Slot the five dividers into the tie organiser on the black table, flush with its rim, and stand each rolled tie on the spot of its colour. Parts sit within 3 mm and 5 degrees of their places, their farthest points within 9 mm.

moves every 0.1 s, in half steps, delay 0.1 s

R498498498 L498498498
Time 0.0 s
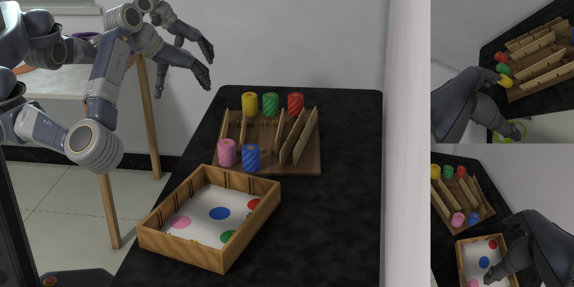C530 R470651584501600507593497535096t515488623i521606624m504606625r487607622l472604602e431646508 L470677692500600500400500496096t515512623i521394624m504394625r487393622l472396602e391675722

R498494498 L498494498
R498484498e500486500 L498482498e502484500
R498468498e500470500 L498468498e500468500
R498456498e500458502 L498454498e502458500
R498448498e503454504 L498446498e506452499
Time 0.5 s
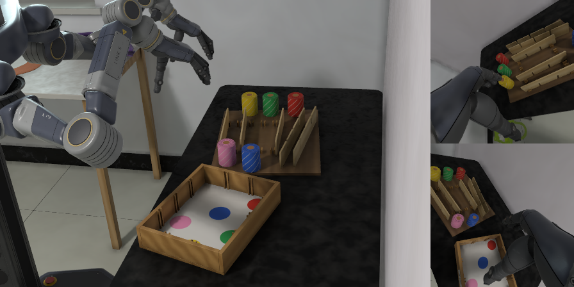C530 R470646584501600507593497535096t515488623i521606624m504606625r487607622l472604602e431642508 L470672692500600500400500496096t515512623i521394624m504394625r487393622l472396602e392671723

R498448498e502454502 L498448500e504452499
R498454500e500456500 L498454500e502456500
R498460500e500460500 L498460498e500460500
R498460498e500462500 L498460498e500460500
R496458499e500460500 L498458498e502460500
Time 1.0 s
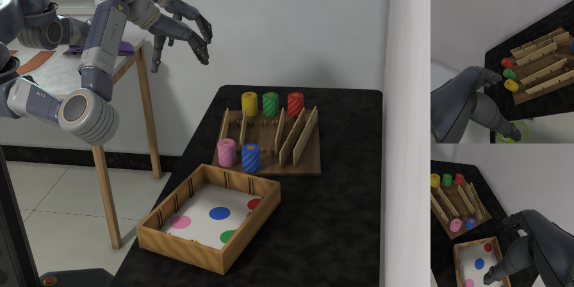C530 R470633584501600507593497535096t515488623i521606624m504606625r487607622l472604602e431629509 L469659692500600500400500496096t515512623i521394624m504394625r487393622l472396602e392658723

R496460499e500462500 L498460498e502462500
R498464498e500466500 L498464498e500464498
R498474498e500472498 L498472500e495470497
R498488498e498484498 Le496484499
hold
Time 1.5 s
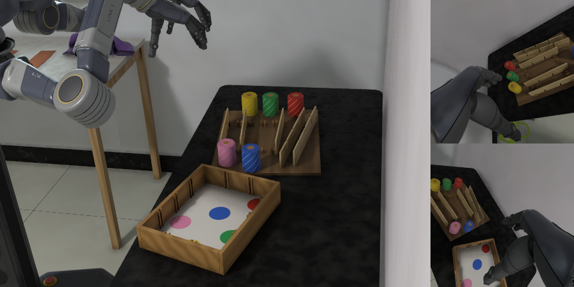C530 R470624584501600507593497536096t515488623i521606624m504606625r487607622l472604602e431619508 L470650692500600500400500496096t515512623i521394624m504394625r487393622l472396602e392648722

hold
hold
hold
hold
B504504492
B513512476
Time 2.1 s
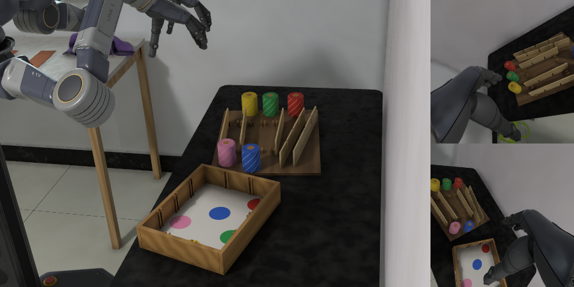C530 R470624584501600507594497535096t515488623i521606624m504606625r487607622l472604602e431619508 L470650692500600500400500496096t515512623i521394624m504394625r487393622l472396602e393648723

L502500500 B522520459
B529526446
B534529439
B535530437
B532528441
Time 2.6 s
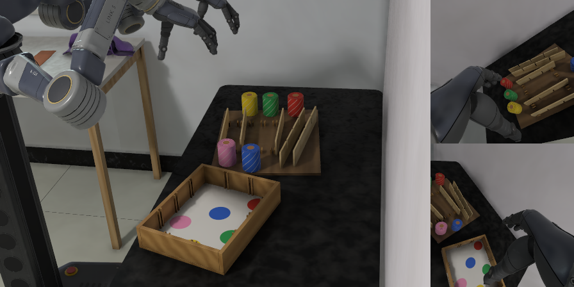C530 R478624576502600507598497520096t515488623i521606624m504606625r487607622l472604602e427619507 L495651682500600500401500512096t515512623i521394624m504394625r487393622l472396602e423648725

B527524450
B519517464
B510509481
hold
hold
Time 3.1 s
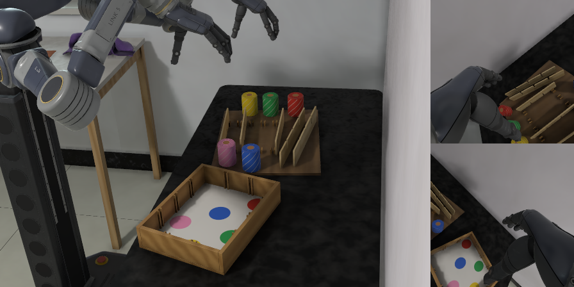C530 R485624566503600506600497504096t515488623i521606624m504606625r487607622l472604602e422619507 L519651668499600500404499529096t515512623i521394624m504394625r487393622l472396602e454648723

hold
hold
hold
hold
R498498500
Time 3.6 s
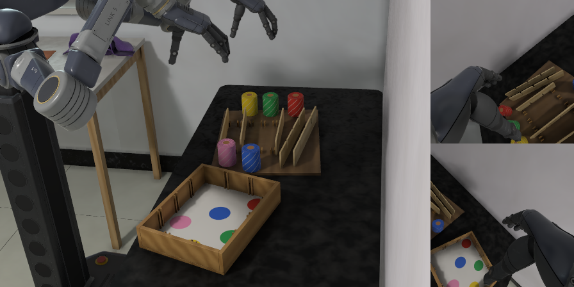C530 R484624566503600506600497504096t515488623i521606624m504606625r487607622l472604602e423619507 L518650668500600500404500528096t515512623i521394624m504394625r487393622l472396602e454648723

hold
hold
hold
hold
Li501500500r500511501l500502501
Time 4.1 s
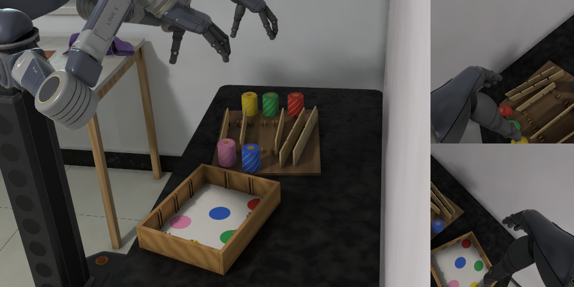C530 R484624567503600506600497504096t515488623i521606624m504606625r487607622l472604602e423619507 L518650669500600500404500528096t515512623i521394624m504394625r487393622l472396602e454648723

Li502500500m501500500r500542494l502524507
Lm502500500r502564467l506554496
Li502500500r503552448l507562468
Lr502525453l504539454
Lr501504475l501512464
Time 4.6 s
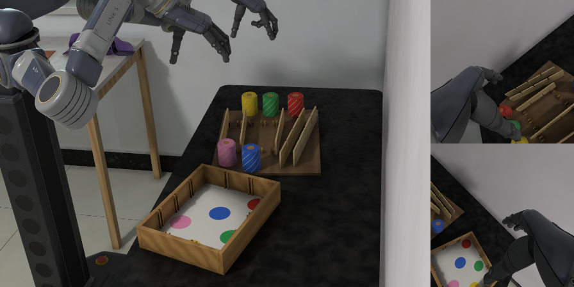C530 R484624567503600506600497504096t515488623i521606624m504606625r487607622l472604602e423619507 L518650669500600500404500528096t515512623i524395624m506394625r490460575l478462578e454648723

Ll500500483
Lt500499500i500501500m500501500r500500497l501500495
R493506491 L502508498t500491501i500512501m500509500l501500497
R487518480 L505524495498500500500t500489501i500515501m500512500
R480534461502498498500 L511544492492502503500t500485501i500513500m500512500
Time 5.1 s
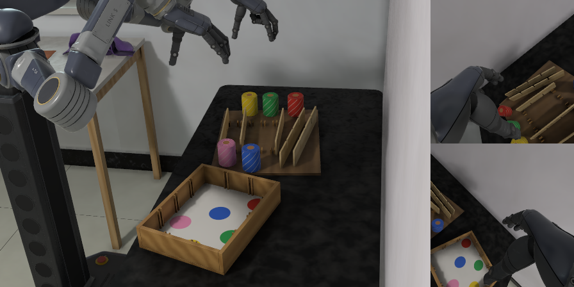C530 R484625565503600506600497504096t515488623i521606624m504606625r487607622l472604602e422619507 L519652668500600500404500528092t515507624i524402625m506399625r490460566l479461561e454648723

R471550444503496495500 L519562491488502504500t500487500i500511500m500512500
R465558432503494493500 L525574490483502505500t500487500i500512500m500512500
R460564427503492491500e405588476 L525580490475504506500t500486500i500513500m500512500e473556480
R460566427504490489500e395596490 L525584492471506509500t500487500i500512500m500512500e472552478
R460566427506488489500e392602509 L527584492469506509500t500489500i500512500m500512500e478548473
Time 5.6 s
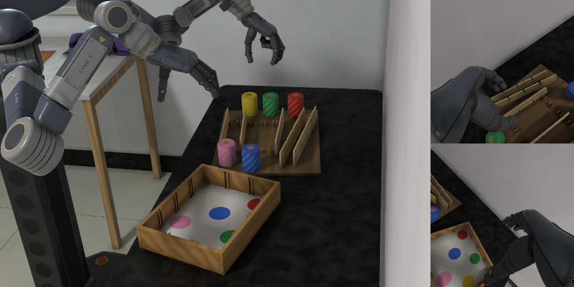C530 R476641548508599509599491509096t515488623i521606624m504606625r487607622l472604602e404638499 L525671665494598483405499531052t515487624i524422625m506418625r490460566l479461560e448661718

R460566425506486487500e395602526 L527580492475504508500t500491500i500512500m500512500e484540472
R460566425506486485500e401598544 L523576490483502505500t500491500i500512500m500512500e490532475
R460566427505486483500e413590556 L519560491488500502500t500491500i500505500m500512500
R460568425505484483500 L513542494494500501500t500490500i500505500m500505500
R462568425506484485500 L506522497498500500500t500496500m500505500
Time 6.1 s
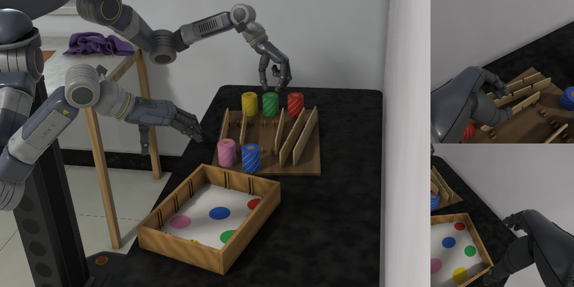C530 R466659528521596518595476520096t515488623i521606624m504606625r487607622l472604602e376666508 L531691662487593465406500534021t515472625i524437626m506436626r490460566l479461560e444671712

R462566425506486487500 Lt500496500
R460566425504488489500 Lt500498499i500502499m500503499l500500499
R460566425503490491500 Lt501493498i499504499m500505498r500499498l500500498
R463564431501492494500e484508515 Lt500499500i499500500m501500500r500499500l500500499
R468560436501494494500e487500506 Li500499501
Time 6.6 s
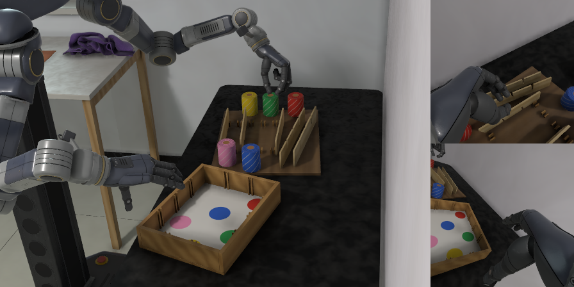C530 R456678508529592526589464529096t515488623i521606624m504606625r487607622l472604602e365678522 L532693662487593465406500534008t516465623i523442625m506441624r490460565l478461559e444672711

R474548447 L498500502r500500501l500500501
R480532463500498498500
R489516479
R495504493
R498500500
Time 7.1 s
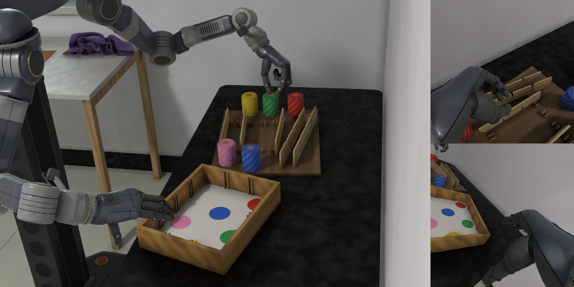C530 R451687497531591527587461531096t515488623i521606624m504606625r487607622l472604602e364678523 L532693662487593465406500534012t515467624i524440626m507439625r490460566l478461560e444672711

L498498500
hold
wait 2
R496496503
hold
R498498500
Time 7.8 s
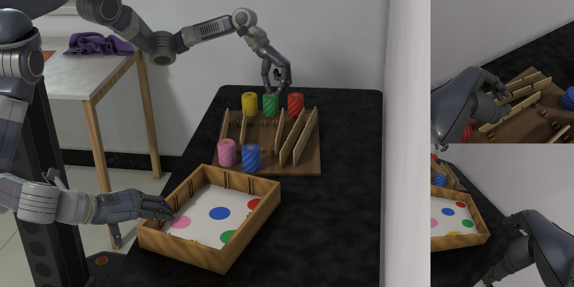C530 R451687497531591527587461531096t515488623i521606624m504606625r487607622l472604602e364678523 L532693662487593465406500534012t515467624i524440626m507439625r490460566l478461560e444672711

L498498500
hold
L500500500
L510506497
L525514490502500498500
L542526481508500497500
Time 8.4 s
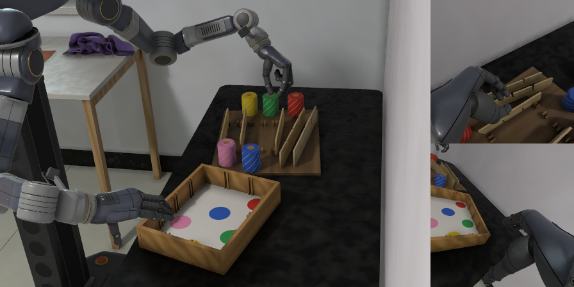C530 R451687497531591527587461531096t515488623i521606624m504606625r487607622l472604602e364678523 L534694661487593465406500534012t515467624i524440626m507439625r490460566l478461560e445672710

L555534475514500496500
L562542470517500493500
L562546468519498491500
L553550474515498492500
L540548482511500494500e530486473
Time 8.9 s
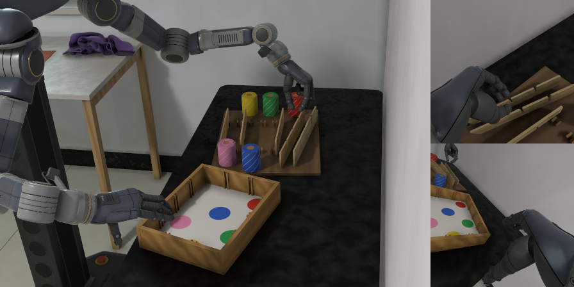C530 R451687497531591527587461531096t515488623i521606624m504606625r487607622l472604602e364678523 L550705654492597478406500534012t515467624i524440626m507439625r490460566l478461560e456667703

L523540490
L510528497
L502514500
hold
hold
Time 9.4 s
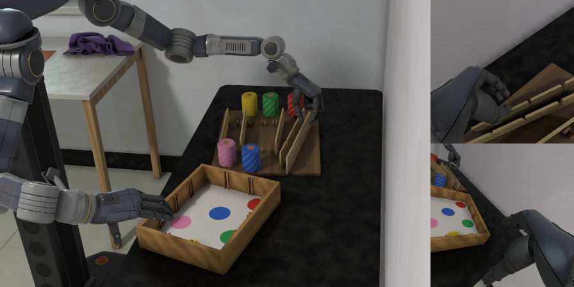C530 R451687497531591527587461531096t515488623i521606624m504606625r487607622l472604602e363678523 L555713652493598482406500534012t515467624i524440626m507439625r490460566l478461560e461666699

L490500489496500503500
L485500480489500506500
L482500474481500511500
L482502474478502514500
L482502474483502509500
L484502478490500503500
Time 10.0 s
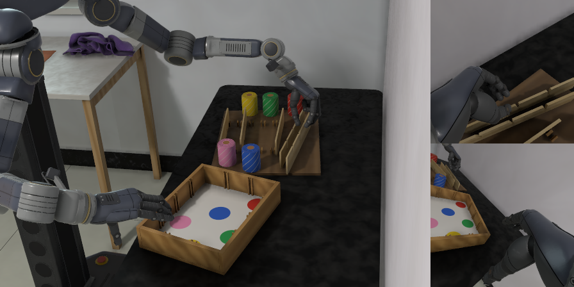C530 R451687497531591527587461531096t515488623i521606624m504606625r487607622l472604602e364678523 L551714646486594470406497535012t515467624i524440626m507439625r490460566l478461560e460668697

hold
hold
L498498500
hold
L498500500
L498508502
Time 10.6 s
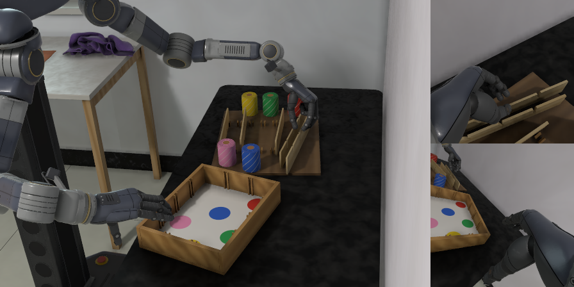C530 R451687497531591527587461531096t515488623i521606624m504606625r487607622l472604602e364678523 L549714643484593466406497535012t515467624i524440626m507439625r490460566l478461560e459669696

L500518502500502502500
L500520500
L500518500
L498516502
L498514502
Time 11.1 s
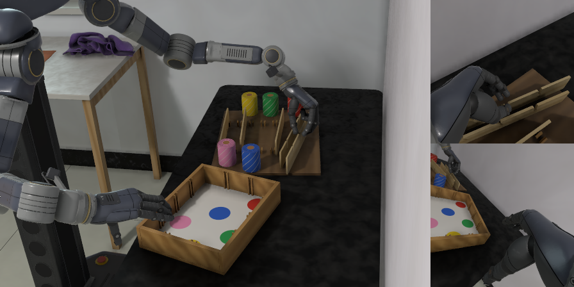C530 R451687497531591527587461531096t515488623i521606624m504606625r487607622l472604602e364678523 L549719643483593466407496536012t515467624i524440626m507439625r490460566l478461560e460670694

L500510500
L502508500t500495500i500506500m500504500
L504508499m500505500
L504506497t500495500i500507499m500505500
Lt500495500i500506499m500506500
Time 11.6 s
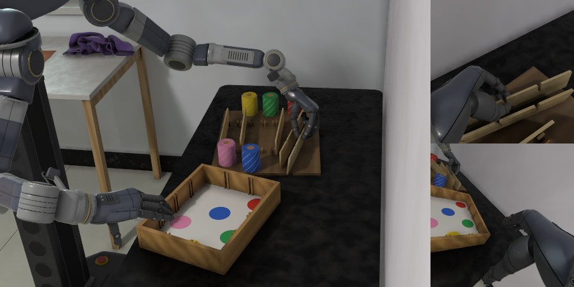C530 R451687497531591527587461531096t515488623i521606624m504606625r487607622l472604602e364678523 L550722643483593466407496536004t515463625i524444626m507443625r490460566l478461560e460670693

L498500500t499500500i500502500m500505500
Lt500495498i499503499m499501499
L498498502t501488495i498506497m499503497r500500498l501500498
L498490502t502480492i498509496m499505496r500500497
L498480502i498509496m499507496l501499497
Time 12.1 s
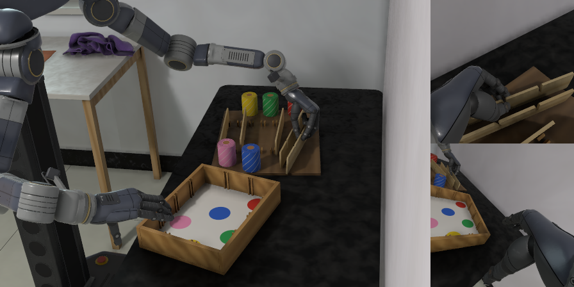C530 R451687497531591527587461531096t515488623i521606624m504606625r487607622l472604602e364678523 L550722642483593466407496536000t514462624i524447625m506446625r490460565l479461559e461670693

L498468500m499508496r500500497
L498454500r500500497l501500498e506486515
L498440500t503483493l500500498
L498434502r500500497l500500498
L500444502
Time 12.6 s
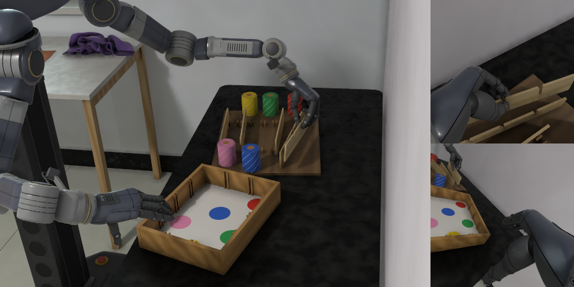C530 R451687497531591527587461531096t515488623i521606624m504606625r487607622l472604602e363678523 L550710642484593466407496536000t514461624i524447625m505446625r490460561l479460555e461667696

L498462500i497509496r500499497l500499498
L498480500
hold
L498498500t504483494r500499498l500499498
hold
L496498499
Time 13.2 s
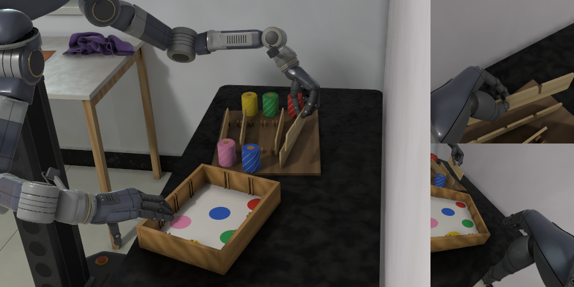C530 R451687497531591527587461531096t515488623i521606624m504606625r487607622l472604602e363678523 L550704642483593466407496536000t514461624i523446625m505446625r490459558l478459553e463665697

L488492488r499499499
L480486473
L466482453
L453480434500500498500e491510497
L446484423500502498500e491512493
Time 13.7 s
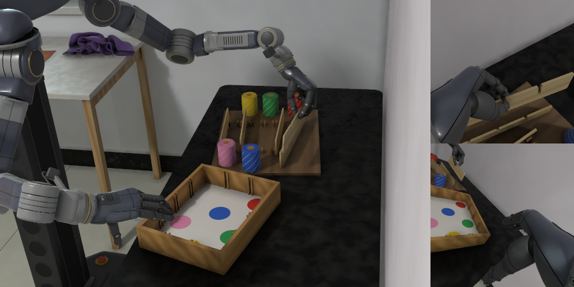C530 R451687497531591527587461531096t515488623i521606624m504606625r487607622l472604602e363678523 L546701636483593466407496536000t514461624i523446625m505446625r490458556l478458551e461667697

L443490420498502498500e494516485
L443496416498502498500e495518479
L442498414498504498500e496518474
L441500416497504496500e498516472
L441500416497504496500
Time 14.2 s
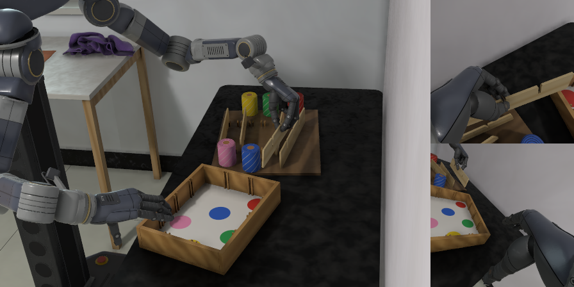C530 R451687497531591527587461531096t515488623i521606624m504606625r487607622l472604602e364678523 L531699613485593466407498538000t514461624i523446625m505446625r490458556l478458551e459671693

L441500416497504496500
L443500418499504496500
L443500418499506496500
L441500418497506496500e508504462
L441500416497504496500e508502458
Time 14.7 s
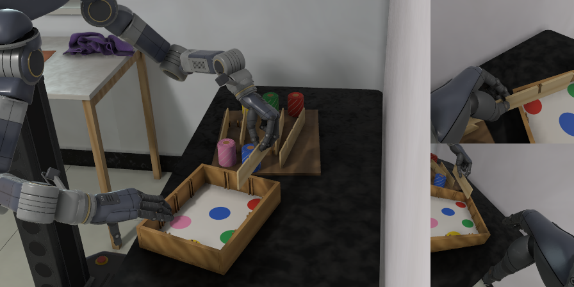C530 R451687497531591527587461531096t515488623i521606624m504606625r487607622l472604602e364678523 L516699590487593465409502541000t514461624i523446625m505446625r490458556l478458551e459675683

L443500418497502496500e509500452
L443500418497502496500e508498448
L443502420e510496444
L446508425500502498500e506496444
L454516436e501498451
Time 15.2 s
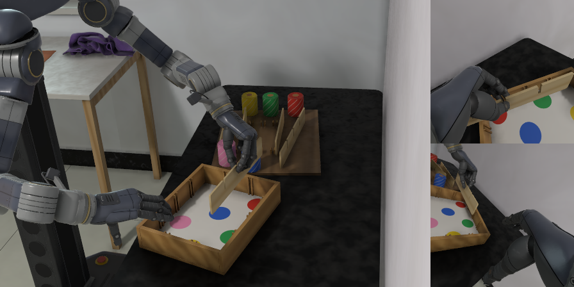C530 R451687497531591527587461531096t515488623i521606624m504606625r487607622l472604602e364678523 L500700566488593464410506544000t514460624i523446625m505446625r490458556l478458551e461675670

L472522460
L485524482
L493514495
hold
hold
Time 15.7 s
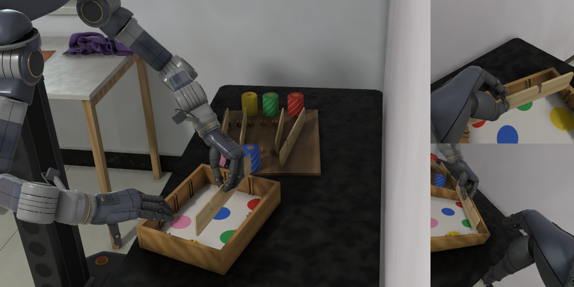C530 R451687497531591527587461531096t515488623i521606624m504606625r487607622l472604602e364678523 L493706556489593464411506544000t514460624i523446625m505446625r490458556l478458551e460675663

hold
hold
hold
L499498504
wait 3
L496508499498502500500
L491514495498506502500
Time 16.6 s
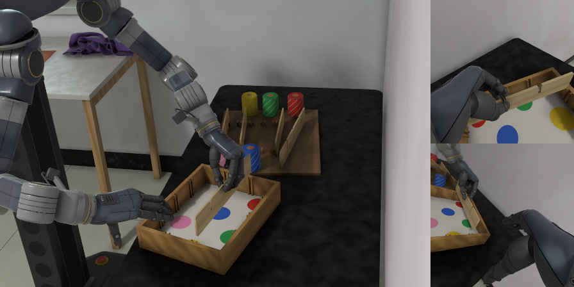C530 R451687497531591527587461531096t515488623i521606624m504606625r487607622l472604602e364678523 L493706556489593464411506544000t514460624i523446625m505446625r490458556l478458551e460675663

hold
L498500500
hold
hold
L498504502
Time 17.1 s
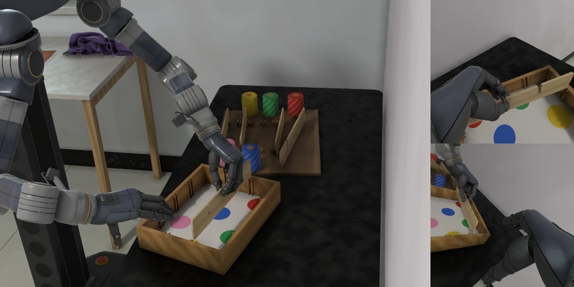C530 R451687497531591527587461531096t515488623i521606624m504606625r487607622l472604602e364678523 L492708555487592464412505547000t514460624i523446625m505446625r490458556l478458551e460676663

L496510503t503483494i498511496m500507497
L496514503
L498514502
hold
hold
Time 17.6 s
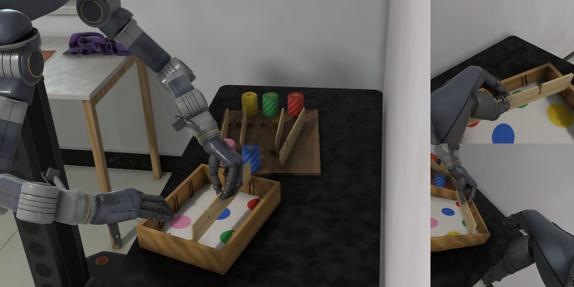C530 R451687497531591527587461531096t515488623i521606624m504606625r487607622l472604602e364678523 L492711555487592464412505547000t515460624i524446626m506446625r490458556l478458551e459677663

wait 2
Lt501491497i499505498m500504498
L498498502t499500500i500501500m500501500
Lt500502500i500498500m500498500
L498494502t500503500i500497500m500497500
L498484502t500503500i500496500m500496500
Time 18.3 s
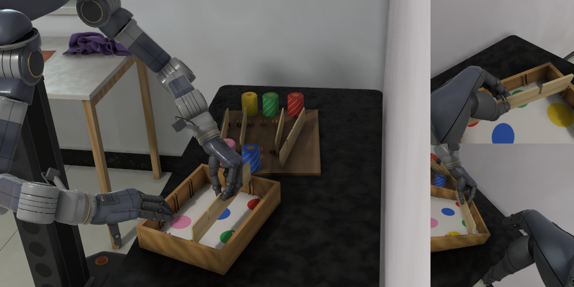C530 R451687497531591527587461531096t515488623i521606624m504606625r487607622l472604602e364678523 L492711555487592464412505547003t514463625i524445626m506445625r490458556l478458551e459677663

L501474506500500498500t500499500i500504500m500504500r501502510l501503508
L512470526499498496500t500499500i500506500
L523472547497496492500e496504539
L530482562493494483500t501497499i499503499m500500499e478518554
L531492568490490475500t501492498i499504498m500502499r499500499l500499500e456534557
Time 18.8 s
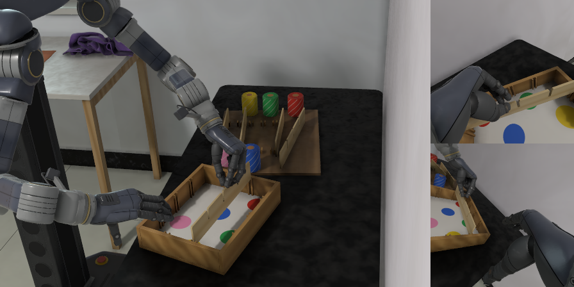C530 R451687497531591527587461531096t515488623i521606624m504606625r487607622l472604602e364678523 L496704561492592462411511544000t515463624i524449626m506448625r491460566l479461559e459677667

L529496570488488474500t501488497i499505498m500504498r499500497l500500498e444540555
L531496568490490475500t501489497i499505498l501500497e441534548
L524502553494494485500t501491497r500500497l501499497
L518512536497498492500t501491497m500503498r500500497l501499497
L509522519
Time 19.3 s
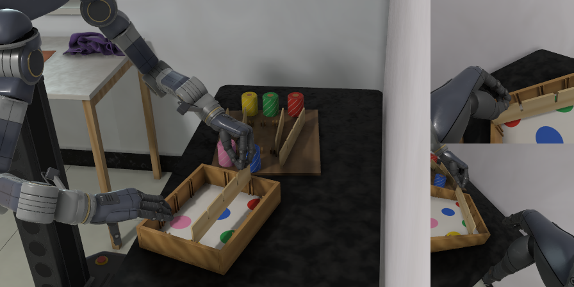C530 R451687497531591527587461531096t515488623i521606624m504606625r487607622l472604602e364678523 L504704578513588455412531536000t515457623i524450625m506449624r490460562l479460556e445686681

L501524506t500499500i500502500m500500501r500500497l500500498
L490508487m500500501r500499497l500499498
L479492469m500501500r500499498l500499499
L470488448t500497499m500502499r500499500
L459492431i499502499l500500501e525492454
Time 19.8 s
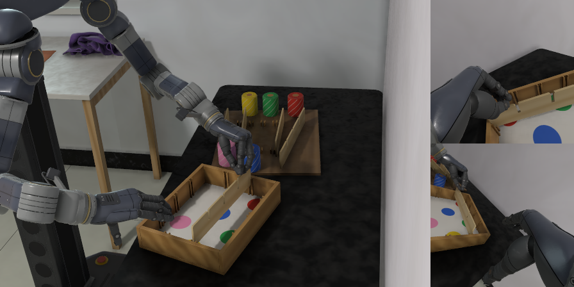C530 R451687497531591527587461531096t515488623i521606624m504606625r487607622l472604602e364678523 L502706574514588455412532536000t515458624i524450626m506449625r490459559l479459553e443687679

L456496424r500500501e528488447
L458496427r500500501e524488444
L465502445l501501501e513492455
L476510465e506494471
L488520486e500500486
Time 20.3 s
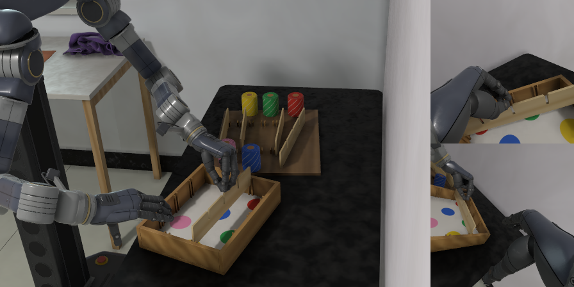C530 R451687497531591527587461531096t515488623i521606624m504606625r487607622l472604602e364678523 L492707556514588455412532536000t515458624i524450625m507449625r490459560l479460554e448684666

L496526499e493504497
L498530502t501496499i499503499m500502499e492506499
L498530502t501492497i498505498m499504498r500500499l500499499e492504499
L498520502t501490497i498506498m499505498r500499498l500499498
Lt501491497r500499497
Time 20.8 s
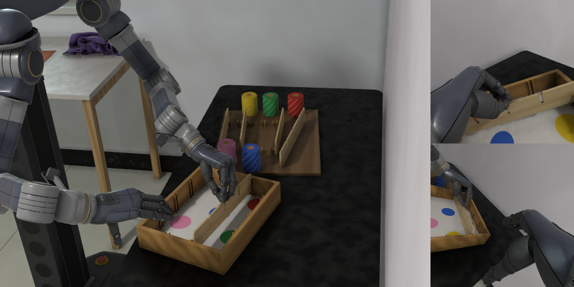C530 R451687497531591527587461531096t515488623i521606624m504606625r487607622l472604602e364678523 L491713554514588455412532536000t515457623i523450625m506449625r490459560l478459554e447685665

L498504502t501495499i499505499m500503499
Lr499500500
L498506502r500500501l500500501
L500518502i499502499
L498528502t501494498i499502499r500500501
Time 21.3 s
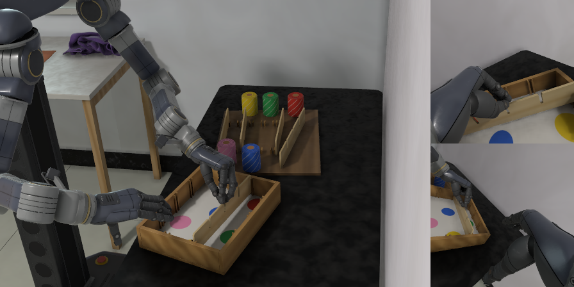C530 R451687497531591527587461531096t515488623i521606624m504606625r487607622l472604602e364678523 L491714554514588455412532536000t515457624i524451625m506449625r490458559l478459553e447685665

L498530502t501493497m500504498
L498528502t501492497i499503498r500500499l501500499
Lt501491497i499505498
Lt501495499i499504499m499503499
hold
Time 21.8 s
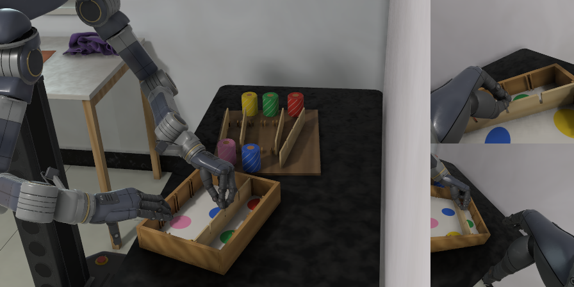C530 R451687497531591527587461531096t515488623i521606624m504606625r487607622l472604602e364678523 L491717554514588454412533536000t515456623i524451625m507449625r490458558l479459553e445686664

Lr500500501l500500501
L501518504m500504498
L503520504t501495498
L503522504
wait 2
L503528504502498502500
L503532504
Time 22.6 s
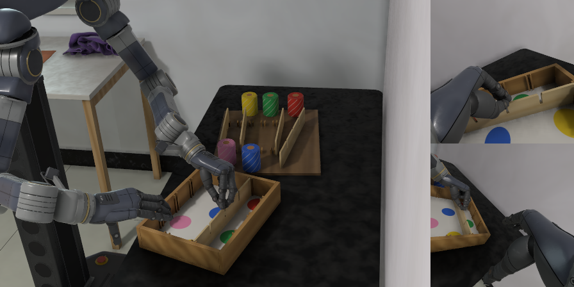C530 R450687497531591527587461531096t515488623i521606624m504606625r487607622l472604602e364678523 L491717554514588454413533536000t515456623i524451625m506448625r490458559l479459554e445686665

hold
L504532501
hold
hold
hold
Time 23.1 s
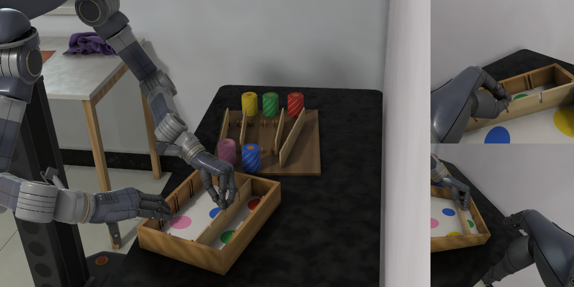C530 R450687497531591527587461531096t515488623i521606624m504606625r487607622l472604602e364678523 L491718554515587454413534535000t515455623i524450626m507448625r490458559l479459554e445686664

hold
hold
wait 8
L498508502
L493490493
L478486461e523484464
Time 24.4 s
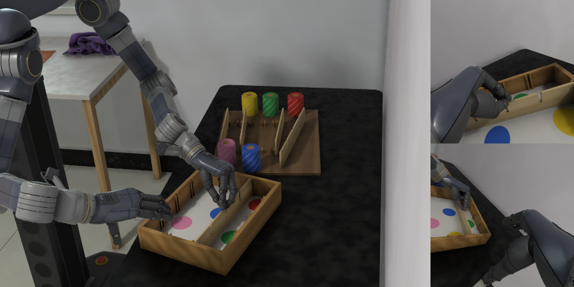C530 R451687497531591527587461531096t515488623i521606624m504606625r487607622l472604602e364678522 L491717554514588455412532535000t514456623i524451625m507448625r490458559l479459554e445686663

L461486433t501494498i499503498e525476439
L454490422t502492498m499504498r500500499l500500499e517472427
L454492422t502491497i499503498m499505498e509472424
L459498433r500499498l500500498e502474431
L470506450t502493497i499502499m500504498
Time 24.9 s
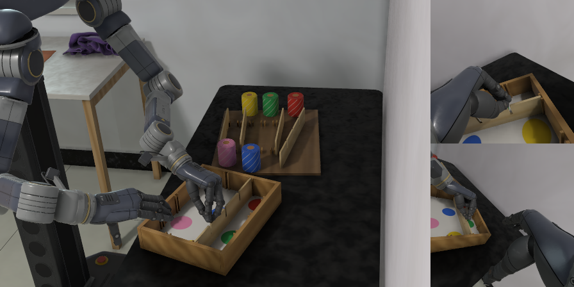C530 R451687497531591527587461531096t515488623i521606624m504606625r487607622l472604602e364678523 L482715536514588455412532535000t514457624i523452625m506449625r490458559l478459553e449680648

L484518474t502493498
L493526493t502495498i500501499m500503498l500499500
L498532502t501497500i500499500m500502500r499500501l500500501
L499540506t502493498i499504499m500504499r500501502l501500502
L499542504t502490497i498506498m500506498r500500501l501500501
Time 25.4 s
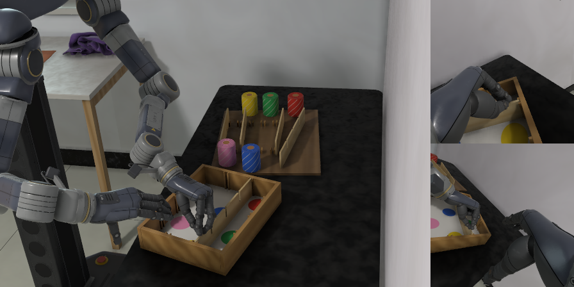C530 R451687497531591527587461531096t515488623i521606624m504606625r487607622l472604602e364678523 L478717529515588454412533535000t514456623i524452625m506449625r490457557l478459552e448678641

Lr500500499l500500499
Lr500499498
Lr500499498l500499498
L501536504
L501516506
L506496511
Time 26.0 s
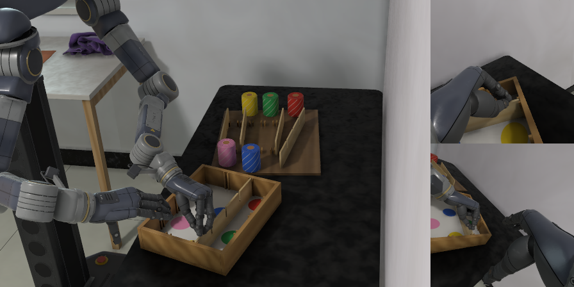C530 R450687498531591527587461531096t515488623i521606624m504606625r487607622l472604602e364678523 L478717529515587454413534535000t515455623i524451625m507448625r490457557l478458551e448678641

L522488539t501492497i498506498r499500499
L539488571i498506497e510520567
L546490588e504522580
L546494586t501495498i499502499m499503498r500501501l500501501e493522576
L540502573i500500499r500501502l501501502e489518562
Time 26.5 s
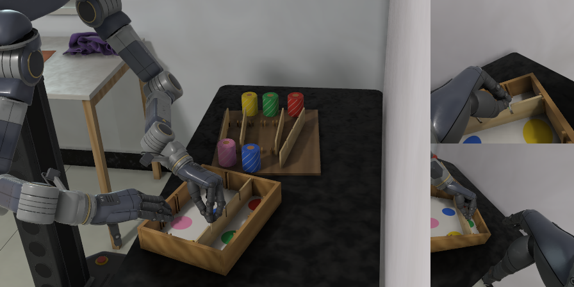C530 R451687497531591527587461531096t515488623i521606624m504606625r487607622l472604602e364678523 L486716544514588455412532535000t514457624i523453625m506449625r489457556l478458551e448683657

L533508558r500501503l501502503
L519518533t502492497i499501499m500504498l501501502
L506528513t502491497
L499536506t502493498i499502499r500500499l500499499
L501544504t501492497i499504498m499506497r500499498
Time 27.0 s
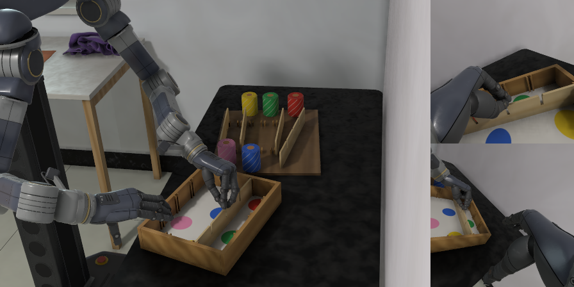C530 R451687497531591527587461531096t515488623i521606624m504606625r487607622l472604602e364678523 L492717553514588454412533535000t514455623i523451625m506449625r490458559l479460554e446686664

L500544502t501497500m500505498
Lr501500500
Li498505498m500507497r500501501l501500501
Lt500502500i498504498m500506497
Lt500503501m500506498r500501502l501501502
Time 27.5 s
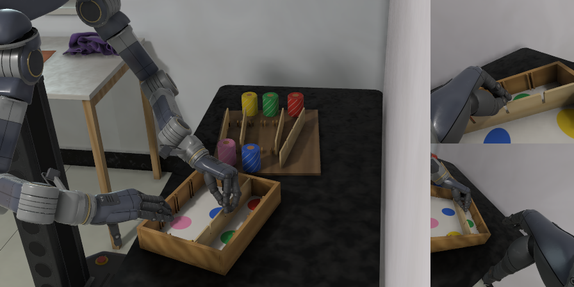C530 R451688497531591527587461531096t515488623i521606624m504606625r487607622l472604602e364678523 L493720553515587454412533535000t515450622i525449626m506446626r490458558l478459553e445686664

Lt500502500m500506497l500501502
Lt500501500
Lt500501500m499506497
Lt501500500
L494514503t500498499i499505498m499507497l501500499
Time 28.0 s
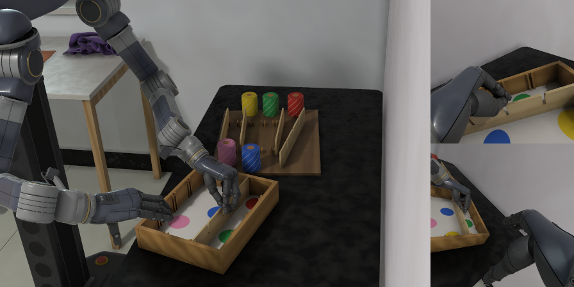C530 R451687497531591527587461531096t515488623i521606624m504606625r487607622l472604602e364678523 L493721554514588454412533535000t515451622i524449626m507447626r490459560l478460555e445686664

L495500505t500496498i499506498r500499499
L497478507t500497497i500502499m499506497
L502450516t499503499i501497501m499501498r500500501l500500501
L513434532t499510500i501493501m500493500r500502503l501501503e514492524
L530444560500500502500t499515501i502488502m500489501r500501503l500501505
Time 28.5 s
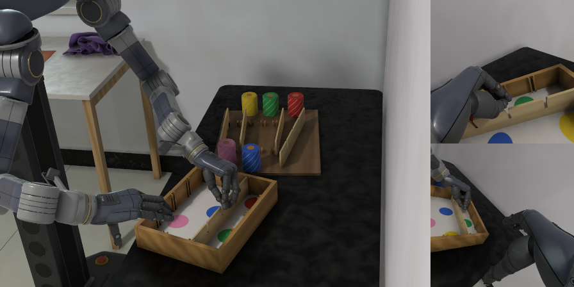C530 R451687497531591527587461531096t515488623i521606624m504606625r487607622l472604602e364678523 L493714556514588455412532535000t514454622i525450626m505449625r490458560l479460555e447686667

L543460582501498504500i501491500
L549474594501498504500t500508501i500495499r500500502l500500502
L549482596501498504500i499495499m500499500l500500501e493498560
L551486595501498506500t501500501r500500502
L553486597503498506500i500497500r499500502
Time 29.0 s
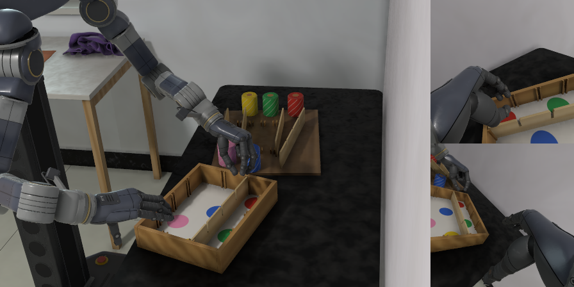C530 R451687497531591527587461531096t515488623i521606624m504606625r487607622l472604602e364678523 L506705579512589456410529534014t514468623i525441626m505438626r491460564l479461559e444686683

L551486597503498508500t501499501
L551488597503498508500i500500499m501501499e509476555
L551494597501498508500t501499501i499501500r500500501e510472555
L551500597501496508500e508474551
L549506596501496508500i499501500e507474547
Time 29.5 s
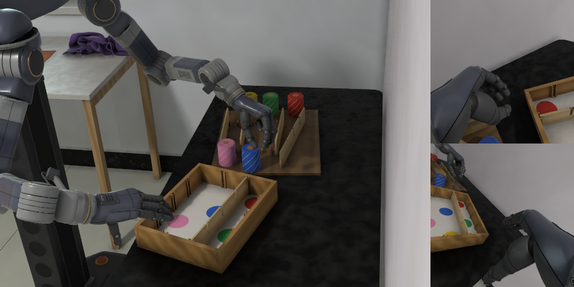C530 R451687497531591527587461531096t515488623i521606624m504606625r487607622l472604602e364678523 L520703605506590458408522532013t515467624i524439626m506440625r490460566l479461559e445680698

L549512596503498508500
L551514595503498508500
L551514595501498506500
L549514596501498504500
L549514594501498504500
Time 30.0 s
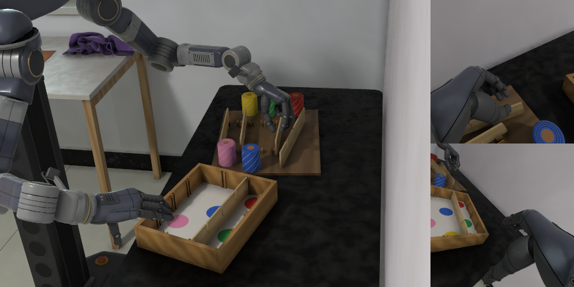C530 R451687497531591527587461531096t515488623i521606624m504606625r487607622l472604602e364678523 L533706629502591459406515531012t515467625i524440626m506440625r490460566l479461559e446675706

L546518588e513476518
L538524573
L523528547
L510526523502500502500
L503514510
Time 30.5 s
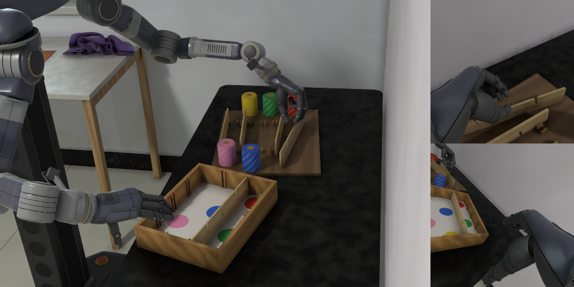C530 R451687497531591527587461531096t515488623i521606624m504606625r487607622l472604602e364678523 L544712650500591459406513530012t515467625i524440626m506440625r490460566l479461559e448670710

L500502502500498500500
hold
hold
hold
hold
L498500498
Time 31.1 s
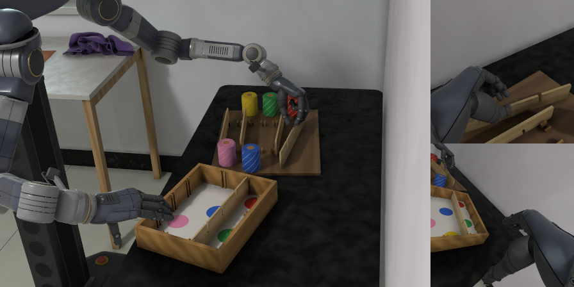C530 R451687497531591527587461531096t515488623i521606624m504606625r487607622l472604602e364678523 L545714651500592460405513529012t515467625i524440626m506440625r490460566l479461559e448671709

hold
hold
hold
L498512502
L498524502
L498526502
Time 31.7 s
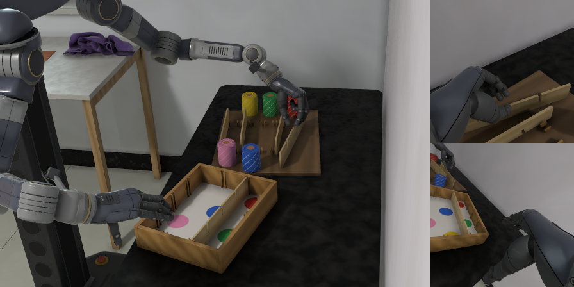C530 R451687497531591527587461531096t515488623i521606624m504606625r487607622l472604602e364678523 L545716651500592460405512529012t515467625i524440626m506440625r490460566l479461559e448672708

L498524502t500495500i500505500m500504500
L498520502t500494500m500505500
L498516500t500494500i500506500m500505500
L498508500500502498500t500494500i500506500m500505500
Lt500499500i500501500m500505500
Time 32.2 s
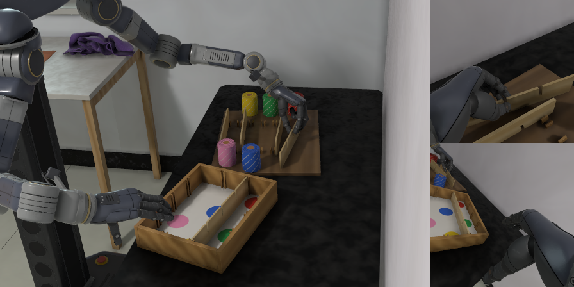C530 R451687497531591527587461531096t515488623i521606624m504606625r487607622l472604602e364678523 L545722651500592460405513529003t515462625i524445626m506444626r490460566l479461559e447673706

Lt500494498i499503499m500502499
Lt501486495i498506497m499504497r500500498l500500498
L498492500t502479492i498509496m499506495r500500497l501500497
L498480500t503479492i498510496m499508496
L498466502m500509496r500500497l501499497e506486513
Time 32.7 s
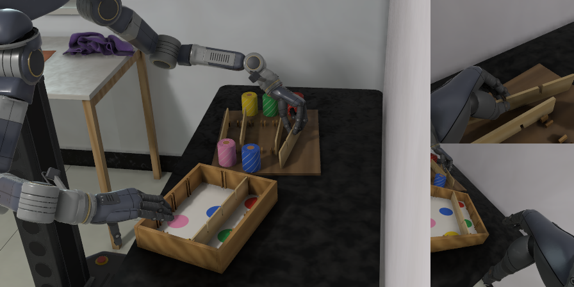C530 R451687497531591527587461531096t515488623i521606624m504606625r487607622l472604602e364678523 L544722651500592460406513530000t514460625i523446626m506445625r490460564l479461558e447673707

L498454502r500500497
L498440502l500500498
L498434500r500500497l500500498
L498444500
L498462500r500499497l500499498
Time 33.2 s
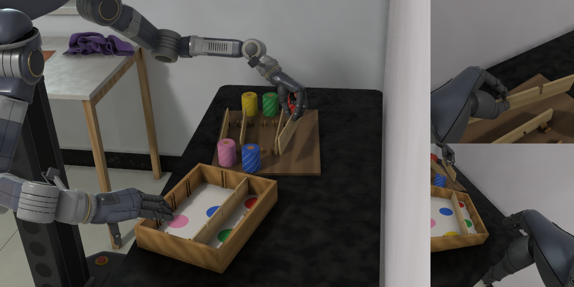C530 R451687497531591527587461531096t515488623i521606624m504606625r487607622l472604602e364678523 L544708651500592460406513530000t515460625i524446626m507445625r490460560l479460554e448669711

L498480502
hold
L498498500r500499498l500499499
hold
L498498498
L488492488m498509495r500499499l500499499e501496504
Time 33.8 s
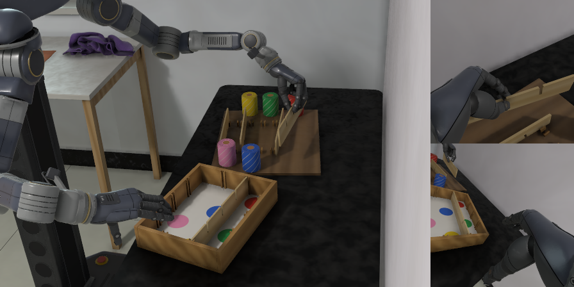C530 R451687497531591527587461531096t515488623i521606624m504606625r487607622l472604602e364678523 L544703651500592460406513530000t515460625i524446626m507445625r490458556l478459552e449668712

L473486470e497498507
L458480450
L445478434
L436484423502502502500
L433492417
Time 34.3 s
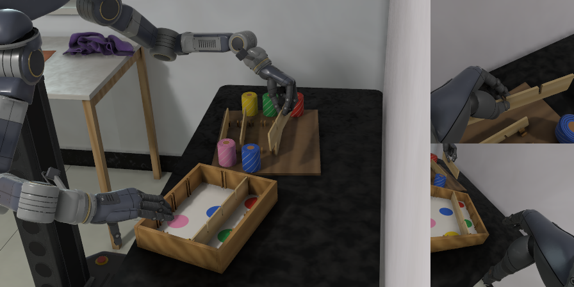C530 R451687497531591527587461531096t515488623i521606624m504606625r487607622l472604602e364678523 L534699639500592460406513530000t515460625i524446626m505446625r490458556l478458551e447669712

L432498415500504502500e499518478
L430500416500506502500e502516475
L431500418501506504500e506518471
L432500415501506504500e509518464
L432500415500506502500e512516462
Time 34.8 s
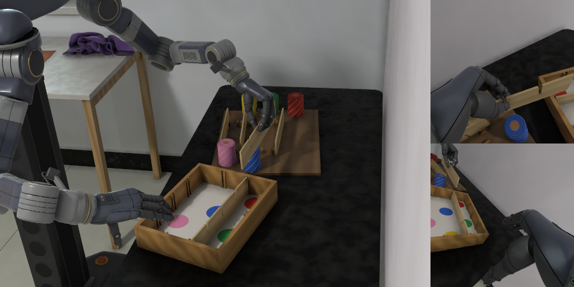C530 R451687497531591527587461531096t515488623i521606624m504606625r487607622l472604602e364678523 L514699613496592462407510535000t515460625i524446626m505446625r490458556l478458551e447676703

L430500416500506502500e514514459
L431500418501506504500e517512455
L433500417500506502500e519508451
L433500417500506502500e520508446
L433500417e521506440
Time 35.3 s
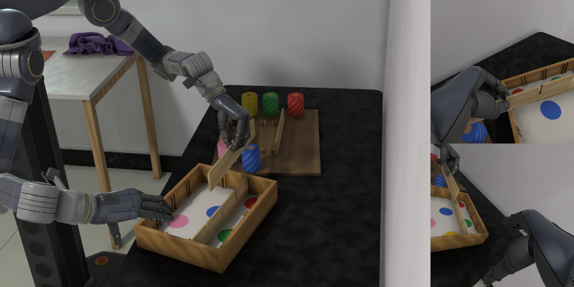C530 R451687497531591527587461531096t515488623i521606624m504606625r487607622l472604602e364678523 L497699591492592463408508539000t515460625i524446626m505446625r490458556l478458551e450678694

L433500417500504502500t504480492i497511495m500508496r499499500e522502436
L433502417e520500434
L436508425e514500435
L443516434500502500500e507500442
L463522457e500504462
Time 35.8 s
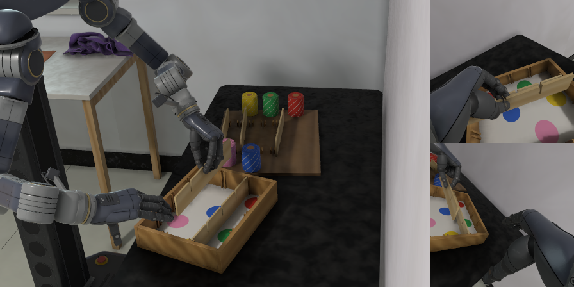C530 R451687497531591527587461531096t515488623i521606624m504606625r487607622l472604602e364678523 L479701569490593464409506542000t515460625i523446625m506446625r490457556l478458551e456679676

L481526481e494506485
L493516495
L496504501
L498500502
hold
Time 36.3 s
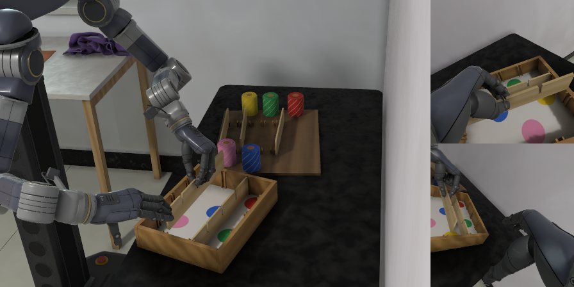C530 R451687497531591527587461531096t515488623i521606624m504606625r487607622l472604602e364678523 L475706564489593464410506542000t515460625i523446625m506446625r490457556l478458551e455680671

hold
hold
L501498504
hold
L499496504
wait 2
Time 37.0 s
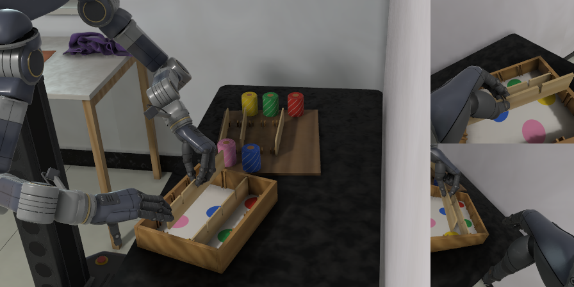C530 R451687497531591527587461531096t515488623i521606624m504606625r487607622l472604602e364678523 L476705564490592463410507542000t515460625i523446625m506446625r490457556l478458551e455680671

hold
L493502505500502502500
L487502510498504502500
L489500508
hold
hold
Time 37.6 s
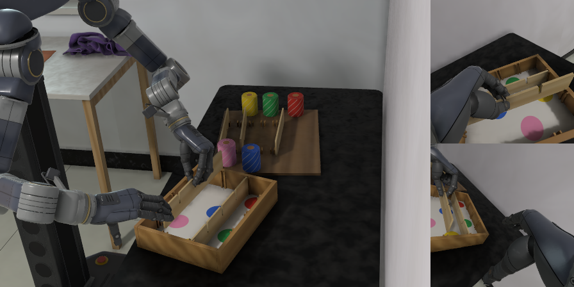C530 R451687497531591527587461531096t515488623i521606624m504606625r487607622l472604602e364678523 L474706565488592463410506544000t515460625i523446625m506446625r490457556l478458551e453681673

hold
L498504502
L499510504
L499514504
L499514504
L498514502
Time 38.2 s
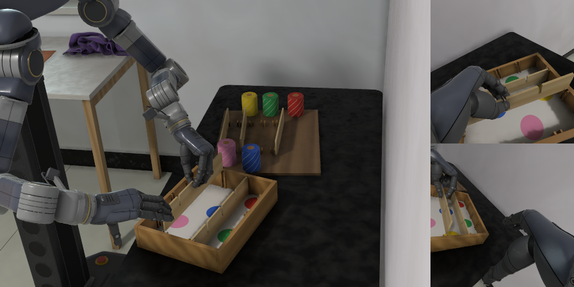C530 R451687497531591527587461531096t515488623i521606624m504606625r487607622l472604602e364678523 L474708565488592463410506544000t515460625i523446625m506446625r490457556l478458551e452682673

L498512502
L498510502
hold
hold
Lt502481492i498510496
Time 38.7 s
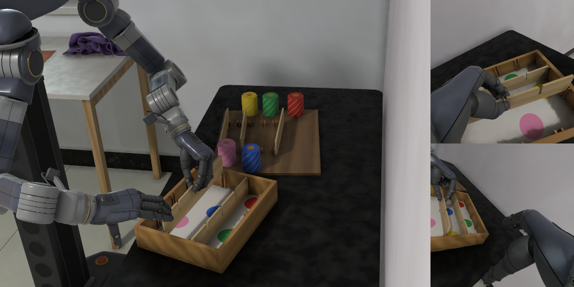C530 R451687497531591527587461531096t515488623i521606624m504606625r487607622l472604602e364678523 L474711565488592463410506544000t515460625i523446625m506446625r490457556l478458551e451683673

Lt501485494i499508497m500506497
L501498504t500495498i500503499m500502499
L501496504t500501500i500499500m500499500
Lt500502500i500498500m500498500
L498494502t500503500i500497500m500497500
L498486502t500504500i500496500m500496500
L501478506t500499500i500504500m500504500r501503510l501503509
L512474526499500496500t500499500m500505500e505496519
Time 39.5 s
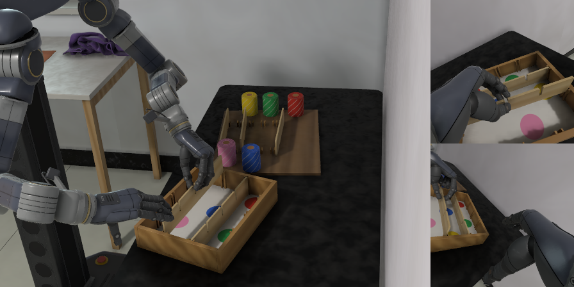C530 R451687497531591527587461531096t515488623i521606624m504606625r487607622l472604602e364678523 L474709566488592463410506544008t515465625i524442626m506441625r490457556l478458551e451682673

L524474549497498490500i500506500e490502540
L528482562493494483500t500498499i500502499m500501499e462516556
L529490568492492475500t500493498i499503499m500502499l501500500e439524562
L531494570492492473500t501489497i499504498m500504498r500500497l500500497e431522563
L531496568492494475500t501488496i499505498m500505498l501500497e436512560
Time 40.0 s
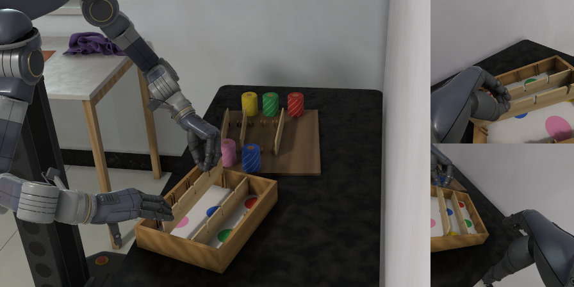C530 R451687497531591527587461531096t515488623i521606624m504606625r487607622l472604602e364678523 L483704582506590458411524538000t515458623i523449625m506448624r491460565l479461559e440686688

L524504553494496485500t501491497
L518514536497498494500r500500497l501499498
L509522519l500500498
L501524504t499500500i499501500m500499500r500500497l500500498
L490510485t499500500r499499497l500500498
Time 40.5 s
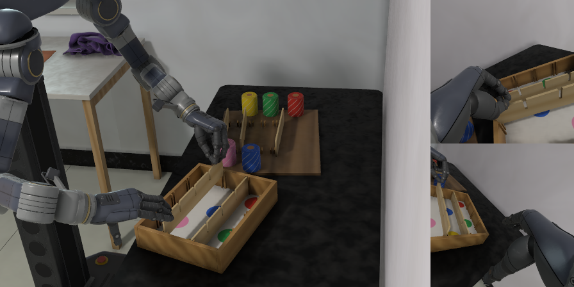C530 R451687497531591527587461531096t515488623i521606624m504606625r487607622l472604602e364678523 L487707589514588455412532536000t516457623i524449625m507449624r491460561l479460555e433686696

L481494467t500499500r499499499
L469490446t500499500r499498500l500499500
L459494431r500499501e496520434
L456496426m500501500e510512434
L459498429i500502499e525502439
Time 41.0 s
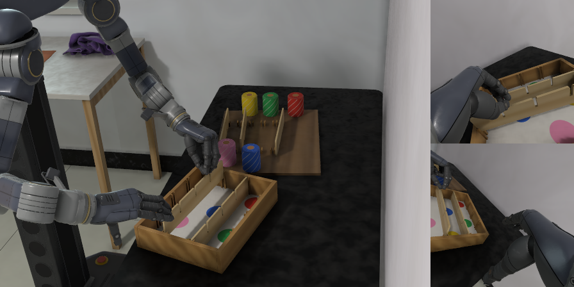C530 R451687497531591527587461531096t515488623i521606624m504606625r487607622l472604602e364678523 L479707576513589456412531536000t515458624i523448625m507448624r490459560l479459554e432690685

L467504444e525496454
L476510463t500498499e516496469
L487520482e502500488
L493526497t501494498i499504499m499503499e492504499
L496530503t501497499i499503499m499502499e488506504
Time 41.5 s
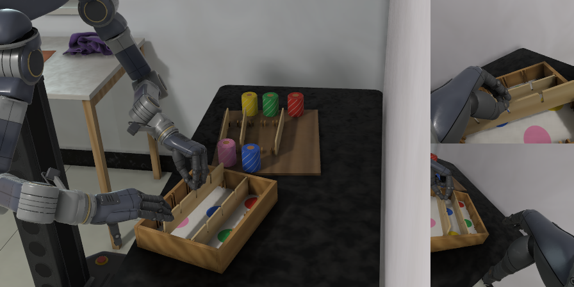C530 R451687497531591527587461531096t515488623i521606624m504606625r487607622l472604602e364678523 L474710565514589456412532536000t515457623i524449625m506448625r490459560l479459554e436690674

L496528501t501493498i499505498m499504498r500500499l500500499e488504504
L498518500t501497499i499503499m500502499e494502501
Le498500500
L498504502
hold
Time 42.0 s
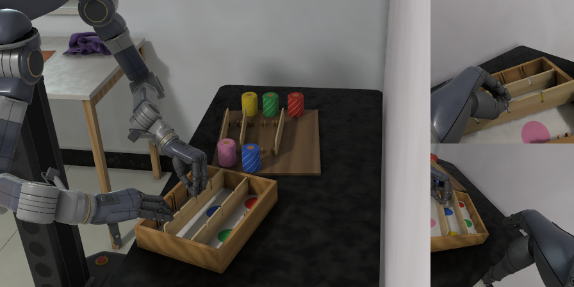C530 R451687497531591527587461531096t515488623i521606624m504606625r487607622l472604602e364678523 L473714565514588455412532536000t515457623i524449625m506448624r490459559l478459554e434691675

L498504502
L498514500
L498526500
L498528502l500500501
L498522502
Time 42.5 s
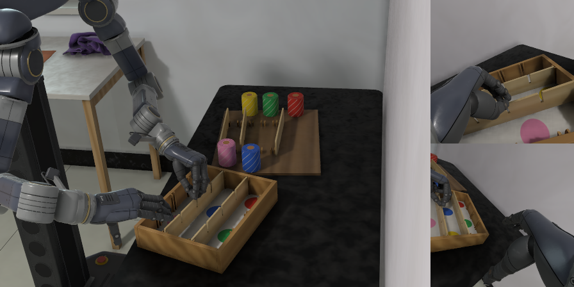C530 R451687497531591527587461531096t515488623i521606624m504606625r487607622l472604602e364678523 L473717565514588455412532536000t515457623i524449625m506448624r490459559l478459554e433691675

L498514502
hold
Ll501500500
Lm500503499
L500510502r500500501
L500498502
L501482508t500498500i499503499m500502499e510498502
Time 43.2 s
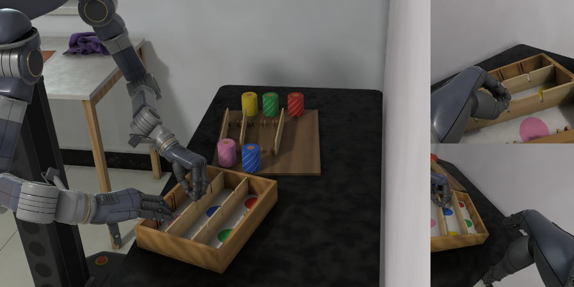C530 R451687497531591527587461531096t515488623i521606624m504606625r487607622l472604602e364678523 L473718565514588455412532536000t516456623i524449626m506448624r490459560l479459554e432692675

L504458526502498500500t500499500i500498500m499500500r500500501l500500501e504498514
L508442551504496499500t500506500i501493500m500494500r500500502l500500502e490500524
L512452579508496499500t500508501i500494500m500492501r500501504l500500503e484498543
L517470599514494498500t500508501i500493500r500501504l500500502e489492558
L518480606518492499500t500505501r500501503l500500502e502484562
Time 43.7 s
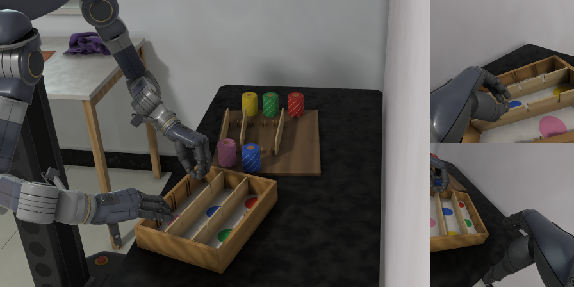C530 R451687497531591527587461531096t515488623i521606624m504606625r487607622l472604602e364678523 L476707581516591462411530534007t515464624i524442625m506441625r490460564l478460557e430691684

L518484606522490501500r500500502e513478561
L516486607528488500500t500502500m500499500
L516486607532486499500l500501501
L518488602534484499500
L517494599535484501500
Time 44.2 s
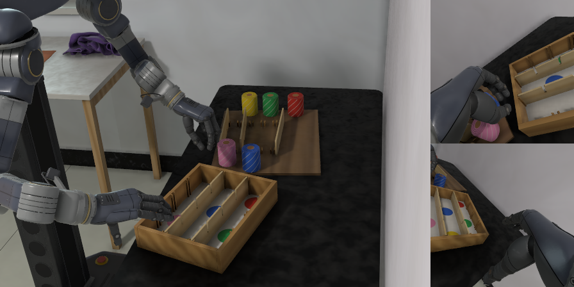C530 R451687497531591527587461531096t515488623i521606624m504606625r487607622l472604602e364678523 L481703607520597485408523531012t515467624i524440625m506440625r490460565l478460559e432686696

L519502598535482501500l501501501
L519508600534482499500
L518512602532484499500
L518516604530486499500
L518516606526488500500
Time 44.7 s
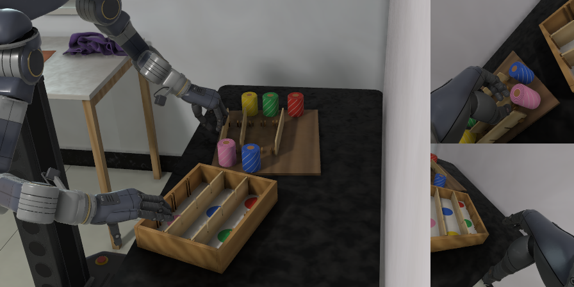C530 R451687497531591527587461531096t515488623i521606624m504606625r487607622l472604602e364678523 L486705635520596518404516522012t515467624i524440625m506440625r490460566l479461560e434681705

L520516606520490499500e486454567
L517520601514494500500
L516524589512496500500
L509528561508496499500
L505526532504498499500
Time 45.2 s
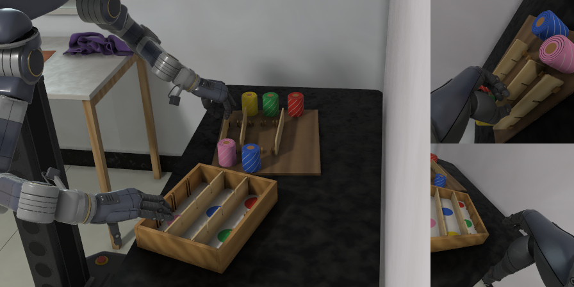C530 R451687497531591527587461531096t515488623i521606624m504606625r487607622l472604602e364678523 L491710662518592534402513517012t515467624i524440625m506440625r490460566l479461560e428670722

L502516512
L498506502
L498500500
hold
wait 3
L498500498
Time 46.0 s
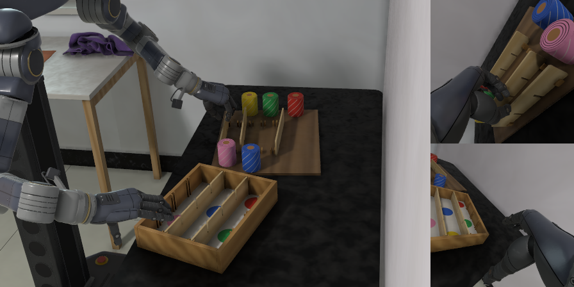C530 R451687497531591527587461531096t515488623i521606624m504606625r487607622l472604602e364678523 L492714665518592535402513517012t515467624i524440625m506440625r490460566l479461560e426668725

hold
hold
hold
L501512504
L501526508
L499528508
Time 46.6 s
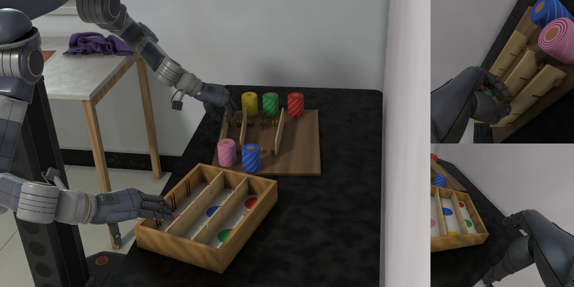C530 R451687497531591527587461531096t515488623i521606624m504606625r487607622l472604602e364678523 L492717665518592535402513517012t515467624i524440625m506440625r490460566l479461560e426668725

L499524504500498500500t500496500i500505500m500504500
L498522502m500505500
L498518502t500496500i500506500m500505500
L498510502t500496500i500506500m500505500
Lt500496500i500505500m500505500
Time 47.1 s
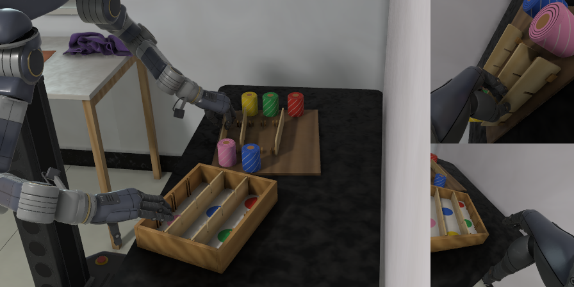C530 R451687497531591527587461531096t515488623i521606624m504606625r487607622l472604602e364678523 L492722666518592536402512516004t515463624i524445626m506444625r490460566l479461560e425669724

Lt500497499i499502499m500501499
Lt501490496i498505497m500503497r500500498l500499498
L500492502t502483493i498508496m499506496r500500497l500500497
L500480502t502482493i498509496m499508496
L498466500r500500497l501500497
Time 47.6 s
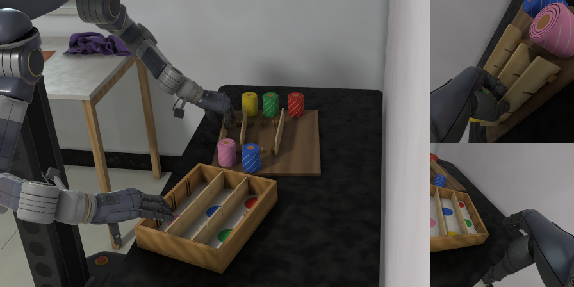C530 R451687497531591527587461531096t515488623i521606624m504606625r487607622l472604602e364678523 L492721666518592536402512516000t515461624i524446625m506446625r490460563l479461558e425669724

L498456500i497509496r500500497
L498442502l501499498
L498434502r500500497l500500498
L498444500
L498462500r499499497l500500498
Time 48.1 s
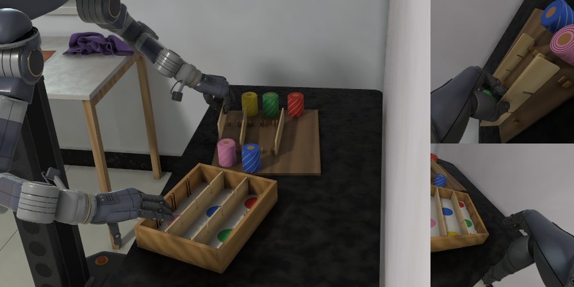C530 R451687497531591527587461531096t515488623i521606624m504606625r487607622l472604602e364678523 L492706666518592535402513516000t515461624i523446625m506446625r491460560l479460554e426667725

L498482502
L498494502
Lr500499498l500499499
hold
L498498498
L495494483r500498499l500499499
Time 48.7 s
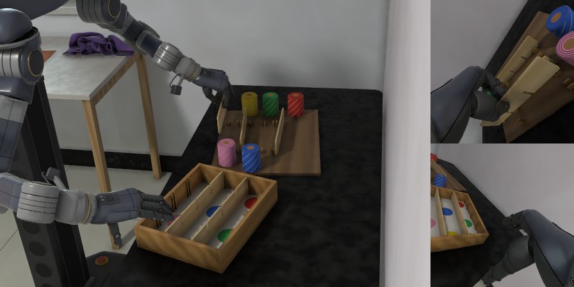C530 R451687497531591527587461531096t515488623i521606624m504606625r487607622l472604602e364678523 L492703666518592536402513516000t515461624i523446625m506446625r490459557l478459552e427667725

L492488463500504498500e533514475
L488484437500510498500
L485482415500518500500
L483486403500526502500
L481492402500530500500
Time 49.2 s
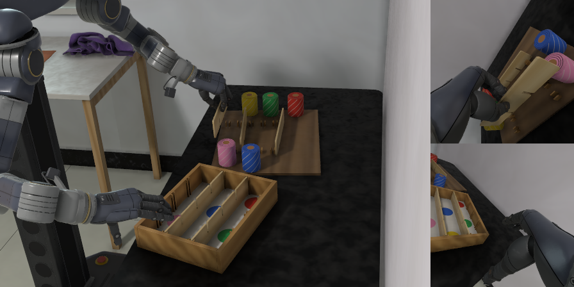C530 R451687497531591527587461531096t515488623i521606624m504606625r487607622l472604602e364678523 L490700652521592534404513524000t515461624i523446625m506446625r490457556l478458551e436672716

L482498408500534500500e544508455
L484500420500536500500e537498466
L485500431500536498500e531494477
L486500437500536498500
L487498443500536500500
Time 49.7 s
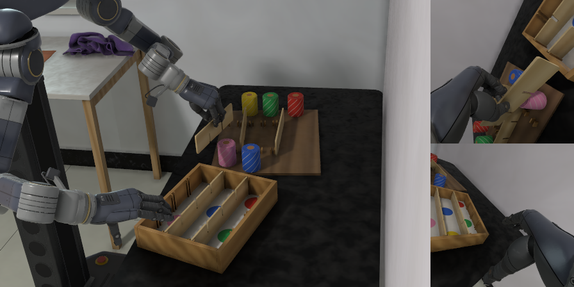C530 R451687497531591527587461531096t515488623i521606624m504606625r487607622l472604602e364678523 L486699626531591526418513556000t515461624i523446625m506446625r490457556l478458551e449674704

R498498502 L488498447498536500500
L490500451498536500500
L491500455500536500500
L489500455500536500500
L489498455498536500500
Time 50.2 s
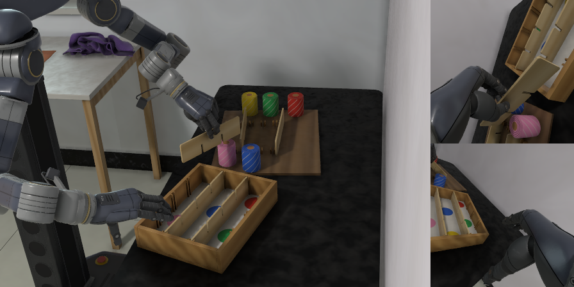C530 R451687497531591527587461531096t515488623i521606624m504606625r487607622l472604602e364678523 L483699612538591515439512578000t515461624i523446625m506446625r490457556l478458551e454671702

L491498457498536500500e530470499
L491500457500536500500e532468497
L491500457500538500500
L491500457500536500500
L491500455500536500500
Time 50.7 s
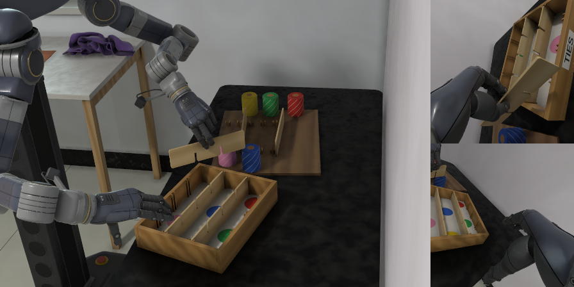C530 R451687497531591527587461531096t515488623i521606624m504606625r487607622l472604602e364678523 L481699599540591502470512595000t515461624i523446625m506446625r490457556l478458551e462663701

L491500453500536500500
L491498453500536500500
L490498449498536500500
L490498445498536500500e543448461
L489500441500536500500
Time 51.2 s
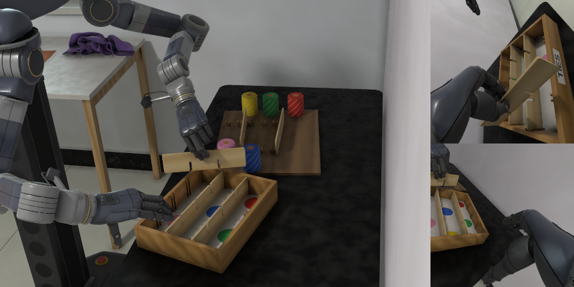C530 R451687497531591527587461531096t515488623i521606624m504606625r487607622l472604602e364678523 L479700585539592489503511599000t515461624i523446625m506446625r490457556l478458551e472654694

L488500433500536500500
L486500425500536500500
L487500413500534500500
L485500405498532500500
L483506405498526500500
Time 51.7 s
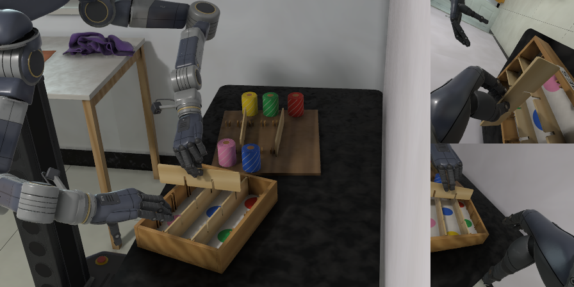C530 R451687497531591527587461531096t515488623i521606624m504606625r487607622l472604602e363678523 L476700561532592476539510591000t515461624i523446625m506446625r490457556l478458551e482637668

L483514418500520500500e489514417
L488522447500512500500e487520443
L492526477498506500500e490522471
L495518495
hold
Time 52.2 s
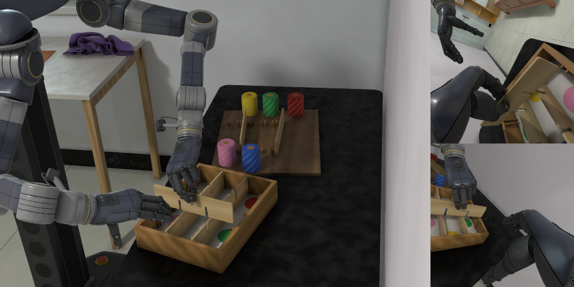C530 R451687497531591527587461531096t515488623i521606624m504606625r487607622l472604602e363678523 L473705544528592472551511585000t515461624i523446625m506446625r490457556l478458551e480640655

hold
hold
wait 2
L499498504
hold
L499498504t501483494i499508497
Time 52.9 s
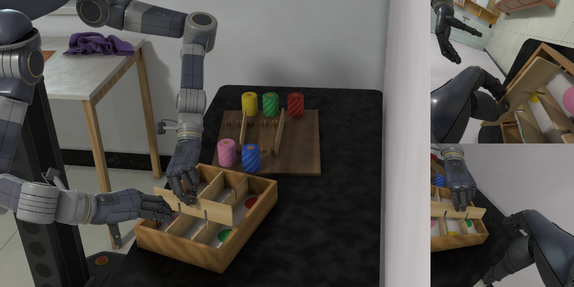C530 R451687497531591527587461531096t515488623i521606624m504606625r487607622l472604602e363678523 L473705544528592471551511585000t515461624i523446625m506446625r490457556l478458551e480641655

hold
hold
hold
L498506502500498502500
L496512501
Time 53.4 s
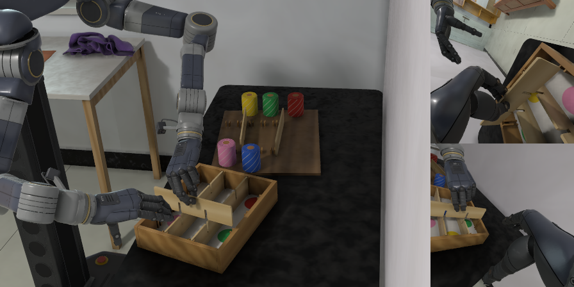C530 R451687497531591527587461531096t515488623i521606624m504606625r487607622l472604602e363678523 L473706544528592471551511585000t514461624i524446625m506446625r490457556l478458551e480641655

L496508501
hold
hold
L498504502
L498510502
L498514502
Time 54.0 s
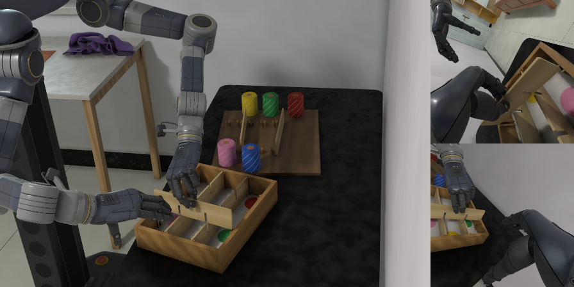C530 R451687497531591527587461531096t515488623i521606624m504606625r487607622l472604602e363678523 L473708544528592472550511586000t514461624i524446625m506446625r490457556l478458551e479643654

L498514502
hold
hold
hold
Lt501492497i499504498m500504498
L500498502t499500500i500501500m500501500
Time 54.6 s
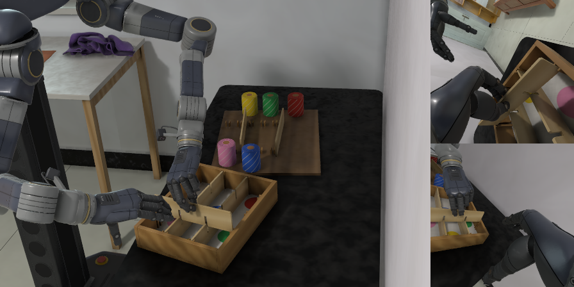C530 R451687497531591527587461531096t515488623i521606624m504606625r487607622l472604602e364678523 L473710544528592472550511586000t515461624i524446625m506446625r490457556l478458551e479644654

L500496502t500502500i500499500m500499500
L500494502t500503500i500497500m500497500
L498484502t500503500i500496500m500496500
L502474500t501500500i500501500m500505500r500503510l501502509
L526468488494502503500t501500500i500501500m500505500
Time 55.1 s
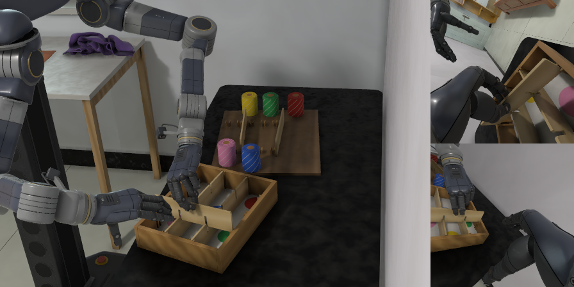C530 R451687497531591527587461531096t515488623i521606624m504606625r487607622l472604602e364678523 L473708544528592472550511586007t514465624i524442626m506442625r490457556l478459551e479644655

L551470476489506508500i500501500r500502509
L562482472484510515500t500497499i500502499m500500499
L564492472480514517500t500493499i499504499m500501499r500500499l500500499
L559500477482512513500t500496500i500505500m500502500r499500500l500501500
L549506478487508508500t500498501
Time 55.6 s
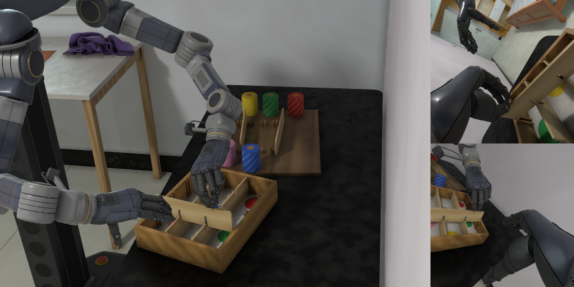C530 R451687497531591527587461531096t515488623i521606624m504606625r487607622l472604602e363678523 L489703536513589457555529578000t515459623i523447625m506448625r490460565l479461559e473655649

L528516488t500498501r500500501e484500460
L506520499t500501500e493500483
L484508513t500495498i499503499m500503499r500500499l500499499
L463492524t501494498i499505499m500504499r500500497l501500497
L443488535t500495499i499503499m500503499
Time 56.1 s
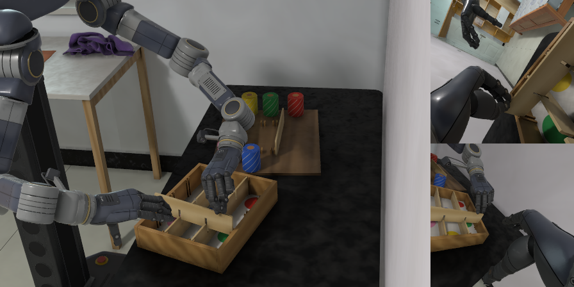C530 R451687497531591527587461531096t515488623i521606624m504606625r487607622l472604602e363678523 L490706535511588455556532577000t515459624i524449625m506450625r490460565l478461559e471656645

L427494542498500500500t500494499i499503499r500500497l501500497e510514567
L431502539t501493498i499503498m500503498r500500497l501500497
L448508530t501493498m500502499
L472516516r500499498l500499499
L491528505t501492497
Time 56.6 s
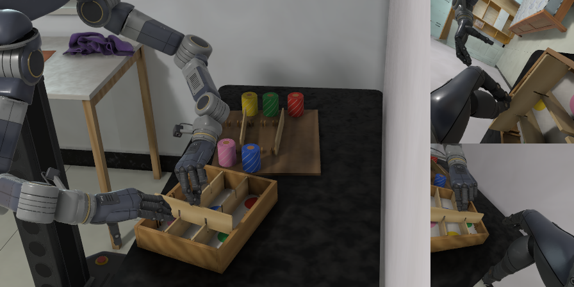C530 R451687497531591527587461531096t515488623i521606624m504606625r487607622l472604602e363678523 L474706544512588454556533576000t515459625i523452625m507451625r490460561l479461555e473659661

L498532502t501493498
L498528502t501492498
L500516502t501491497m499503498r500499500
Lt501492498
Lm500502499
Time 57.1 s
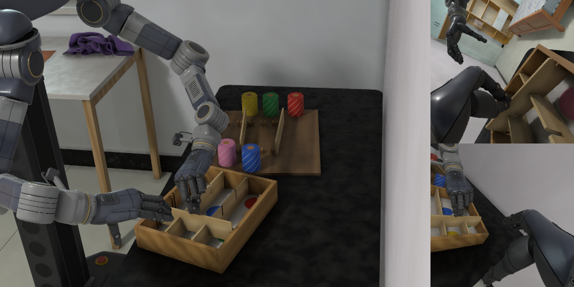C530 R451687497531591527587461531096t515488623i521606624m504606625r487607622l472604602e363678523 L474713544511588454556533576000t514459625i523452625m506450625r490459560l479460555e470663661

Lt501492497
L498502502m500502499
L498512502t501493498
L498524502t501492497r500500501
L498526500m500503498r499500500e493508491
L498522500
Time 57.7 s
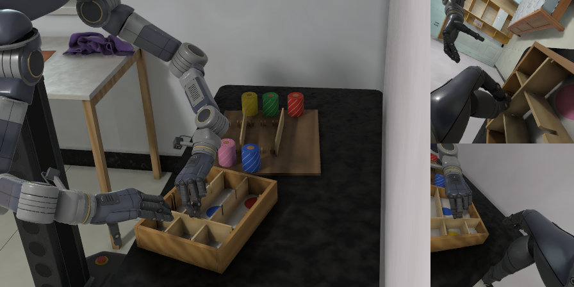C530 R451687497531591527587461531096t515488623i521606624m504606625r487607622l472604602e363678523 L474716544511588454556533576000t514459624i523452625m506450625r490459561l479460555e469665660

L498512502t502490497i499502499r500500499l500500499
Lt502489496m499504498r500499498l500499498
Lt502488496r500499497
Ll500499498
L500504502t502486495i499503498m500505497
L501492504t503482493i499505497m500507496r500499499
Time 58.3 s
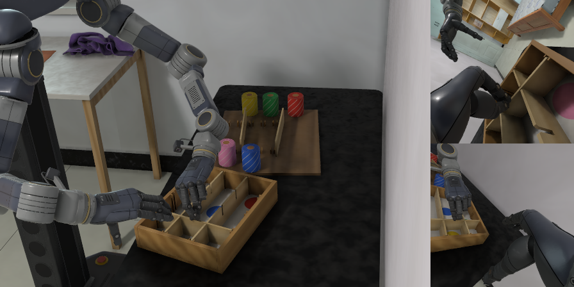C530 R451687497531591527587461531096t515488623i521606624m504606625r487607622l472604602e364678523 L474717544511588454555533576000t514459624i522453625m506451625r490458558l478459553e469665660

L502476510i500503498l500500499
L506456527500494500500t502489496i500501499m499502498r500500501l501501501
L512446551502488500500t501500499i501493501m500495500l501502503e525468559
L518458578502482500500t501508500i500492500m500490501r500501505l501502506e521468584
L523474598502478502500i501490501m500490501r500501504e509472600
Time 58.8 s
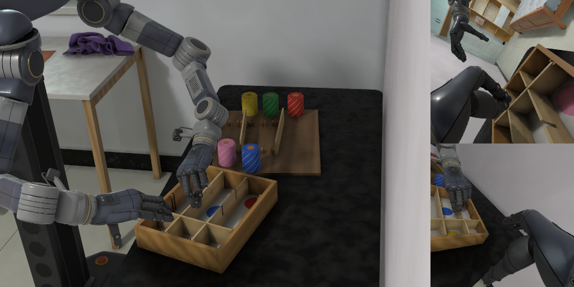C530 R451687497531591527587461531096t515488623i521606624m504606625r487607622l472604602e364678523 L476710550514589455552532579000t514458624i523452625m506449624r490458558l479460553e472661667

L524484602502472502500t501507501i501490501l500500504e503466601
L523486596504466501500i501493500r500500502l500500502e504452590
L519488584504464501500r500500502l500500502e501450575
L514490575505464503500r500500502e484482565
L512492565505464503500r500500502
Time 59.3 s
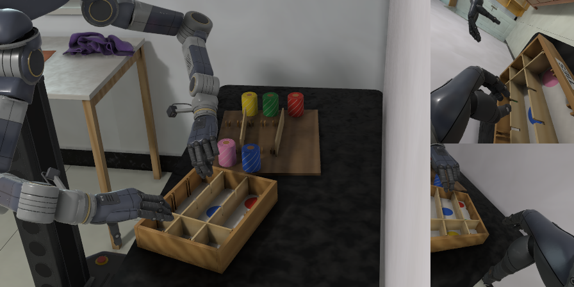C530 R451687497531591527587461531096t515488623i521606624m504606625r487607622l472604602e363678523 L483705575525590463528530591012t515467625i524441625m506440625r490459563l478461559e474650693

L513492559504464501500
L515492556504462501500r500501501
L514492554506462501500r500501501
L514492550506464501500
L514494549504464499500
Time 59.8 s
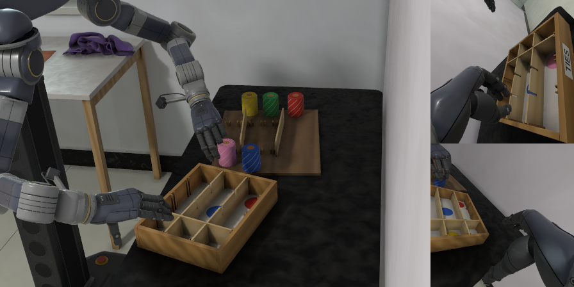C530 R451687497531591527587461531096t515488623i521606624m504606625r487607622l472604602e364678523 L487703592533592477494526596012t515467625i524440625m506439625r490459565l478461560e457665706

L514496549504464499500
L511498547504464501500
L511498547506464501500
L511500547506464501500
L511502547504462501500
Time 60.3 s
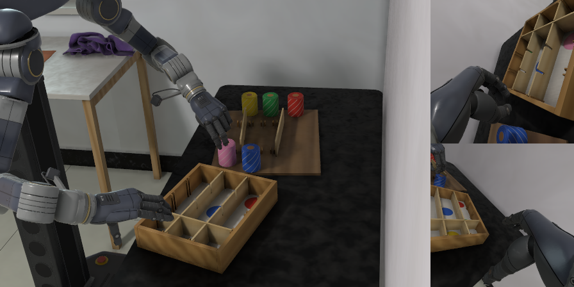C530 R451687497531591527587461531096t515488623i521606624m504606625r487607622l472604602e364678523 L491702606537593493461523589012t515467625i524440625m506439625r490460566l478461560e442677707

L511504547504464501500e468522489
L514504549504464501500e474518490
L514506549504464501500
L512508551506464501500
L514506554506464501500
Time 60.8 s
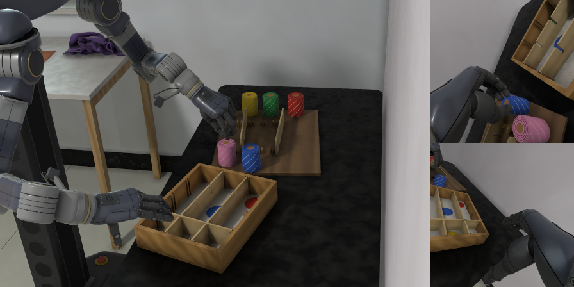C530 R451687497531591527587461531096t515488623i521606624m504606625r487607622l472604602e364678523 L494703619535593509432519571012t515467625i524440625m506439625r490460566l478461560e432683704

L515506558504464501500
L518508564504464501500
L519510570504464501500
L522510578504464501500
L524510589504466501500
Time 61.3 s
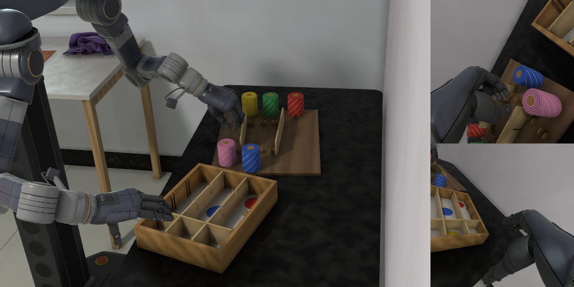C530 R451687497531591527587461531096t515488623i521606624m504606625r487607622l472604602e364678523 L499705636528593524412515544012t515467625i524440625m506439625r490460566l478461560e426686701

L527512599504468501500
L527518597504472499500
L523522585504478499500
L513526559502488502500e487490520
L507526531500494500500
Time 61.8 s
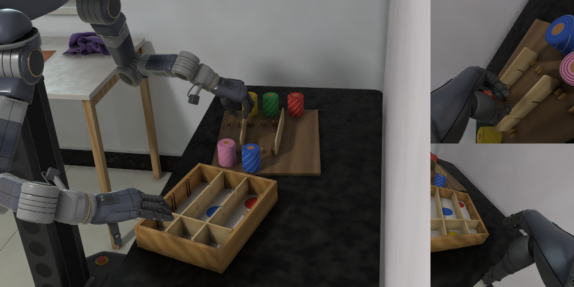C530 R451687497531591527587461531096t515488623i521606624m504606625r487607622l472604602e364678523 L506711663518592534402513517012t515467625i524440625m506439625r490460566l478461560e419685707

L502518514
hold
hold
hold
hold
hold
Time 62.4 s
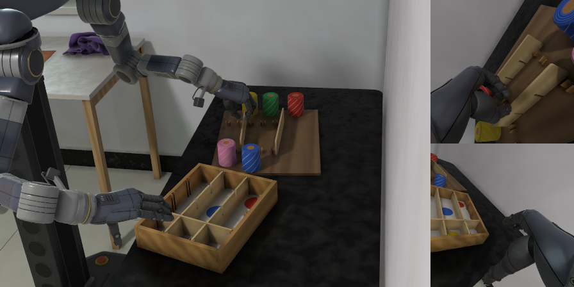C530 R451687497531591527587461531096t515488623i521606624m504606625r487607622l472604602e364678523 L507714665518592535402513516012t515467625i524440625m506439625r490460566l478461560e418684707

hold
L500500498
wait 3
L497512505502498500500
L497524505
L499526504
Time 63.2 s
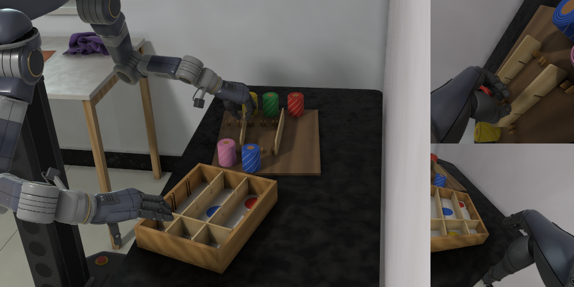C530 R451687497531591527587461531096t515488623i521606624m504606625r487607622l472604602e364678523 L507715665518592535402513515012t515467625i524440625m506439625r490460566l478461560e418685707

L498524502t500495500i500504500m500504500
L498520502t500494500m500505500
L498516502t500494500i499505500m500505500
L498510502t500494500i499505500m500505500
Lt500499500i500505500m500503500
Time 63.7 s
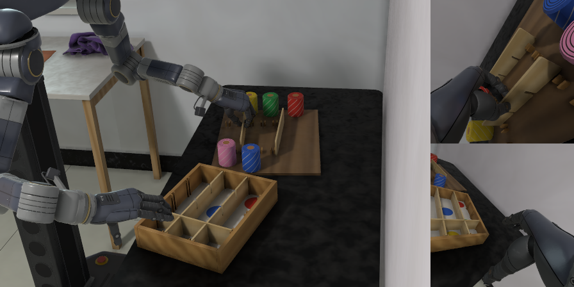C530 R451687497531591527587461531096t515488623i521606624m504606625r487607622l472604602e364678523 L507721666518592536402513515004t515462625i524444625m506444625r490460566l478461560e416685707

Lt500494498i500502499m500502499
Lt501486495i499505498m500505497r500500498l501499498
L500492500t502479491i498507496m499507495r500500497
L498480500i498508496m499509495l501500497
L498466500t502480492i497510496m499510495r500500497l501500497
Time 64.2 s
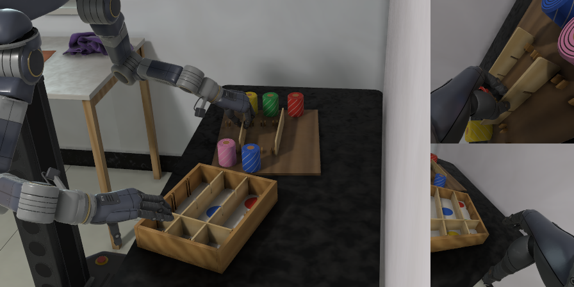C530 R451687497531591527587461531096t515488623i521606624m504606625r487607622l472604602e364678523 L507721666517592536402513515000t515460625i524445626m506445625r490460564l479460558e416685707

L498454502t502482493m500510496r500500497
L498442502l500500498
L498436502r500500497l500500498
L500446500
L500462500t502481492r500499497l500499498
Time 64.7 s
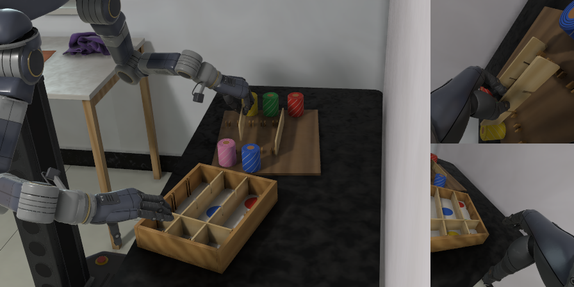C530 R451687497531591527587461531096t515488623i521606624m504606625r487607622l472604602e364678523 L507707666518592536402513515000t515460624i523445625m507446625r490460560l479460554e421684707

L498480502
hold
Lr499499498l500499498
hold
hold
Lr500498499
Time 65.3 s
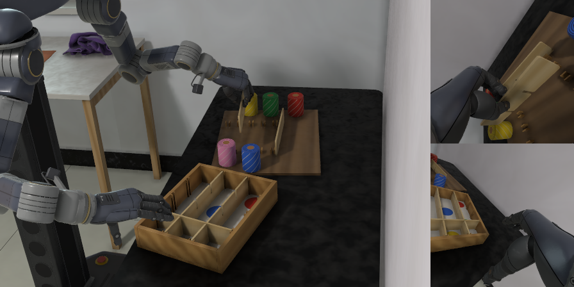C530 R451687497531591527587461531096t515488623i521606624m504606625r487607622l472604602e364678523 L507703666518592536402513515000t515460624i523445625m507445625r490458556l478459551e422684706

L497496490
L492490475
L486484451500506500500
L481480430502516500500e540500482
L477482417502524500500e542498483
L474488411500530500500e536498482
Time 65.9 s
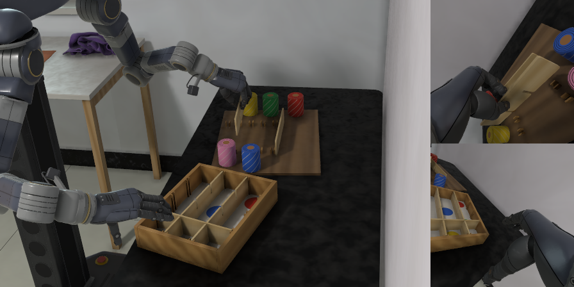C530 R451687497531591527587461531096t515488623i521606624m504606625r487607622l472604602e364678523 L504700655520592535403513521000t515460624i523445625m507445625r490457556l478459551e427685703

L477494417500534502500
L479498428500536502500
L483500440500536500500
L484500448500536500500
L484500452500536500500
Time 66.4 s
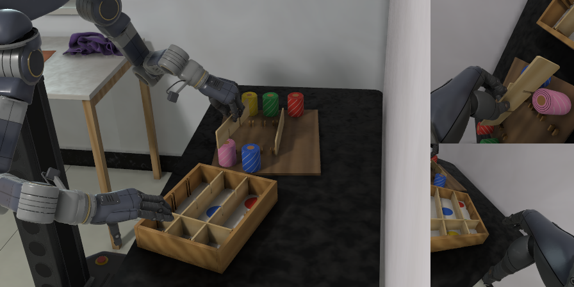C530 R451687497531591527587461531096t515488623i521606624m504606625r487607622l472604602e364678523 L499699633529591529414512550000t515460624i523445625m507445625r490457556l478459551e435684700

L485500454498536500500
L487500457498536500500e521482515
L488500461500536500500
L488500463500536500500
L488500463500534500500
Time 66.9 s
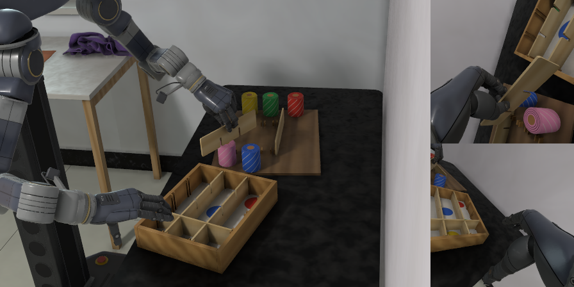C530 R451687497531591527587461531096t515488623i521606624m504606625r487607622l472604602e364678523 L496699620537591517436511576000t515460624i523445625m507445625r490457556l478459551e440680702

L488500463500534500500
L488500463500536500500
L488500463500536502500
L488500463500536502500t503481493i499509497m499510495
L490498463500536500500
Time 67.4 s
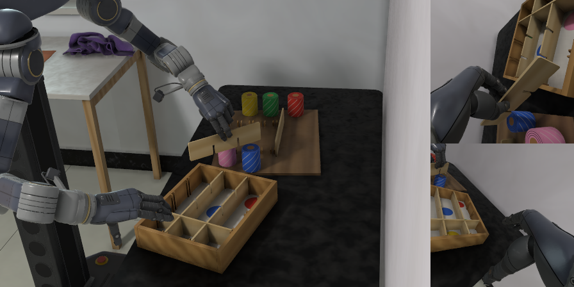C530 R451687497531591527587461531096t515488623i521606624m504606625r487607622l472604602e364678523 L493699609540591505465510593000t515460624i523445625m507445625r490457556l478459551e448674704

L490500463500536500500
L488500461500534500500
L488500459500534500500
L487500457500536500500e548458483
L489500453500536502500
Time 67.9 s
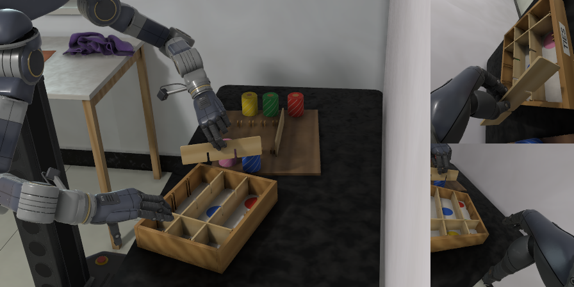C530 R451687497531591527587461531096t515488623i521606624m504606625r487607622l472604602e364678523 L491700597539592493498509600000t516460625i524445626m507446625r490457556l478459551e459666702

L486498450500536502500
L485498442498536500500
L483500432498534500500
L480500420500534500500
L477504415500532500500
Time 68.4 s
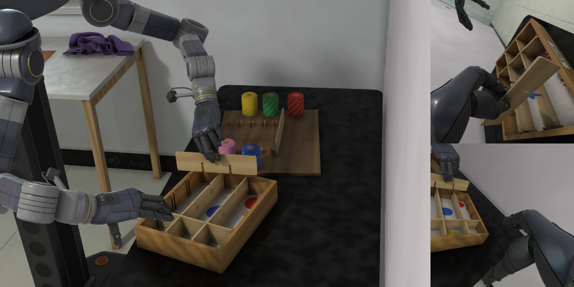C530 R451687497531591527587461531096t515488623i521606624m504606625r487607622l472604602e364678523 L487700581534592480532509594000t516460625i524445626m507446625r490457556l478459551e471656691

L479512416500526500500e521492414
L482520436500518500500e510498432
L488526463e498508460
L494522487498502500500e495512483
hold
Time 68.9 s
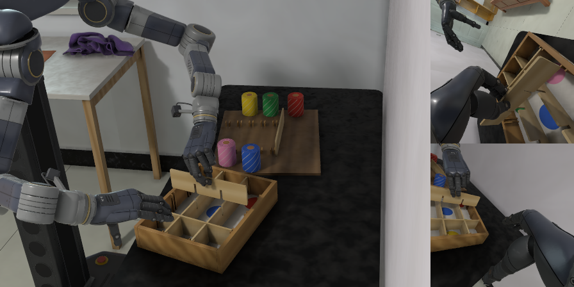C530 R451687497531591527587461531096t515488623i521606624m504606625r487607622l472604602e363678523 L482704561529592474550508586000t516460625i524445626m507446625r490457556l478459551e476655672

hold
hold
hold
L498504500
L496510501
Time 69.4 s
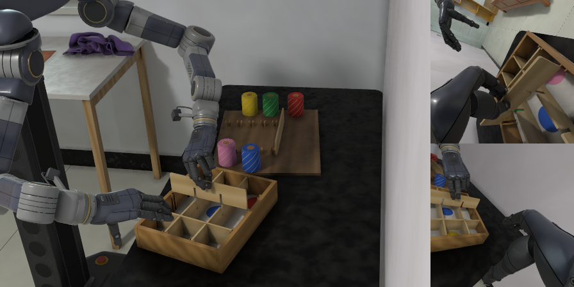C530 R451687497531591527587461531096t515488623i521606624m504606625r487607622l472604602e363678523 L482706560529592474550509586000t516460625i524445626m507446625r490457556l478459551e475656672

L496512503
L498512502
L498514502
L498514502
L501510504
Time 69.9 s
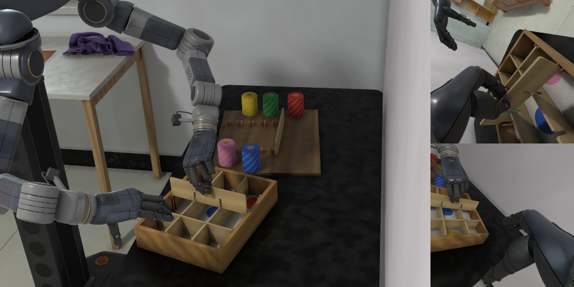C530 R451687497531591527587461531096t515488623i521606624m504606625r487607622l472604602e363678523 L482709560529592474550509586000t516460625i524446626m507446625r490457556l478459551e474658671

hold
hold
hold
Lt501491497i499504498m499505497
L500498502t499500500i500501500m500501500
Lt500502500i500498500m500499500
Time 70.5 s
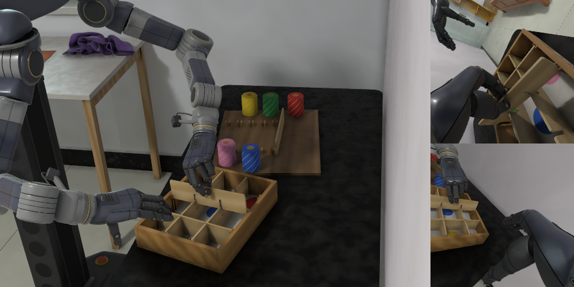C530 R451687497531591527587461531096t515488623i521606624m504606625r487607622l472604602e364678523 L482710560529592474551509586000t516460625i524445626m507445625r490457556l478459551e474658671

L502496502t500502500i500497500m500497500
L500484502t500503500i500496500m500496500
L502472500498502500500t499498500i500505500m499501500r500503511l501502509
L526468488495504505500t500495498i499504499m499503499r500503510l501502508
L555472475489506510500t500490497i498506498m499506498r500502507l501501505
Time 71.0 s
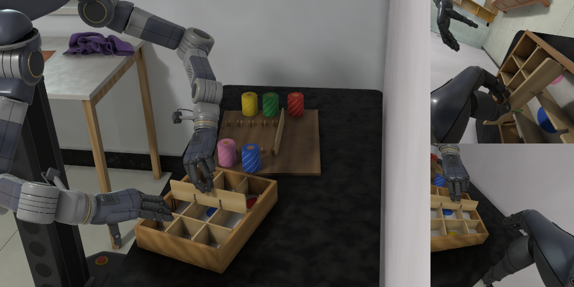C530 R451687497531591527587461531096t515488623i521606624m504606625r487607622l472604602e363678523 L483706560528592473551510585005t515463625i525444626m506443626r490459561l479460555e475657671

L564482470482510515500t500495500i499504499m500505500r500500503l500500502
L562492472476512518500t500499501
L557500475480510513500t500502501i500500501m500499501e490506447
L547508479487506508500t500495498i499503499m500503499r500500499e496492446
L526516488t501490496i499505498m500505497r500500497l500500498
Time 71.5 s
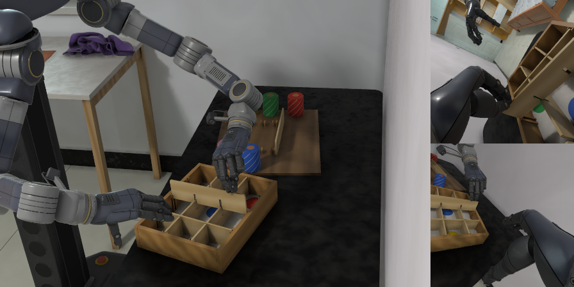C530 R451687497531591527587461531096t515488623i521606624m504606625r487607622l472604602e364678523 L499704551513589456556530577000t515459625i524447626m506447626r490460566l479461559e473660660

L504522499498500500500t501488496i499507498m500506497l501500497
L482510513t501491497i499505498r500500497
L463494524t500495499i499503499m499502499r500500497l501499498
L443490535t500497499r500500497l500500498
L427494542t501495498r500500497l500500498e488524569
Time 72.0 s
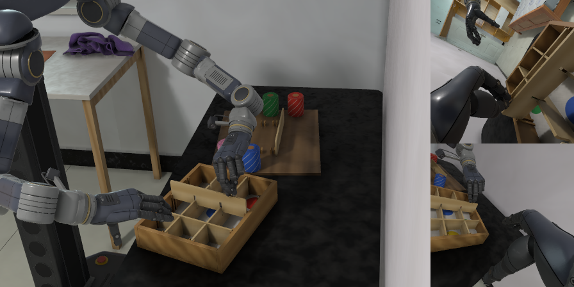C530 R451687497531591527587461531096t515488623i521606624m504606625r487607622l472604602e363678523 L496706553512588455556532577000t515457624i524449625m506449625r490460562l479460556e471662660

L433500537t501493498i499504499m500503499l500500498e485520559
L448508528t501492497i499504498r500499498l500499498e484518539
L470518517t501491497i499505498m500504498r500499498l500499498e487516518
L491526507t501490497i499506498m500505498r500499498l500499498e490512502
L498530502t501494498i499504499m500503499
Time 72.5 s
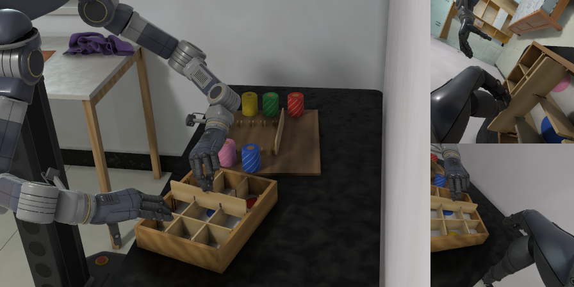C530 R451687497531591527587461531096t515488623i521606624m504606625r487607622l472604602e363678523 L483708560512588455556532577000t515456624i524449625m506449625r490459558l478459553e467668673

L498528502r499499500
L498520502l500500501
L500508502r500499501
Lr500500501l501500502
Lr500500501
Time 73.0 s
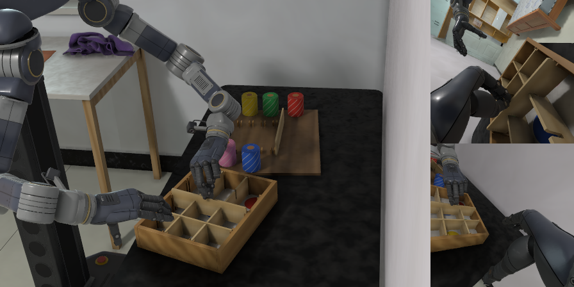C530 R451687497531591527587461531096t515488623i521606624m504606625r487607622l472604602e364678523 L483713560512589455556532577000t515456624i524449626m506449625r490458558l478459553e465670673

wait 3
L500496502t500495498
Lt500496499i499503499
hold
Lt501494498i499504498
Lr500500499l500500499
Lt501492497m500504498
Lt501490496i499505498r500499498l500500498
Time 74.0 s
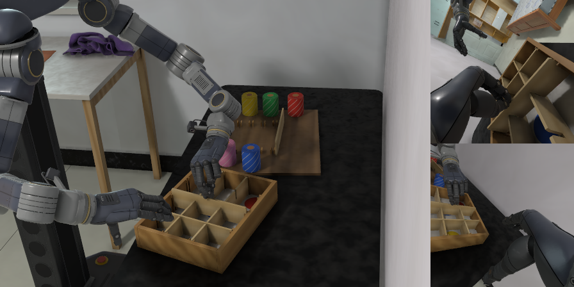C530 R451687497531591527587461531096t515488623i521606624m504606625r487607622l472604602e363678523 L483713560512589455556532577000t515457624i524449625m506449625r490458559l478459553e466670673

L498502502t501489496i498506498m499505497r500499498
L501514504t500497499i499503499m499502499r500499498l500499498
L503524506r499500500l501500500
L503526508t501494498i499504498m500503498r500501502l501501502
L501522506
L499514504t501492497i499505498
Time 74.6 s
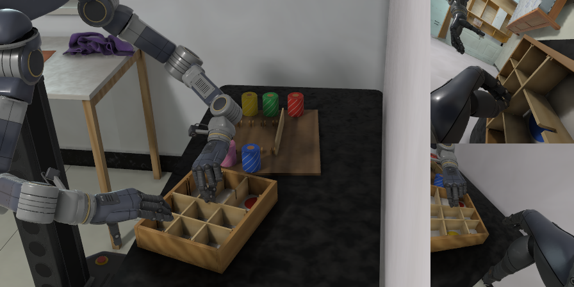C530 R451687497531591527587461531096t515488623i521606624m504606625r487607622l472604602e363678523 L484717561512588455556532577000t515457624i524449625m506449625r490458558l479459552e464671672

Lt501491497m500504498r500500499l500499500
Lt501490496i498506498r500499498l500499499
Lt501490496m500505498
Lr500499498l500499498
L498510502
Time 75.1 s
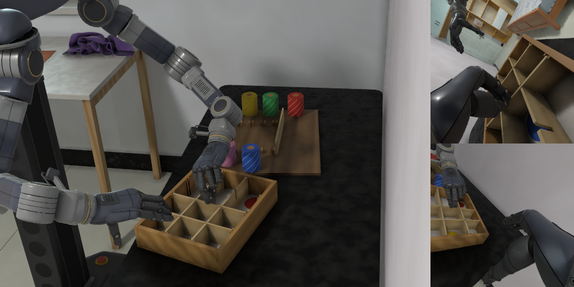C530 R451687497531591527587461531096t515488623i521606624m504606625r487607622l472604602e364678523 L483717561511588454555532577000t515456624i523449625m507449625r490457557l478459552e464672672

L498514500
hold
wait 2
L500516502
L499518504
L499518504
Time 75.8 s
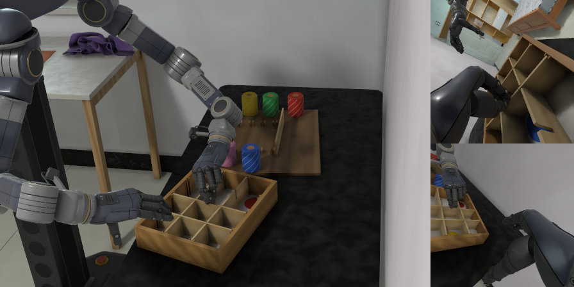C530 R451687497531591527587461531096t515488623i521606624m504606625r487607622l472604602e364678523 L483718561511588454555533577000t515456624i523449625m507450625r490457556l478458551e463672672

hold
hold
L508502497
L519488491
L545484475e524472462
L565488462e528462435
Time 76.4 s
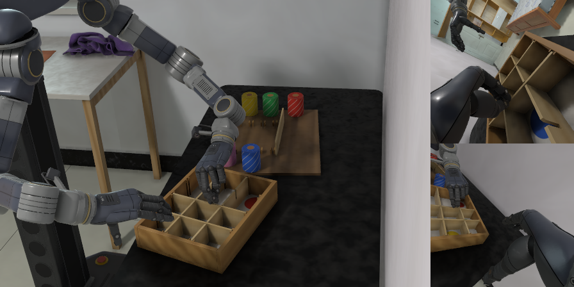C530 R451687497531591527587461531096t515488623i521606624m504606625r487607622l472604602e364678523 L487716559511589455556532577000t515456624i523449625m507450625r490457556l478458551e465671670

L571492459
L561496464
L538508482
L514522500
L503528508t501493498i499504499m499503499r499499498l500500499
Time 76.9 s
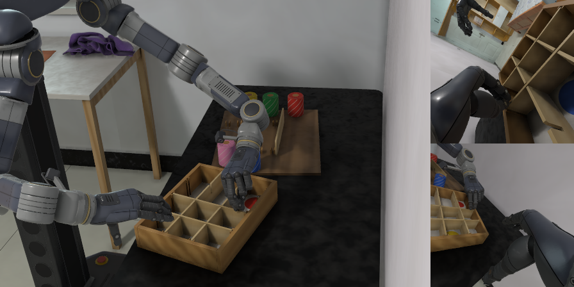C530 R451687497531591527587461531096t515488623i521606624m504606625r487607622l472604602e363678523 L502717550511589455556532577000t515456624i523449625m507450625r490457556l478458551e469662652

L499528508t500496499m499502499r499500500l500501501
L499530506t501492498i499506498m499504498r500501501l501501501
Lr500501501
Lt501495498i499505498m500504498r500500501l501500501
Lr500500502l500500501
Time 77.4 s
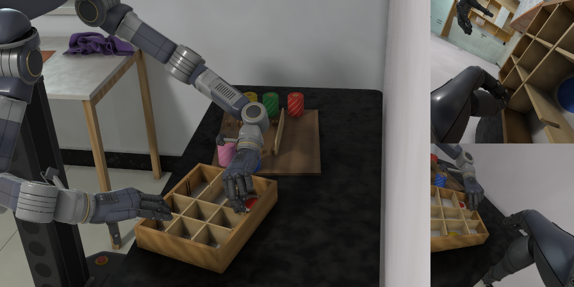C530 R450687497531591527587461531096t515488623i521606624m504606625r487607622l472604602e364678523 L502718550512588453556533576000t515454624i524447626m506449625r490458557l478459552e468663650

L497526507l500500502
L497514507r500501502l500501502
L497496509t501497499i499506498m500503498
L503466522502496500500t500499500i500502500m500501500r500500499l500500499e512496541
L508442541502488500500t499500499i500498500m500499500e519494570
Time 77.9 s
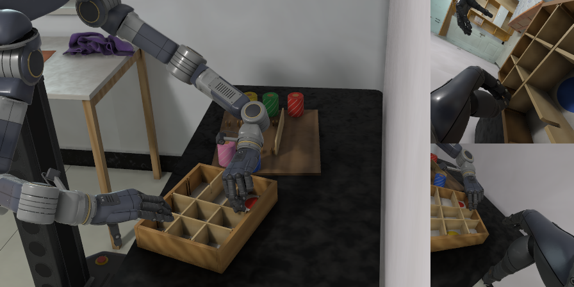C530 R451688497531591527587461531096t515488623i521606624m504606625r487607622l472604602e364678523 L503715552512588455554532578000t516455623i525447626m506448625r490459559l478460554e470663654

L515444571502480500500t499508500i500491500m500492500r500500502l501500501e512500593
L520462592502474500500t499510501i500493500m500492500r500501505l501502503e500508605
L525476597502470502500i499495499m500493500e491508601
L524484589504466501500t500506501r500499503l501502503
L522488578504464501500i499500499r500500502l500500502
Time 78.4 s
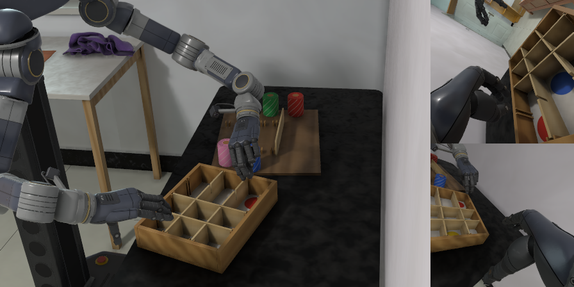C530 R451687497531591527587461531096t515488623i521606624m504606625r487607622l472604602e363678523 L509706572522589461536530588009t514464624i524440626m506440625r490459563l479461556e470664677

L519488568504462501500r500500502
L516490562504462501500l500500501
L515490558504464501500r500501501l501500502e490486552
L514490552504464501500r500501501
L514492550504462501500
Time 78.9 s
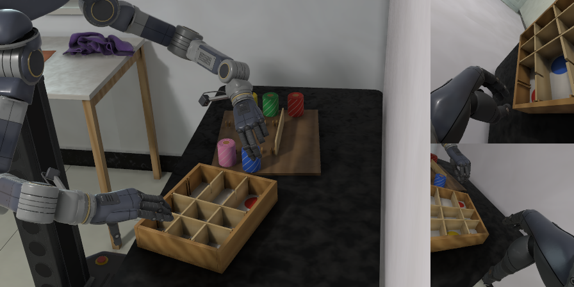C530 R451687497531591527587461531096t515488623i521606624m504606625r487607622l472604602e363678523 L514703590532591474503526596012t515466624i523440626m506440625r490459565l479462559e465663696

L512494549504462501500r500500501
L511496547504464501500
L513496547504464501500
L515496546504462501500
L515498546504462501500
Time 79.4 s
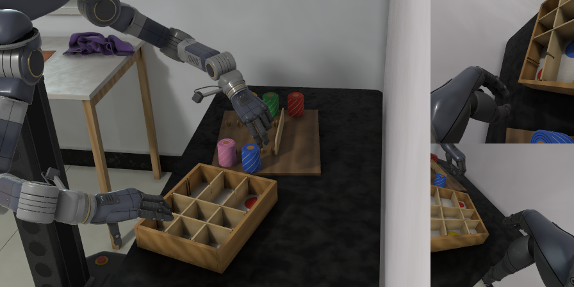C530 R451687497531591527587461531096t515488623i521606624m504606625r487607622l472604602e364678523 L518702603538592490469523592012t515466624i523440626m506440625r490460566l479461560e458667702

L515500546504462501500
L513502547506462501500
L513504547506462501500
L516506548504464501500e484516490
L516506552504464499500e487514492
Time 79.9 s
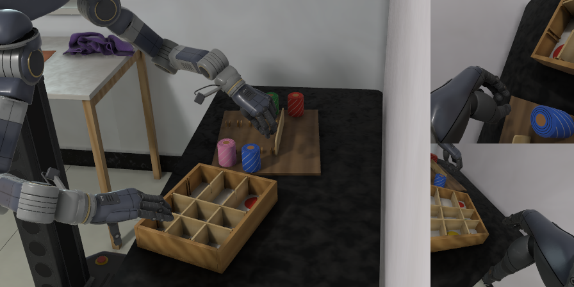C530 R451687497531591527587461531096t515488623i521606624m504606625r487607622l472604602e364678523 L522702617536593507437518576012t515466624i523440626m506440625r490460566l479461560e451675700

L517506556506462499500e487514492
L517508558504462501500e491512491
L520508564504464501500
L523510573506464501500
L527510585504464501500
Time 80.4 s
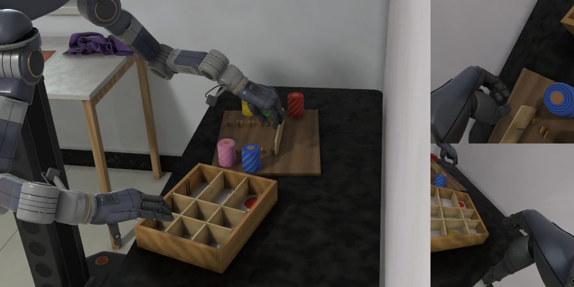C530 R451687497531591527587461531096t515488623i521606624m504606625r487607622l472604602e364678523 L528705633530592523415515550012t515466624i523440626m506440625r490460566l479461560e447679698

L528514593504466501500e489500510
L529518595504472499500e488498516
L528522587504478499500
L517528560502486500500
L509528531500492500500
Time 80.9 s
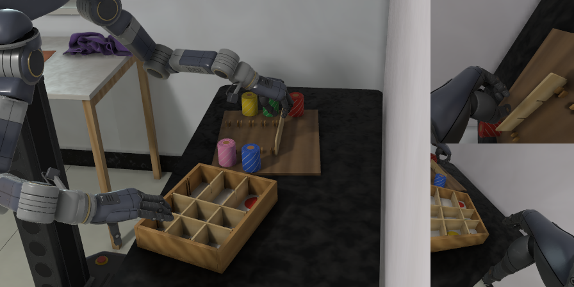C530 R451687497531591527587461531096t515488623i521606624m504606625r487607622l472604602e364678523 L535710658522592533404513526012t515466624i523440626m506440625r490460566l479461560e443679701

L502516512
hold
L498500500
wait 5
L496500501
hold
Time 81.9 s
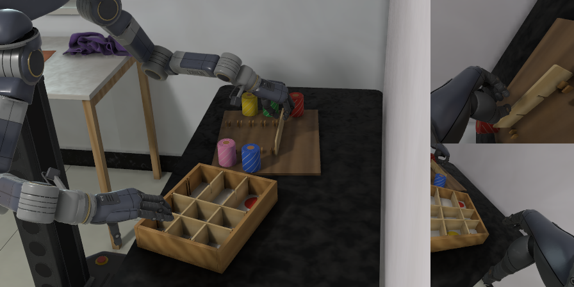C530 R451687497531591527587461531096t515488623i521606624m504606625r487607622l472604602e364678523 L536713660521592534404513524012t515466624i523440626m506440625r490460566l479461560e441680701

hold
hold
L498512500
L496526501
L494530501
L496526501502498500500t500496500i500505500m500504500
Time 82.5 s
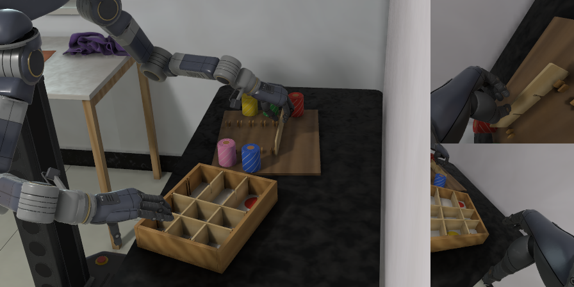C530 R451687497531591527587461531096t515488623i521606624m504606625r487607622l472604602e364678523 L535717660521592534404513524012t515466624i523440626m506440625r490460566l479461560e439682700

L496522501t500495500i500506500m500505500
L498516500500500500500t500495500i500506500m500505500
L500510502t500495500i500506500m500505500
Lt501500500i500502500m500505500
Lt501495498i500504498m500502498
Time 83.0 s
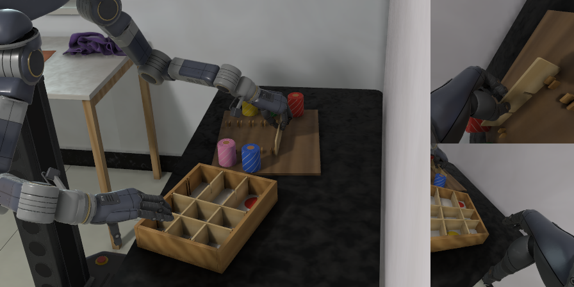C530 R451687497531591527587461531096t515488623i521606624m504606625r487607622l472604602e364678523 L535722660521592534404513523002t515462625i524445627m506445626r490460566l479461560e439683699

L498498502t502488496i499506497m500504497r500500498l500499498
L498490502t502480492i498508496m500506496r500500497l500500497
L498480500t502480492i497509496m499507496l501500497e509492509
L498466502m499508496r500500497l501500497
L498456502t502482493i498510496r500500497
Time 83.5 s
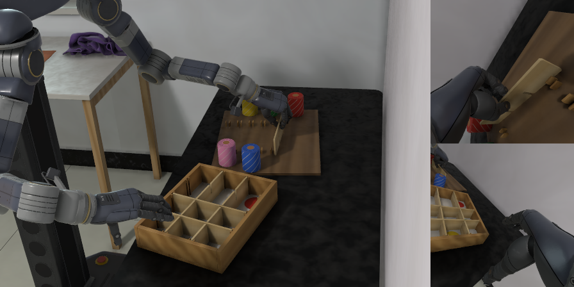C530 R451687497531591527587461531096t515488623i521606624m504606625r487607622l472604602e364678523 L535720659521592534404513523000t515461624i524446625m507446625r490460564l479461557e439682700

L498442500l500500498
L498434500r500500497l500500498
L498444500
L498462502r500499497l500499498
L498480500
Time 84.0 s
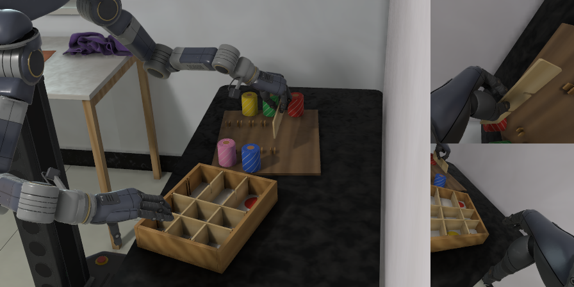C530 R451687497531591527587461531096t515488623i521606624m504606625r487607622l472604602e364678523 L535704659521592534404513523000t515461624i524447625m506446625r490460559l479461554e444678702

Le507492505
Lr499499498l500499499
hold
L498500502
Lr500499499l500499499
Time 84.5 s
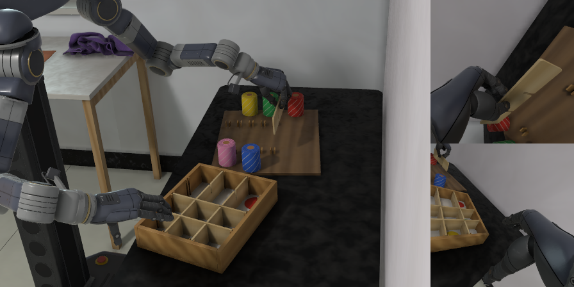C530 R451687497531591527587461531096t515488623i521606624m504606625r487607622l472604602e364678523 L535703659521592534404513523000t515461624i524447625m506446625r490458557l478459552e445678702

L495496493
L486490478500502500500
L473484458500508500500
L462480437500516500500
L457480428500526500500e507498493
L457486428500532500500e506496497
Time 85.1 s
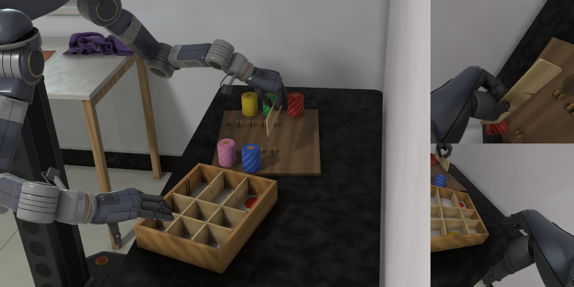C530 R451687497531591527587461531096t515488623i521606624m504606625r487607622l472604602e364678523 L530700650523592533405513529000t515461624i524447625m506446625r490458556l478458551e446678700

L462494435500534500500e502498500
L465500445500536502500
L471500454500536502500
L474498460500534500500
L474500462500534500500
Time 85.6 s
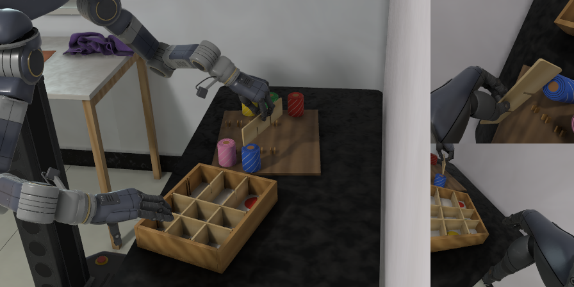C530 R451687497531591527587461531096t515488623i521606624m504606625r487607622l472604602e364678523 L520698633532592525420512558000t515461624i524447625m506446625r490458556l478458551e446678700

L476500465500536500500
L479500469500536500500
L479500469500534500500e513480518
L479500469500534502500e517478518
L481498471500536502500e517478516
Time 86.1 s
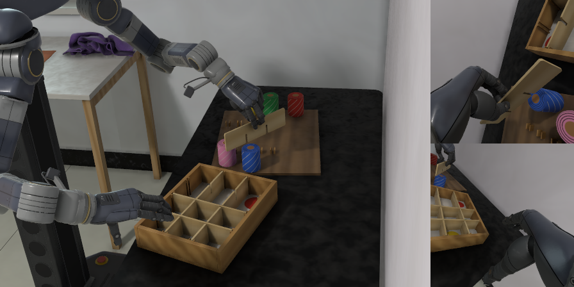C530 R451687497531591527587461531096t515488623i521606624m504606625r487607622l472604602e364678523 L515699622538591514443511582000t515461624i524447625m506446625r490458556l478458551e447675704

L481498471500536500500e518476513
L482500472500534500500e520474513
L479500471500534502500
L479500469498536502500
L481500469498536500500
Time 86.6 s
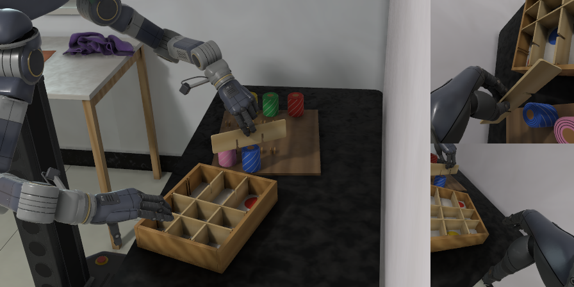C530 R451687497531591527587461531096t515488623i521606624m504606625r487607622l472604602e364678523 L510699613540592501473510596000t515461624i524447625m506446625r490458556l478458551e453668707

L479500469500534500500
L479500467502534500500
L476498461500536500500
L476498459500536502500
L475500455500534502500
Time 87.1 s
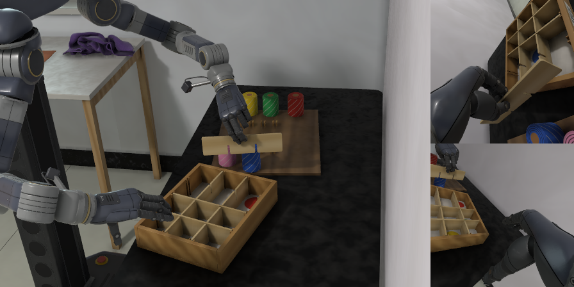C530 R451687497531591527587461531096t515488623i521606624m504606625r487607622l472604602e364678523 L503699601537592487510510599000t515461624i524447625m506446625r490458556l478458551e462660704

L470500448500534500500e533486463
L462500439500536500500e535488452
L459504431500534500500t503482493i497511496r500499500e532494443
L458512427500528500500e525500438
L467520442500518500500e514506447
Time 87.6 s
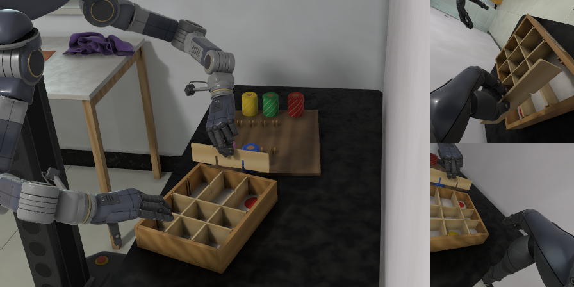C530 R451687497531591527587461531096t515488623i521606624m504606625r487607622l472604602e364678523 L494700584531592477541509591000t515461624i524447626m506446625r490457556l478458551e470658690

L479526467498510500500e503512467
L490522487
hold
hold
hold
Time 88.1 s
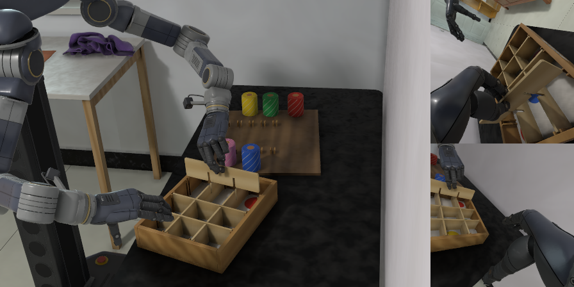C530 R451687497531591527587461531096t515488623i521606624m504606625r487607622l472604602e363678523 L490705577529592474547510588000t515461624i524447626m506446625r490457556l478458551e471660686

hold
L498506500502498502500
L498512500
L498510500500498502500
hold
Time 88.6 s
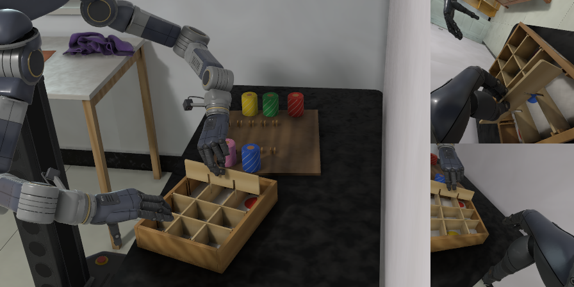C530 R451687497531591527587461531096t515488623i521606624m504606625r487607622l472604602e363678523 L490707577528593475546509588000t515461624i524447626m506446625r490457556l478458551e471660685

hold
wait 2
L500504502
L500510502
L498514502
L499514504
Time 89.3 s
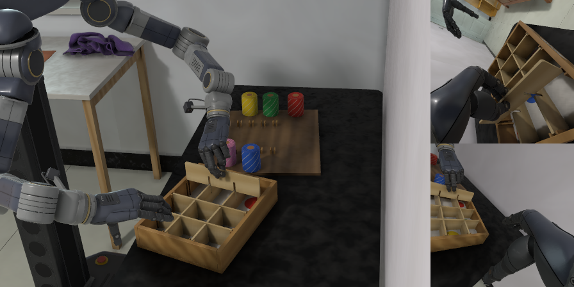C530 R451687497531591527587461531096t515488623i521606624m504606625r487607622l472604602e363678523 L490709576528593475546510588000t515461624i524447626m506446625r490457556l478458551e470661685

L501510504
hold
hold
hold
Lt502491497i498506498m500504499
L500498502t499500500i499500500m500501500
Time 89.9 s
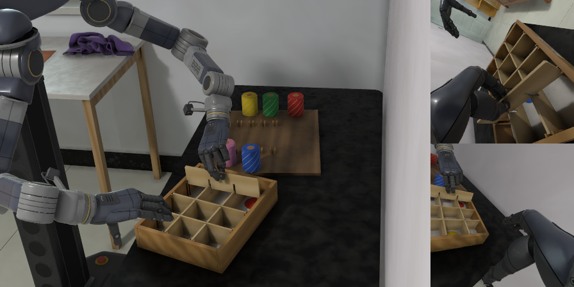C530 R451687497531591527587461531096t515488623i521606624m504606625r487607622l472604602e364678523 L490710577528593475546510588000t515461624i524447626m506446625r490457556l478458551e469662685

Lt500502500i500499500m500499500
L500496500t500503500i500497500m500497500
L500482500t500503500i501496500m500496500
L504470499t500499500i500504500m500505500r500503510l501503509
L531470489495506505500t500499500m500505500
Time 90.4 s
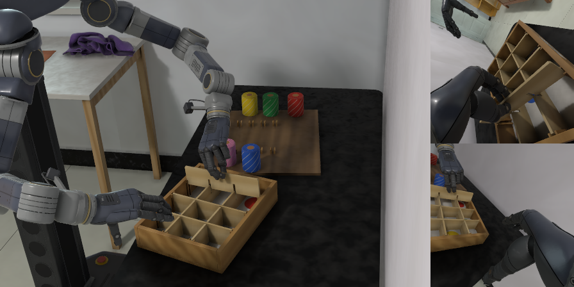C530 R451687497531591527587461531096t515488623i521606624m504606625r487607622l472604602e364678523 L491708576528593475546510588007t515465624i524443626m506442625r490457556l478458551e470662685

L559478477485512510500t500499500i499506499m500506500
L571486473480516513500t500496499i499505498m500501499
L567492476476518514500t500492498i499505498m500502498r500500499l500499499
L555500477479514511500t501488496i499505498m500504497r500500497l501500497
L544508483489508506500l501500497e510486444
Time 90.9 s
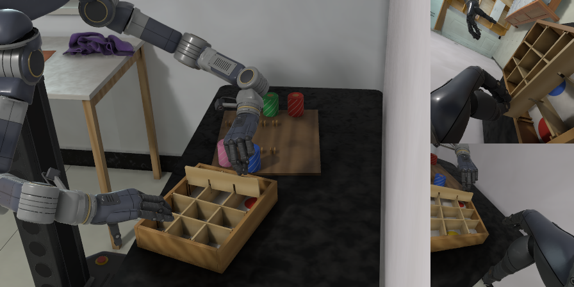C530 R451687497531591527587461531096t515488623i521606624m504606625r487607622l472604602e364678523 L506704569514590458554528579000t515460624i524451625m506449624r490460565l479461559e472662674

L525518492494502501500t501495498i499503499m500501499r500500497l501500497e507490465
L506524501t500499500i499501500m500499501r500500497l500500497
L484512513r500500497
L463494522r500499498l500499499
L442490533
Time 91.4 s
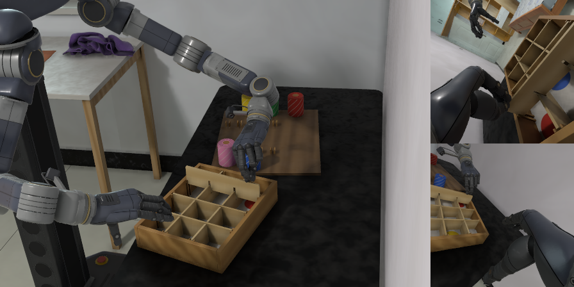C530 R451687497531591527587461531096t515488623i521606624m504606625r487607622l472604602e363678523 L508707568512588455555532577000t515460624i524450625m507448625r490460560l479461555e472662668

L427494542m500501499l500499500
L433500539e473524559
L448508528
L470518517
L489526506
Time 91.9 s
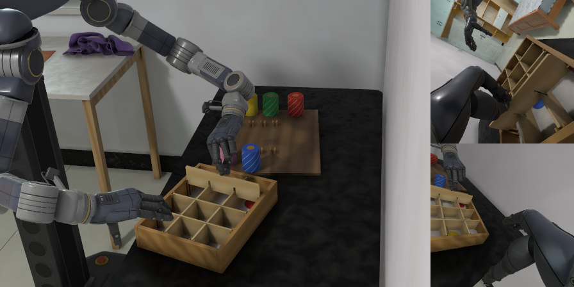C530 R451687497531591527587461531096t515488623i521606624m504606625r487607622l472604602e363678523 L493707577512588454555532577000t515460624i523451625m507449624r490459560l479460554e465669684

L498530502
L498526502
L498516502
hold
L500500502
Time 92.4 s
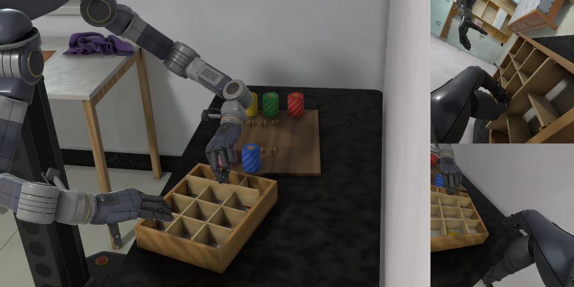C530 R451687497531591527587461531096t515488623i521606624m504606625r487607622l472604602e364678523 L492713577512588455555532577000t515460624i523451625m507449624r490459560l479460554e462672683

hold
hold
hold
L500498502
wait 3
L498510502
L496522501
L496524499
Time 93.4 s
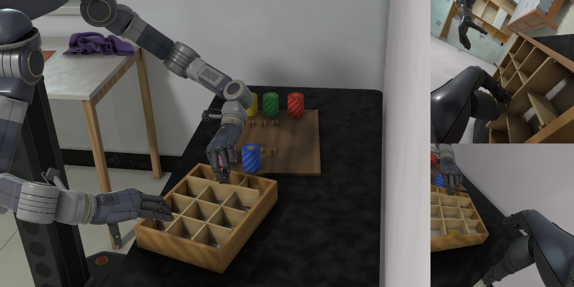C530 R451687497531591527587461531096t515488623i521606624m504606625r487607622l472604602e364678523 L492714577512588455555532577000t515460624i523451625m507449624r490459560l479460554e462672683

L496520499
L496512501
hold
Lt501493498i499502499m499502500
Lt502490497i499504498m499504499r500499499l500499499
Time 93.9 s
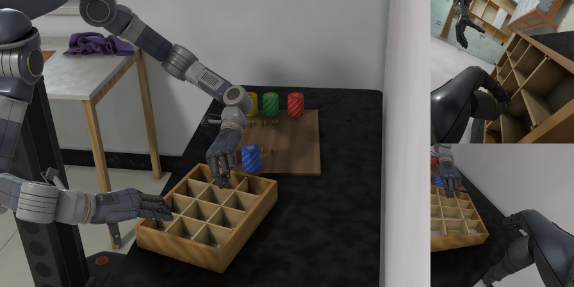C530 R451687497531591527587461531096t515488623i521606624m504606625r487607622l472604602e364678523 L492717577512588454555532577000t515460624i523451625m507449624r490459560l479460554e461673682

L498506502r500499498l500499498
L498498502t502491497r500499497
L498488500l500499498e511490504
L498472500r499499498
L498460502m500503498
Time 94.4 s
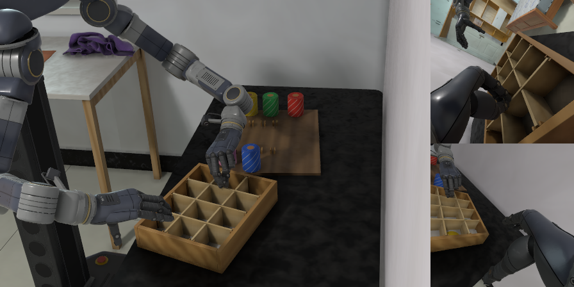C530 R451687497531591527587461531096t515488623i521606624m504606625r487607622l472604602e364678523 L492716576512588455555532577000t515458623i523451625m506450624r490458557l478458552e462672683

L498462502l500500499
L498472502r500499499
L498484502
hold
Lt501495498i499503499m500502499r500499499l500500499
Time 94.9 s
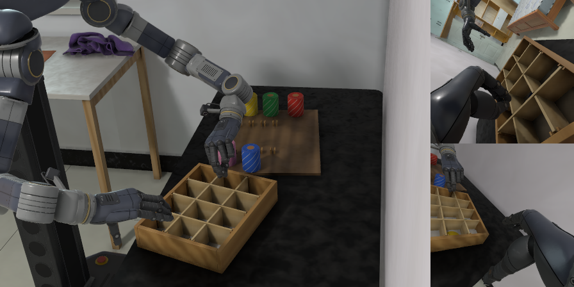C530 R451687497531591527587461531096t515488623i521606624m504606625r487607622l472604602e363678523 L492709576512588455555532577000t515458623i523451625m506450624r490457556l478458551e464670684

Lt501499500i500501500m500500501r500500501l501500501
Li500501500
Lt500504501i501493502m499503497
Lt500520504i501479504m499510484r500501502l501501501
Lt499533503i498458502m499512466l500500501
Lt500544499i492458499m501506459r500501503l501502505
Lt500535496i492468495m501497467r500502507l500501503
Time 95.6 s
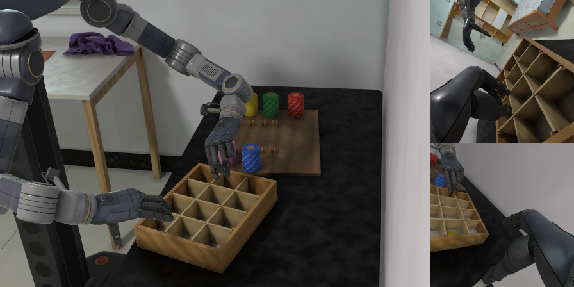C530 R451687497531591527587461531096t515488623i521606624m504606625r487607622l472604602e363678523 L492709576512588455555532577016t515476627i525429629m505460608r490458558l479459552e464670684

Lt501523496i495480495m501495483r500501504l501502506
Li497488496l500501504
Lm500499498r500500502
hold
Lt500498500i499501500r500501503
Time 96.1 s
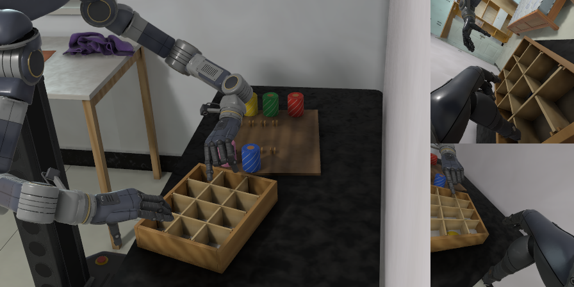C530 R451687497531591527587461531096t515488623i521606624m504606625r487607622l472604602e363678523 L492709576512588455555532577070t515512623i516397625m506457575r490459564l479461559e464670684

L498496514502498500500t500487501i500509500
L499494535502492500500t500484501i500512500
L500492555504482499500t500486501e480502552
L500490567508472501500t500498500i499500500
L500488565510468500500t500492500i500506500m500500499r500500499
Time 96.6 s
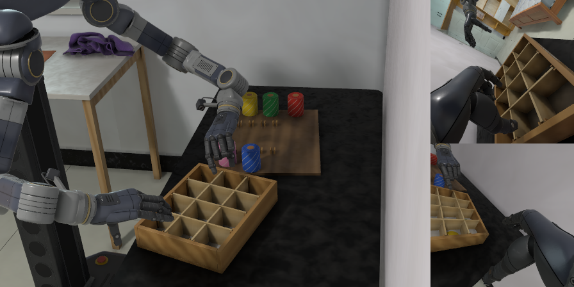C530 R451687497531591527587461531096t515488623i521606624m504606625r487607622l472604602e363678523 L492708585516590459548529583048t515496625i516410625m506456574r490460566l479461559e461671691

L498490555510466500500t500499500i500501500m500501500r500499500
L499494547510466500500t500494500i500506500m500500499r500500499
L498496541512464500500t500491500i500509500m500500497r500500497l500499498
L498498537512464500500t500498500i500503500m500499500r500501500l501500500
L500498536510464500500t500502500i500499500m500500501r500500501l500500501
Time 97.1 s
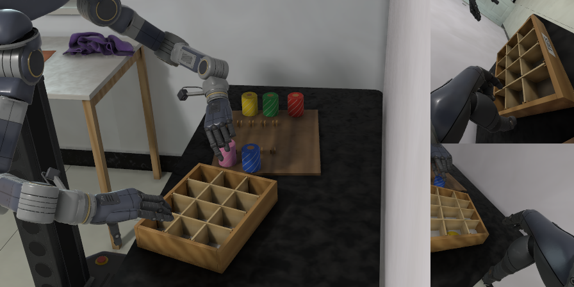C530 R451687497531591527587461531096t515488623i521606624m504606625r487607622l472604602e364678523 L493706600528593477514519597035t515488625i515418626m506456572r490460564l479461558e451671706

L500498536510464500500
L499498535512464500500l500500501
L502500536512464500500i500499500
L502502538510464500500
L500502542510464500500
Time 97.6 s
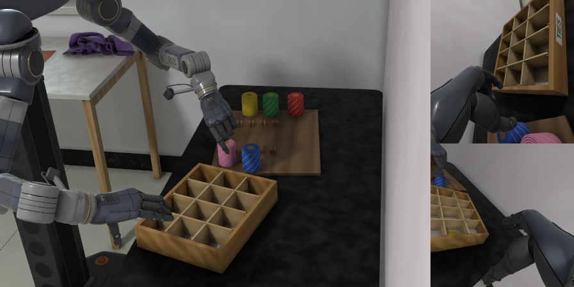C530 R451687497531591527587461531096t515488623i521606624m504606625r487607622l472604602e364678523 L493706610532595495484510598042t515492625i515414626m506457574r490460566l479461560e445674707

L501504546512466500500
L501510557512466498500
L502516566510468498500e457510513
L501522561508476501500
L500526542506486501500
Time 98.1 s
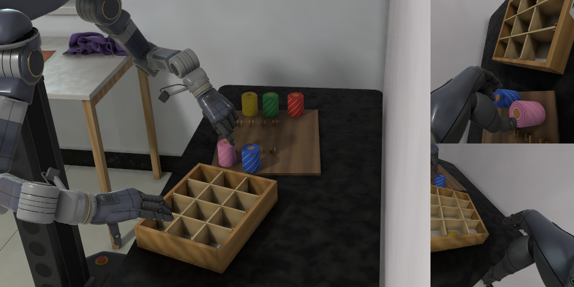C530 R451687497531591527587461531096t515488623i521606624m504606625r487607622l472604602e364678523 L494709625531594514454502589042t515492625i515414626m506457574r490460566l479461560e434680708

L501520522502492500500
L501508508
L498502502
hold
hold
L498506502
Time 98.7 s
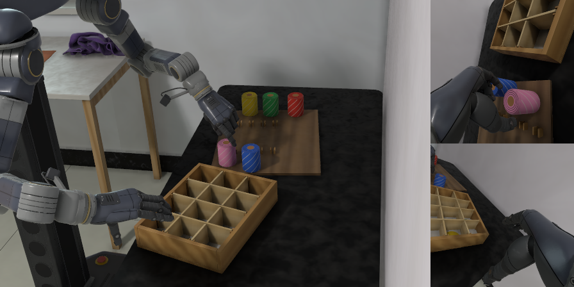C530 R451687497531591527587461531096t515488623i521606624m504606625r487607622l472604602e364678523 L494712629530594517449500586042t515492625i515414626m506457574r490460566l479461560e429680710

L496516501
L496526501502502500500
L498532500
L498532502500500502500t500492500i500509500
L498524502t500489500i500511500
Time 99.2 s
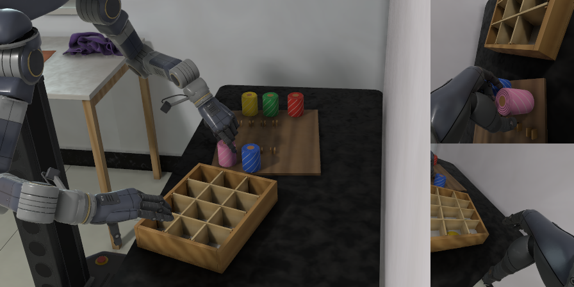C530 R451687497531591527587461531096t515488623i521606624m504606625r487607622l472604602e364678523 L494719629530594518450499587042t515492625i515414626m506457574r490460566l479461560e428681709

L498514502t499500500i500501500
Lt500499500i500500499r500500499l500500499
Lt500499500i500501500m500500499
hold
Lr500500499
Lm500500499
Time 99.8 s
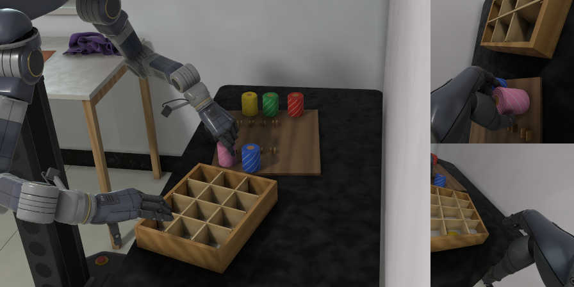C530 R451687497531591527587461531096t515488623i521606624m504606625r487607622l472604602e364678523 L493722629529594518450499586031t515485625i515422626m506456573r490460565l478461559e427681709

Lt500498500i500502500l501500499
hold
hold
Lt500498500i500502500
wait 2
Lt500497499i500502499
hold
Li500502500
hold
Lt500498500i500503500m500500499r500499499
L500498500t500497500l500500499
L500496500m500500499
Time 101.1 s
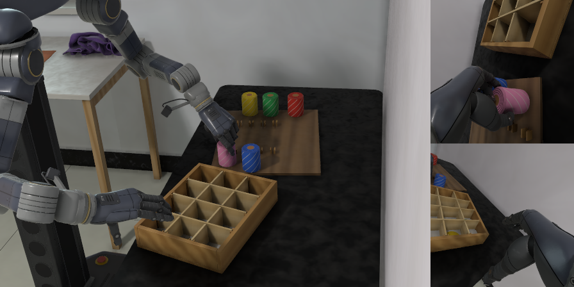C530 R451687497531591527587461531096t515488623i521606624m504606625r487607622l472604602e364678523 L493721629529594518450499586027t515482624i515424626m506457572r490460564l479461558e427681709

Lm500500499r500500499
L498498502i501503500
hold
L498494502t500498500l500499499
L498484502t500497500
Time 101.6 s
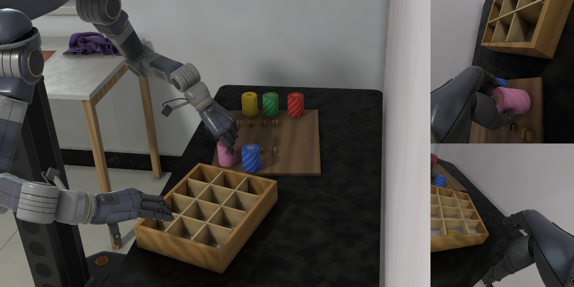C530 R451687497531591527587461531096t515488623i521606624m504606625r487607622l472604602e364678523 L494721629529594518450499586025t515481624i515426625m506456571r490459563l479461557e427681709

L498470500
L498458500i500503500
L498446502t500497500
L498436502
L498442500
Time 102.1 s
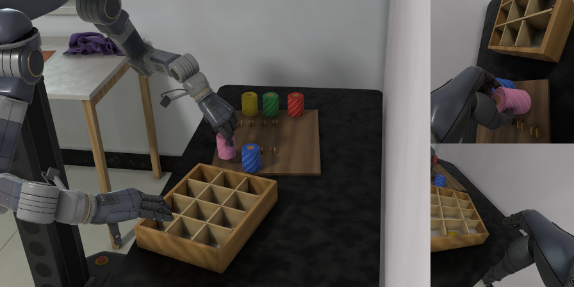C530 R451687497531591527587461531096t515488623i521606624m504606625r487607622l472604602e364678523 L494712629529594518450499586023t515480624i516427626m506457571r490459563l479460556e430680709

L500458500
L500476502l500500501
L498490502m500500501r500500501
Ll500501501
hold
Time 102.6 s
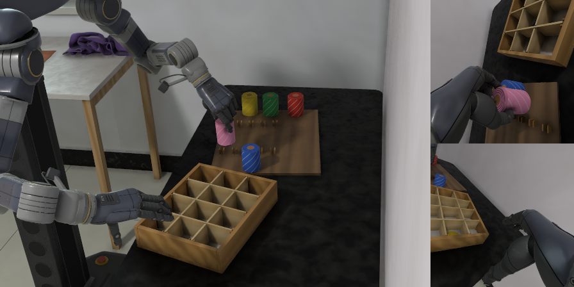C530 R451687497531591527587461531096t515488623i521606624m504606625r487607622l472604602e364678523 L494702629529594518450499587023t515479625i516427626m506457571r490459563l478460557e435678709

Lt500499500m500500501l501501501
Lr500500501
Lm500500501
Lm500500501
hold
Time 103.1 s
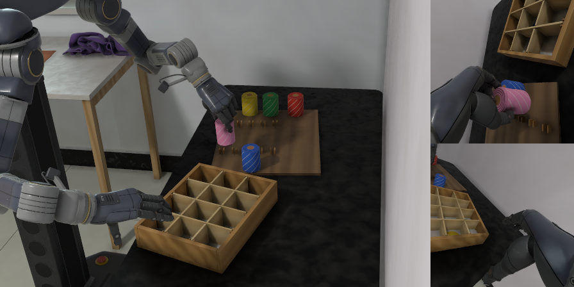C530 R451687497531591527587461531096t515488623i521606624m504606625r487607622l472604602e364678523 L494702629529594518450499586023t515480625i516427626m506457572r490459564l479461558e435678709

hold
L492492487
L483484470l500500501
L472480452500502498500
L466478434500504498500
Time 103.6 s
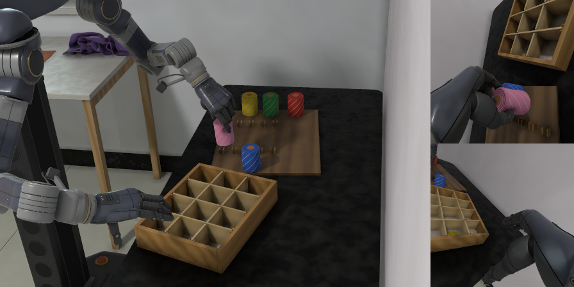C530 R451687497531591527587461531096t515488623i521606624m504606625r487607622l472604602e364678523 L492701626529594518450499587023t515480625i516427626m506457573r490459565l479461558e437679707

L460484421498506500500
L456492414498508500500
L454496414498510498500e545500434
L454498414498510498500e543496435
L454500414498512500500e538492431
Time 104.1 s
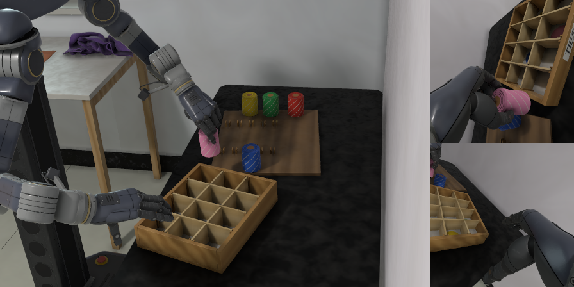C530 R451687497531591527587461531096t515488623i521606624m504606625r487607622l472604602e364678523 L481698604531594515456500590023t515480625i516427626m506457573r490459565l479461559e449681691

L454498412498514500500e534490430
L454498412496514499500e529488427
L454498412496514499500e527486425
L454498414498510498500e522484422
L455502416498508498500e514482421
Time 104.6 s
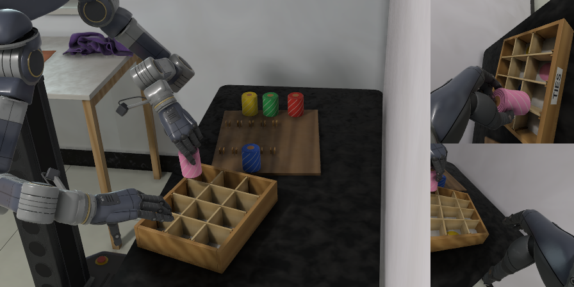C530 R451687497531591527587461531096t515488623i521606624m504606625r487607622l472604602e364678523 L469698579532594510466502594023t515480625i516427626m506457573r490459565l479461559e458677670

L460516427498506500500
L467528442498504500500
L481532467
L492530489498502500500
L498518500
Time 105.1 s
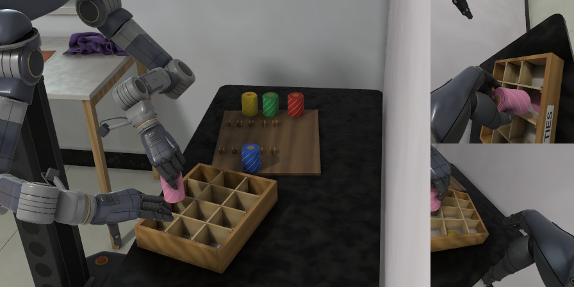C530 R451687497531591527587461531096t515488623i521606624m504606625r487607622l472604602e364678523 L460703561533594508471502596023t515480625i516427626m506457573r490459565l479461559e459675654

hold
hold
hold
hold
hold
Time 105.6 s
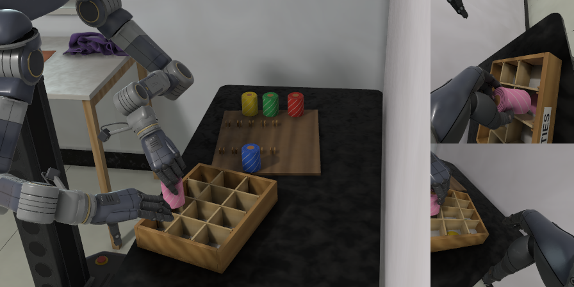C530 R451687497531591527587461531096t515488623i521606624m504606625r487607622l472604602e364678523 L460706560533594507471502596023t515480625i516427626m506457573r490459565l479461559e458676655

L498502502
L499512506
L497526509498500500500
L499540508
L499548506498500500500e487514518
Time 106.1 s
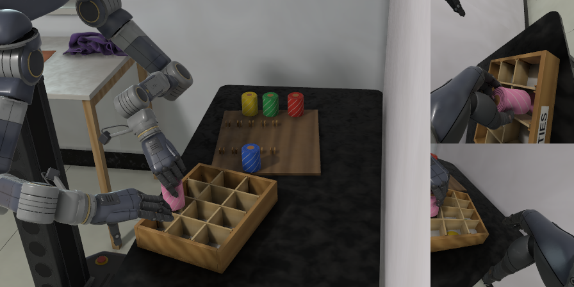C530 R451687497531591527587461531096t515488623i521606624m504606625r487607622l472604602e364678523 L460709561533594507471503596023t515480625i516427626m506457573r490459565l479461559e456677657

L499544504e490510514
L500536502e491508509
L498526502e493506505
L498516502
L498506502
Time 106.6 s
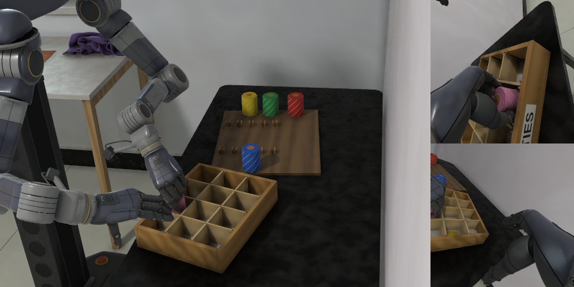C530 R451687497531591527587461531096t515488623i521606624m504606625r487607622l472604602e364678523 L460720561533594506471503596023t515480625i516427626m506457573r490459565l479461559e453680660

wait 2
Li500501500
Lt500500499i499500500m500500501r500500501
L500496502t500503500i500497500
Lt500505500i500495500m500500501
L498498502
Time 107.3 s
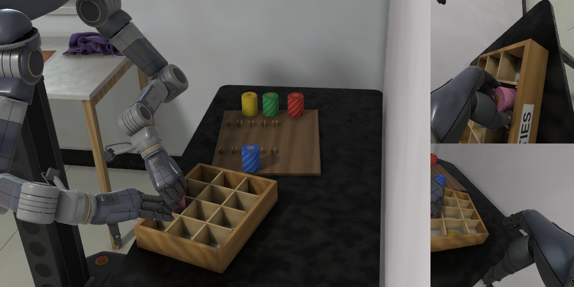C530 R451687497531591527587461531096t515488623i521606624m504606625r487607622l472604602e364678523 L460721561533594506471504596025t515481624i515425626m506457573r491459565l479461559e453681660

Lt500504500
Lt500504500
Lt500505500
L499492504
L499478504t500506500
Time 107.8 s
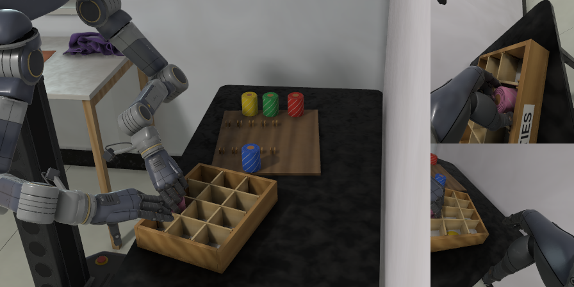C530 R451687497531591527587461531096t515488623i521606624m504606625r487607622l472604602e364678523 L460720561533594506471504596028t515482624i515422626m506457574r491459566l479461559e453681660

L506460511t499513500i499493500
L518442524t499514499i500492499
L535442541500496500500t500508500i500493500
L554458562500494500500t500501500i500497500e514494550
L566472577500494500500t500497500e508496568
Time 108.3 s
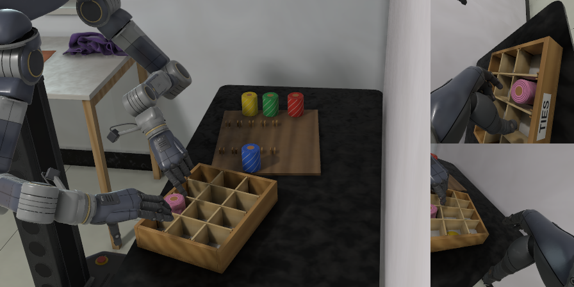C530 R451687497531591527587461531096t515488623i521606624m504606625r487607622l472604602e364678523 L466708568533594507470504595046t515496624i515414625m506457574r491459566l479461559e456679663

L569480582502492500500t500497500
L569486580502490500500
L569492580504488499500
L571496580504486501500e490494556
L571504582502486502500e488492556
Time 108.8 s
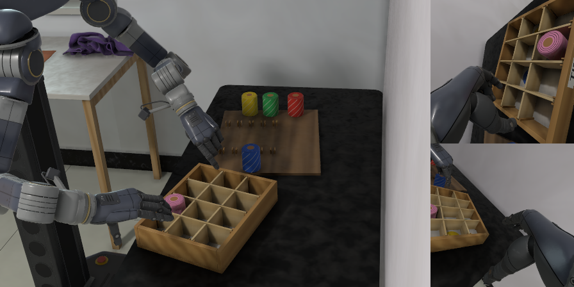C530 R451687497531591527587461531096t515488623i521606624m504606625r487607622l472604602e364678523 L485704590532594511461502592043t515493624i515414626m506457574r491459566l479461559e454679682

L571510582502488500500
L571514582502490500500
L567514579502492500500
L562518573
L549522557502498500500
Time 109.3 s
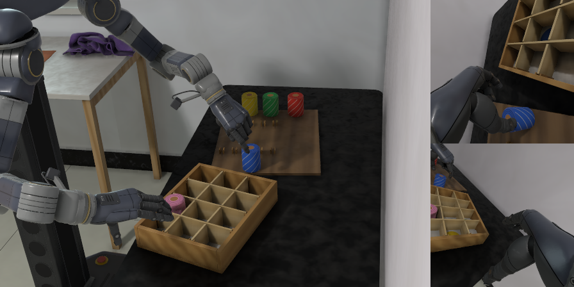C530 R451687497531591527587461531096t515488623i521606624m504606625r487607622l472604602e364678523 L507709614530594516453501588043t515493624i515414626m506457574r491459566l479461559e448678698

L530526536e493496517
L513520518e495498509
L503508508500498498500e499500504
hold
hold
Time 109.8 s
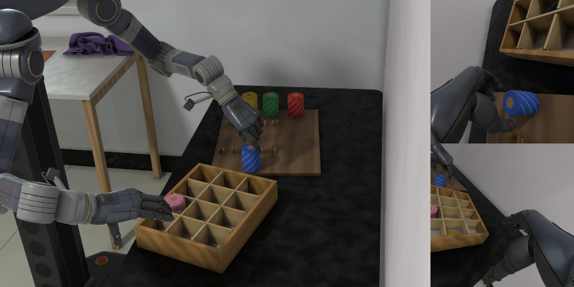C530 R451687497531591527587461531096t515488623i521606624m504606625r487607622l472604602e364678523 L511713619530594517451500587043t515493624i515414626m506457574r491459566l479461559e447677701

hold
hold
L498510502
L499522504500500502500
L499530504
L498534502t500496500i500503500
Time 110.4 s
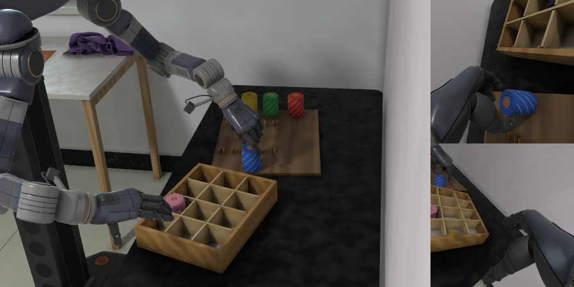C530 R451687497531591527587461531096t515488623i521606624m504606625r487607622l472604602e364678523 L511716619529594517451500587043t515493624i515414626m506457574r491459566l479461559e446678701

L498530502t500488500i500511500
L498520502
Lt500499500i500500499
L498502502t500499500i500500499m500500499r500500499
Lt500499500i500501500l500500499
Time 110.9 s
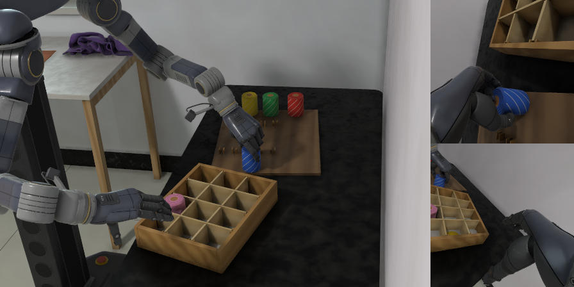C530 R451687497531591527587461531096t515488623i521606624m504606625r487607622l472604602e364678523 L511722619530594517451500587032t515485624i515421625m506457574r491459566l479461559e444680700

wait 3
Lt500498500
Lm500500499
Li500501500
hold
Li500502500
hold
Lt500498500
hold
Lt501497500i501502500
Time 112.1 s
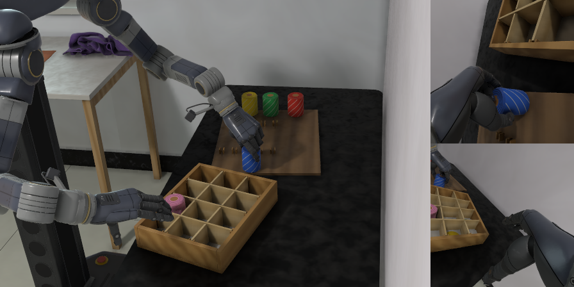C530 R451687497531591527587461531096t515488623i521606624m504606625r487607622l472604602e364678523 L511722619529594517451500587027t515482624i515424626m506457572r491459565l479461558e443680700

L500498502t501496500i501503500r499500499l500499499
L500496502m500500499
Li500503499r500500498
Lt500497499i500503499l500500499
Lm500500499
L498496500
L498490500
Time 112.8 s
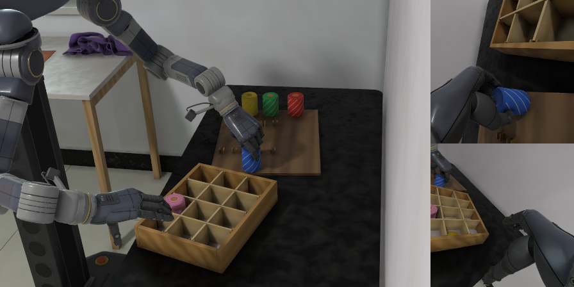C530 R451687497531591527587461531096t515488623i521606624m504606625r487607622l472604602e364678523 L511721619529594517451500587024t515480624i515426625m506457571r490460563l478460557e444680700

L498480502
L498466502t500498500
L500452502
L498442502
L498436502
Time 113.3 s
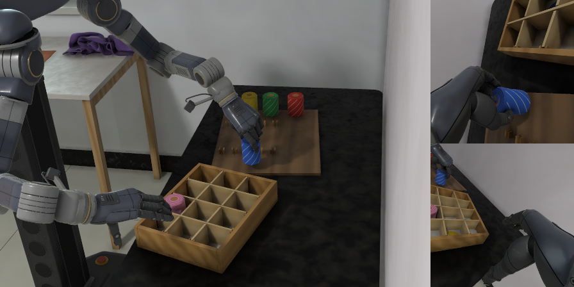C530 R451687497531591527587461531096t515488623i521606624m504606625r487607622l472604602e364678523 L511711619530594517451500587023t515480624i515426625m506457570r490460563l478460557e447677701

L498448500
L498464500
L498482502
L500494502
L500498502
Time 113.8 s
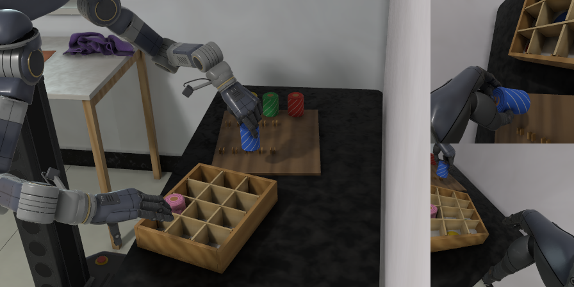C530 R451687497531591527587461531096t515488623i521606624m504606625r487607622l472604602e364678523 L511703619529594517451500587023t515479624i515426625m506457570r490460563l478460557e451674701

Le505494503
hold
hold
L490492487
L481484471
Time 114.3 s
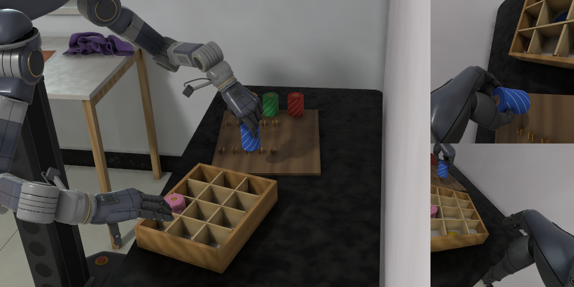C530 R451687497531591527587461531096t515488623i521606624m504606625r487607622l472604602e364678523 L511703619529594517451500587023t515479624i515426625m506457570r490460563l478460557e451674701

L472480450500502500500
L465480431498506500500
L457484418498510498500
L454492414498512498500e534490446
L454496412498514498500
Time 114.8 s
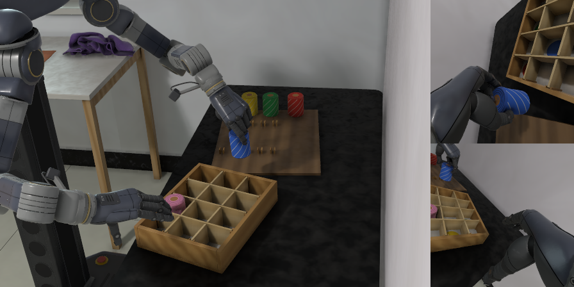C530 R451687497531591527587461531096t515488623i521606624m504606625r487607622l472604602e364678523 L502698601531594514456500590023t515479624i515426625m506457570r490460563l478460557e458673691

L452498412498516498500
L452500412498516498500
L454502414498514498500
L460514423498510500500e511492442
L466528438498506500500e505496453
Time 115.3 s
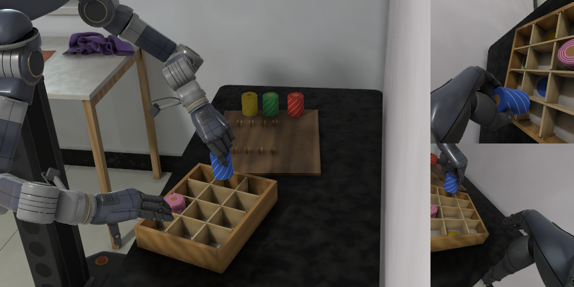C530 R451687497531591527587461531096t515488623i521606624m504606625r487607622l472604602e364678523 L490699576533594509469502595023t515479624i515426625m506457570r490460563l478460557e465671674

L478532465
L490530489498502500500
L498518500
hold
hold
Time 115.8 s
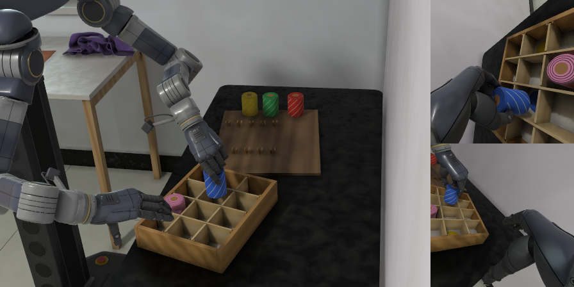C530 R451687497531591527587461531096t515488623i521606624m504606625r487607622l472604602e363678523 L487706569533594508471502596023t515479624i515426625m506457570r490460563l478460557e464671667

hold
hold
hold
L499496504
hold
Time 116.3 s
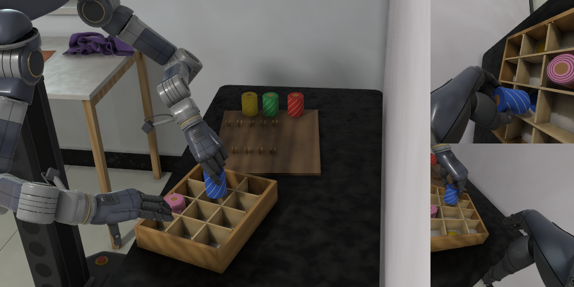C530 R451687497531591527587461531096t515488623i521606624m504606625r487607622l472604602e364678523 L486706569533594508471502596023t515479624i515426625m506457570r490460563l478460557e464671667

hold
hold
L494512501
L492528499500500498500
L492542501
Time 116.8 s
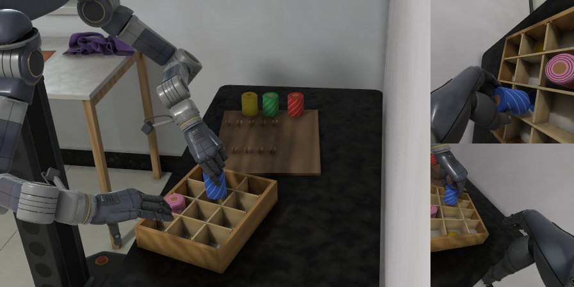C530 R451687497531591527587461531096t515488623i521606624m504606625r487607622l472604602e364678523 L486708569533594508471502596023t515479624i515426625m506457570r490460563l478460557e464672667

L496548503498500498500
L500544502
L498538502
L498528502
L500516502
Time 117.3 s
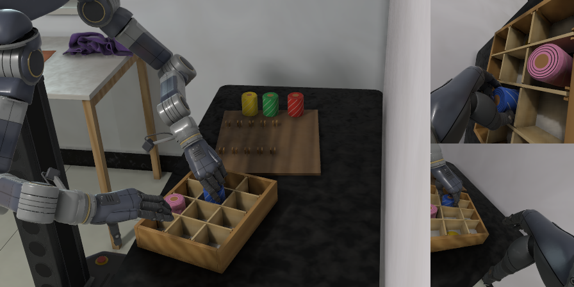C530 R451687497531591527587461531096t515488623i521606624m504606625r487607622l472604602e364678523 L485720569534594507471503596023t515479624i515426625m506457570r490460563l478460557e459677669

L498506502
hold
hold
Li500502500
Lt500501500i500500501m500500501r500500501
L498496502t500505500i500496500m500500503r500500502l501500502
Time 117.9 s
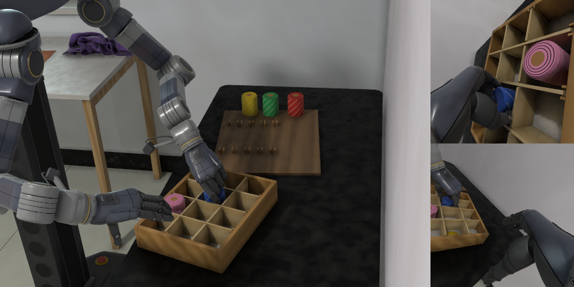C530 R451687497531591527587461531096t515488623i521606624m504606625r487607622l472604602e364678523 L485721569534594507471503596023t515479624i515426625m506457570r490460563l478460557e458677669

Lt500507500i500494500m500500504l500500502
Lt500507501i500494500r500500502
L498500502t501506500i500497500r500500502l500500501
L498498502t501506500
L499486504e510490500
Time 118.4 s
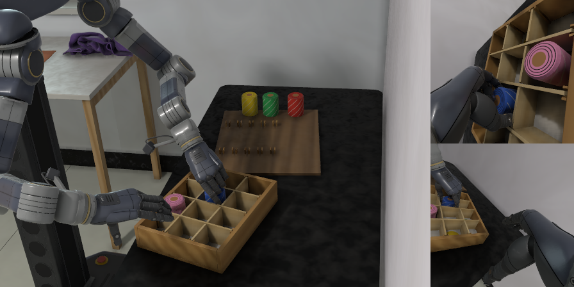C530 R451687497531591527587461531096t515488623i521606624m504606625r487607622l472604602e364678523 L486721569534594507471503596031t514484624i515420625m506457574r490460566l478461559e458677669

L499472506t502508500i500497500
L501454518t502511500i500494500
L505442536500498500500t500506500
L512450563500496500500t500502500
L518466588500494500500t499498500e488504569
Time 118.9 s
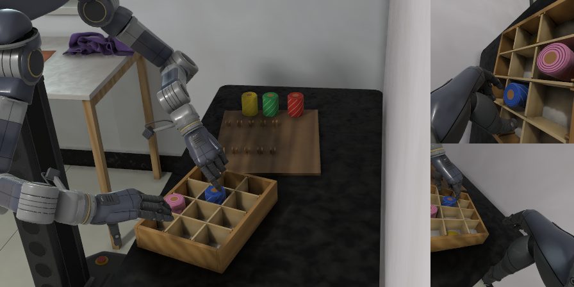C530 R451687497531591527587461531096t515488623i521606624m504606625r487607622l472604602e364678523 L486710574534594507470504595044t516495624i515415625m506457574r490460566l479461559e460675672

L519478600500492500500e478506578
L520486602502492500500
L520488602502490500500
L520490602502488502500
L520490602502486502500e456496569
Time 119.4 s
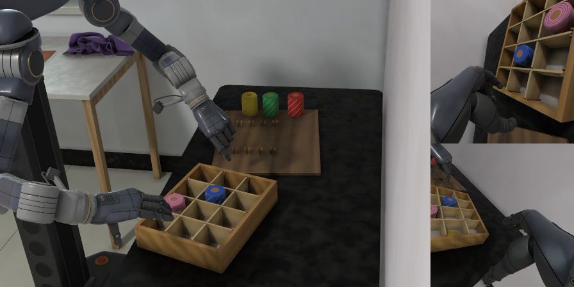C530 R451687497531591527587461531096t515488623i521606624m504606625r487607622l472604602e364678523 L492705601534594510462504593043t515493624i515414625m506457574r490460566l479461559e452677693

L520488602502486500500e458492567
L520488604502484500500e455490562
L520490604502482502500
L520492602502480502500
L522494602502480500500
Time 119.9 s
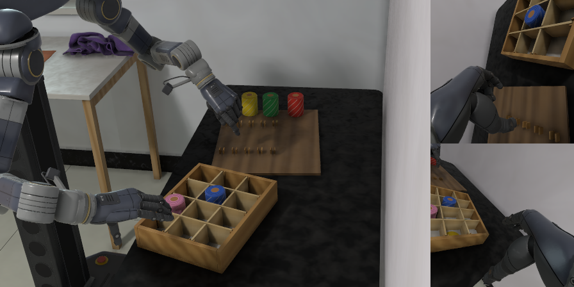C530 R451687497531591527587461531096t515488623i521606624m504606625r487607622l472604602e364678523 L498702630531594516449502586043t515493624i515414625m506457574r490460566l479461559e439676710

L522500602502480500500
L520504602502480502500
L520508602502482502500
L520510602502482500500e453478534
L519510600500484500500
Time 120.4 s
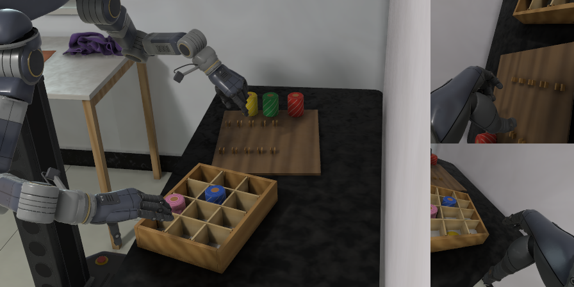C530 R451687497531591527587461531096t515488623i521606624m504606625r487607622l472604602e364678523 L504704661527593523433501574043t515493624i515414625m506457574r490460566l479461559e421671723

L522510602500486500500
L522510602502488500500
L520510602502490500500
L519510600500490500500
L519510600500492500500
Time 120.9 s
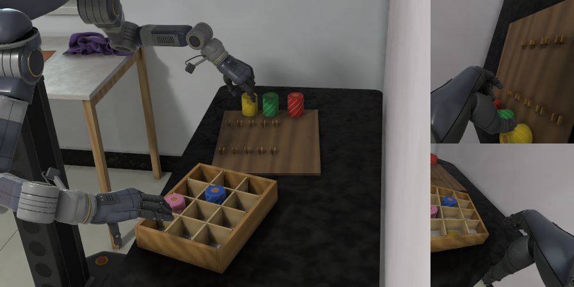C530 R451687497531591527587461531096t515488623i521606624m504606625r487607622l472604602e364678523 L509706686524593526425500567043t515493624i515414625m506457574r490460566l479461559e413666729

L519514594502494500500
L515516583
L510522555500496500500
L505524530
L500514510
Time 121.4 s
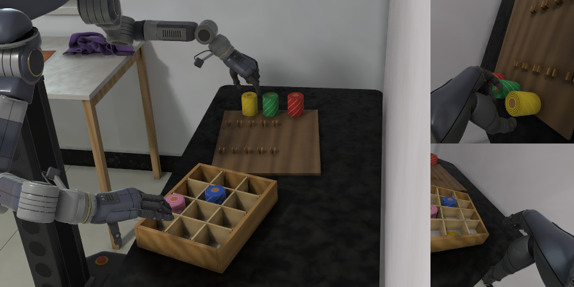C530 R451687497531591527587461531096t515488623i521606624m504606625r487607622l472604602e364678523 L514712707522593528422500563043t515493624i515414625m506457574r490460566l479461559e409662732

L498504502
Le501494504
hold
L498498500
hold
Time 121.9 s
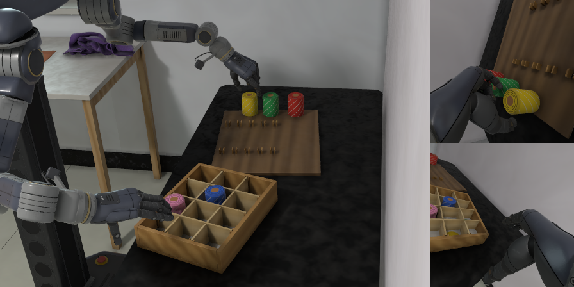C530 R451687497531591527587461531096t515488623i521606624m504606625r487607622l472604602e364678523 L514713708522593528422500563043t515493624i515414625m506457574r490460566l479461559e409661732

hold
L498508500
L498520498
L498530498
L498532498t500496500i500505500
L498528500t500488500i500511500
L498520500t500498500i500502500m500500499r500500499
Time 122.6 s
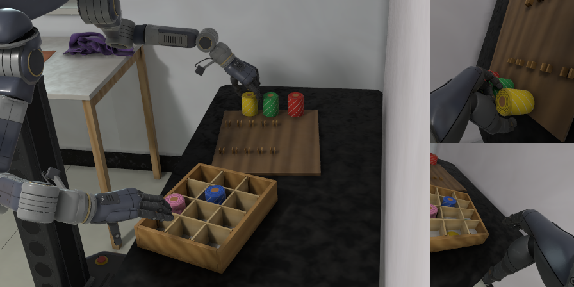C530 R451687497531591527587461531096t515488623i521606624m504606625r487607622l472604602e364678523 L514719707522593528422500563042t515492624i515415625m506457574r490460566l479461559e409664730

Lt500498500i500502500m500499500r499500500
L498502500t500498500i500504500
Li500505500
Lt500496500i500504500
Lt501500500i500501500
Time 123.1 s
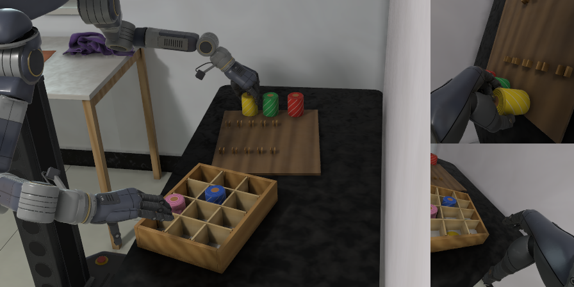C530 R451687497531591527587461531096t515488623i521606624m504606625r487607622l472604602e364678523 L514722707522593528422500563031t515485624i515423625m506456574r490460566l478461559e409665729

Lt500499500i500502500m500501499
Lr500500499
Lm500500498l501500499
Lt500498500m500500499
hold
Li500502500r500500499
hold
hold
Lt500498500
hold
Li500502500
hold
Lt500498500
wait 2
L498490500
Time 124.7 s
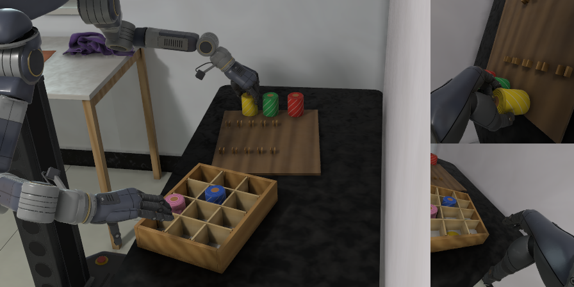C530 R451687497531591527587461531096t515488623i521606624m504606625r487607622l472604602e364678523 L514721707522593528422500563027t515483625i515426626m506457573r490460564l479461558e409665729

L498480500
L500464500
L500450500
L498440500
L498436500r500500501
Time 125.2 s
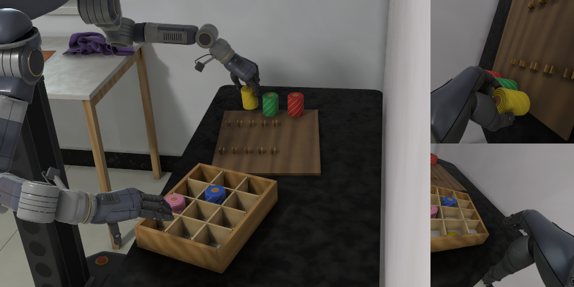C530 R451687497531591527587461531096t515488623i521606624m504606625r487607622l472604602e364678523 L514711707522593528422500563026t515483625i515426626m506457573r490460564l479461558e409661732

L498446498l500500501e507474517
L498462500
L498482500m500500501
hold
L498498500
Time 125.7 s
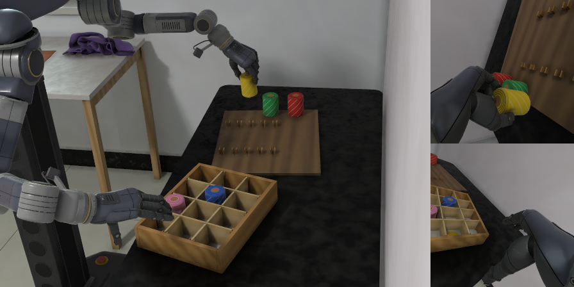C530 R451687497531591527587461531096t515488623i521606624m504606625r487607622l472604602e364678523 L514703707522593528422500563026t515483625i515426626m506457573r490460565l479461559e410657734

hold
hold
hold
L496490484
L490482463
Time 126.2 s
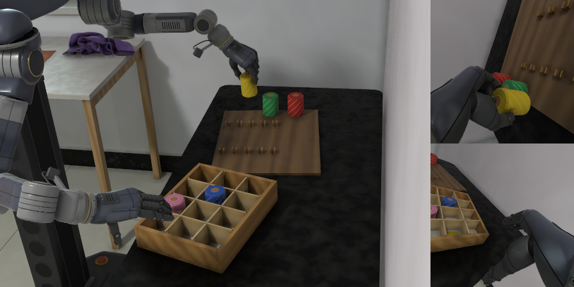C530 R451687497531591527587461531096t515488623i521606624m504606625r487607622l472604602e364678523 L513702707522593528422500563026t515483625i515426626m506457573r490460565l479461559e410657734

L482478438500502500500
L475478419500504500500
L474484407500504500500
L473492401500506500500e528520486
L470498397500508500500e534522483
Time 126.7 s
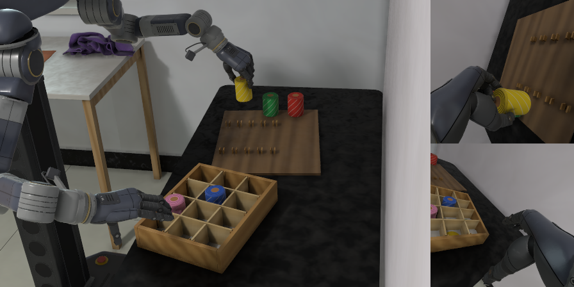C530 R451687497531591527587461531096t515488623i521606624m504606625r487607622l472604602e364678523 L508698686523593527424500565026t515483625i515426626m506457573r490460565l479461559e413660733

L470500397500508500500e539526476
L472500397498508500500e544528471
L472498397498510500500e550526468
L470500397498510500500e555526463
L470500399500512500500
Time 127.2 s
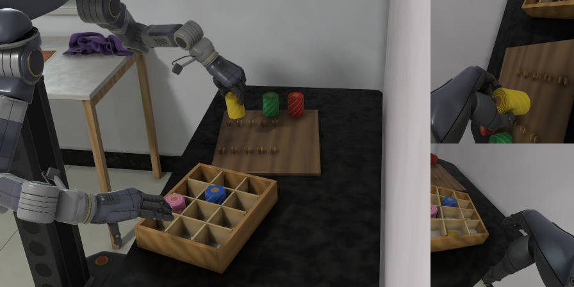C530 R451687497531591527587461531096t515488623i521606624m504606625r487607622l472604602e364678523 L501698658525594525429500571026t515483625i515426626m506457573r490460565l479461559e424667726

L470498399500514500500
L470498399498514500500
L470500399498516500500
L472500399498516500500
L470500399498516500500e563506434
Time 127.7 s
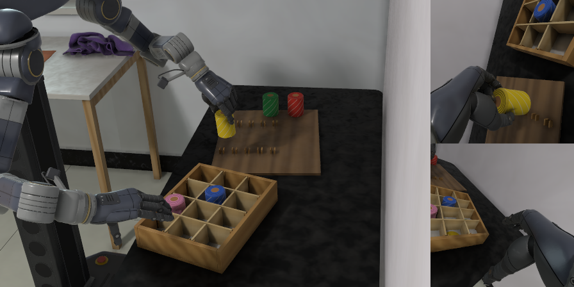C530 R451687497531591527587461531096t515488623i521606624m504606625r487607622l472604602e364678523 L493698629528594521440500580026t515483625i515426626m506457573r490460565l479461559e440673712

L470498399498516500500
L472498399498516500500
L470498399498518500500
L470498399498516500500e548490420
L470498399498514500500e544484418
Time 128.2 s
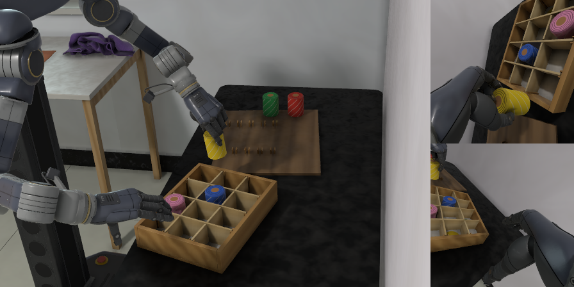C530 R451687497531591527587461531096t515488623i521606624m504606625r487607622l472604602e364678523 L486698600530594516452500588026t515483625i515426626m506457573r490460565l479461559e456675692

L470500399498514500500e538484415
L470500399498514498500e529484413
L470498399498512498500e523480411
L470498399498510500500e517476410
L470498399498510500500e508476410
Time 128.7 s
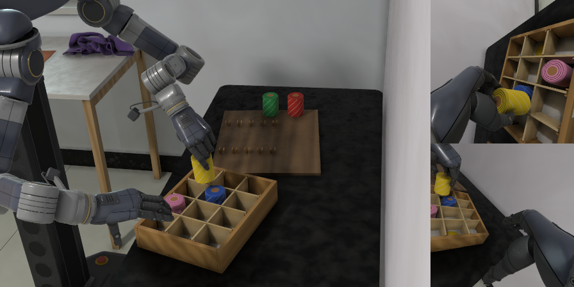C530 R451687497531591527587461531096t515488623i521606624m504606625r487607622l472604602e364678523 L478698572531594512463500593026t515483625i515426626m506457573r490460565l479461559e466670668

L471498401498508500500e502474409
L471498401498508500500e494472410
L473500401e486472411
L474512411498504498500e480476422
L479526428498504498500
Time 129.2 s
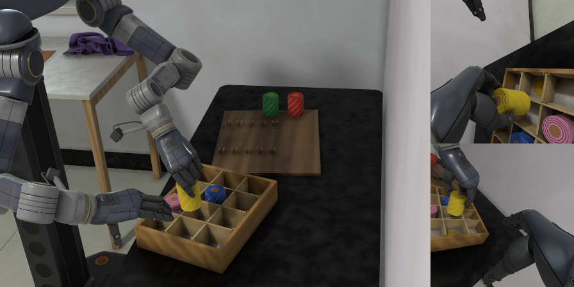C530 R451687497531591527587461531096t515488623i521606624m504606625r487607622l472604602e363678523 L471699543531594510469500595026t515483625i515426626m506457573r490460565l479461559e466662642

L487534457498504500500
L496534484
L500520500
hold
L501498504498500498500
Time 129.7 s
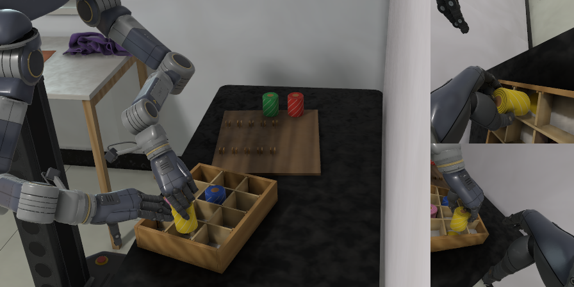C530 R451687497531591527587461531096t515488623i521606624m504606625r487607622l472604602e364678523 L468706535531595509471501596026t515483625i515426626m506457573r490460565l479461559e461661633

hold
hold
hold
hold
L499498504
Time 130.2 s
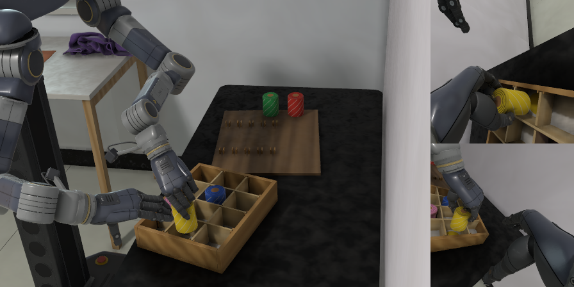C530 R451687497531591527587461531096t515488623i521606624m504606625r487607622l472604602e364678523 L469706535532594508471502596026t515483625i515426626m506457573r490460565l479461559e461661633

hold
hold
hold
L495512505
L493526505500500502500
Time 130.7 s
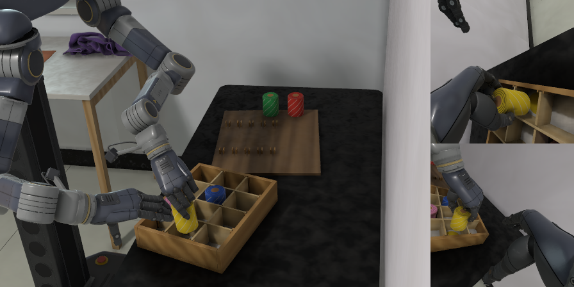C530 R451687497531591527587461531096t515488623i521606624m504606625r487607622l472604602e364678523 L469706535532594508471502596026t515483625i515426626m506457573r490460565l479461559e461661634

L494540503
L498546502498500502500
L498544502
L498534502
L496524503
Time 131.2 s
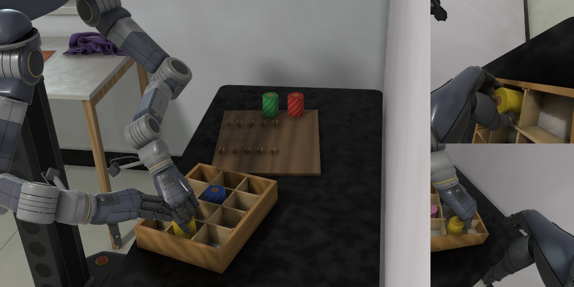C530 R451687497531591527587461531096t515488623i521606624m504606625r487607622l472604602e364678523 L468718535530595508471501596026t515483625i515426626m506457573r490460565l479461559e458665635

L499516504
L498506502
hold
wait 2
L500496502
L500494502
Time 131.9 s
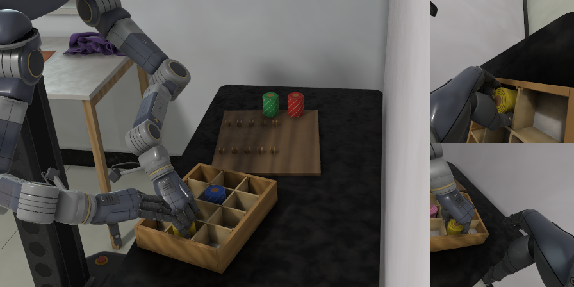C530 R451687497531591527587461531096t515488623i521606624m504606625r487607622l472604602e364678523 L468721536530595508471502596026t515483625i515426626m506457573r490460565l479461559e457667635

L498494500
Le503492493
L498500500
L500502502
L498502502
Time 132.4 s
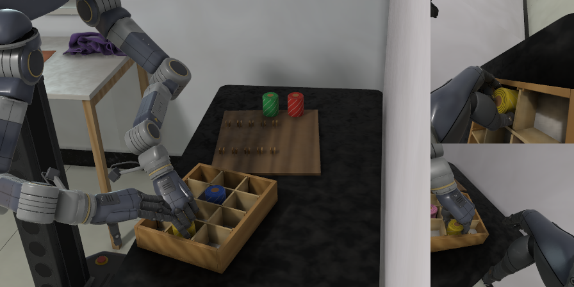C530 R451687497531591527587461531096t515488623i521606624m504606625r487607622l472604602e364678523 L468720535530595508471502596026t515483625i515426626m506457573r490460565l479461559e458666634

hold
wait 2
L499496504t500500499i500499500
Lt500502500i500496500
Lt500504500i500494500m500500501r500500501
Ll500500501
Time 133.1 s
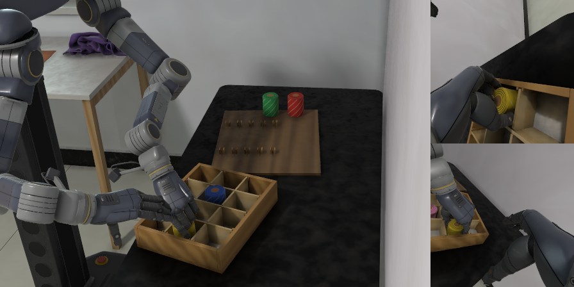C530 R451687497531591527587461531096t515488623i521606624m504606625r487607622l472604602e364678523 L468720535530595508471502596027t515483624i515425626m506457573r490460565l479461559e458666635

hold
L498496502
L498486502i500499500
L501470506t501504500i500497500
L507452519500498500500t500507500i500493500
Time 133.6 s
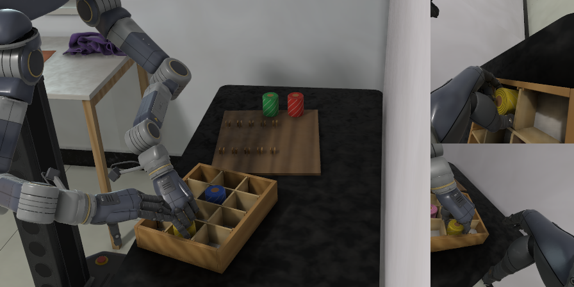C530 R451687497531591527587461531096t515488623i521606624m504606625r487607622l472604602e364678523 L468718536530595508471502596033t515486624i515420626m506457574r490460566l478461560e459665635

L512446539t500506500
L522456565500496500500e528504550
L532472588502492500500e525514571
L535482598502492500500e517520582
L536488600500492500500e507522586
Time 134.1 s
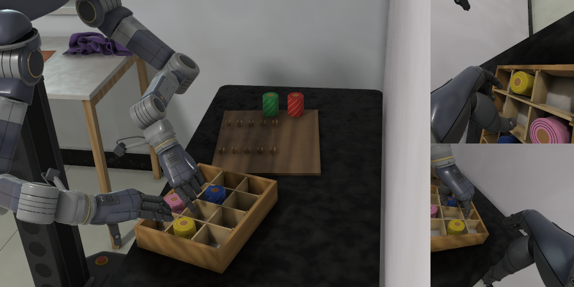C530 R451687497531591527587461531096t515488623i521606624m504606625r487607622l472604602e364678523 L473708549530595509467502595042t515492624i515414626m506457574r490460566l478461560e464667646

L538492599500488500500e499522585
L538492599502486500500e494520582
L536490600502486500500e488516579
L538490601502484500500e484514577
L538492601504482499500
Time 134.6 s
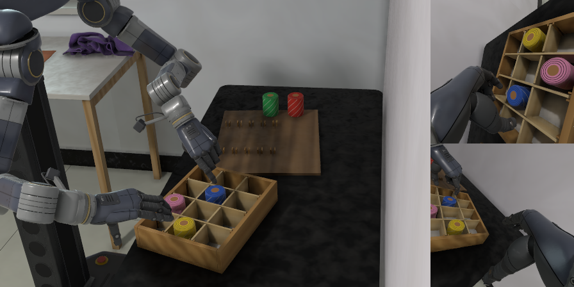C530 R451687497531591527587461531096t515488623i521606624m504606625r487607622l472604602e364678523 L483705576529595512458502591042t515492624i515414626m506457574r490460566l478461560e463673670

L538492599504480499500
L535490598502478500500
L535490598502478500500e471506563
L538492599502476500500e471502559
L538492599502476500500e468502556
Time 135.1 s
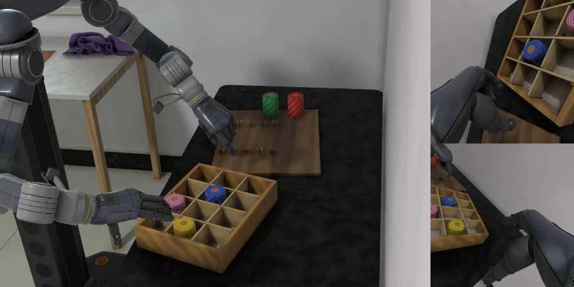C530 R451687497531591527587461531096t515488623i521606624m504606625r487607622l472604602e364678523 L493703603527595519441501581042t515492624i515414626m506457574r490460566l478461560e455676689

L538496599502476500500e465502550
L538500599502474500500e463502546
L538504599502474500500e460502541
L538506599502476498500e461500538
L537506597502478498500e463498536
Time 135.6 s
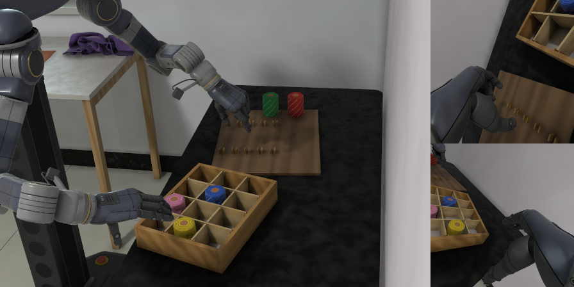C530 R451687497531591527587461531096t515488623i521606624m504606625r487607622l472604602e364678523 L505702633521594526422500563042t515492624i515414626m506457574r490460566l478461560e442677706

L536508600504478499500e466496531
L536508600502478500500e468494529
L538508599502480500500
L537508597502484500500
L538508599502486500500
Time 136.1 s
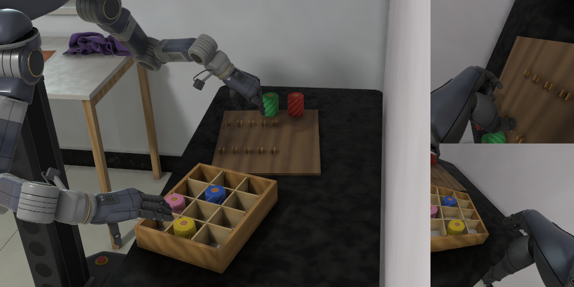C530 R451687497531591527587461531096t515488623i521606624m504606625r487607622l472604602e364678523 L515705661516594532411499546042t515492624i515414626m506457574r490460566l478461560e433676714

L538506599500486498500e480484527
L535506598500488498500
L536508600500490500500
L535508598500492500500
L534510592502494498500
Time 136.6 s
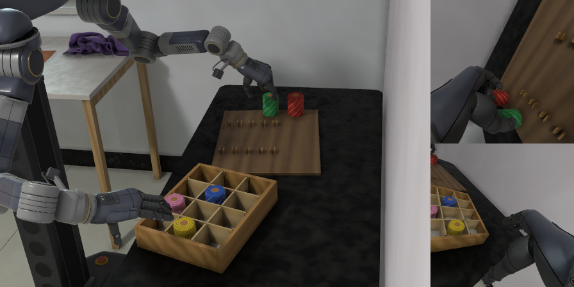C530 R451687497531591527587461531096t515488623i521606624m504606625r487607622l472604602e364678523 L524707685512594533407499537042t515492624i515414626m506457574r490460566l478461560e429672719

L529516581502494498500e500484516
L519520556
L509522529500498500500
L502514512
hold
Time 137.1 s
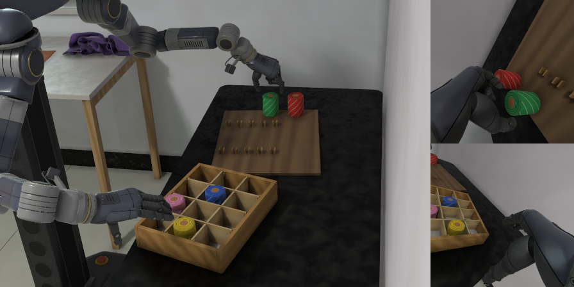C530 R451687497531591527587461531096t515488623i521606624m504606625r487607622l472604602e364678523 L531712704511593534405500532042t515492624i515414626m506457574r490460566l478461560e428670722

hold
hold
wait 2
L498500498
L497500496
hold
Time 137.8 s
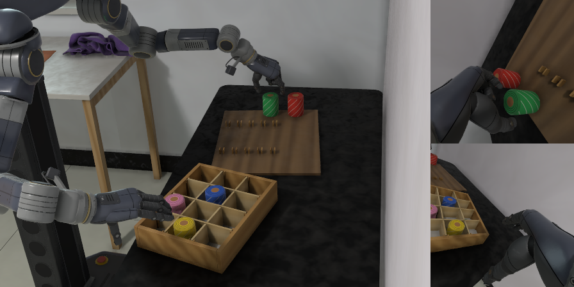C530 R451687497531591527587461531096t515488623i521606624m504606625r487607622l472604602e364678523 L531713704511593534405500532042t515492624i515414626m506457574r490460566l478461560e428670722

hold
hold
L498508502
L499520504
L499530504
L498534502t500495500i500503500
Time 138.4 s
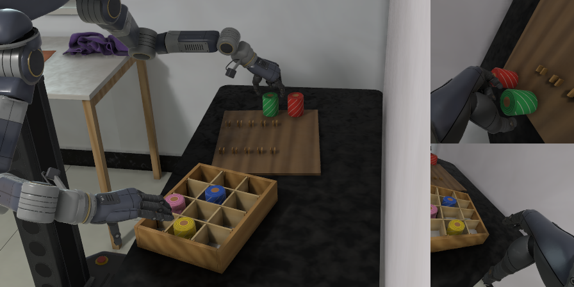C530 R451687497531591527587461531096t515488623i521606624m504606625r487607622l472604602e364678523 L531716704511593534405500532042t515492624i515414626m506457574r490460566l478461560e428671722

L498528500t500489500i500511500
L498520500
L498510500t500496500i500504500
L498502500t500498500i500503500
Lt500498500
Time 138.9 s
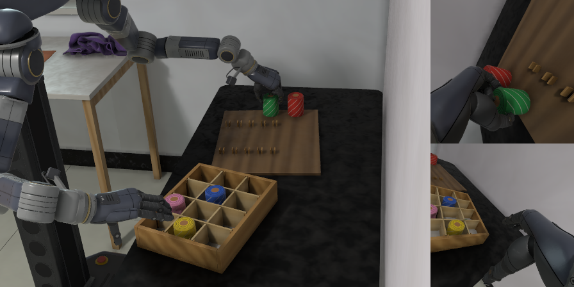C530 R451687497531591527587461531096t515488623i521606624m504606625r487607622l472604602e364678523 L531722704511593534405500532029t515484624i515422626m506457574r490460566l478461560e427673720

Lt500501500m500500499r500500499l501500499
Lt501500500i500503500
Lt501499500i500503500r500500498
Lm500500499l500500499
Li500503500
Lt500498500
hold
Lt500498500
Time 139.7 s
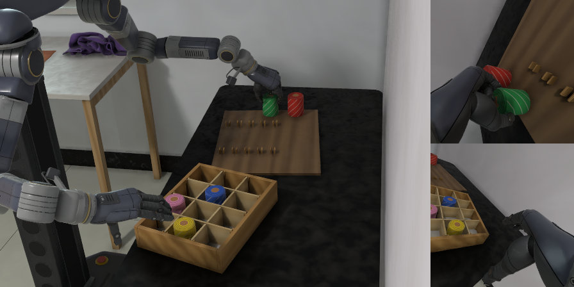C530 R451687497531591527587461531096t515488623i521606624m504606625r487607622l472604602e364678523 L531721704511593534405500532027t515483625i515426626m506457573r490460565l479461558e427673720

Lt500498500i500503500
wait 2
L498490500t500497499i500503499
L498478500
L500464502t500497500r500500501
L500452500t500498500e509480517
L498440500m500500501
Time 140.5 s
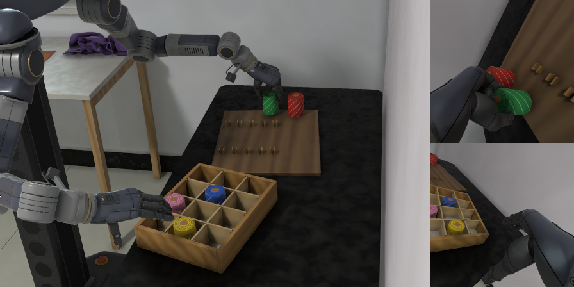C530 R451687497531591527587461531096t515488623i521606624m504606625r487607622l472604602e364678523 L531717704511593534405500532024t515481624i515429625m506457573r490460565l479461558e427672721

L498434500
L498446500
L498462500l500500501
L498480500
hold
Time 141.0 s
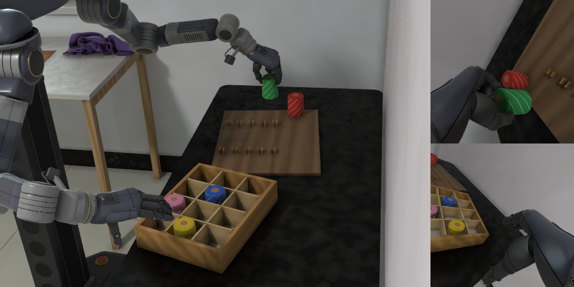C530 R451687497531591527587461531096t515488623i521606624m504606625r487607622l472604602e364678523 L531703704511593534405500532023t515481624i515429625m506457573r490460565l478461558e430667725

hold
hold
hold
hold
L496490484
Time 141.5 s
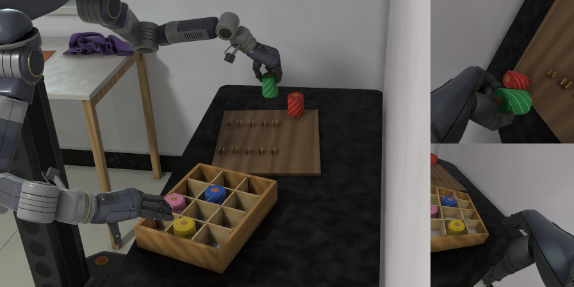C530 R451687497531591527587461531096t515488623i521606624m504606625r487607622l472604602e364678523 L531702704511593534405500532023t515481624i515429625m506457573r490460566l478461559e430666725

L491482465
L485476440500504500500e514498496
L479476418500506500500e519498493
L476484407500508500500e524504484
L472494399498510500500e527510478
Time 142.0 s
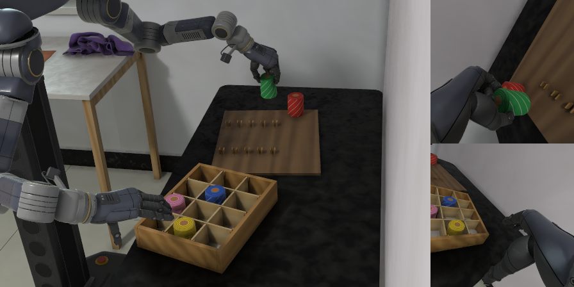C530 R451687497531591527587461531096t515488623i521606624m504606625r487607622l472604602e364678523 L529698691513593534406500534023t515481624i515429625m506457573r490460566l478461559e433666723

L474498397498512500500e531512475
L474498397500512500500e536510472
L474498399500514500500e538506470
L474498399498518500500e538504468
L472500399498520502500e539502466
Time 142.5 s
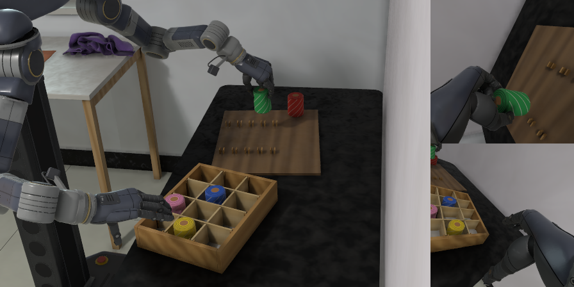C530 R451687497531591527587461531096t515488623i521606624m504606625r487607622l472604602e364678523 L521697660517593531411500546023t515481624i515429625m506457573r490460566l478461559e443669715

L472500399500522500500e543500463
L474498399500524500500e543498461
L474498399498526500500e542496459
L474498399498528500500e542494457
L472498399498528500500e541494453
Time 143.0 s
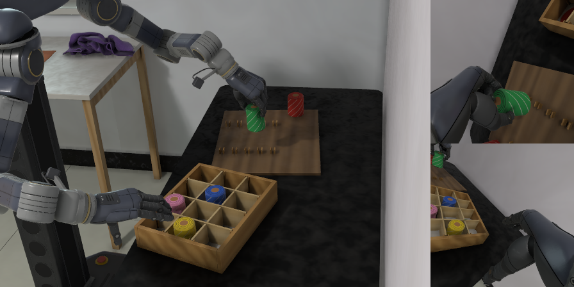C530 R451687497531591527587461531096t515488623i521606624m504606625r487607622l472604602e364678523 L515697634522594527422500563023t515481624i515429625m506457573r490460566l478461559e453669706

L472498399498528500500e541492449
L475498401498528500500e540490447
L475498401498526500500e538488442
L474498399498526498500e535486438
L474498399498524498500e532484434
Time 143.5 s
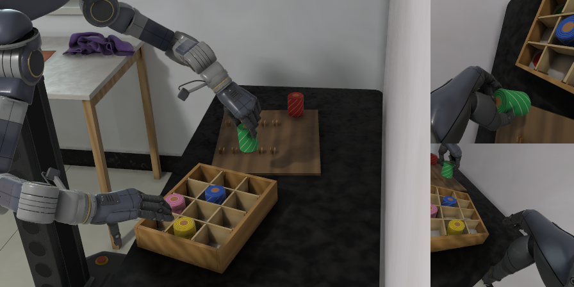C530 R451687497531591527587461531096t515488623i521606624m504606625r487607622l472604602e364678523 L509697606527594520442500581023t515481624i515429625m506457573r490460566l478461559e464666691

L473498401498522500500e529484429
L473498401498520500500e525484425
L475498401498518500500e520482422
L475498401498516500500e516480419
L475498401498514498500e509478416
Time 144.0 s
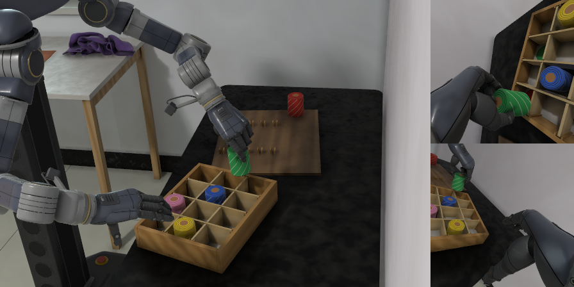C530 R451687497531591527587461531096t515488623i521606624m504606625r487607622l472604602e363678523 L502697577531594514459500591023t515481624i515429625m506457573r490460566l478461559e472661671

L475496401498512498500e503476413
L475500403498510500500
L476512413498508500500
L481526428498506498500
L489534457498504498500
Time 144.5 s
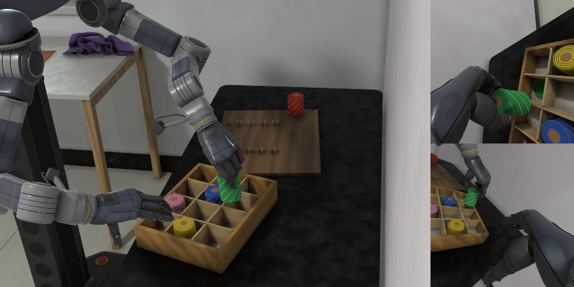C530 R451687497531591527587461531096t515488623i521606624m504606625r487607622l472604602e363678523 L496698549532594510469500595023t515481624i515429625m506457573r490460566l478461559e472656647

L496532486
L500520502
hold
hold
L498498502
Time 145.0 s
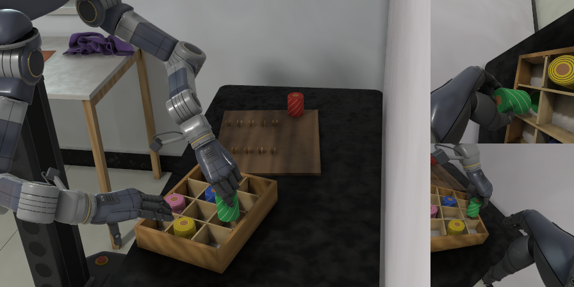C530 R451687497531591527587461531096t515488623i521606624m504606625r487607622l472604602e363678523 L494705543532594509471501596023t515481624i515429625m506457573r490460566l478461559e469657642

hold
hold
L499498504
hold
L499498504
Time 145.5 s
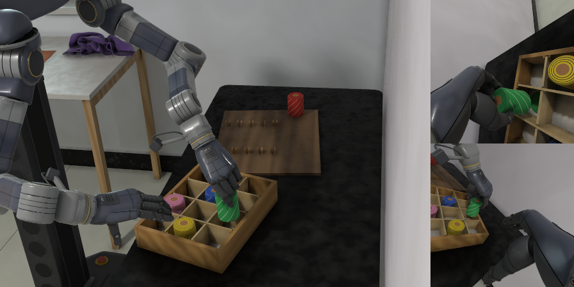C530 R451687497531591527587461531096t515488623i521606624m504606625r487607622l472604602e363678523 L494705543533594508471501596023t515481624i515429625m506457573r490460566l478461559e469657642

hold
hold
L497512505500500502500
L494528503
L496542503501500504500e493508497
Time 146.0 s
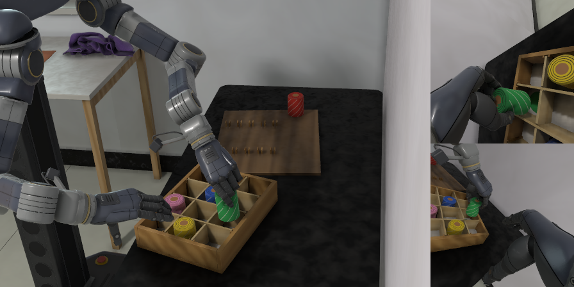C530 R451687497531591527587461531096t515488623i521606624m504606625r487607622l472604602e363678523 L494706543532594509471501596023t515481624i515429625m506457573r490460566l478461559e469658643

L498548502499500504500
L498544502
L496538503
L498526502
L498516502
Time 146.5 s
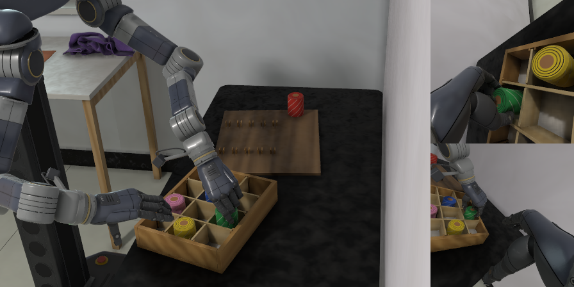C530 R451687497531591527587461531096t515488623i521606624m504606625r487607622l472604602e363678523 L494718543530595508471501596023t515481624i515429625m506457573r490460566l478461559e466661642

L498508502
hold
hold
hold
L498496502t500499500i500501500
Lt500501500i500497500
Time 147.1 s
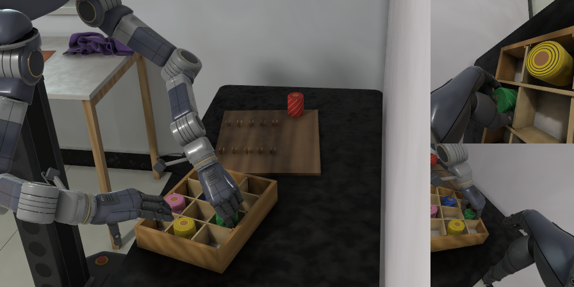C530 R451687497531591527587461531096t515488623i521606624m504606625r487607622l472604602e363678523 L494721543530595508471501596023t515481624i515429625m506457573r490460566l478461559e465662642

Lt500504500i500494500m500500501
Lt500504500i500493500r500500501
hold
hold
L501484504
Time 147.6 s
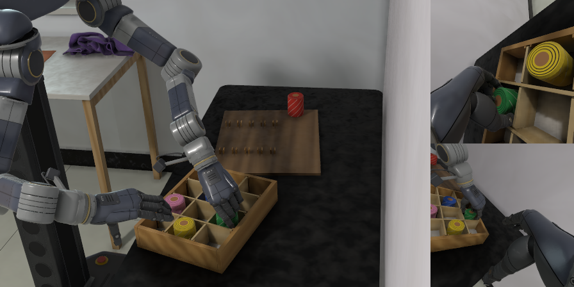C530 R451687497531591527587461531096t515488623i521606624m504606625r487607622l472604602e363678523 L494721543530595508471501596030t515484624i515422625m506457574r490460566l478461559e466662642

L501466508t500504500i500497500
L505450519t500508500i500492500
L510444537500498500500i500493500
L522454565500494500500e525494555
L532470588502492500500
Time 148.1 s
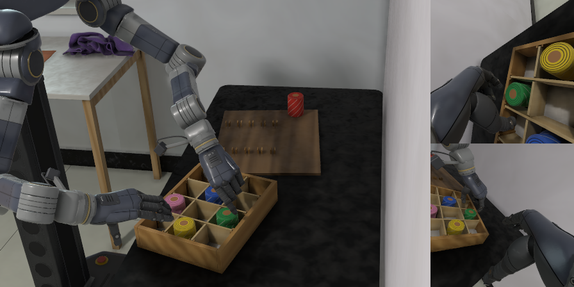C530 R451687497531591527587461531096t515488623i521606624m504606625r487607622l472604602e363678523 L496710549530595508470501595041t515491624i515414625m506457574r490460566l478461559e468661647

L535482598502492500500
L536488600502492500500
L536490600502488500500e498510579
L536488600500486500500e493506576
L536490600502484500500e487508573
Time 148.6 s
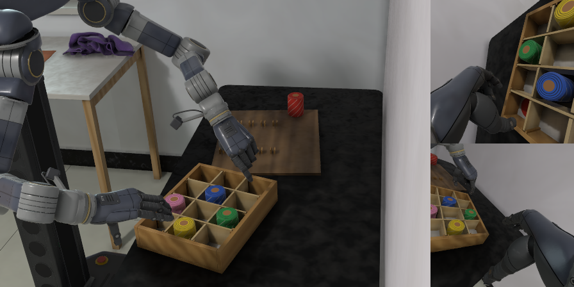C530 R451687497531591527587461531096t515488623i521606624m504606625r487607622l472604602e364678523 L506705576530595512461501592042t515492624i515414625m506457574r490460566l478461559e471664669

L536490600502484500500e484508567
L535490598502482500500e483506563
L535490598502480500500
L535490598502478500500
L536490600502476500500
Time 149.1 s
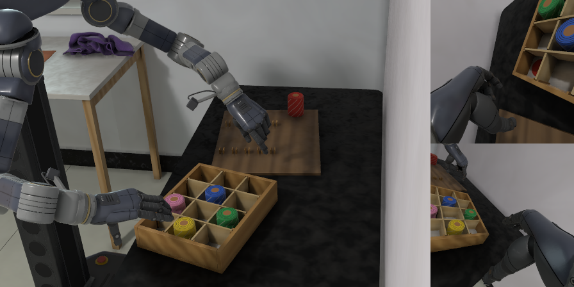C530 R451687497531591527587461531096t515488623i521606624m504606625r487607622l472604602e364678523 L517703606527595519444500583042t515492624i515414625m506457574r490460566l478461559e464667691

L538490599502474498500e477500546
L538494599504474497500e478498544
L535500598504474497500e476500540
L535504598502474500500
L536506600502476500500
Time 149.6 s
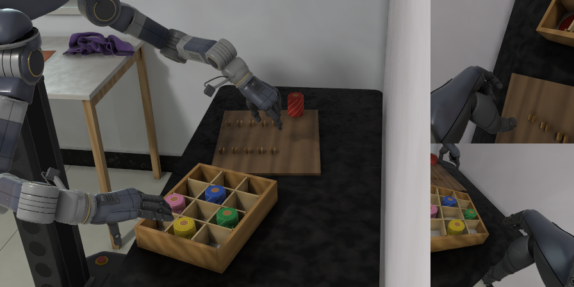C530 R451687497531591527587461531096t515488623i521606624m504606625r487607622l472604602e364678523 L526702630523594526427500568042t515492624i515414625m506457574r490460566l478461559e458667701

L538508599502478498500
L537508597502478498500e478498530
L535508598502480500500e482494529
L536508600502482500500e482494525
L536508600502484498500e483494523
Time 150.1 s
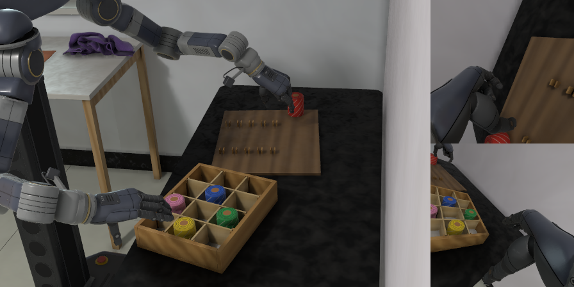C530 R451687497531591527587461531096t515488623i521606624m504606625r487607622l472604602e364678523 L537704660517593532414499550042t515492624i515414625m506457574r490460566l478461559e450667711

L536508600502486498500e487490522
L535508598502488498500e491488520
L535506598502490498500
L535508598500490500500
L532512592500492500500
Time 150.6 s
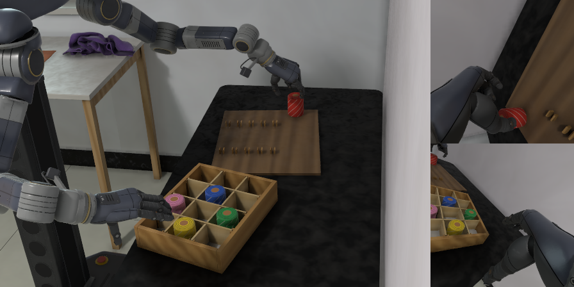C530 R451687497531591527587461531096t515488623i521606624m504606625r487607622l472604602e364678523 L546707685515593534409500541042t515492624i515414625m506457574r490460566l478461559e447665716

L528514579500494498500
L519518556
L509522531e504496501
L504514512
hold
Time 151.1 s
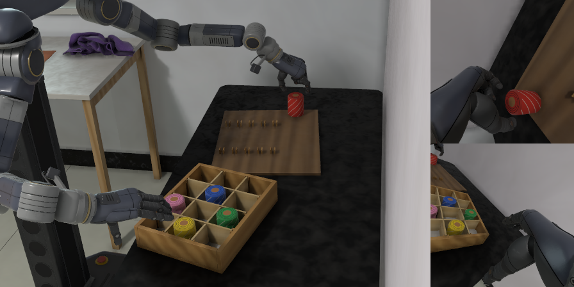C530 R451687497531591527587461531096t515488623i521606624m504606625r487607622l472604602e364678523 L552712701514593535407500537042t515492624i515414625m506457574r490460566l478461559e447663718

hold
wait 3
L496500499
hold
hold
hold
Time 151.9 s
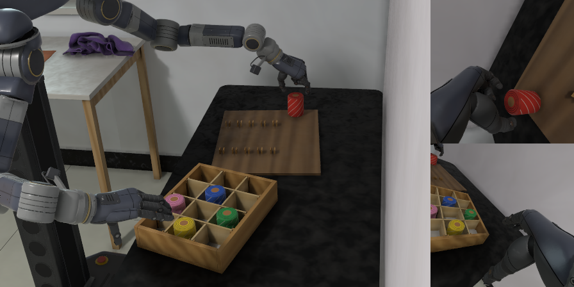C530 R451687497531591527587461531096t515488623i521606624m504606625r487607622l472604602e364678523 L552712701514593535407500537042t515492624i515414625m506457574r490460566l478461559e447663718

L498510500500498500500
L498522500
L498532500
L498534500t500495500i500504500
L498528500t500494500i500511500
L498520500t500494500i500511500
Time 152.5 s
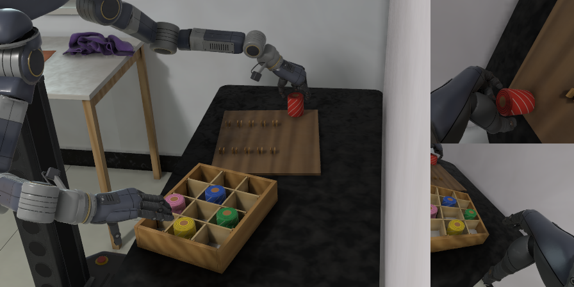C530 R451687497531591527587461531096t515488623i521606624m504606625r487607622l472604602e364678523 L552719701513593535407500537039t515490624i515416625m506457574r490460566l478461559e447666715

L498510500t500496500i500505500
Lt500497500i500503500
Lt500497500
Lt500496500
Lt501500500i500501500
Lt501499500i501503500m500500499r500500499
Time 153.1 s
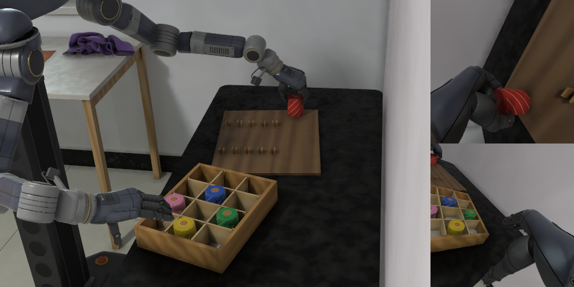C530 R451687497531591527587461531096t515488623i521606624m504606625r487607622l472604602e364678523 L552721701514593535407500537029t514484624i515424626m506457574r490460566l478461559e446666715

Ll501500499
Li500503500r500500498
Lt500498500m500500499
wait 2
Lt500498500i500502500
hold
Lt500498500
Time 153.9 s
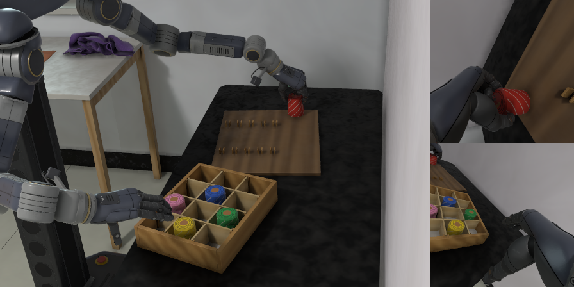C530 R451687497531591527587461531096t515488623i521606624m504606625r487607622l472604602e364678523 L552721701514593535407500537027t515484624i515426626m506457573r490460565l479461558e447666715

Lt500498500i500503500
L498490502
L498480502t500498500
L498464500
L500450500t500497500
L500440500e511474517
L498436498
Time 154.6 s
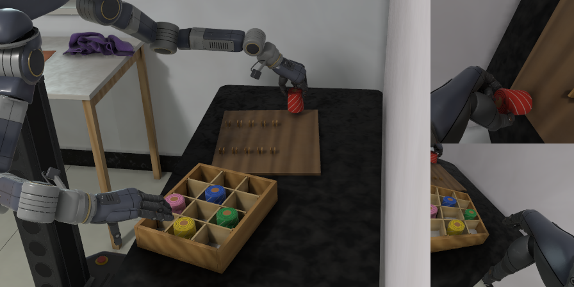C530 R451687497531591527587461531096t515488623i521606624m504606625r487607622l472604602e364678523 L552714701514593535407500537026t515483625i515427626m507457573r490460565l479461558e447665717

L498446500i500503500
L498462500i500503499
L498480500r500500501
Lt500497499m500500501
Lt500497500
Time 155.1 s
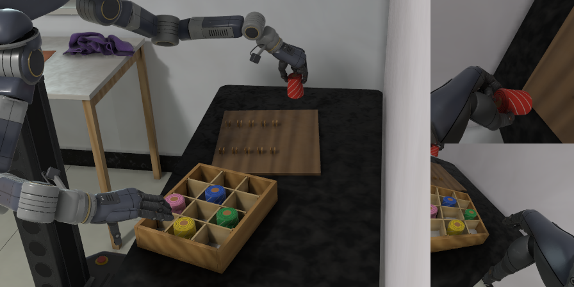C530 R451687497531591527587461531096t515488623i521606624m504606625r487607622l472604602e364678523 L552703701514593535407500537025t515482625i515429625m507457573r490460565l479461558e448660720

hold
L498498500
hold
L498496498
L494490485
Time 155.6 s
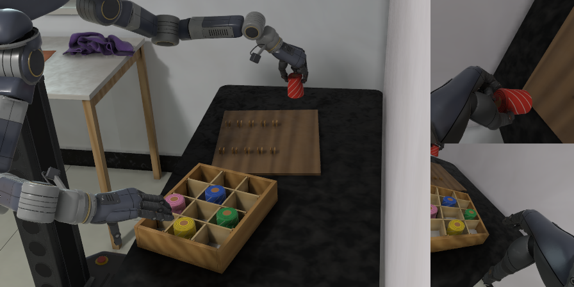C530 R451687497531591527587461531096t515488623i521606624m504606625r487607622l472604602e364678523 L552702701514593535407500537024t515481625i515428625m507457573r490460565l479461558e448660720

L487482466500502500500l500500501
L479478441500504500500
L471476419500508500500e509500493
L467484406500510500500e512502488
L467492402502512500500e515508481
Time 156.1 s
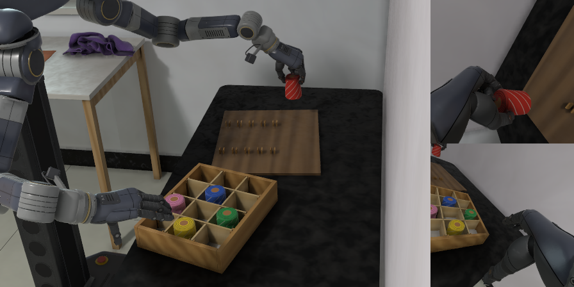C530 R451687497531591527587461531096t515488623i521606624m504606625r487607622l472604602e364678523 L548698688515593534408500540024t515481625i515429625m507457573r490460566l479461559e449661719

L464498400500516500500e515510477
L464498398500520500500e517508477
L464500400500524500500e519506477
L464500400498526500500e521504477
L464498400498528500500
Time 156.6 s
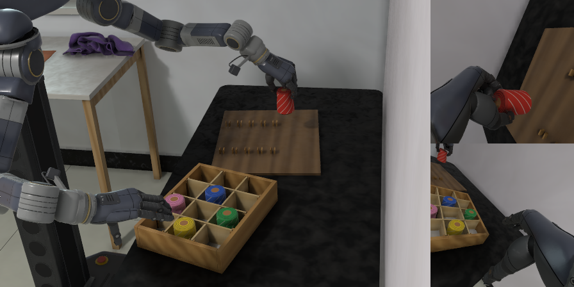C530 R451687497531591527587461531096t515488623i521606624m504606625r487607622l472604602e364678523 L539697660521592532416500555023t515481625i515429625m507457573r490460566l479461559e453663713

L464498400500532500500
L464500400500534500500
L464500400500534500500e530494469
L464500400500532500500e533490467
L465498402500530500500e532490461
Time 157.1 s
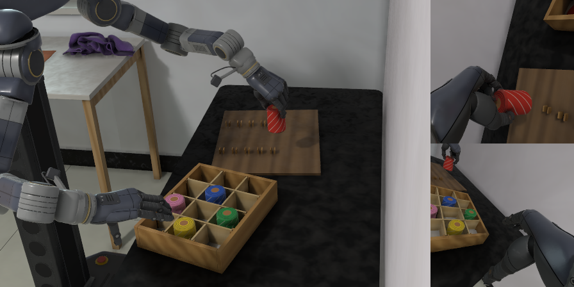C530 R451687497531591527587461531096t515488623i521606624m504606625r487607622l472604602e364678523 L530698632529592525436500577023t515481625i515429625m507457573r490460566l479461559e459663706

L465498402498528500500e531492455
L467498402498528500500e531492449
L467498402500524500500e532492443
L464498400500520500500e531492437
L464498400498516498500e528492431
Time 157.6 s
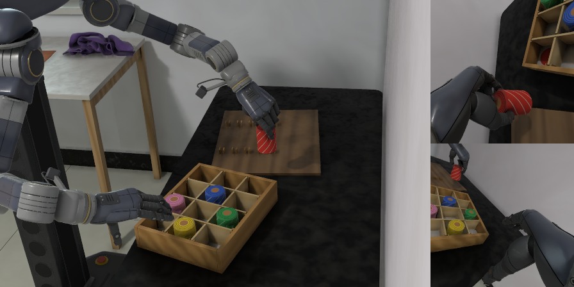C530 R451687497531591527587461531096t515488623i521606624m504606625r487607622l472604602e363678523 L521698604534592516459499591023t515481625i515429625m507457573r490460566l479461559e468660692

L467500404498514498500e524490430
L469514414500510500500e514496431
L473526427498508500500e505502441
L483532456
L494532485
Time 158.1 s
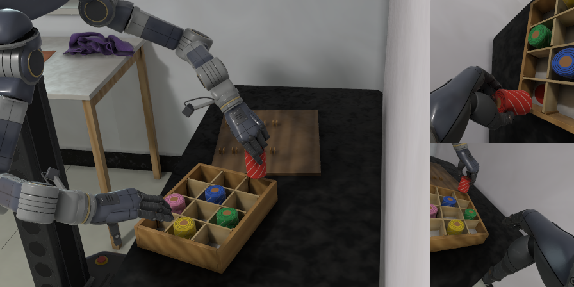C530 R451687497531591527587461531096t515488623i521606624m504606625r487607622l472604602e363678523 L513701578536592512470500595023t515481625i515429625m507457573r490460566l479461559e473659674

L498520500500502500500
hold
hold
L498498502
hold
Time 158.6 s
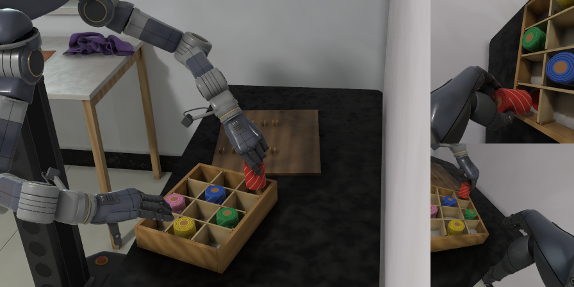C530 R451687497531591527587461531096t515488623i521606624m504606625r487607622l472604602e363678523 L512705576536592511471500596023t515481625i515429625m507457573r490460566l479461559e472661672

hold
L499498504
hold
L499498504
hold
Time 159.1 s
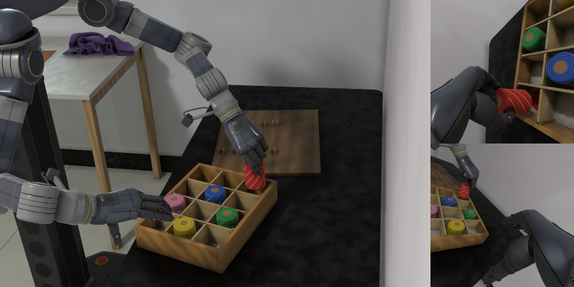C530 R451687497531591527587461531096t515488623i521606624m504606625r487607622l472604602e363678523 L512705576536592511471500596023t515481625i515429625m507457573r490460566l479461559e472661672

hold
hold
L494512501
L490526500500500498500
L492540501
L496546501500500498500
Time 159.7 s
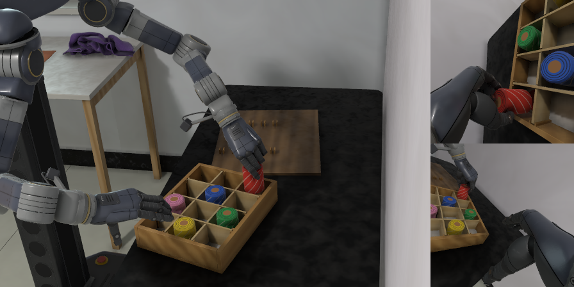C530 R451687497531591527587461531096t515488623i521606624m504606625r487607622l472604602e363678523 L511711576537592511471500596023t515481625i515429625m507457573r490460566l479461559e471663672

L498546502
L498538502
L498526502
L498516502
hold
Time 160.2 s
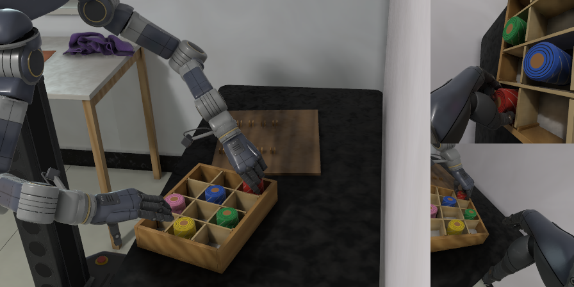C530 R451687497531591527587461531096t515488623i521606624m504606625r487607622l472604602e363678523 L511720576538592511471500596023t515481625i515429625m507457573r490460566l479461559e468667671

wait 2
Lt500499499i500501500
Lt500501499i500498500
L498496502t500503500i500494500
Lt500503500i500494500m500499501
Lt500503500i500495500
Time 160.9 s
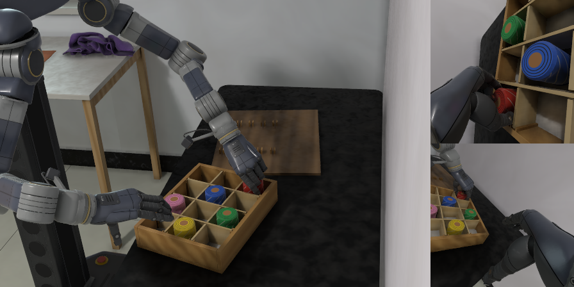C530 R451687497531591527587461531096t515488623i521606624m504606625r487607622l472604602e364678523 L511720576538592511471500596026t515482624i515426625m507457573r490460566l479461559e468667671

Li500498500
L500496502t500501500
L500486502e510490498
L498470502t500504500i500496500e512484502
L493448507t500512500i500488500e513482508
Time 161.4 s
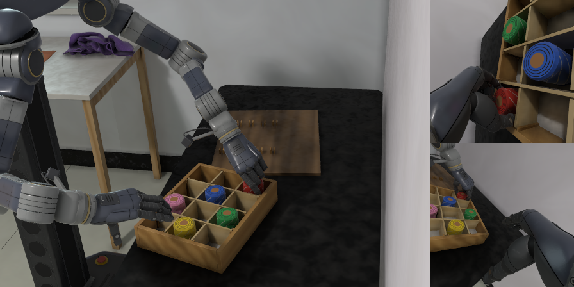C530 R451687497531591527587461531096t515488623i521606624m504606625r487607622l472604602e363678523 L511719576538592511471500596031t515485624i515422625m507456574r490460566l479461559e468666671

L488430512496502501500t500520500i500480500e511482519
L470424527490506503500t500523499i500477498e501492544
L452424544483512505500e487504571
L439440554477516506500e469516588
L436452556473518508500e453520592
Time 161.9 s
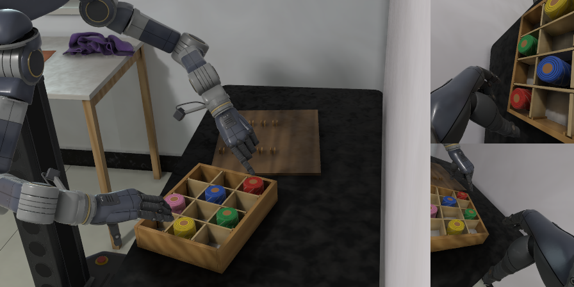C530 R451687497531591527587461531096t515488623i521606624m504606625r487607622l472604602e364678523 L503700582536593500477509597070t515511623i515395624m507456574r490460566l479461559e467665687

L434458555475516508500e448518585
L437462552481512507500t500501500
L450472540489508506500
L465480526494504503500
L482490513
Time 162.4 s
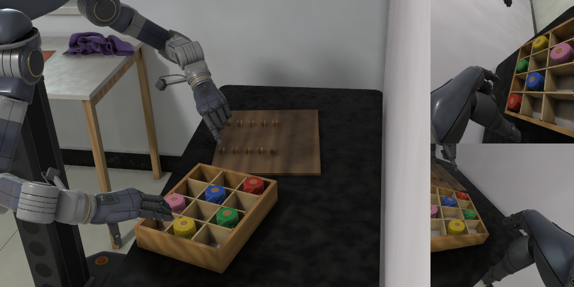C530 R451687497531591527587461531096t515488623i521606624m504606625r487607622l472604602e364678523 L489690594530593480487525596072t515512623i515394624m507456574r490460566l479461559e456668703

hold
hold
hold
L498500502
hold
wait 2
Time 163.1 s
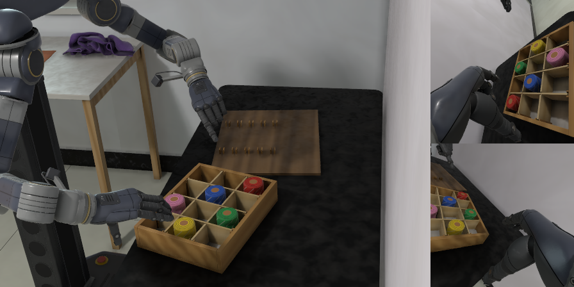C530 R451687497531591527587461531096t515488623i521606624m504606625r487607622l472604602e364678523 L486689595530593479487525596072t515512623i515394624m507456574r490460566l479461559e455669704

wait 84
L488504488502508500500t500495502i500508502
L478510473502516498500t500487502i500518502
L470514464504522497500t500487501
L468516462506530497500t500489500i500512500
L470516466506534497500t500491500i500503500
L475514471504534497500t500498500i501500500
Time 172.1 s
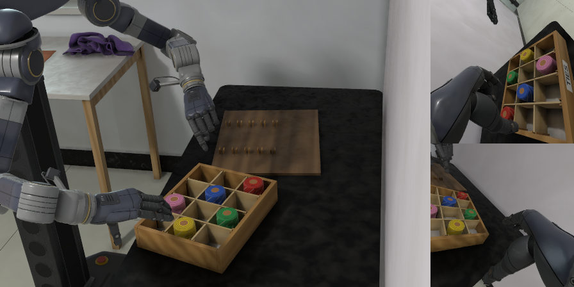C530 R451687497531591527587461531096t515488623i521606624m504606625r487607622l472604602e364678523 L481692587527594478504522597049t515499625i515412626m507456574r490460566l479461559e460666700

L478512477505534495500t500498500i500503500m500500499r500500499l500500499
L481510481505534495500t500498500i500503500m500501500r500500501l500500501
L483510480506534497500
L485508482506534497500t500497500r500500501e526476472
L485508484506534497500t500497500e524480470
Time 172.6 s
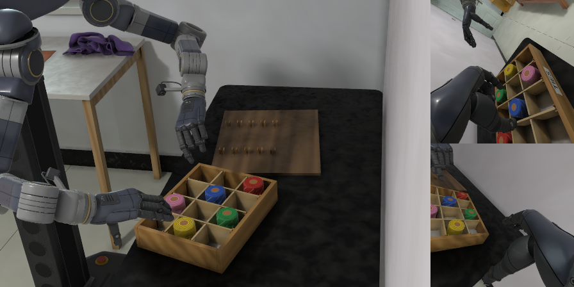C530 R451687497531591527587461531096t515488623i521606624m504606625r487607622l472604602e364678523 L475696580523594475536516592042t515493625i515416626m507457574r490460566l478461560e469659693

L483510484504534497500t500501500e519488467
L483510484504534497500t500499500i500503500m500500499r500500498l500500499
L485510484505534495500t500499500i500501500m500499500r500500499
L485510482505534495500i500502500m500500499
L485512482506534497500i500499500m500500501r500500501l501500500
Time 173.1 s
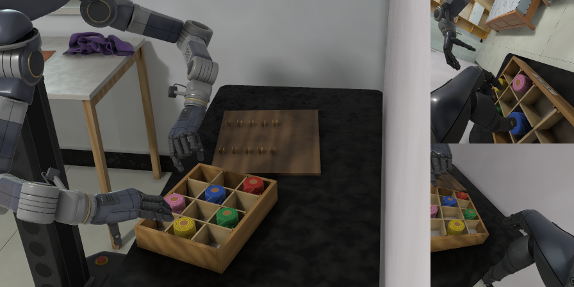C530 R451687497531591527587461531096t515488623i521606624m504606625r487607622l472604602e364678523 L471699575517595473564510576040t515492625i515418626m507457574r490460565l478461559e474655683

L485512482506534497500t500499500i500502500m500500499r500499500
L483514480505534495500i500499500m500500501r500500501
L478516477505534495500e507488442
L476522475506534497500i500498500e505488439
L475530471506534497500
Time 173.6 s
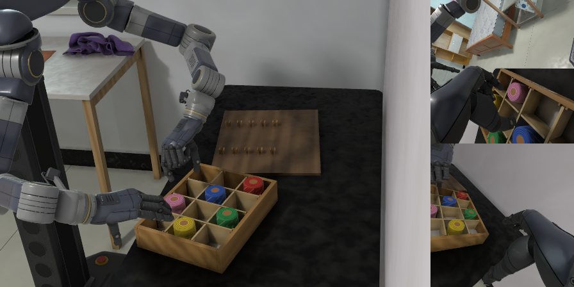C530 R451687497531591527587461531096t515488623i521606624m504606625r487607622l472604602e363678523 L466703569511596473586504551038t515490625i515417626m507457574r490460566l479461559e477654669

L473536468506530497500
L478536475504522497500
L486530486502512498500
L493516495
hold
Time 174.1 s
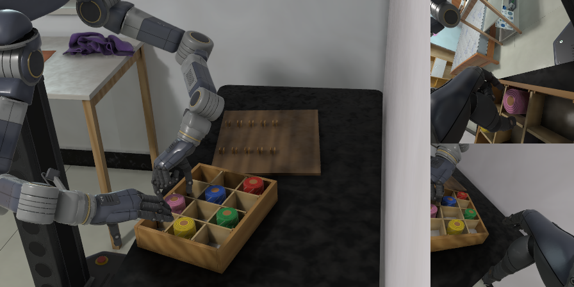C530 R451687497531591527587461531096t515488623i521606624m504606625r487607622l472604602e363678523 L460712561507597475596500529039t515490625i515416626m507457575r490460566l479461559e475654654

hold
hold
L498512502
L496524503500502500500
L496528503
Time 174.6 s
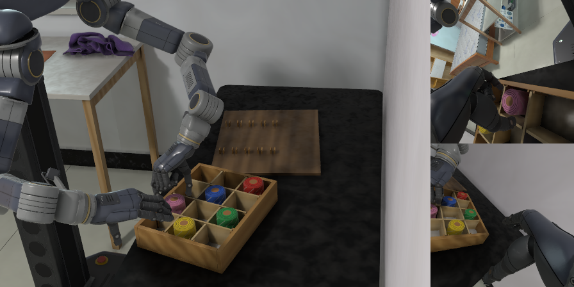C530 R451687497531591527587461531096t515488623i521606624m504606625r487607622l472604602e363678523 L460715561507597475596500529039t515490625i515416626m507457575r490460566l479461559e474656653

L498524502t500497500i500504500
L498520502t500491500i500505500
L496518503i500505500e497502496
L498510502t500497500i500504500
Lt500501500i500501500
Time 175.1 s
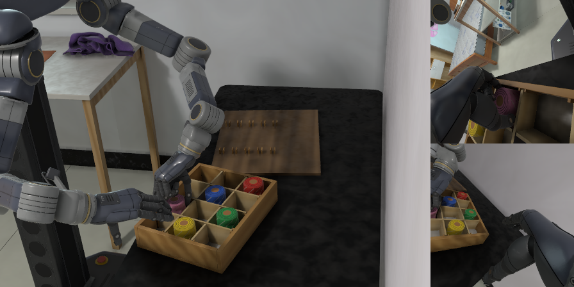C530 R451687497531591527587461531096t515488623i521606624m504606625r487607622l472604602e364678523 L460720561507597475596500528029t515484625i515423625m507457575r490460566l479461559e472657653

Lt500500499i500502500m500500499r500500499
L498500502m500500498l500500499
Lr500499498
Lt500498500i500502500
hold
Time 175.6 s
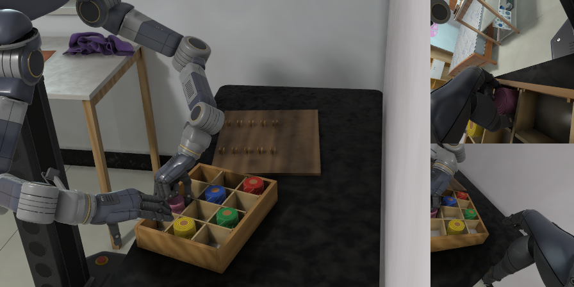C530 R451687497531591527587461531096t515488623i521606624m504606625r487607622l472604602e363678523 L460721561507597475596500528029t515484624i515425625m507457573r490460565l479461559e472657652

hold
Lt500498500m500500499
Li500502500
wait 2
Lt500498500
hold
Lm500500501
L498496502
L500494502
L502494502
L502498502r500500501
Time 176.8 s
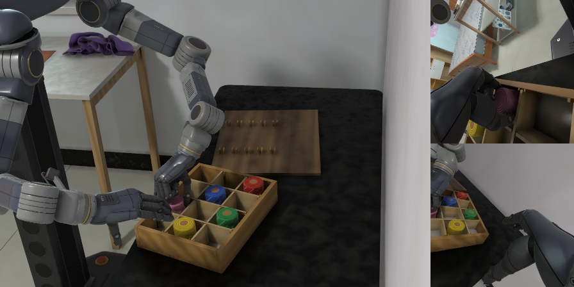C530 R451687497531591527587461531096t515488623i521606624m504606625r487607622l472604602e363678523 L460720561507597475596500528026t515483624i515426626m507457573r490459564l479461558e473657652

L502502502
L500504502
hold
hold
hold
L498496502
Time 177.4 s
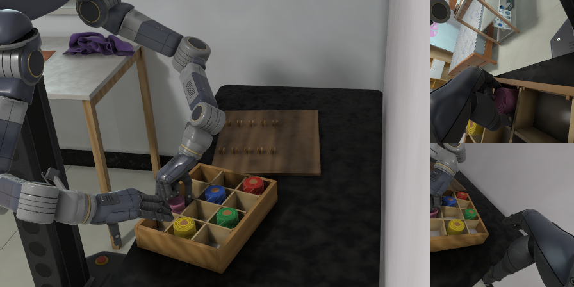C530 R451687497531591527587461531096t515488623i521606624m504606625r487607622l472604602e363678523 L461721561507597475596500529026t515482624i515426626m507457573r490459565l479461558e472657652

L498494502
L500496500
hold
L500500500
L498502502
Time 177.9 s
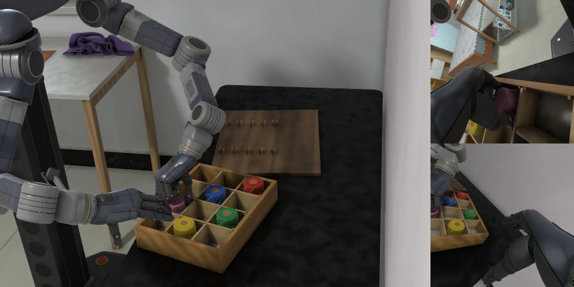C530 R451687497531591527587461531096t515488623i521606624m504606625r487607622l472604602e363678523 L461720561507597475596500529026t515482624i515426626m507457573r490459565l479461558e472657652

L498502502
hold
L498500502
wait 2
L498498502t501500500i501500500m500500501l500500501
L498496502t500502500i500496500
Lt500504500i500494500r500500501
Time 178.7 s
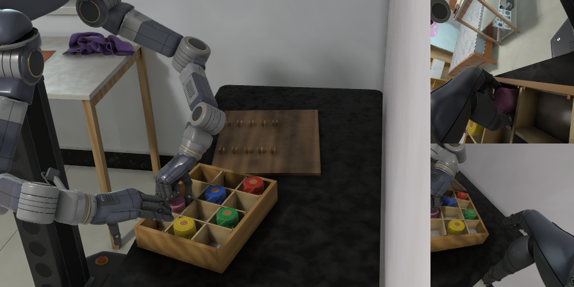C530 R451687497531591527587461531096t515488623i521606624m504606625r487607622l472604602e363678523 L461721561507597475596500529026t515482624i515426626m507457573r490459565l479461559e472657652

Lt500504500i500494500
hold
hold
L498486502
L498470502t500503500i500495499
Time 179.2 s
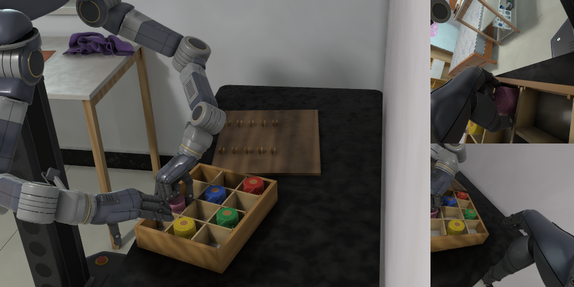C530 R451687497531591527587461531096t515488623i521606624m504606625r487607622l472604602e363678523 L461720561507597475596500529033t515486624i515421626m507457574r490459566l479461559e472657652

L501448506498496498500t500511500i500488499
L505434509498490500500t500519500i500481500e520472523
L513434520496480503500t500519500i500482500
L519442531494470503500t500516498i500489499
L522458535494466503500i500494498
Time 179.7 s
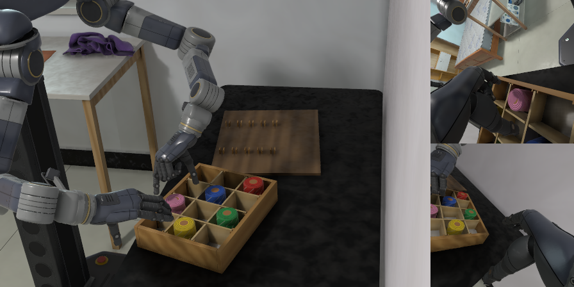C530 R451687497531591527587461531096t515488623i521606624m504606625r487607622l472604602e363678523 L464704565510596474591502542066t515508624i515398625m507457574r490459566l479461559e477652662

L521472533495466505500t500504499
L519484529495466505500
L516488526494466503500e494506554
L516488524494466503500e494502552
L516488524494466503500e491502550
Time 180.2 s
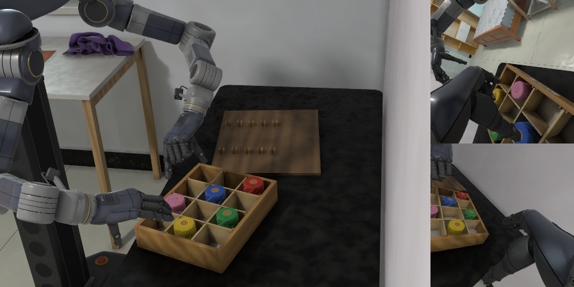C530 R451687497531591527587461531096t515488623i521606624m504606625r487607622l472604602e363678523 L469699571515595473574507567070t515512623i515399625m507457574r490459566l479461559e476654675

L514490524494466503500e489506546
L514490524492466503500e487506545
L514492522492466503500
L514490522494466503500
L514490524495466505500
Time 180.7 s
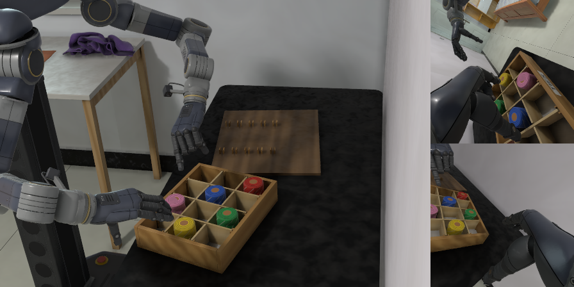C530 R451687497531591527587461531096t515488623i521606624m504606625r487607622l472604602e364678523 L474696578522594474545514588070t515512623i515399625m507457574r490459566l479461559e472655690

L514490524495466505500
L514490524494466503500
L516488526494466503500e478516528
L519486529494466503500e476518528
L521486533494466503500
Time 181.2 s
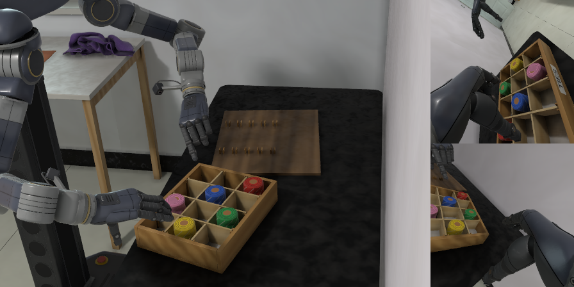C530 R451687497531591527587461531096t515488623i521606624m504606625r487607622l472604602e364678523 L478694584526594476517520596070t515512623i515399625m507457574r490459566l479461559e467659697

L528482540494466503500
L531478544494468503500
L526482540496476503500
L521488531498484502500
L511494517
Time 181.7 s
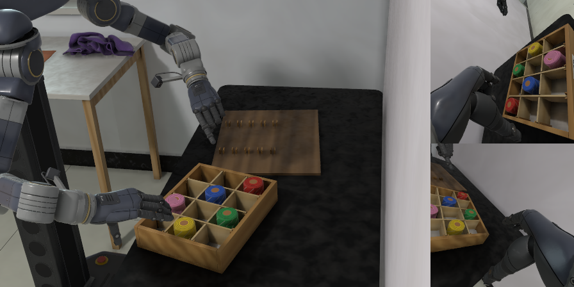C530 R451687497531591527587461531096t515488623i521606624m504606625r487607622l472604602e364678523 L486689595529593479489525596070t515512623i515399625m507457574r490459566l479461559e458665705

L503496506
hold
hold
hold
hold
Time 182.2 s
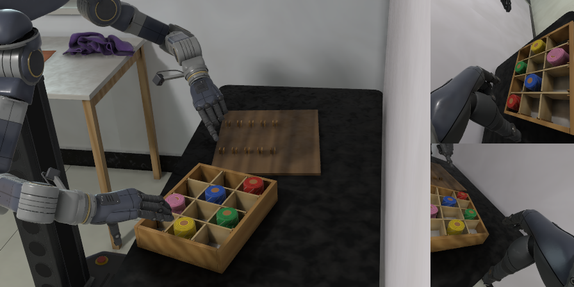C530 R451687497531591527587461531096t515488623i521606624m504606625r487607622l472604602e364678523 L487689595529593480488525596070t515512623i515399625m507457574r490459566l479461559e458664706

hold
hold
hold
hold
hold
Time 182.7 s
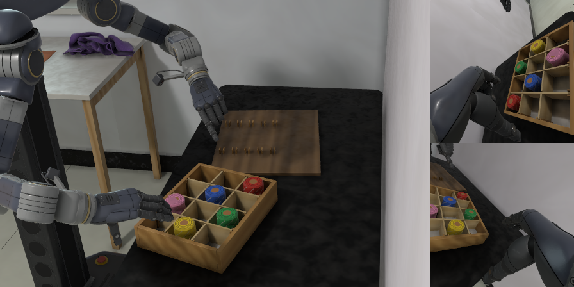C530 R451687497531591527587461531096t515488623i521606624m504606625r487607622l472604602e364678523 L487689595529593480488525596070t515512623i515399625m507457574r490459566l479461559e458664706

done
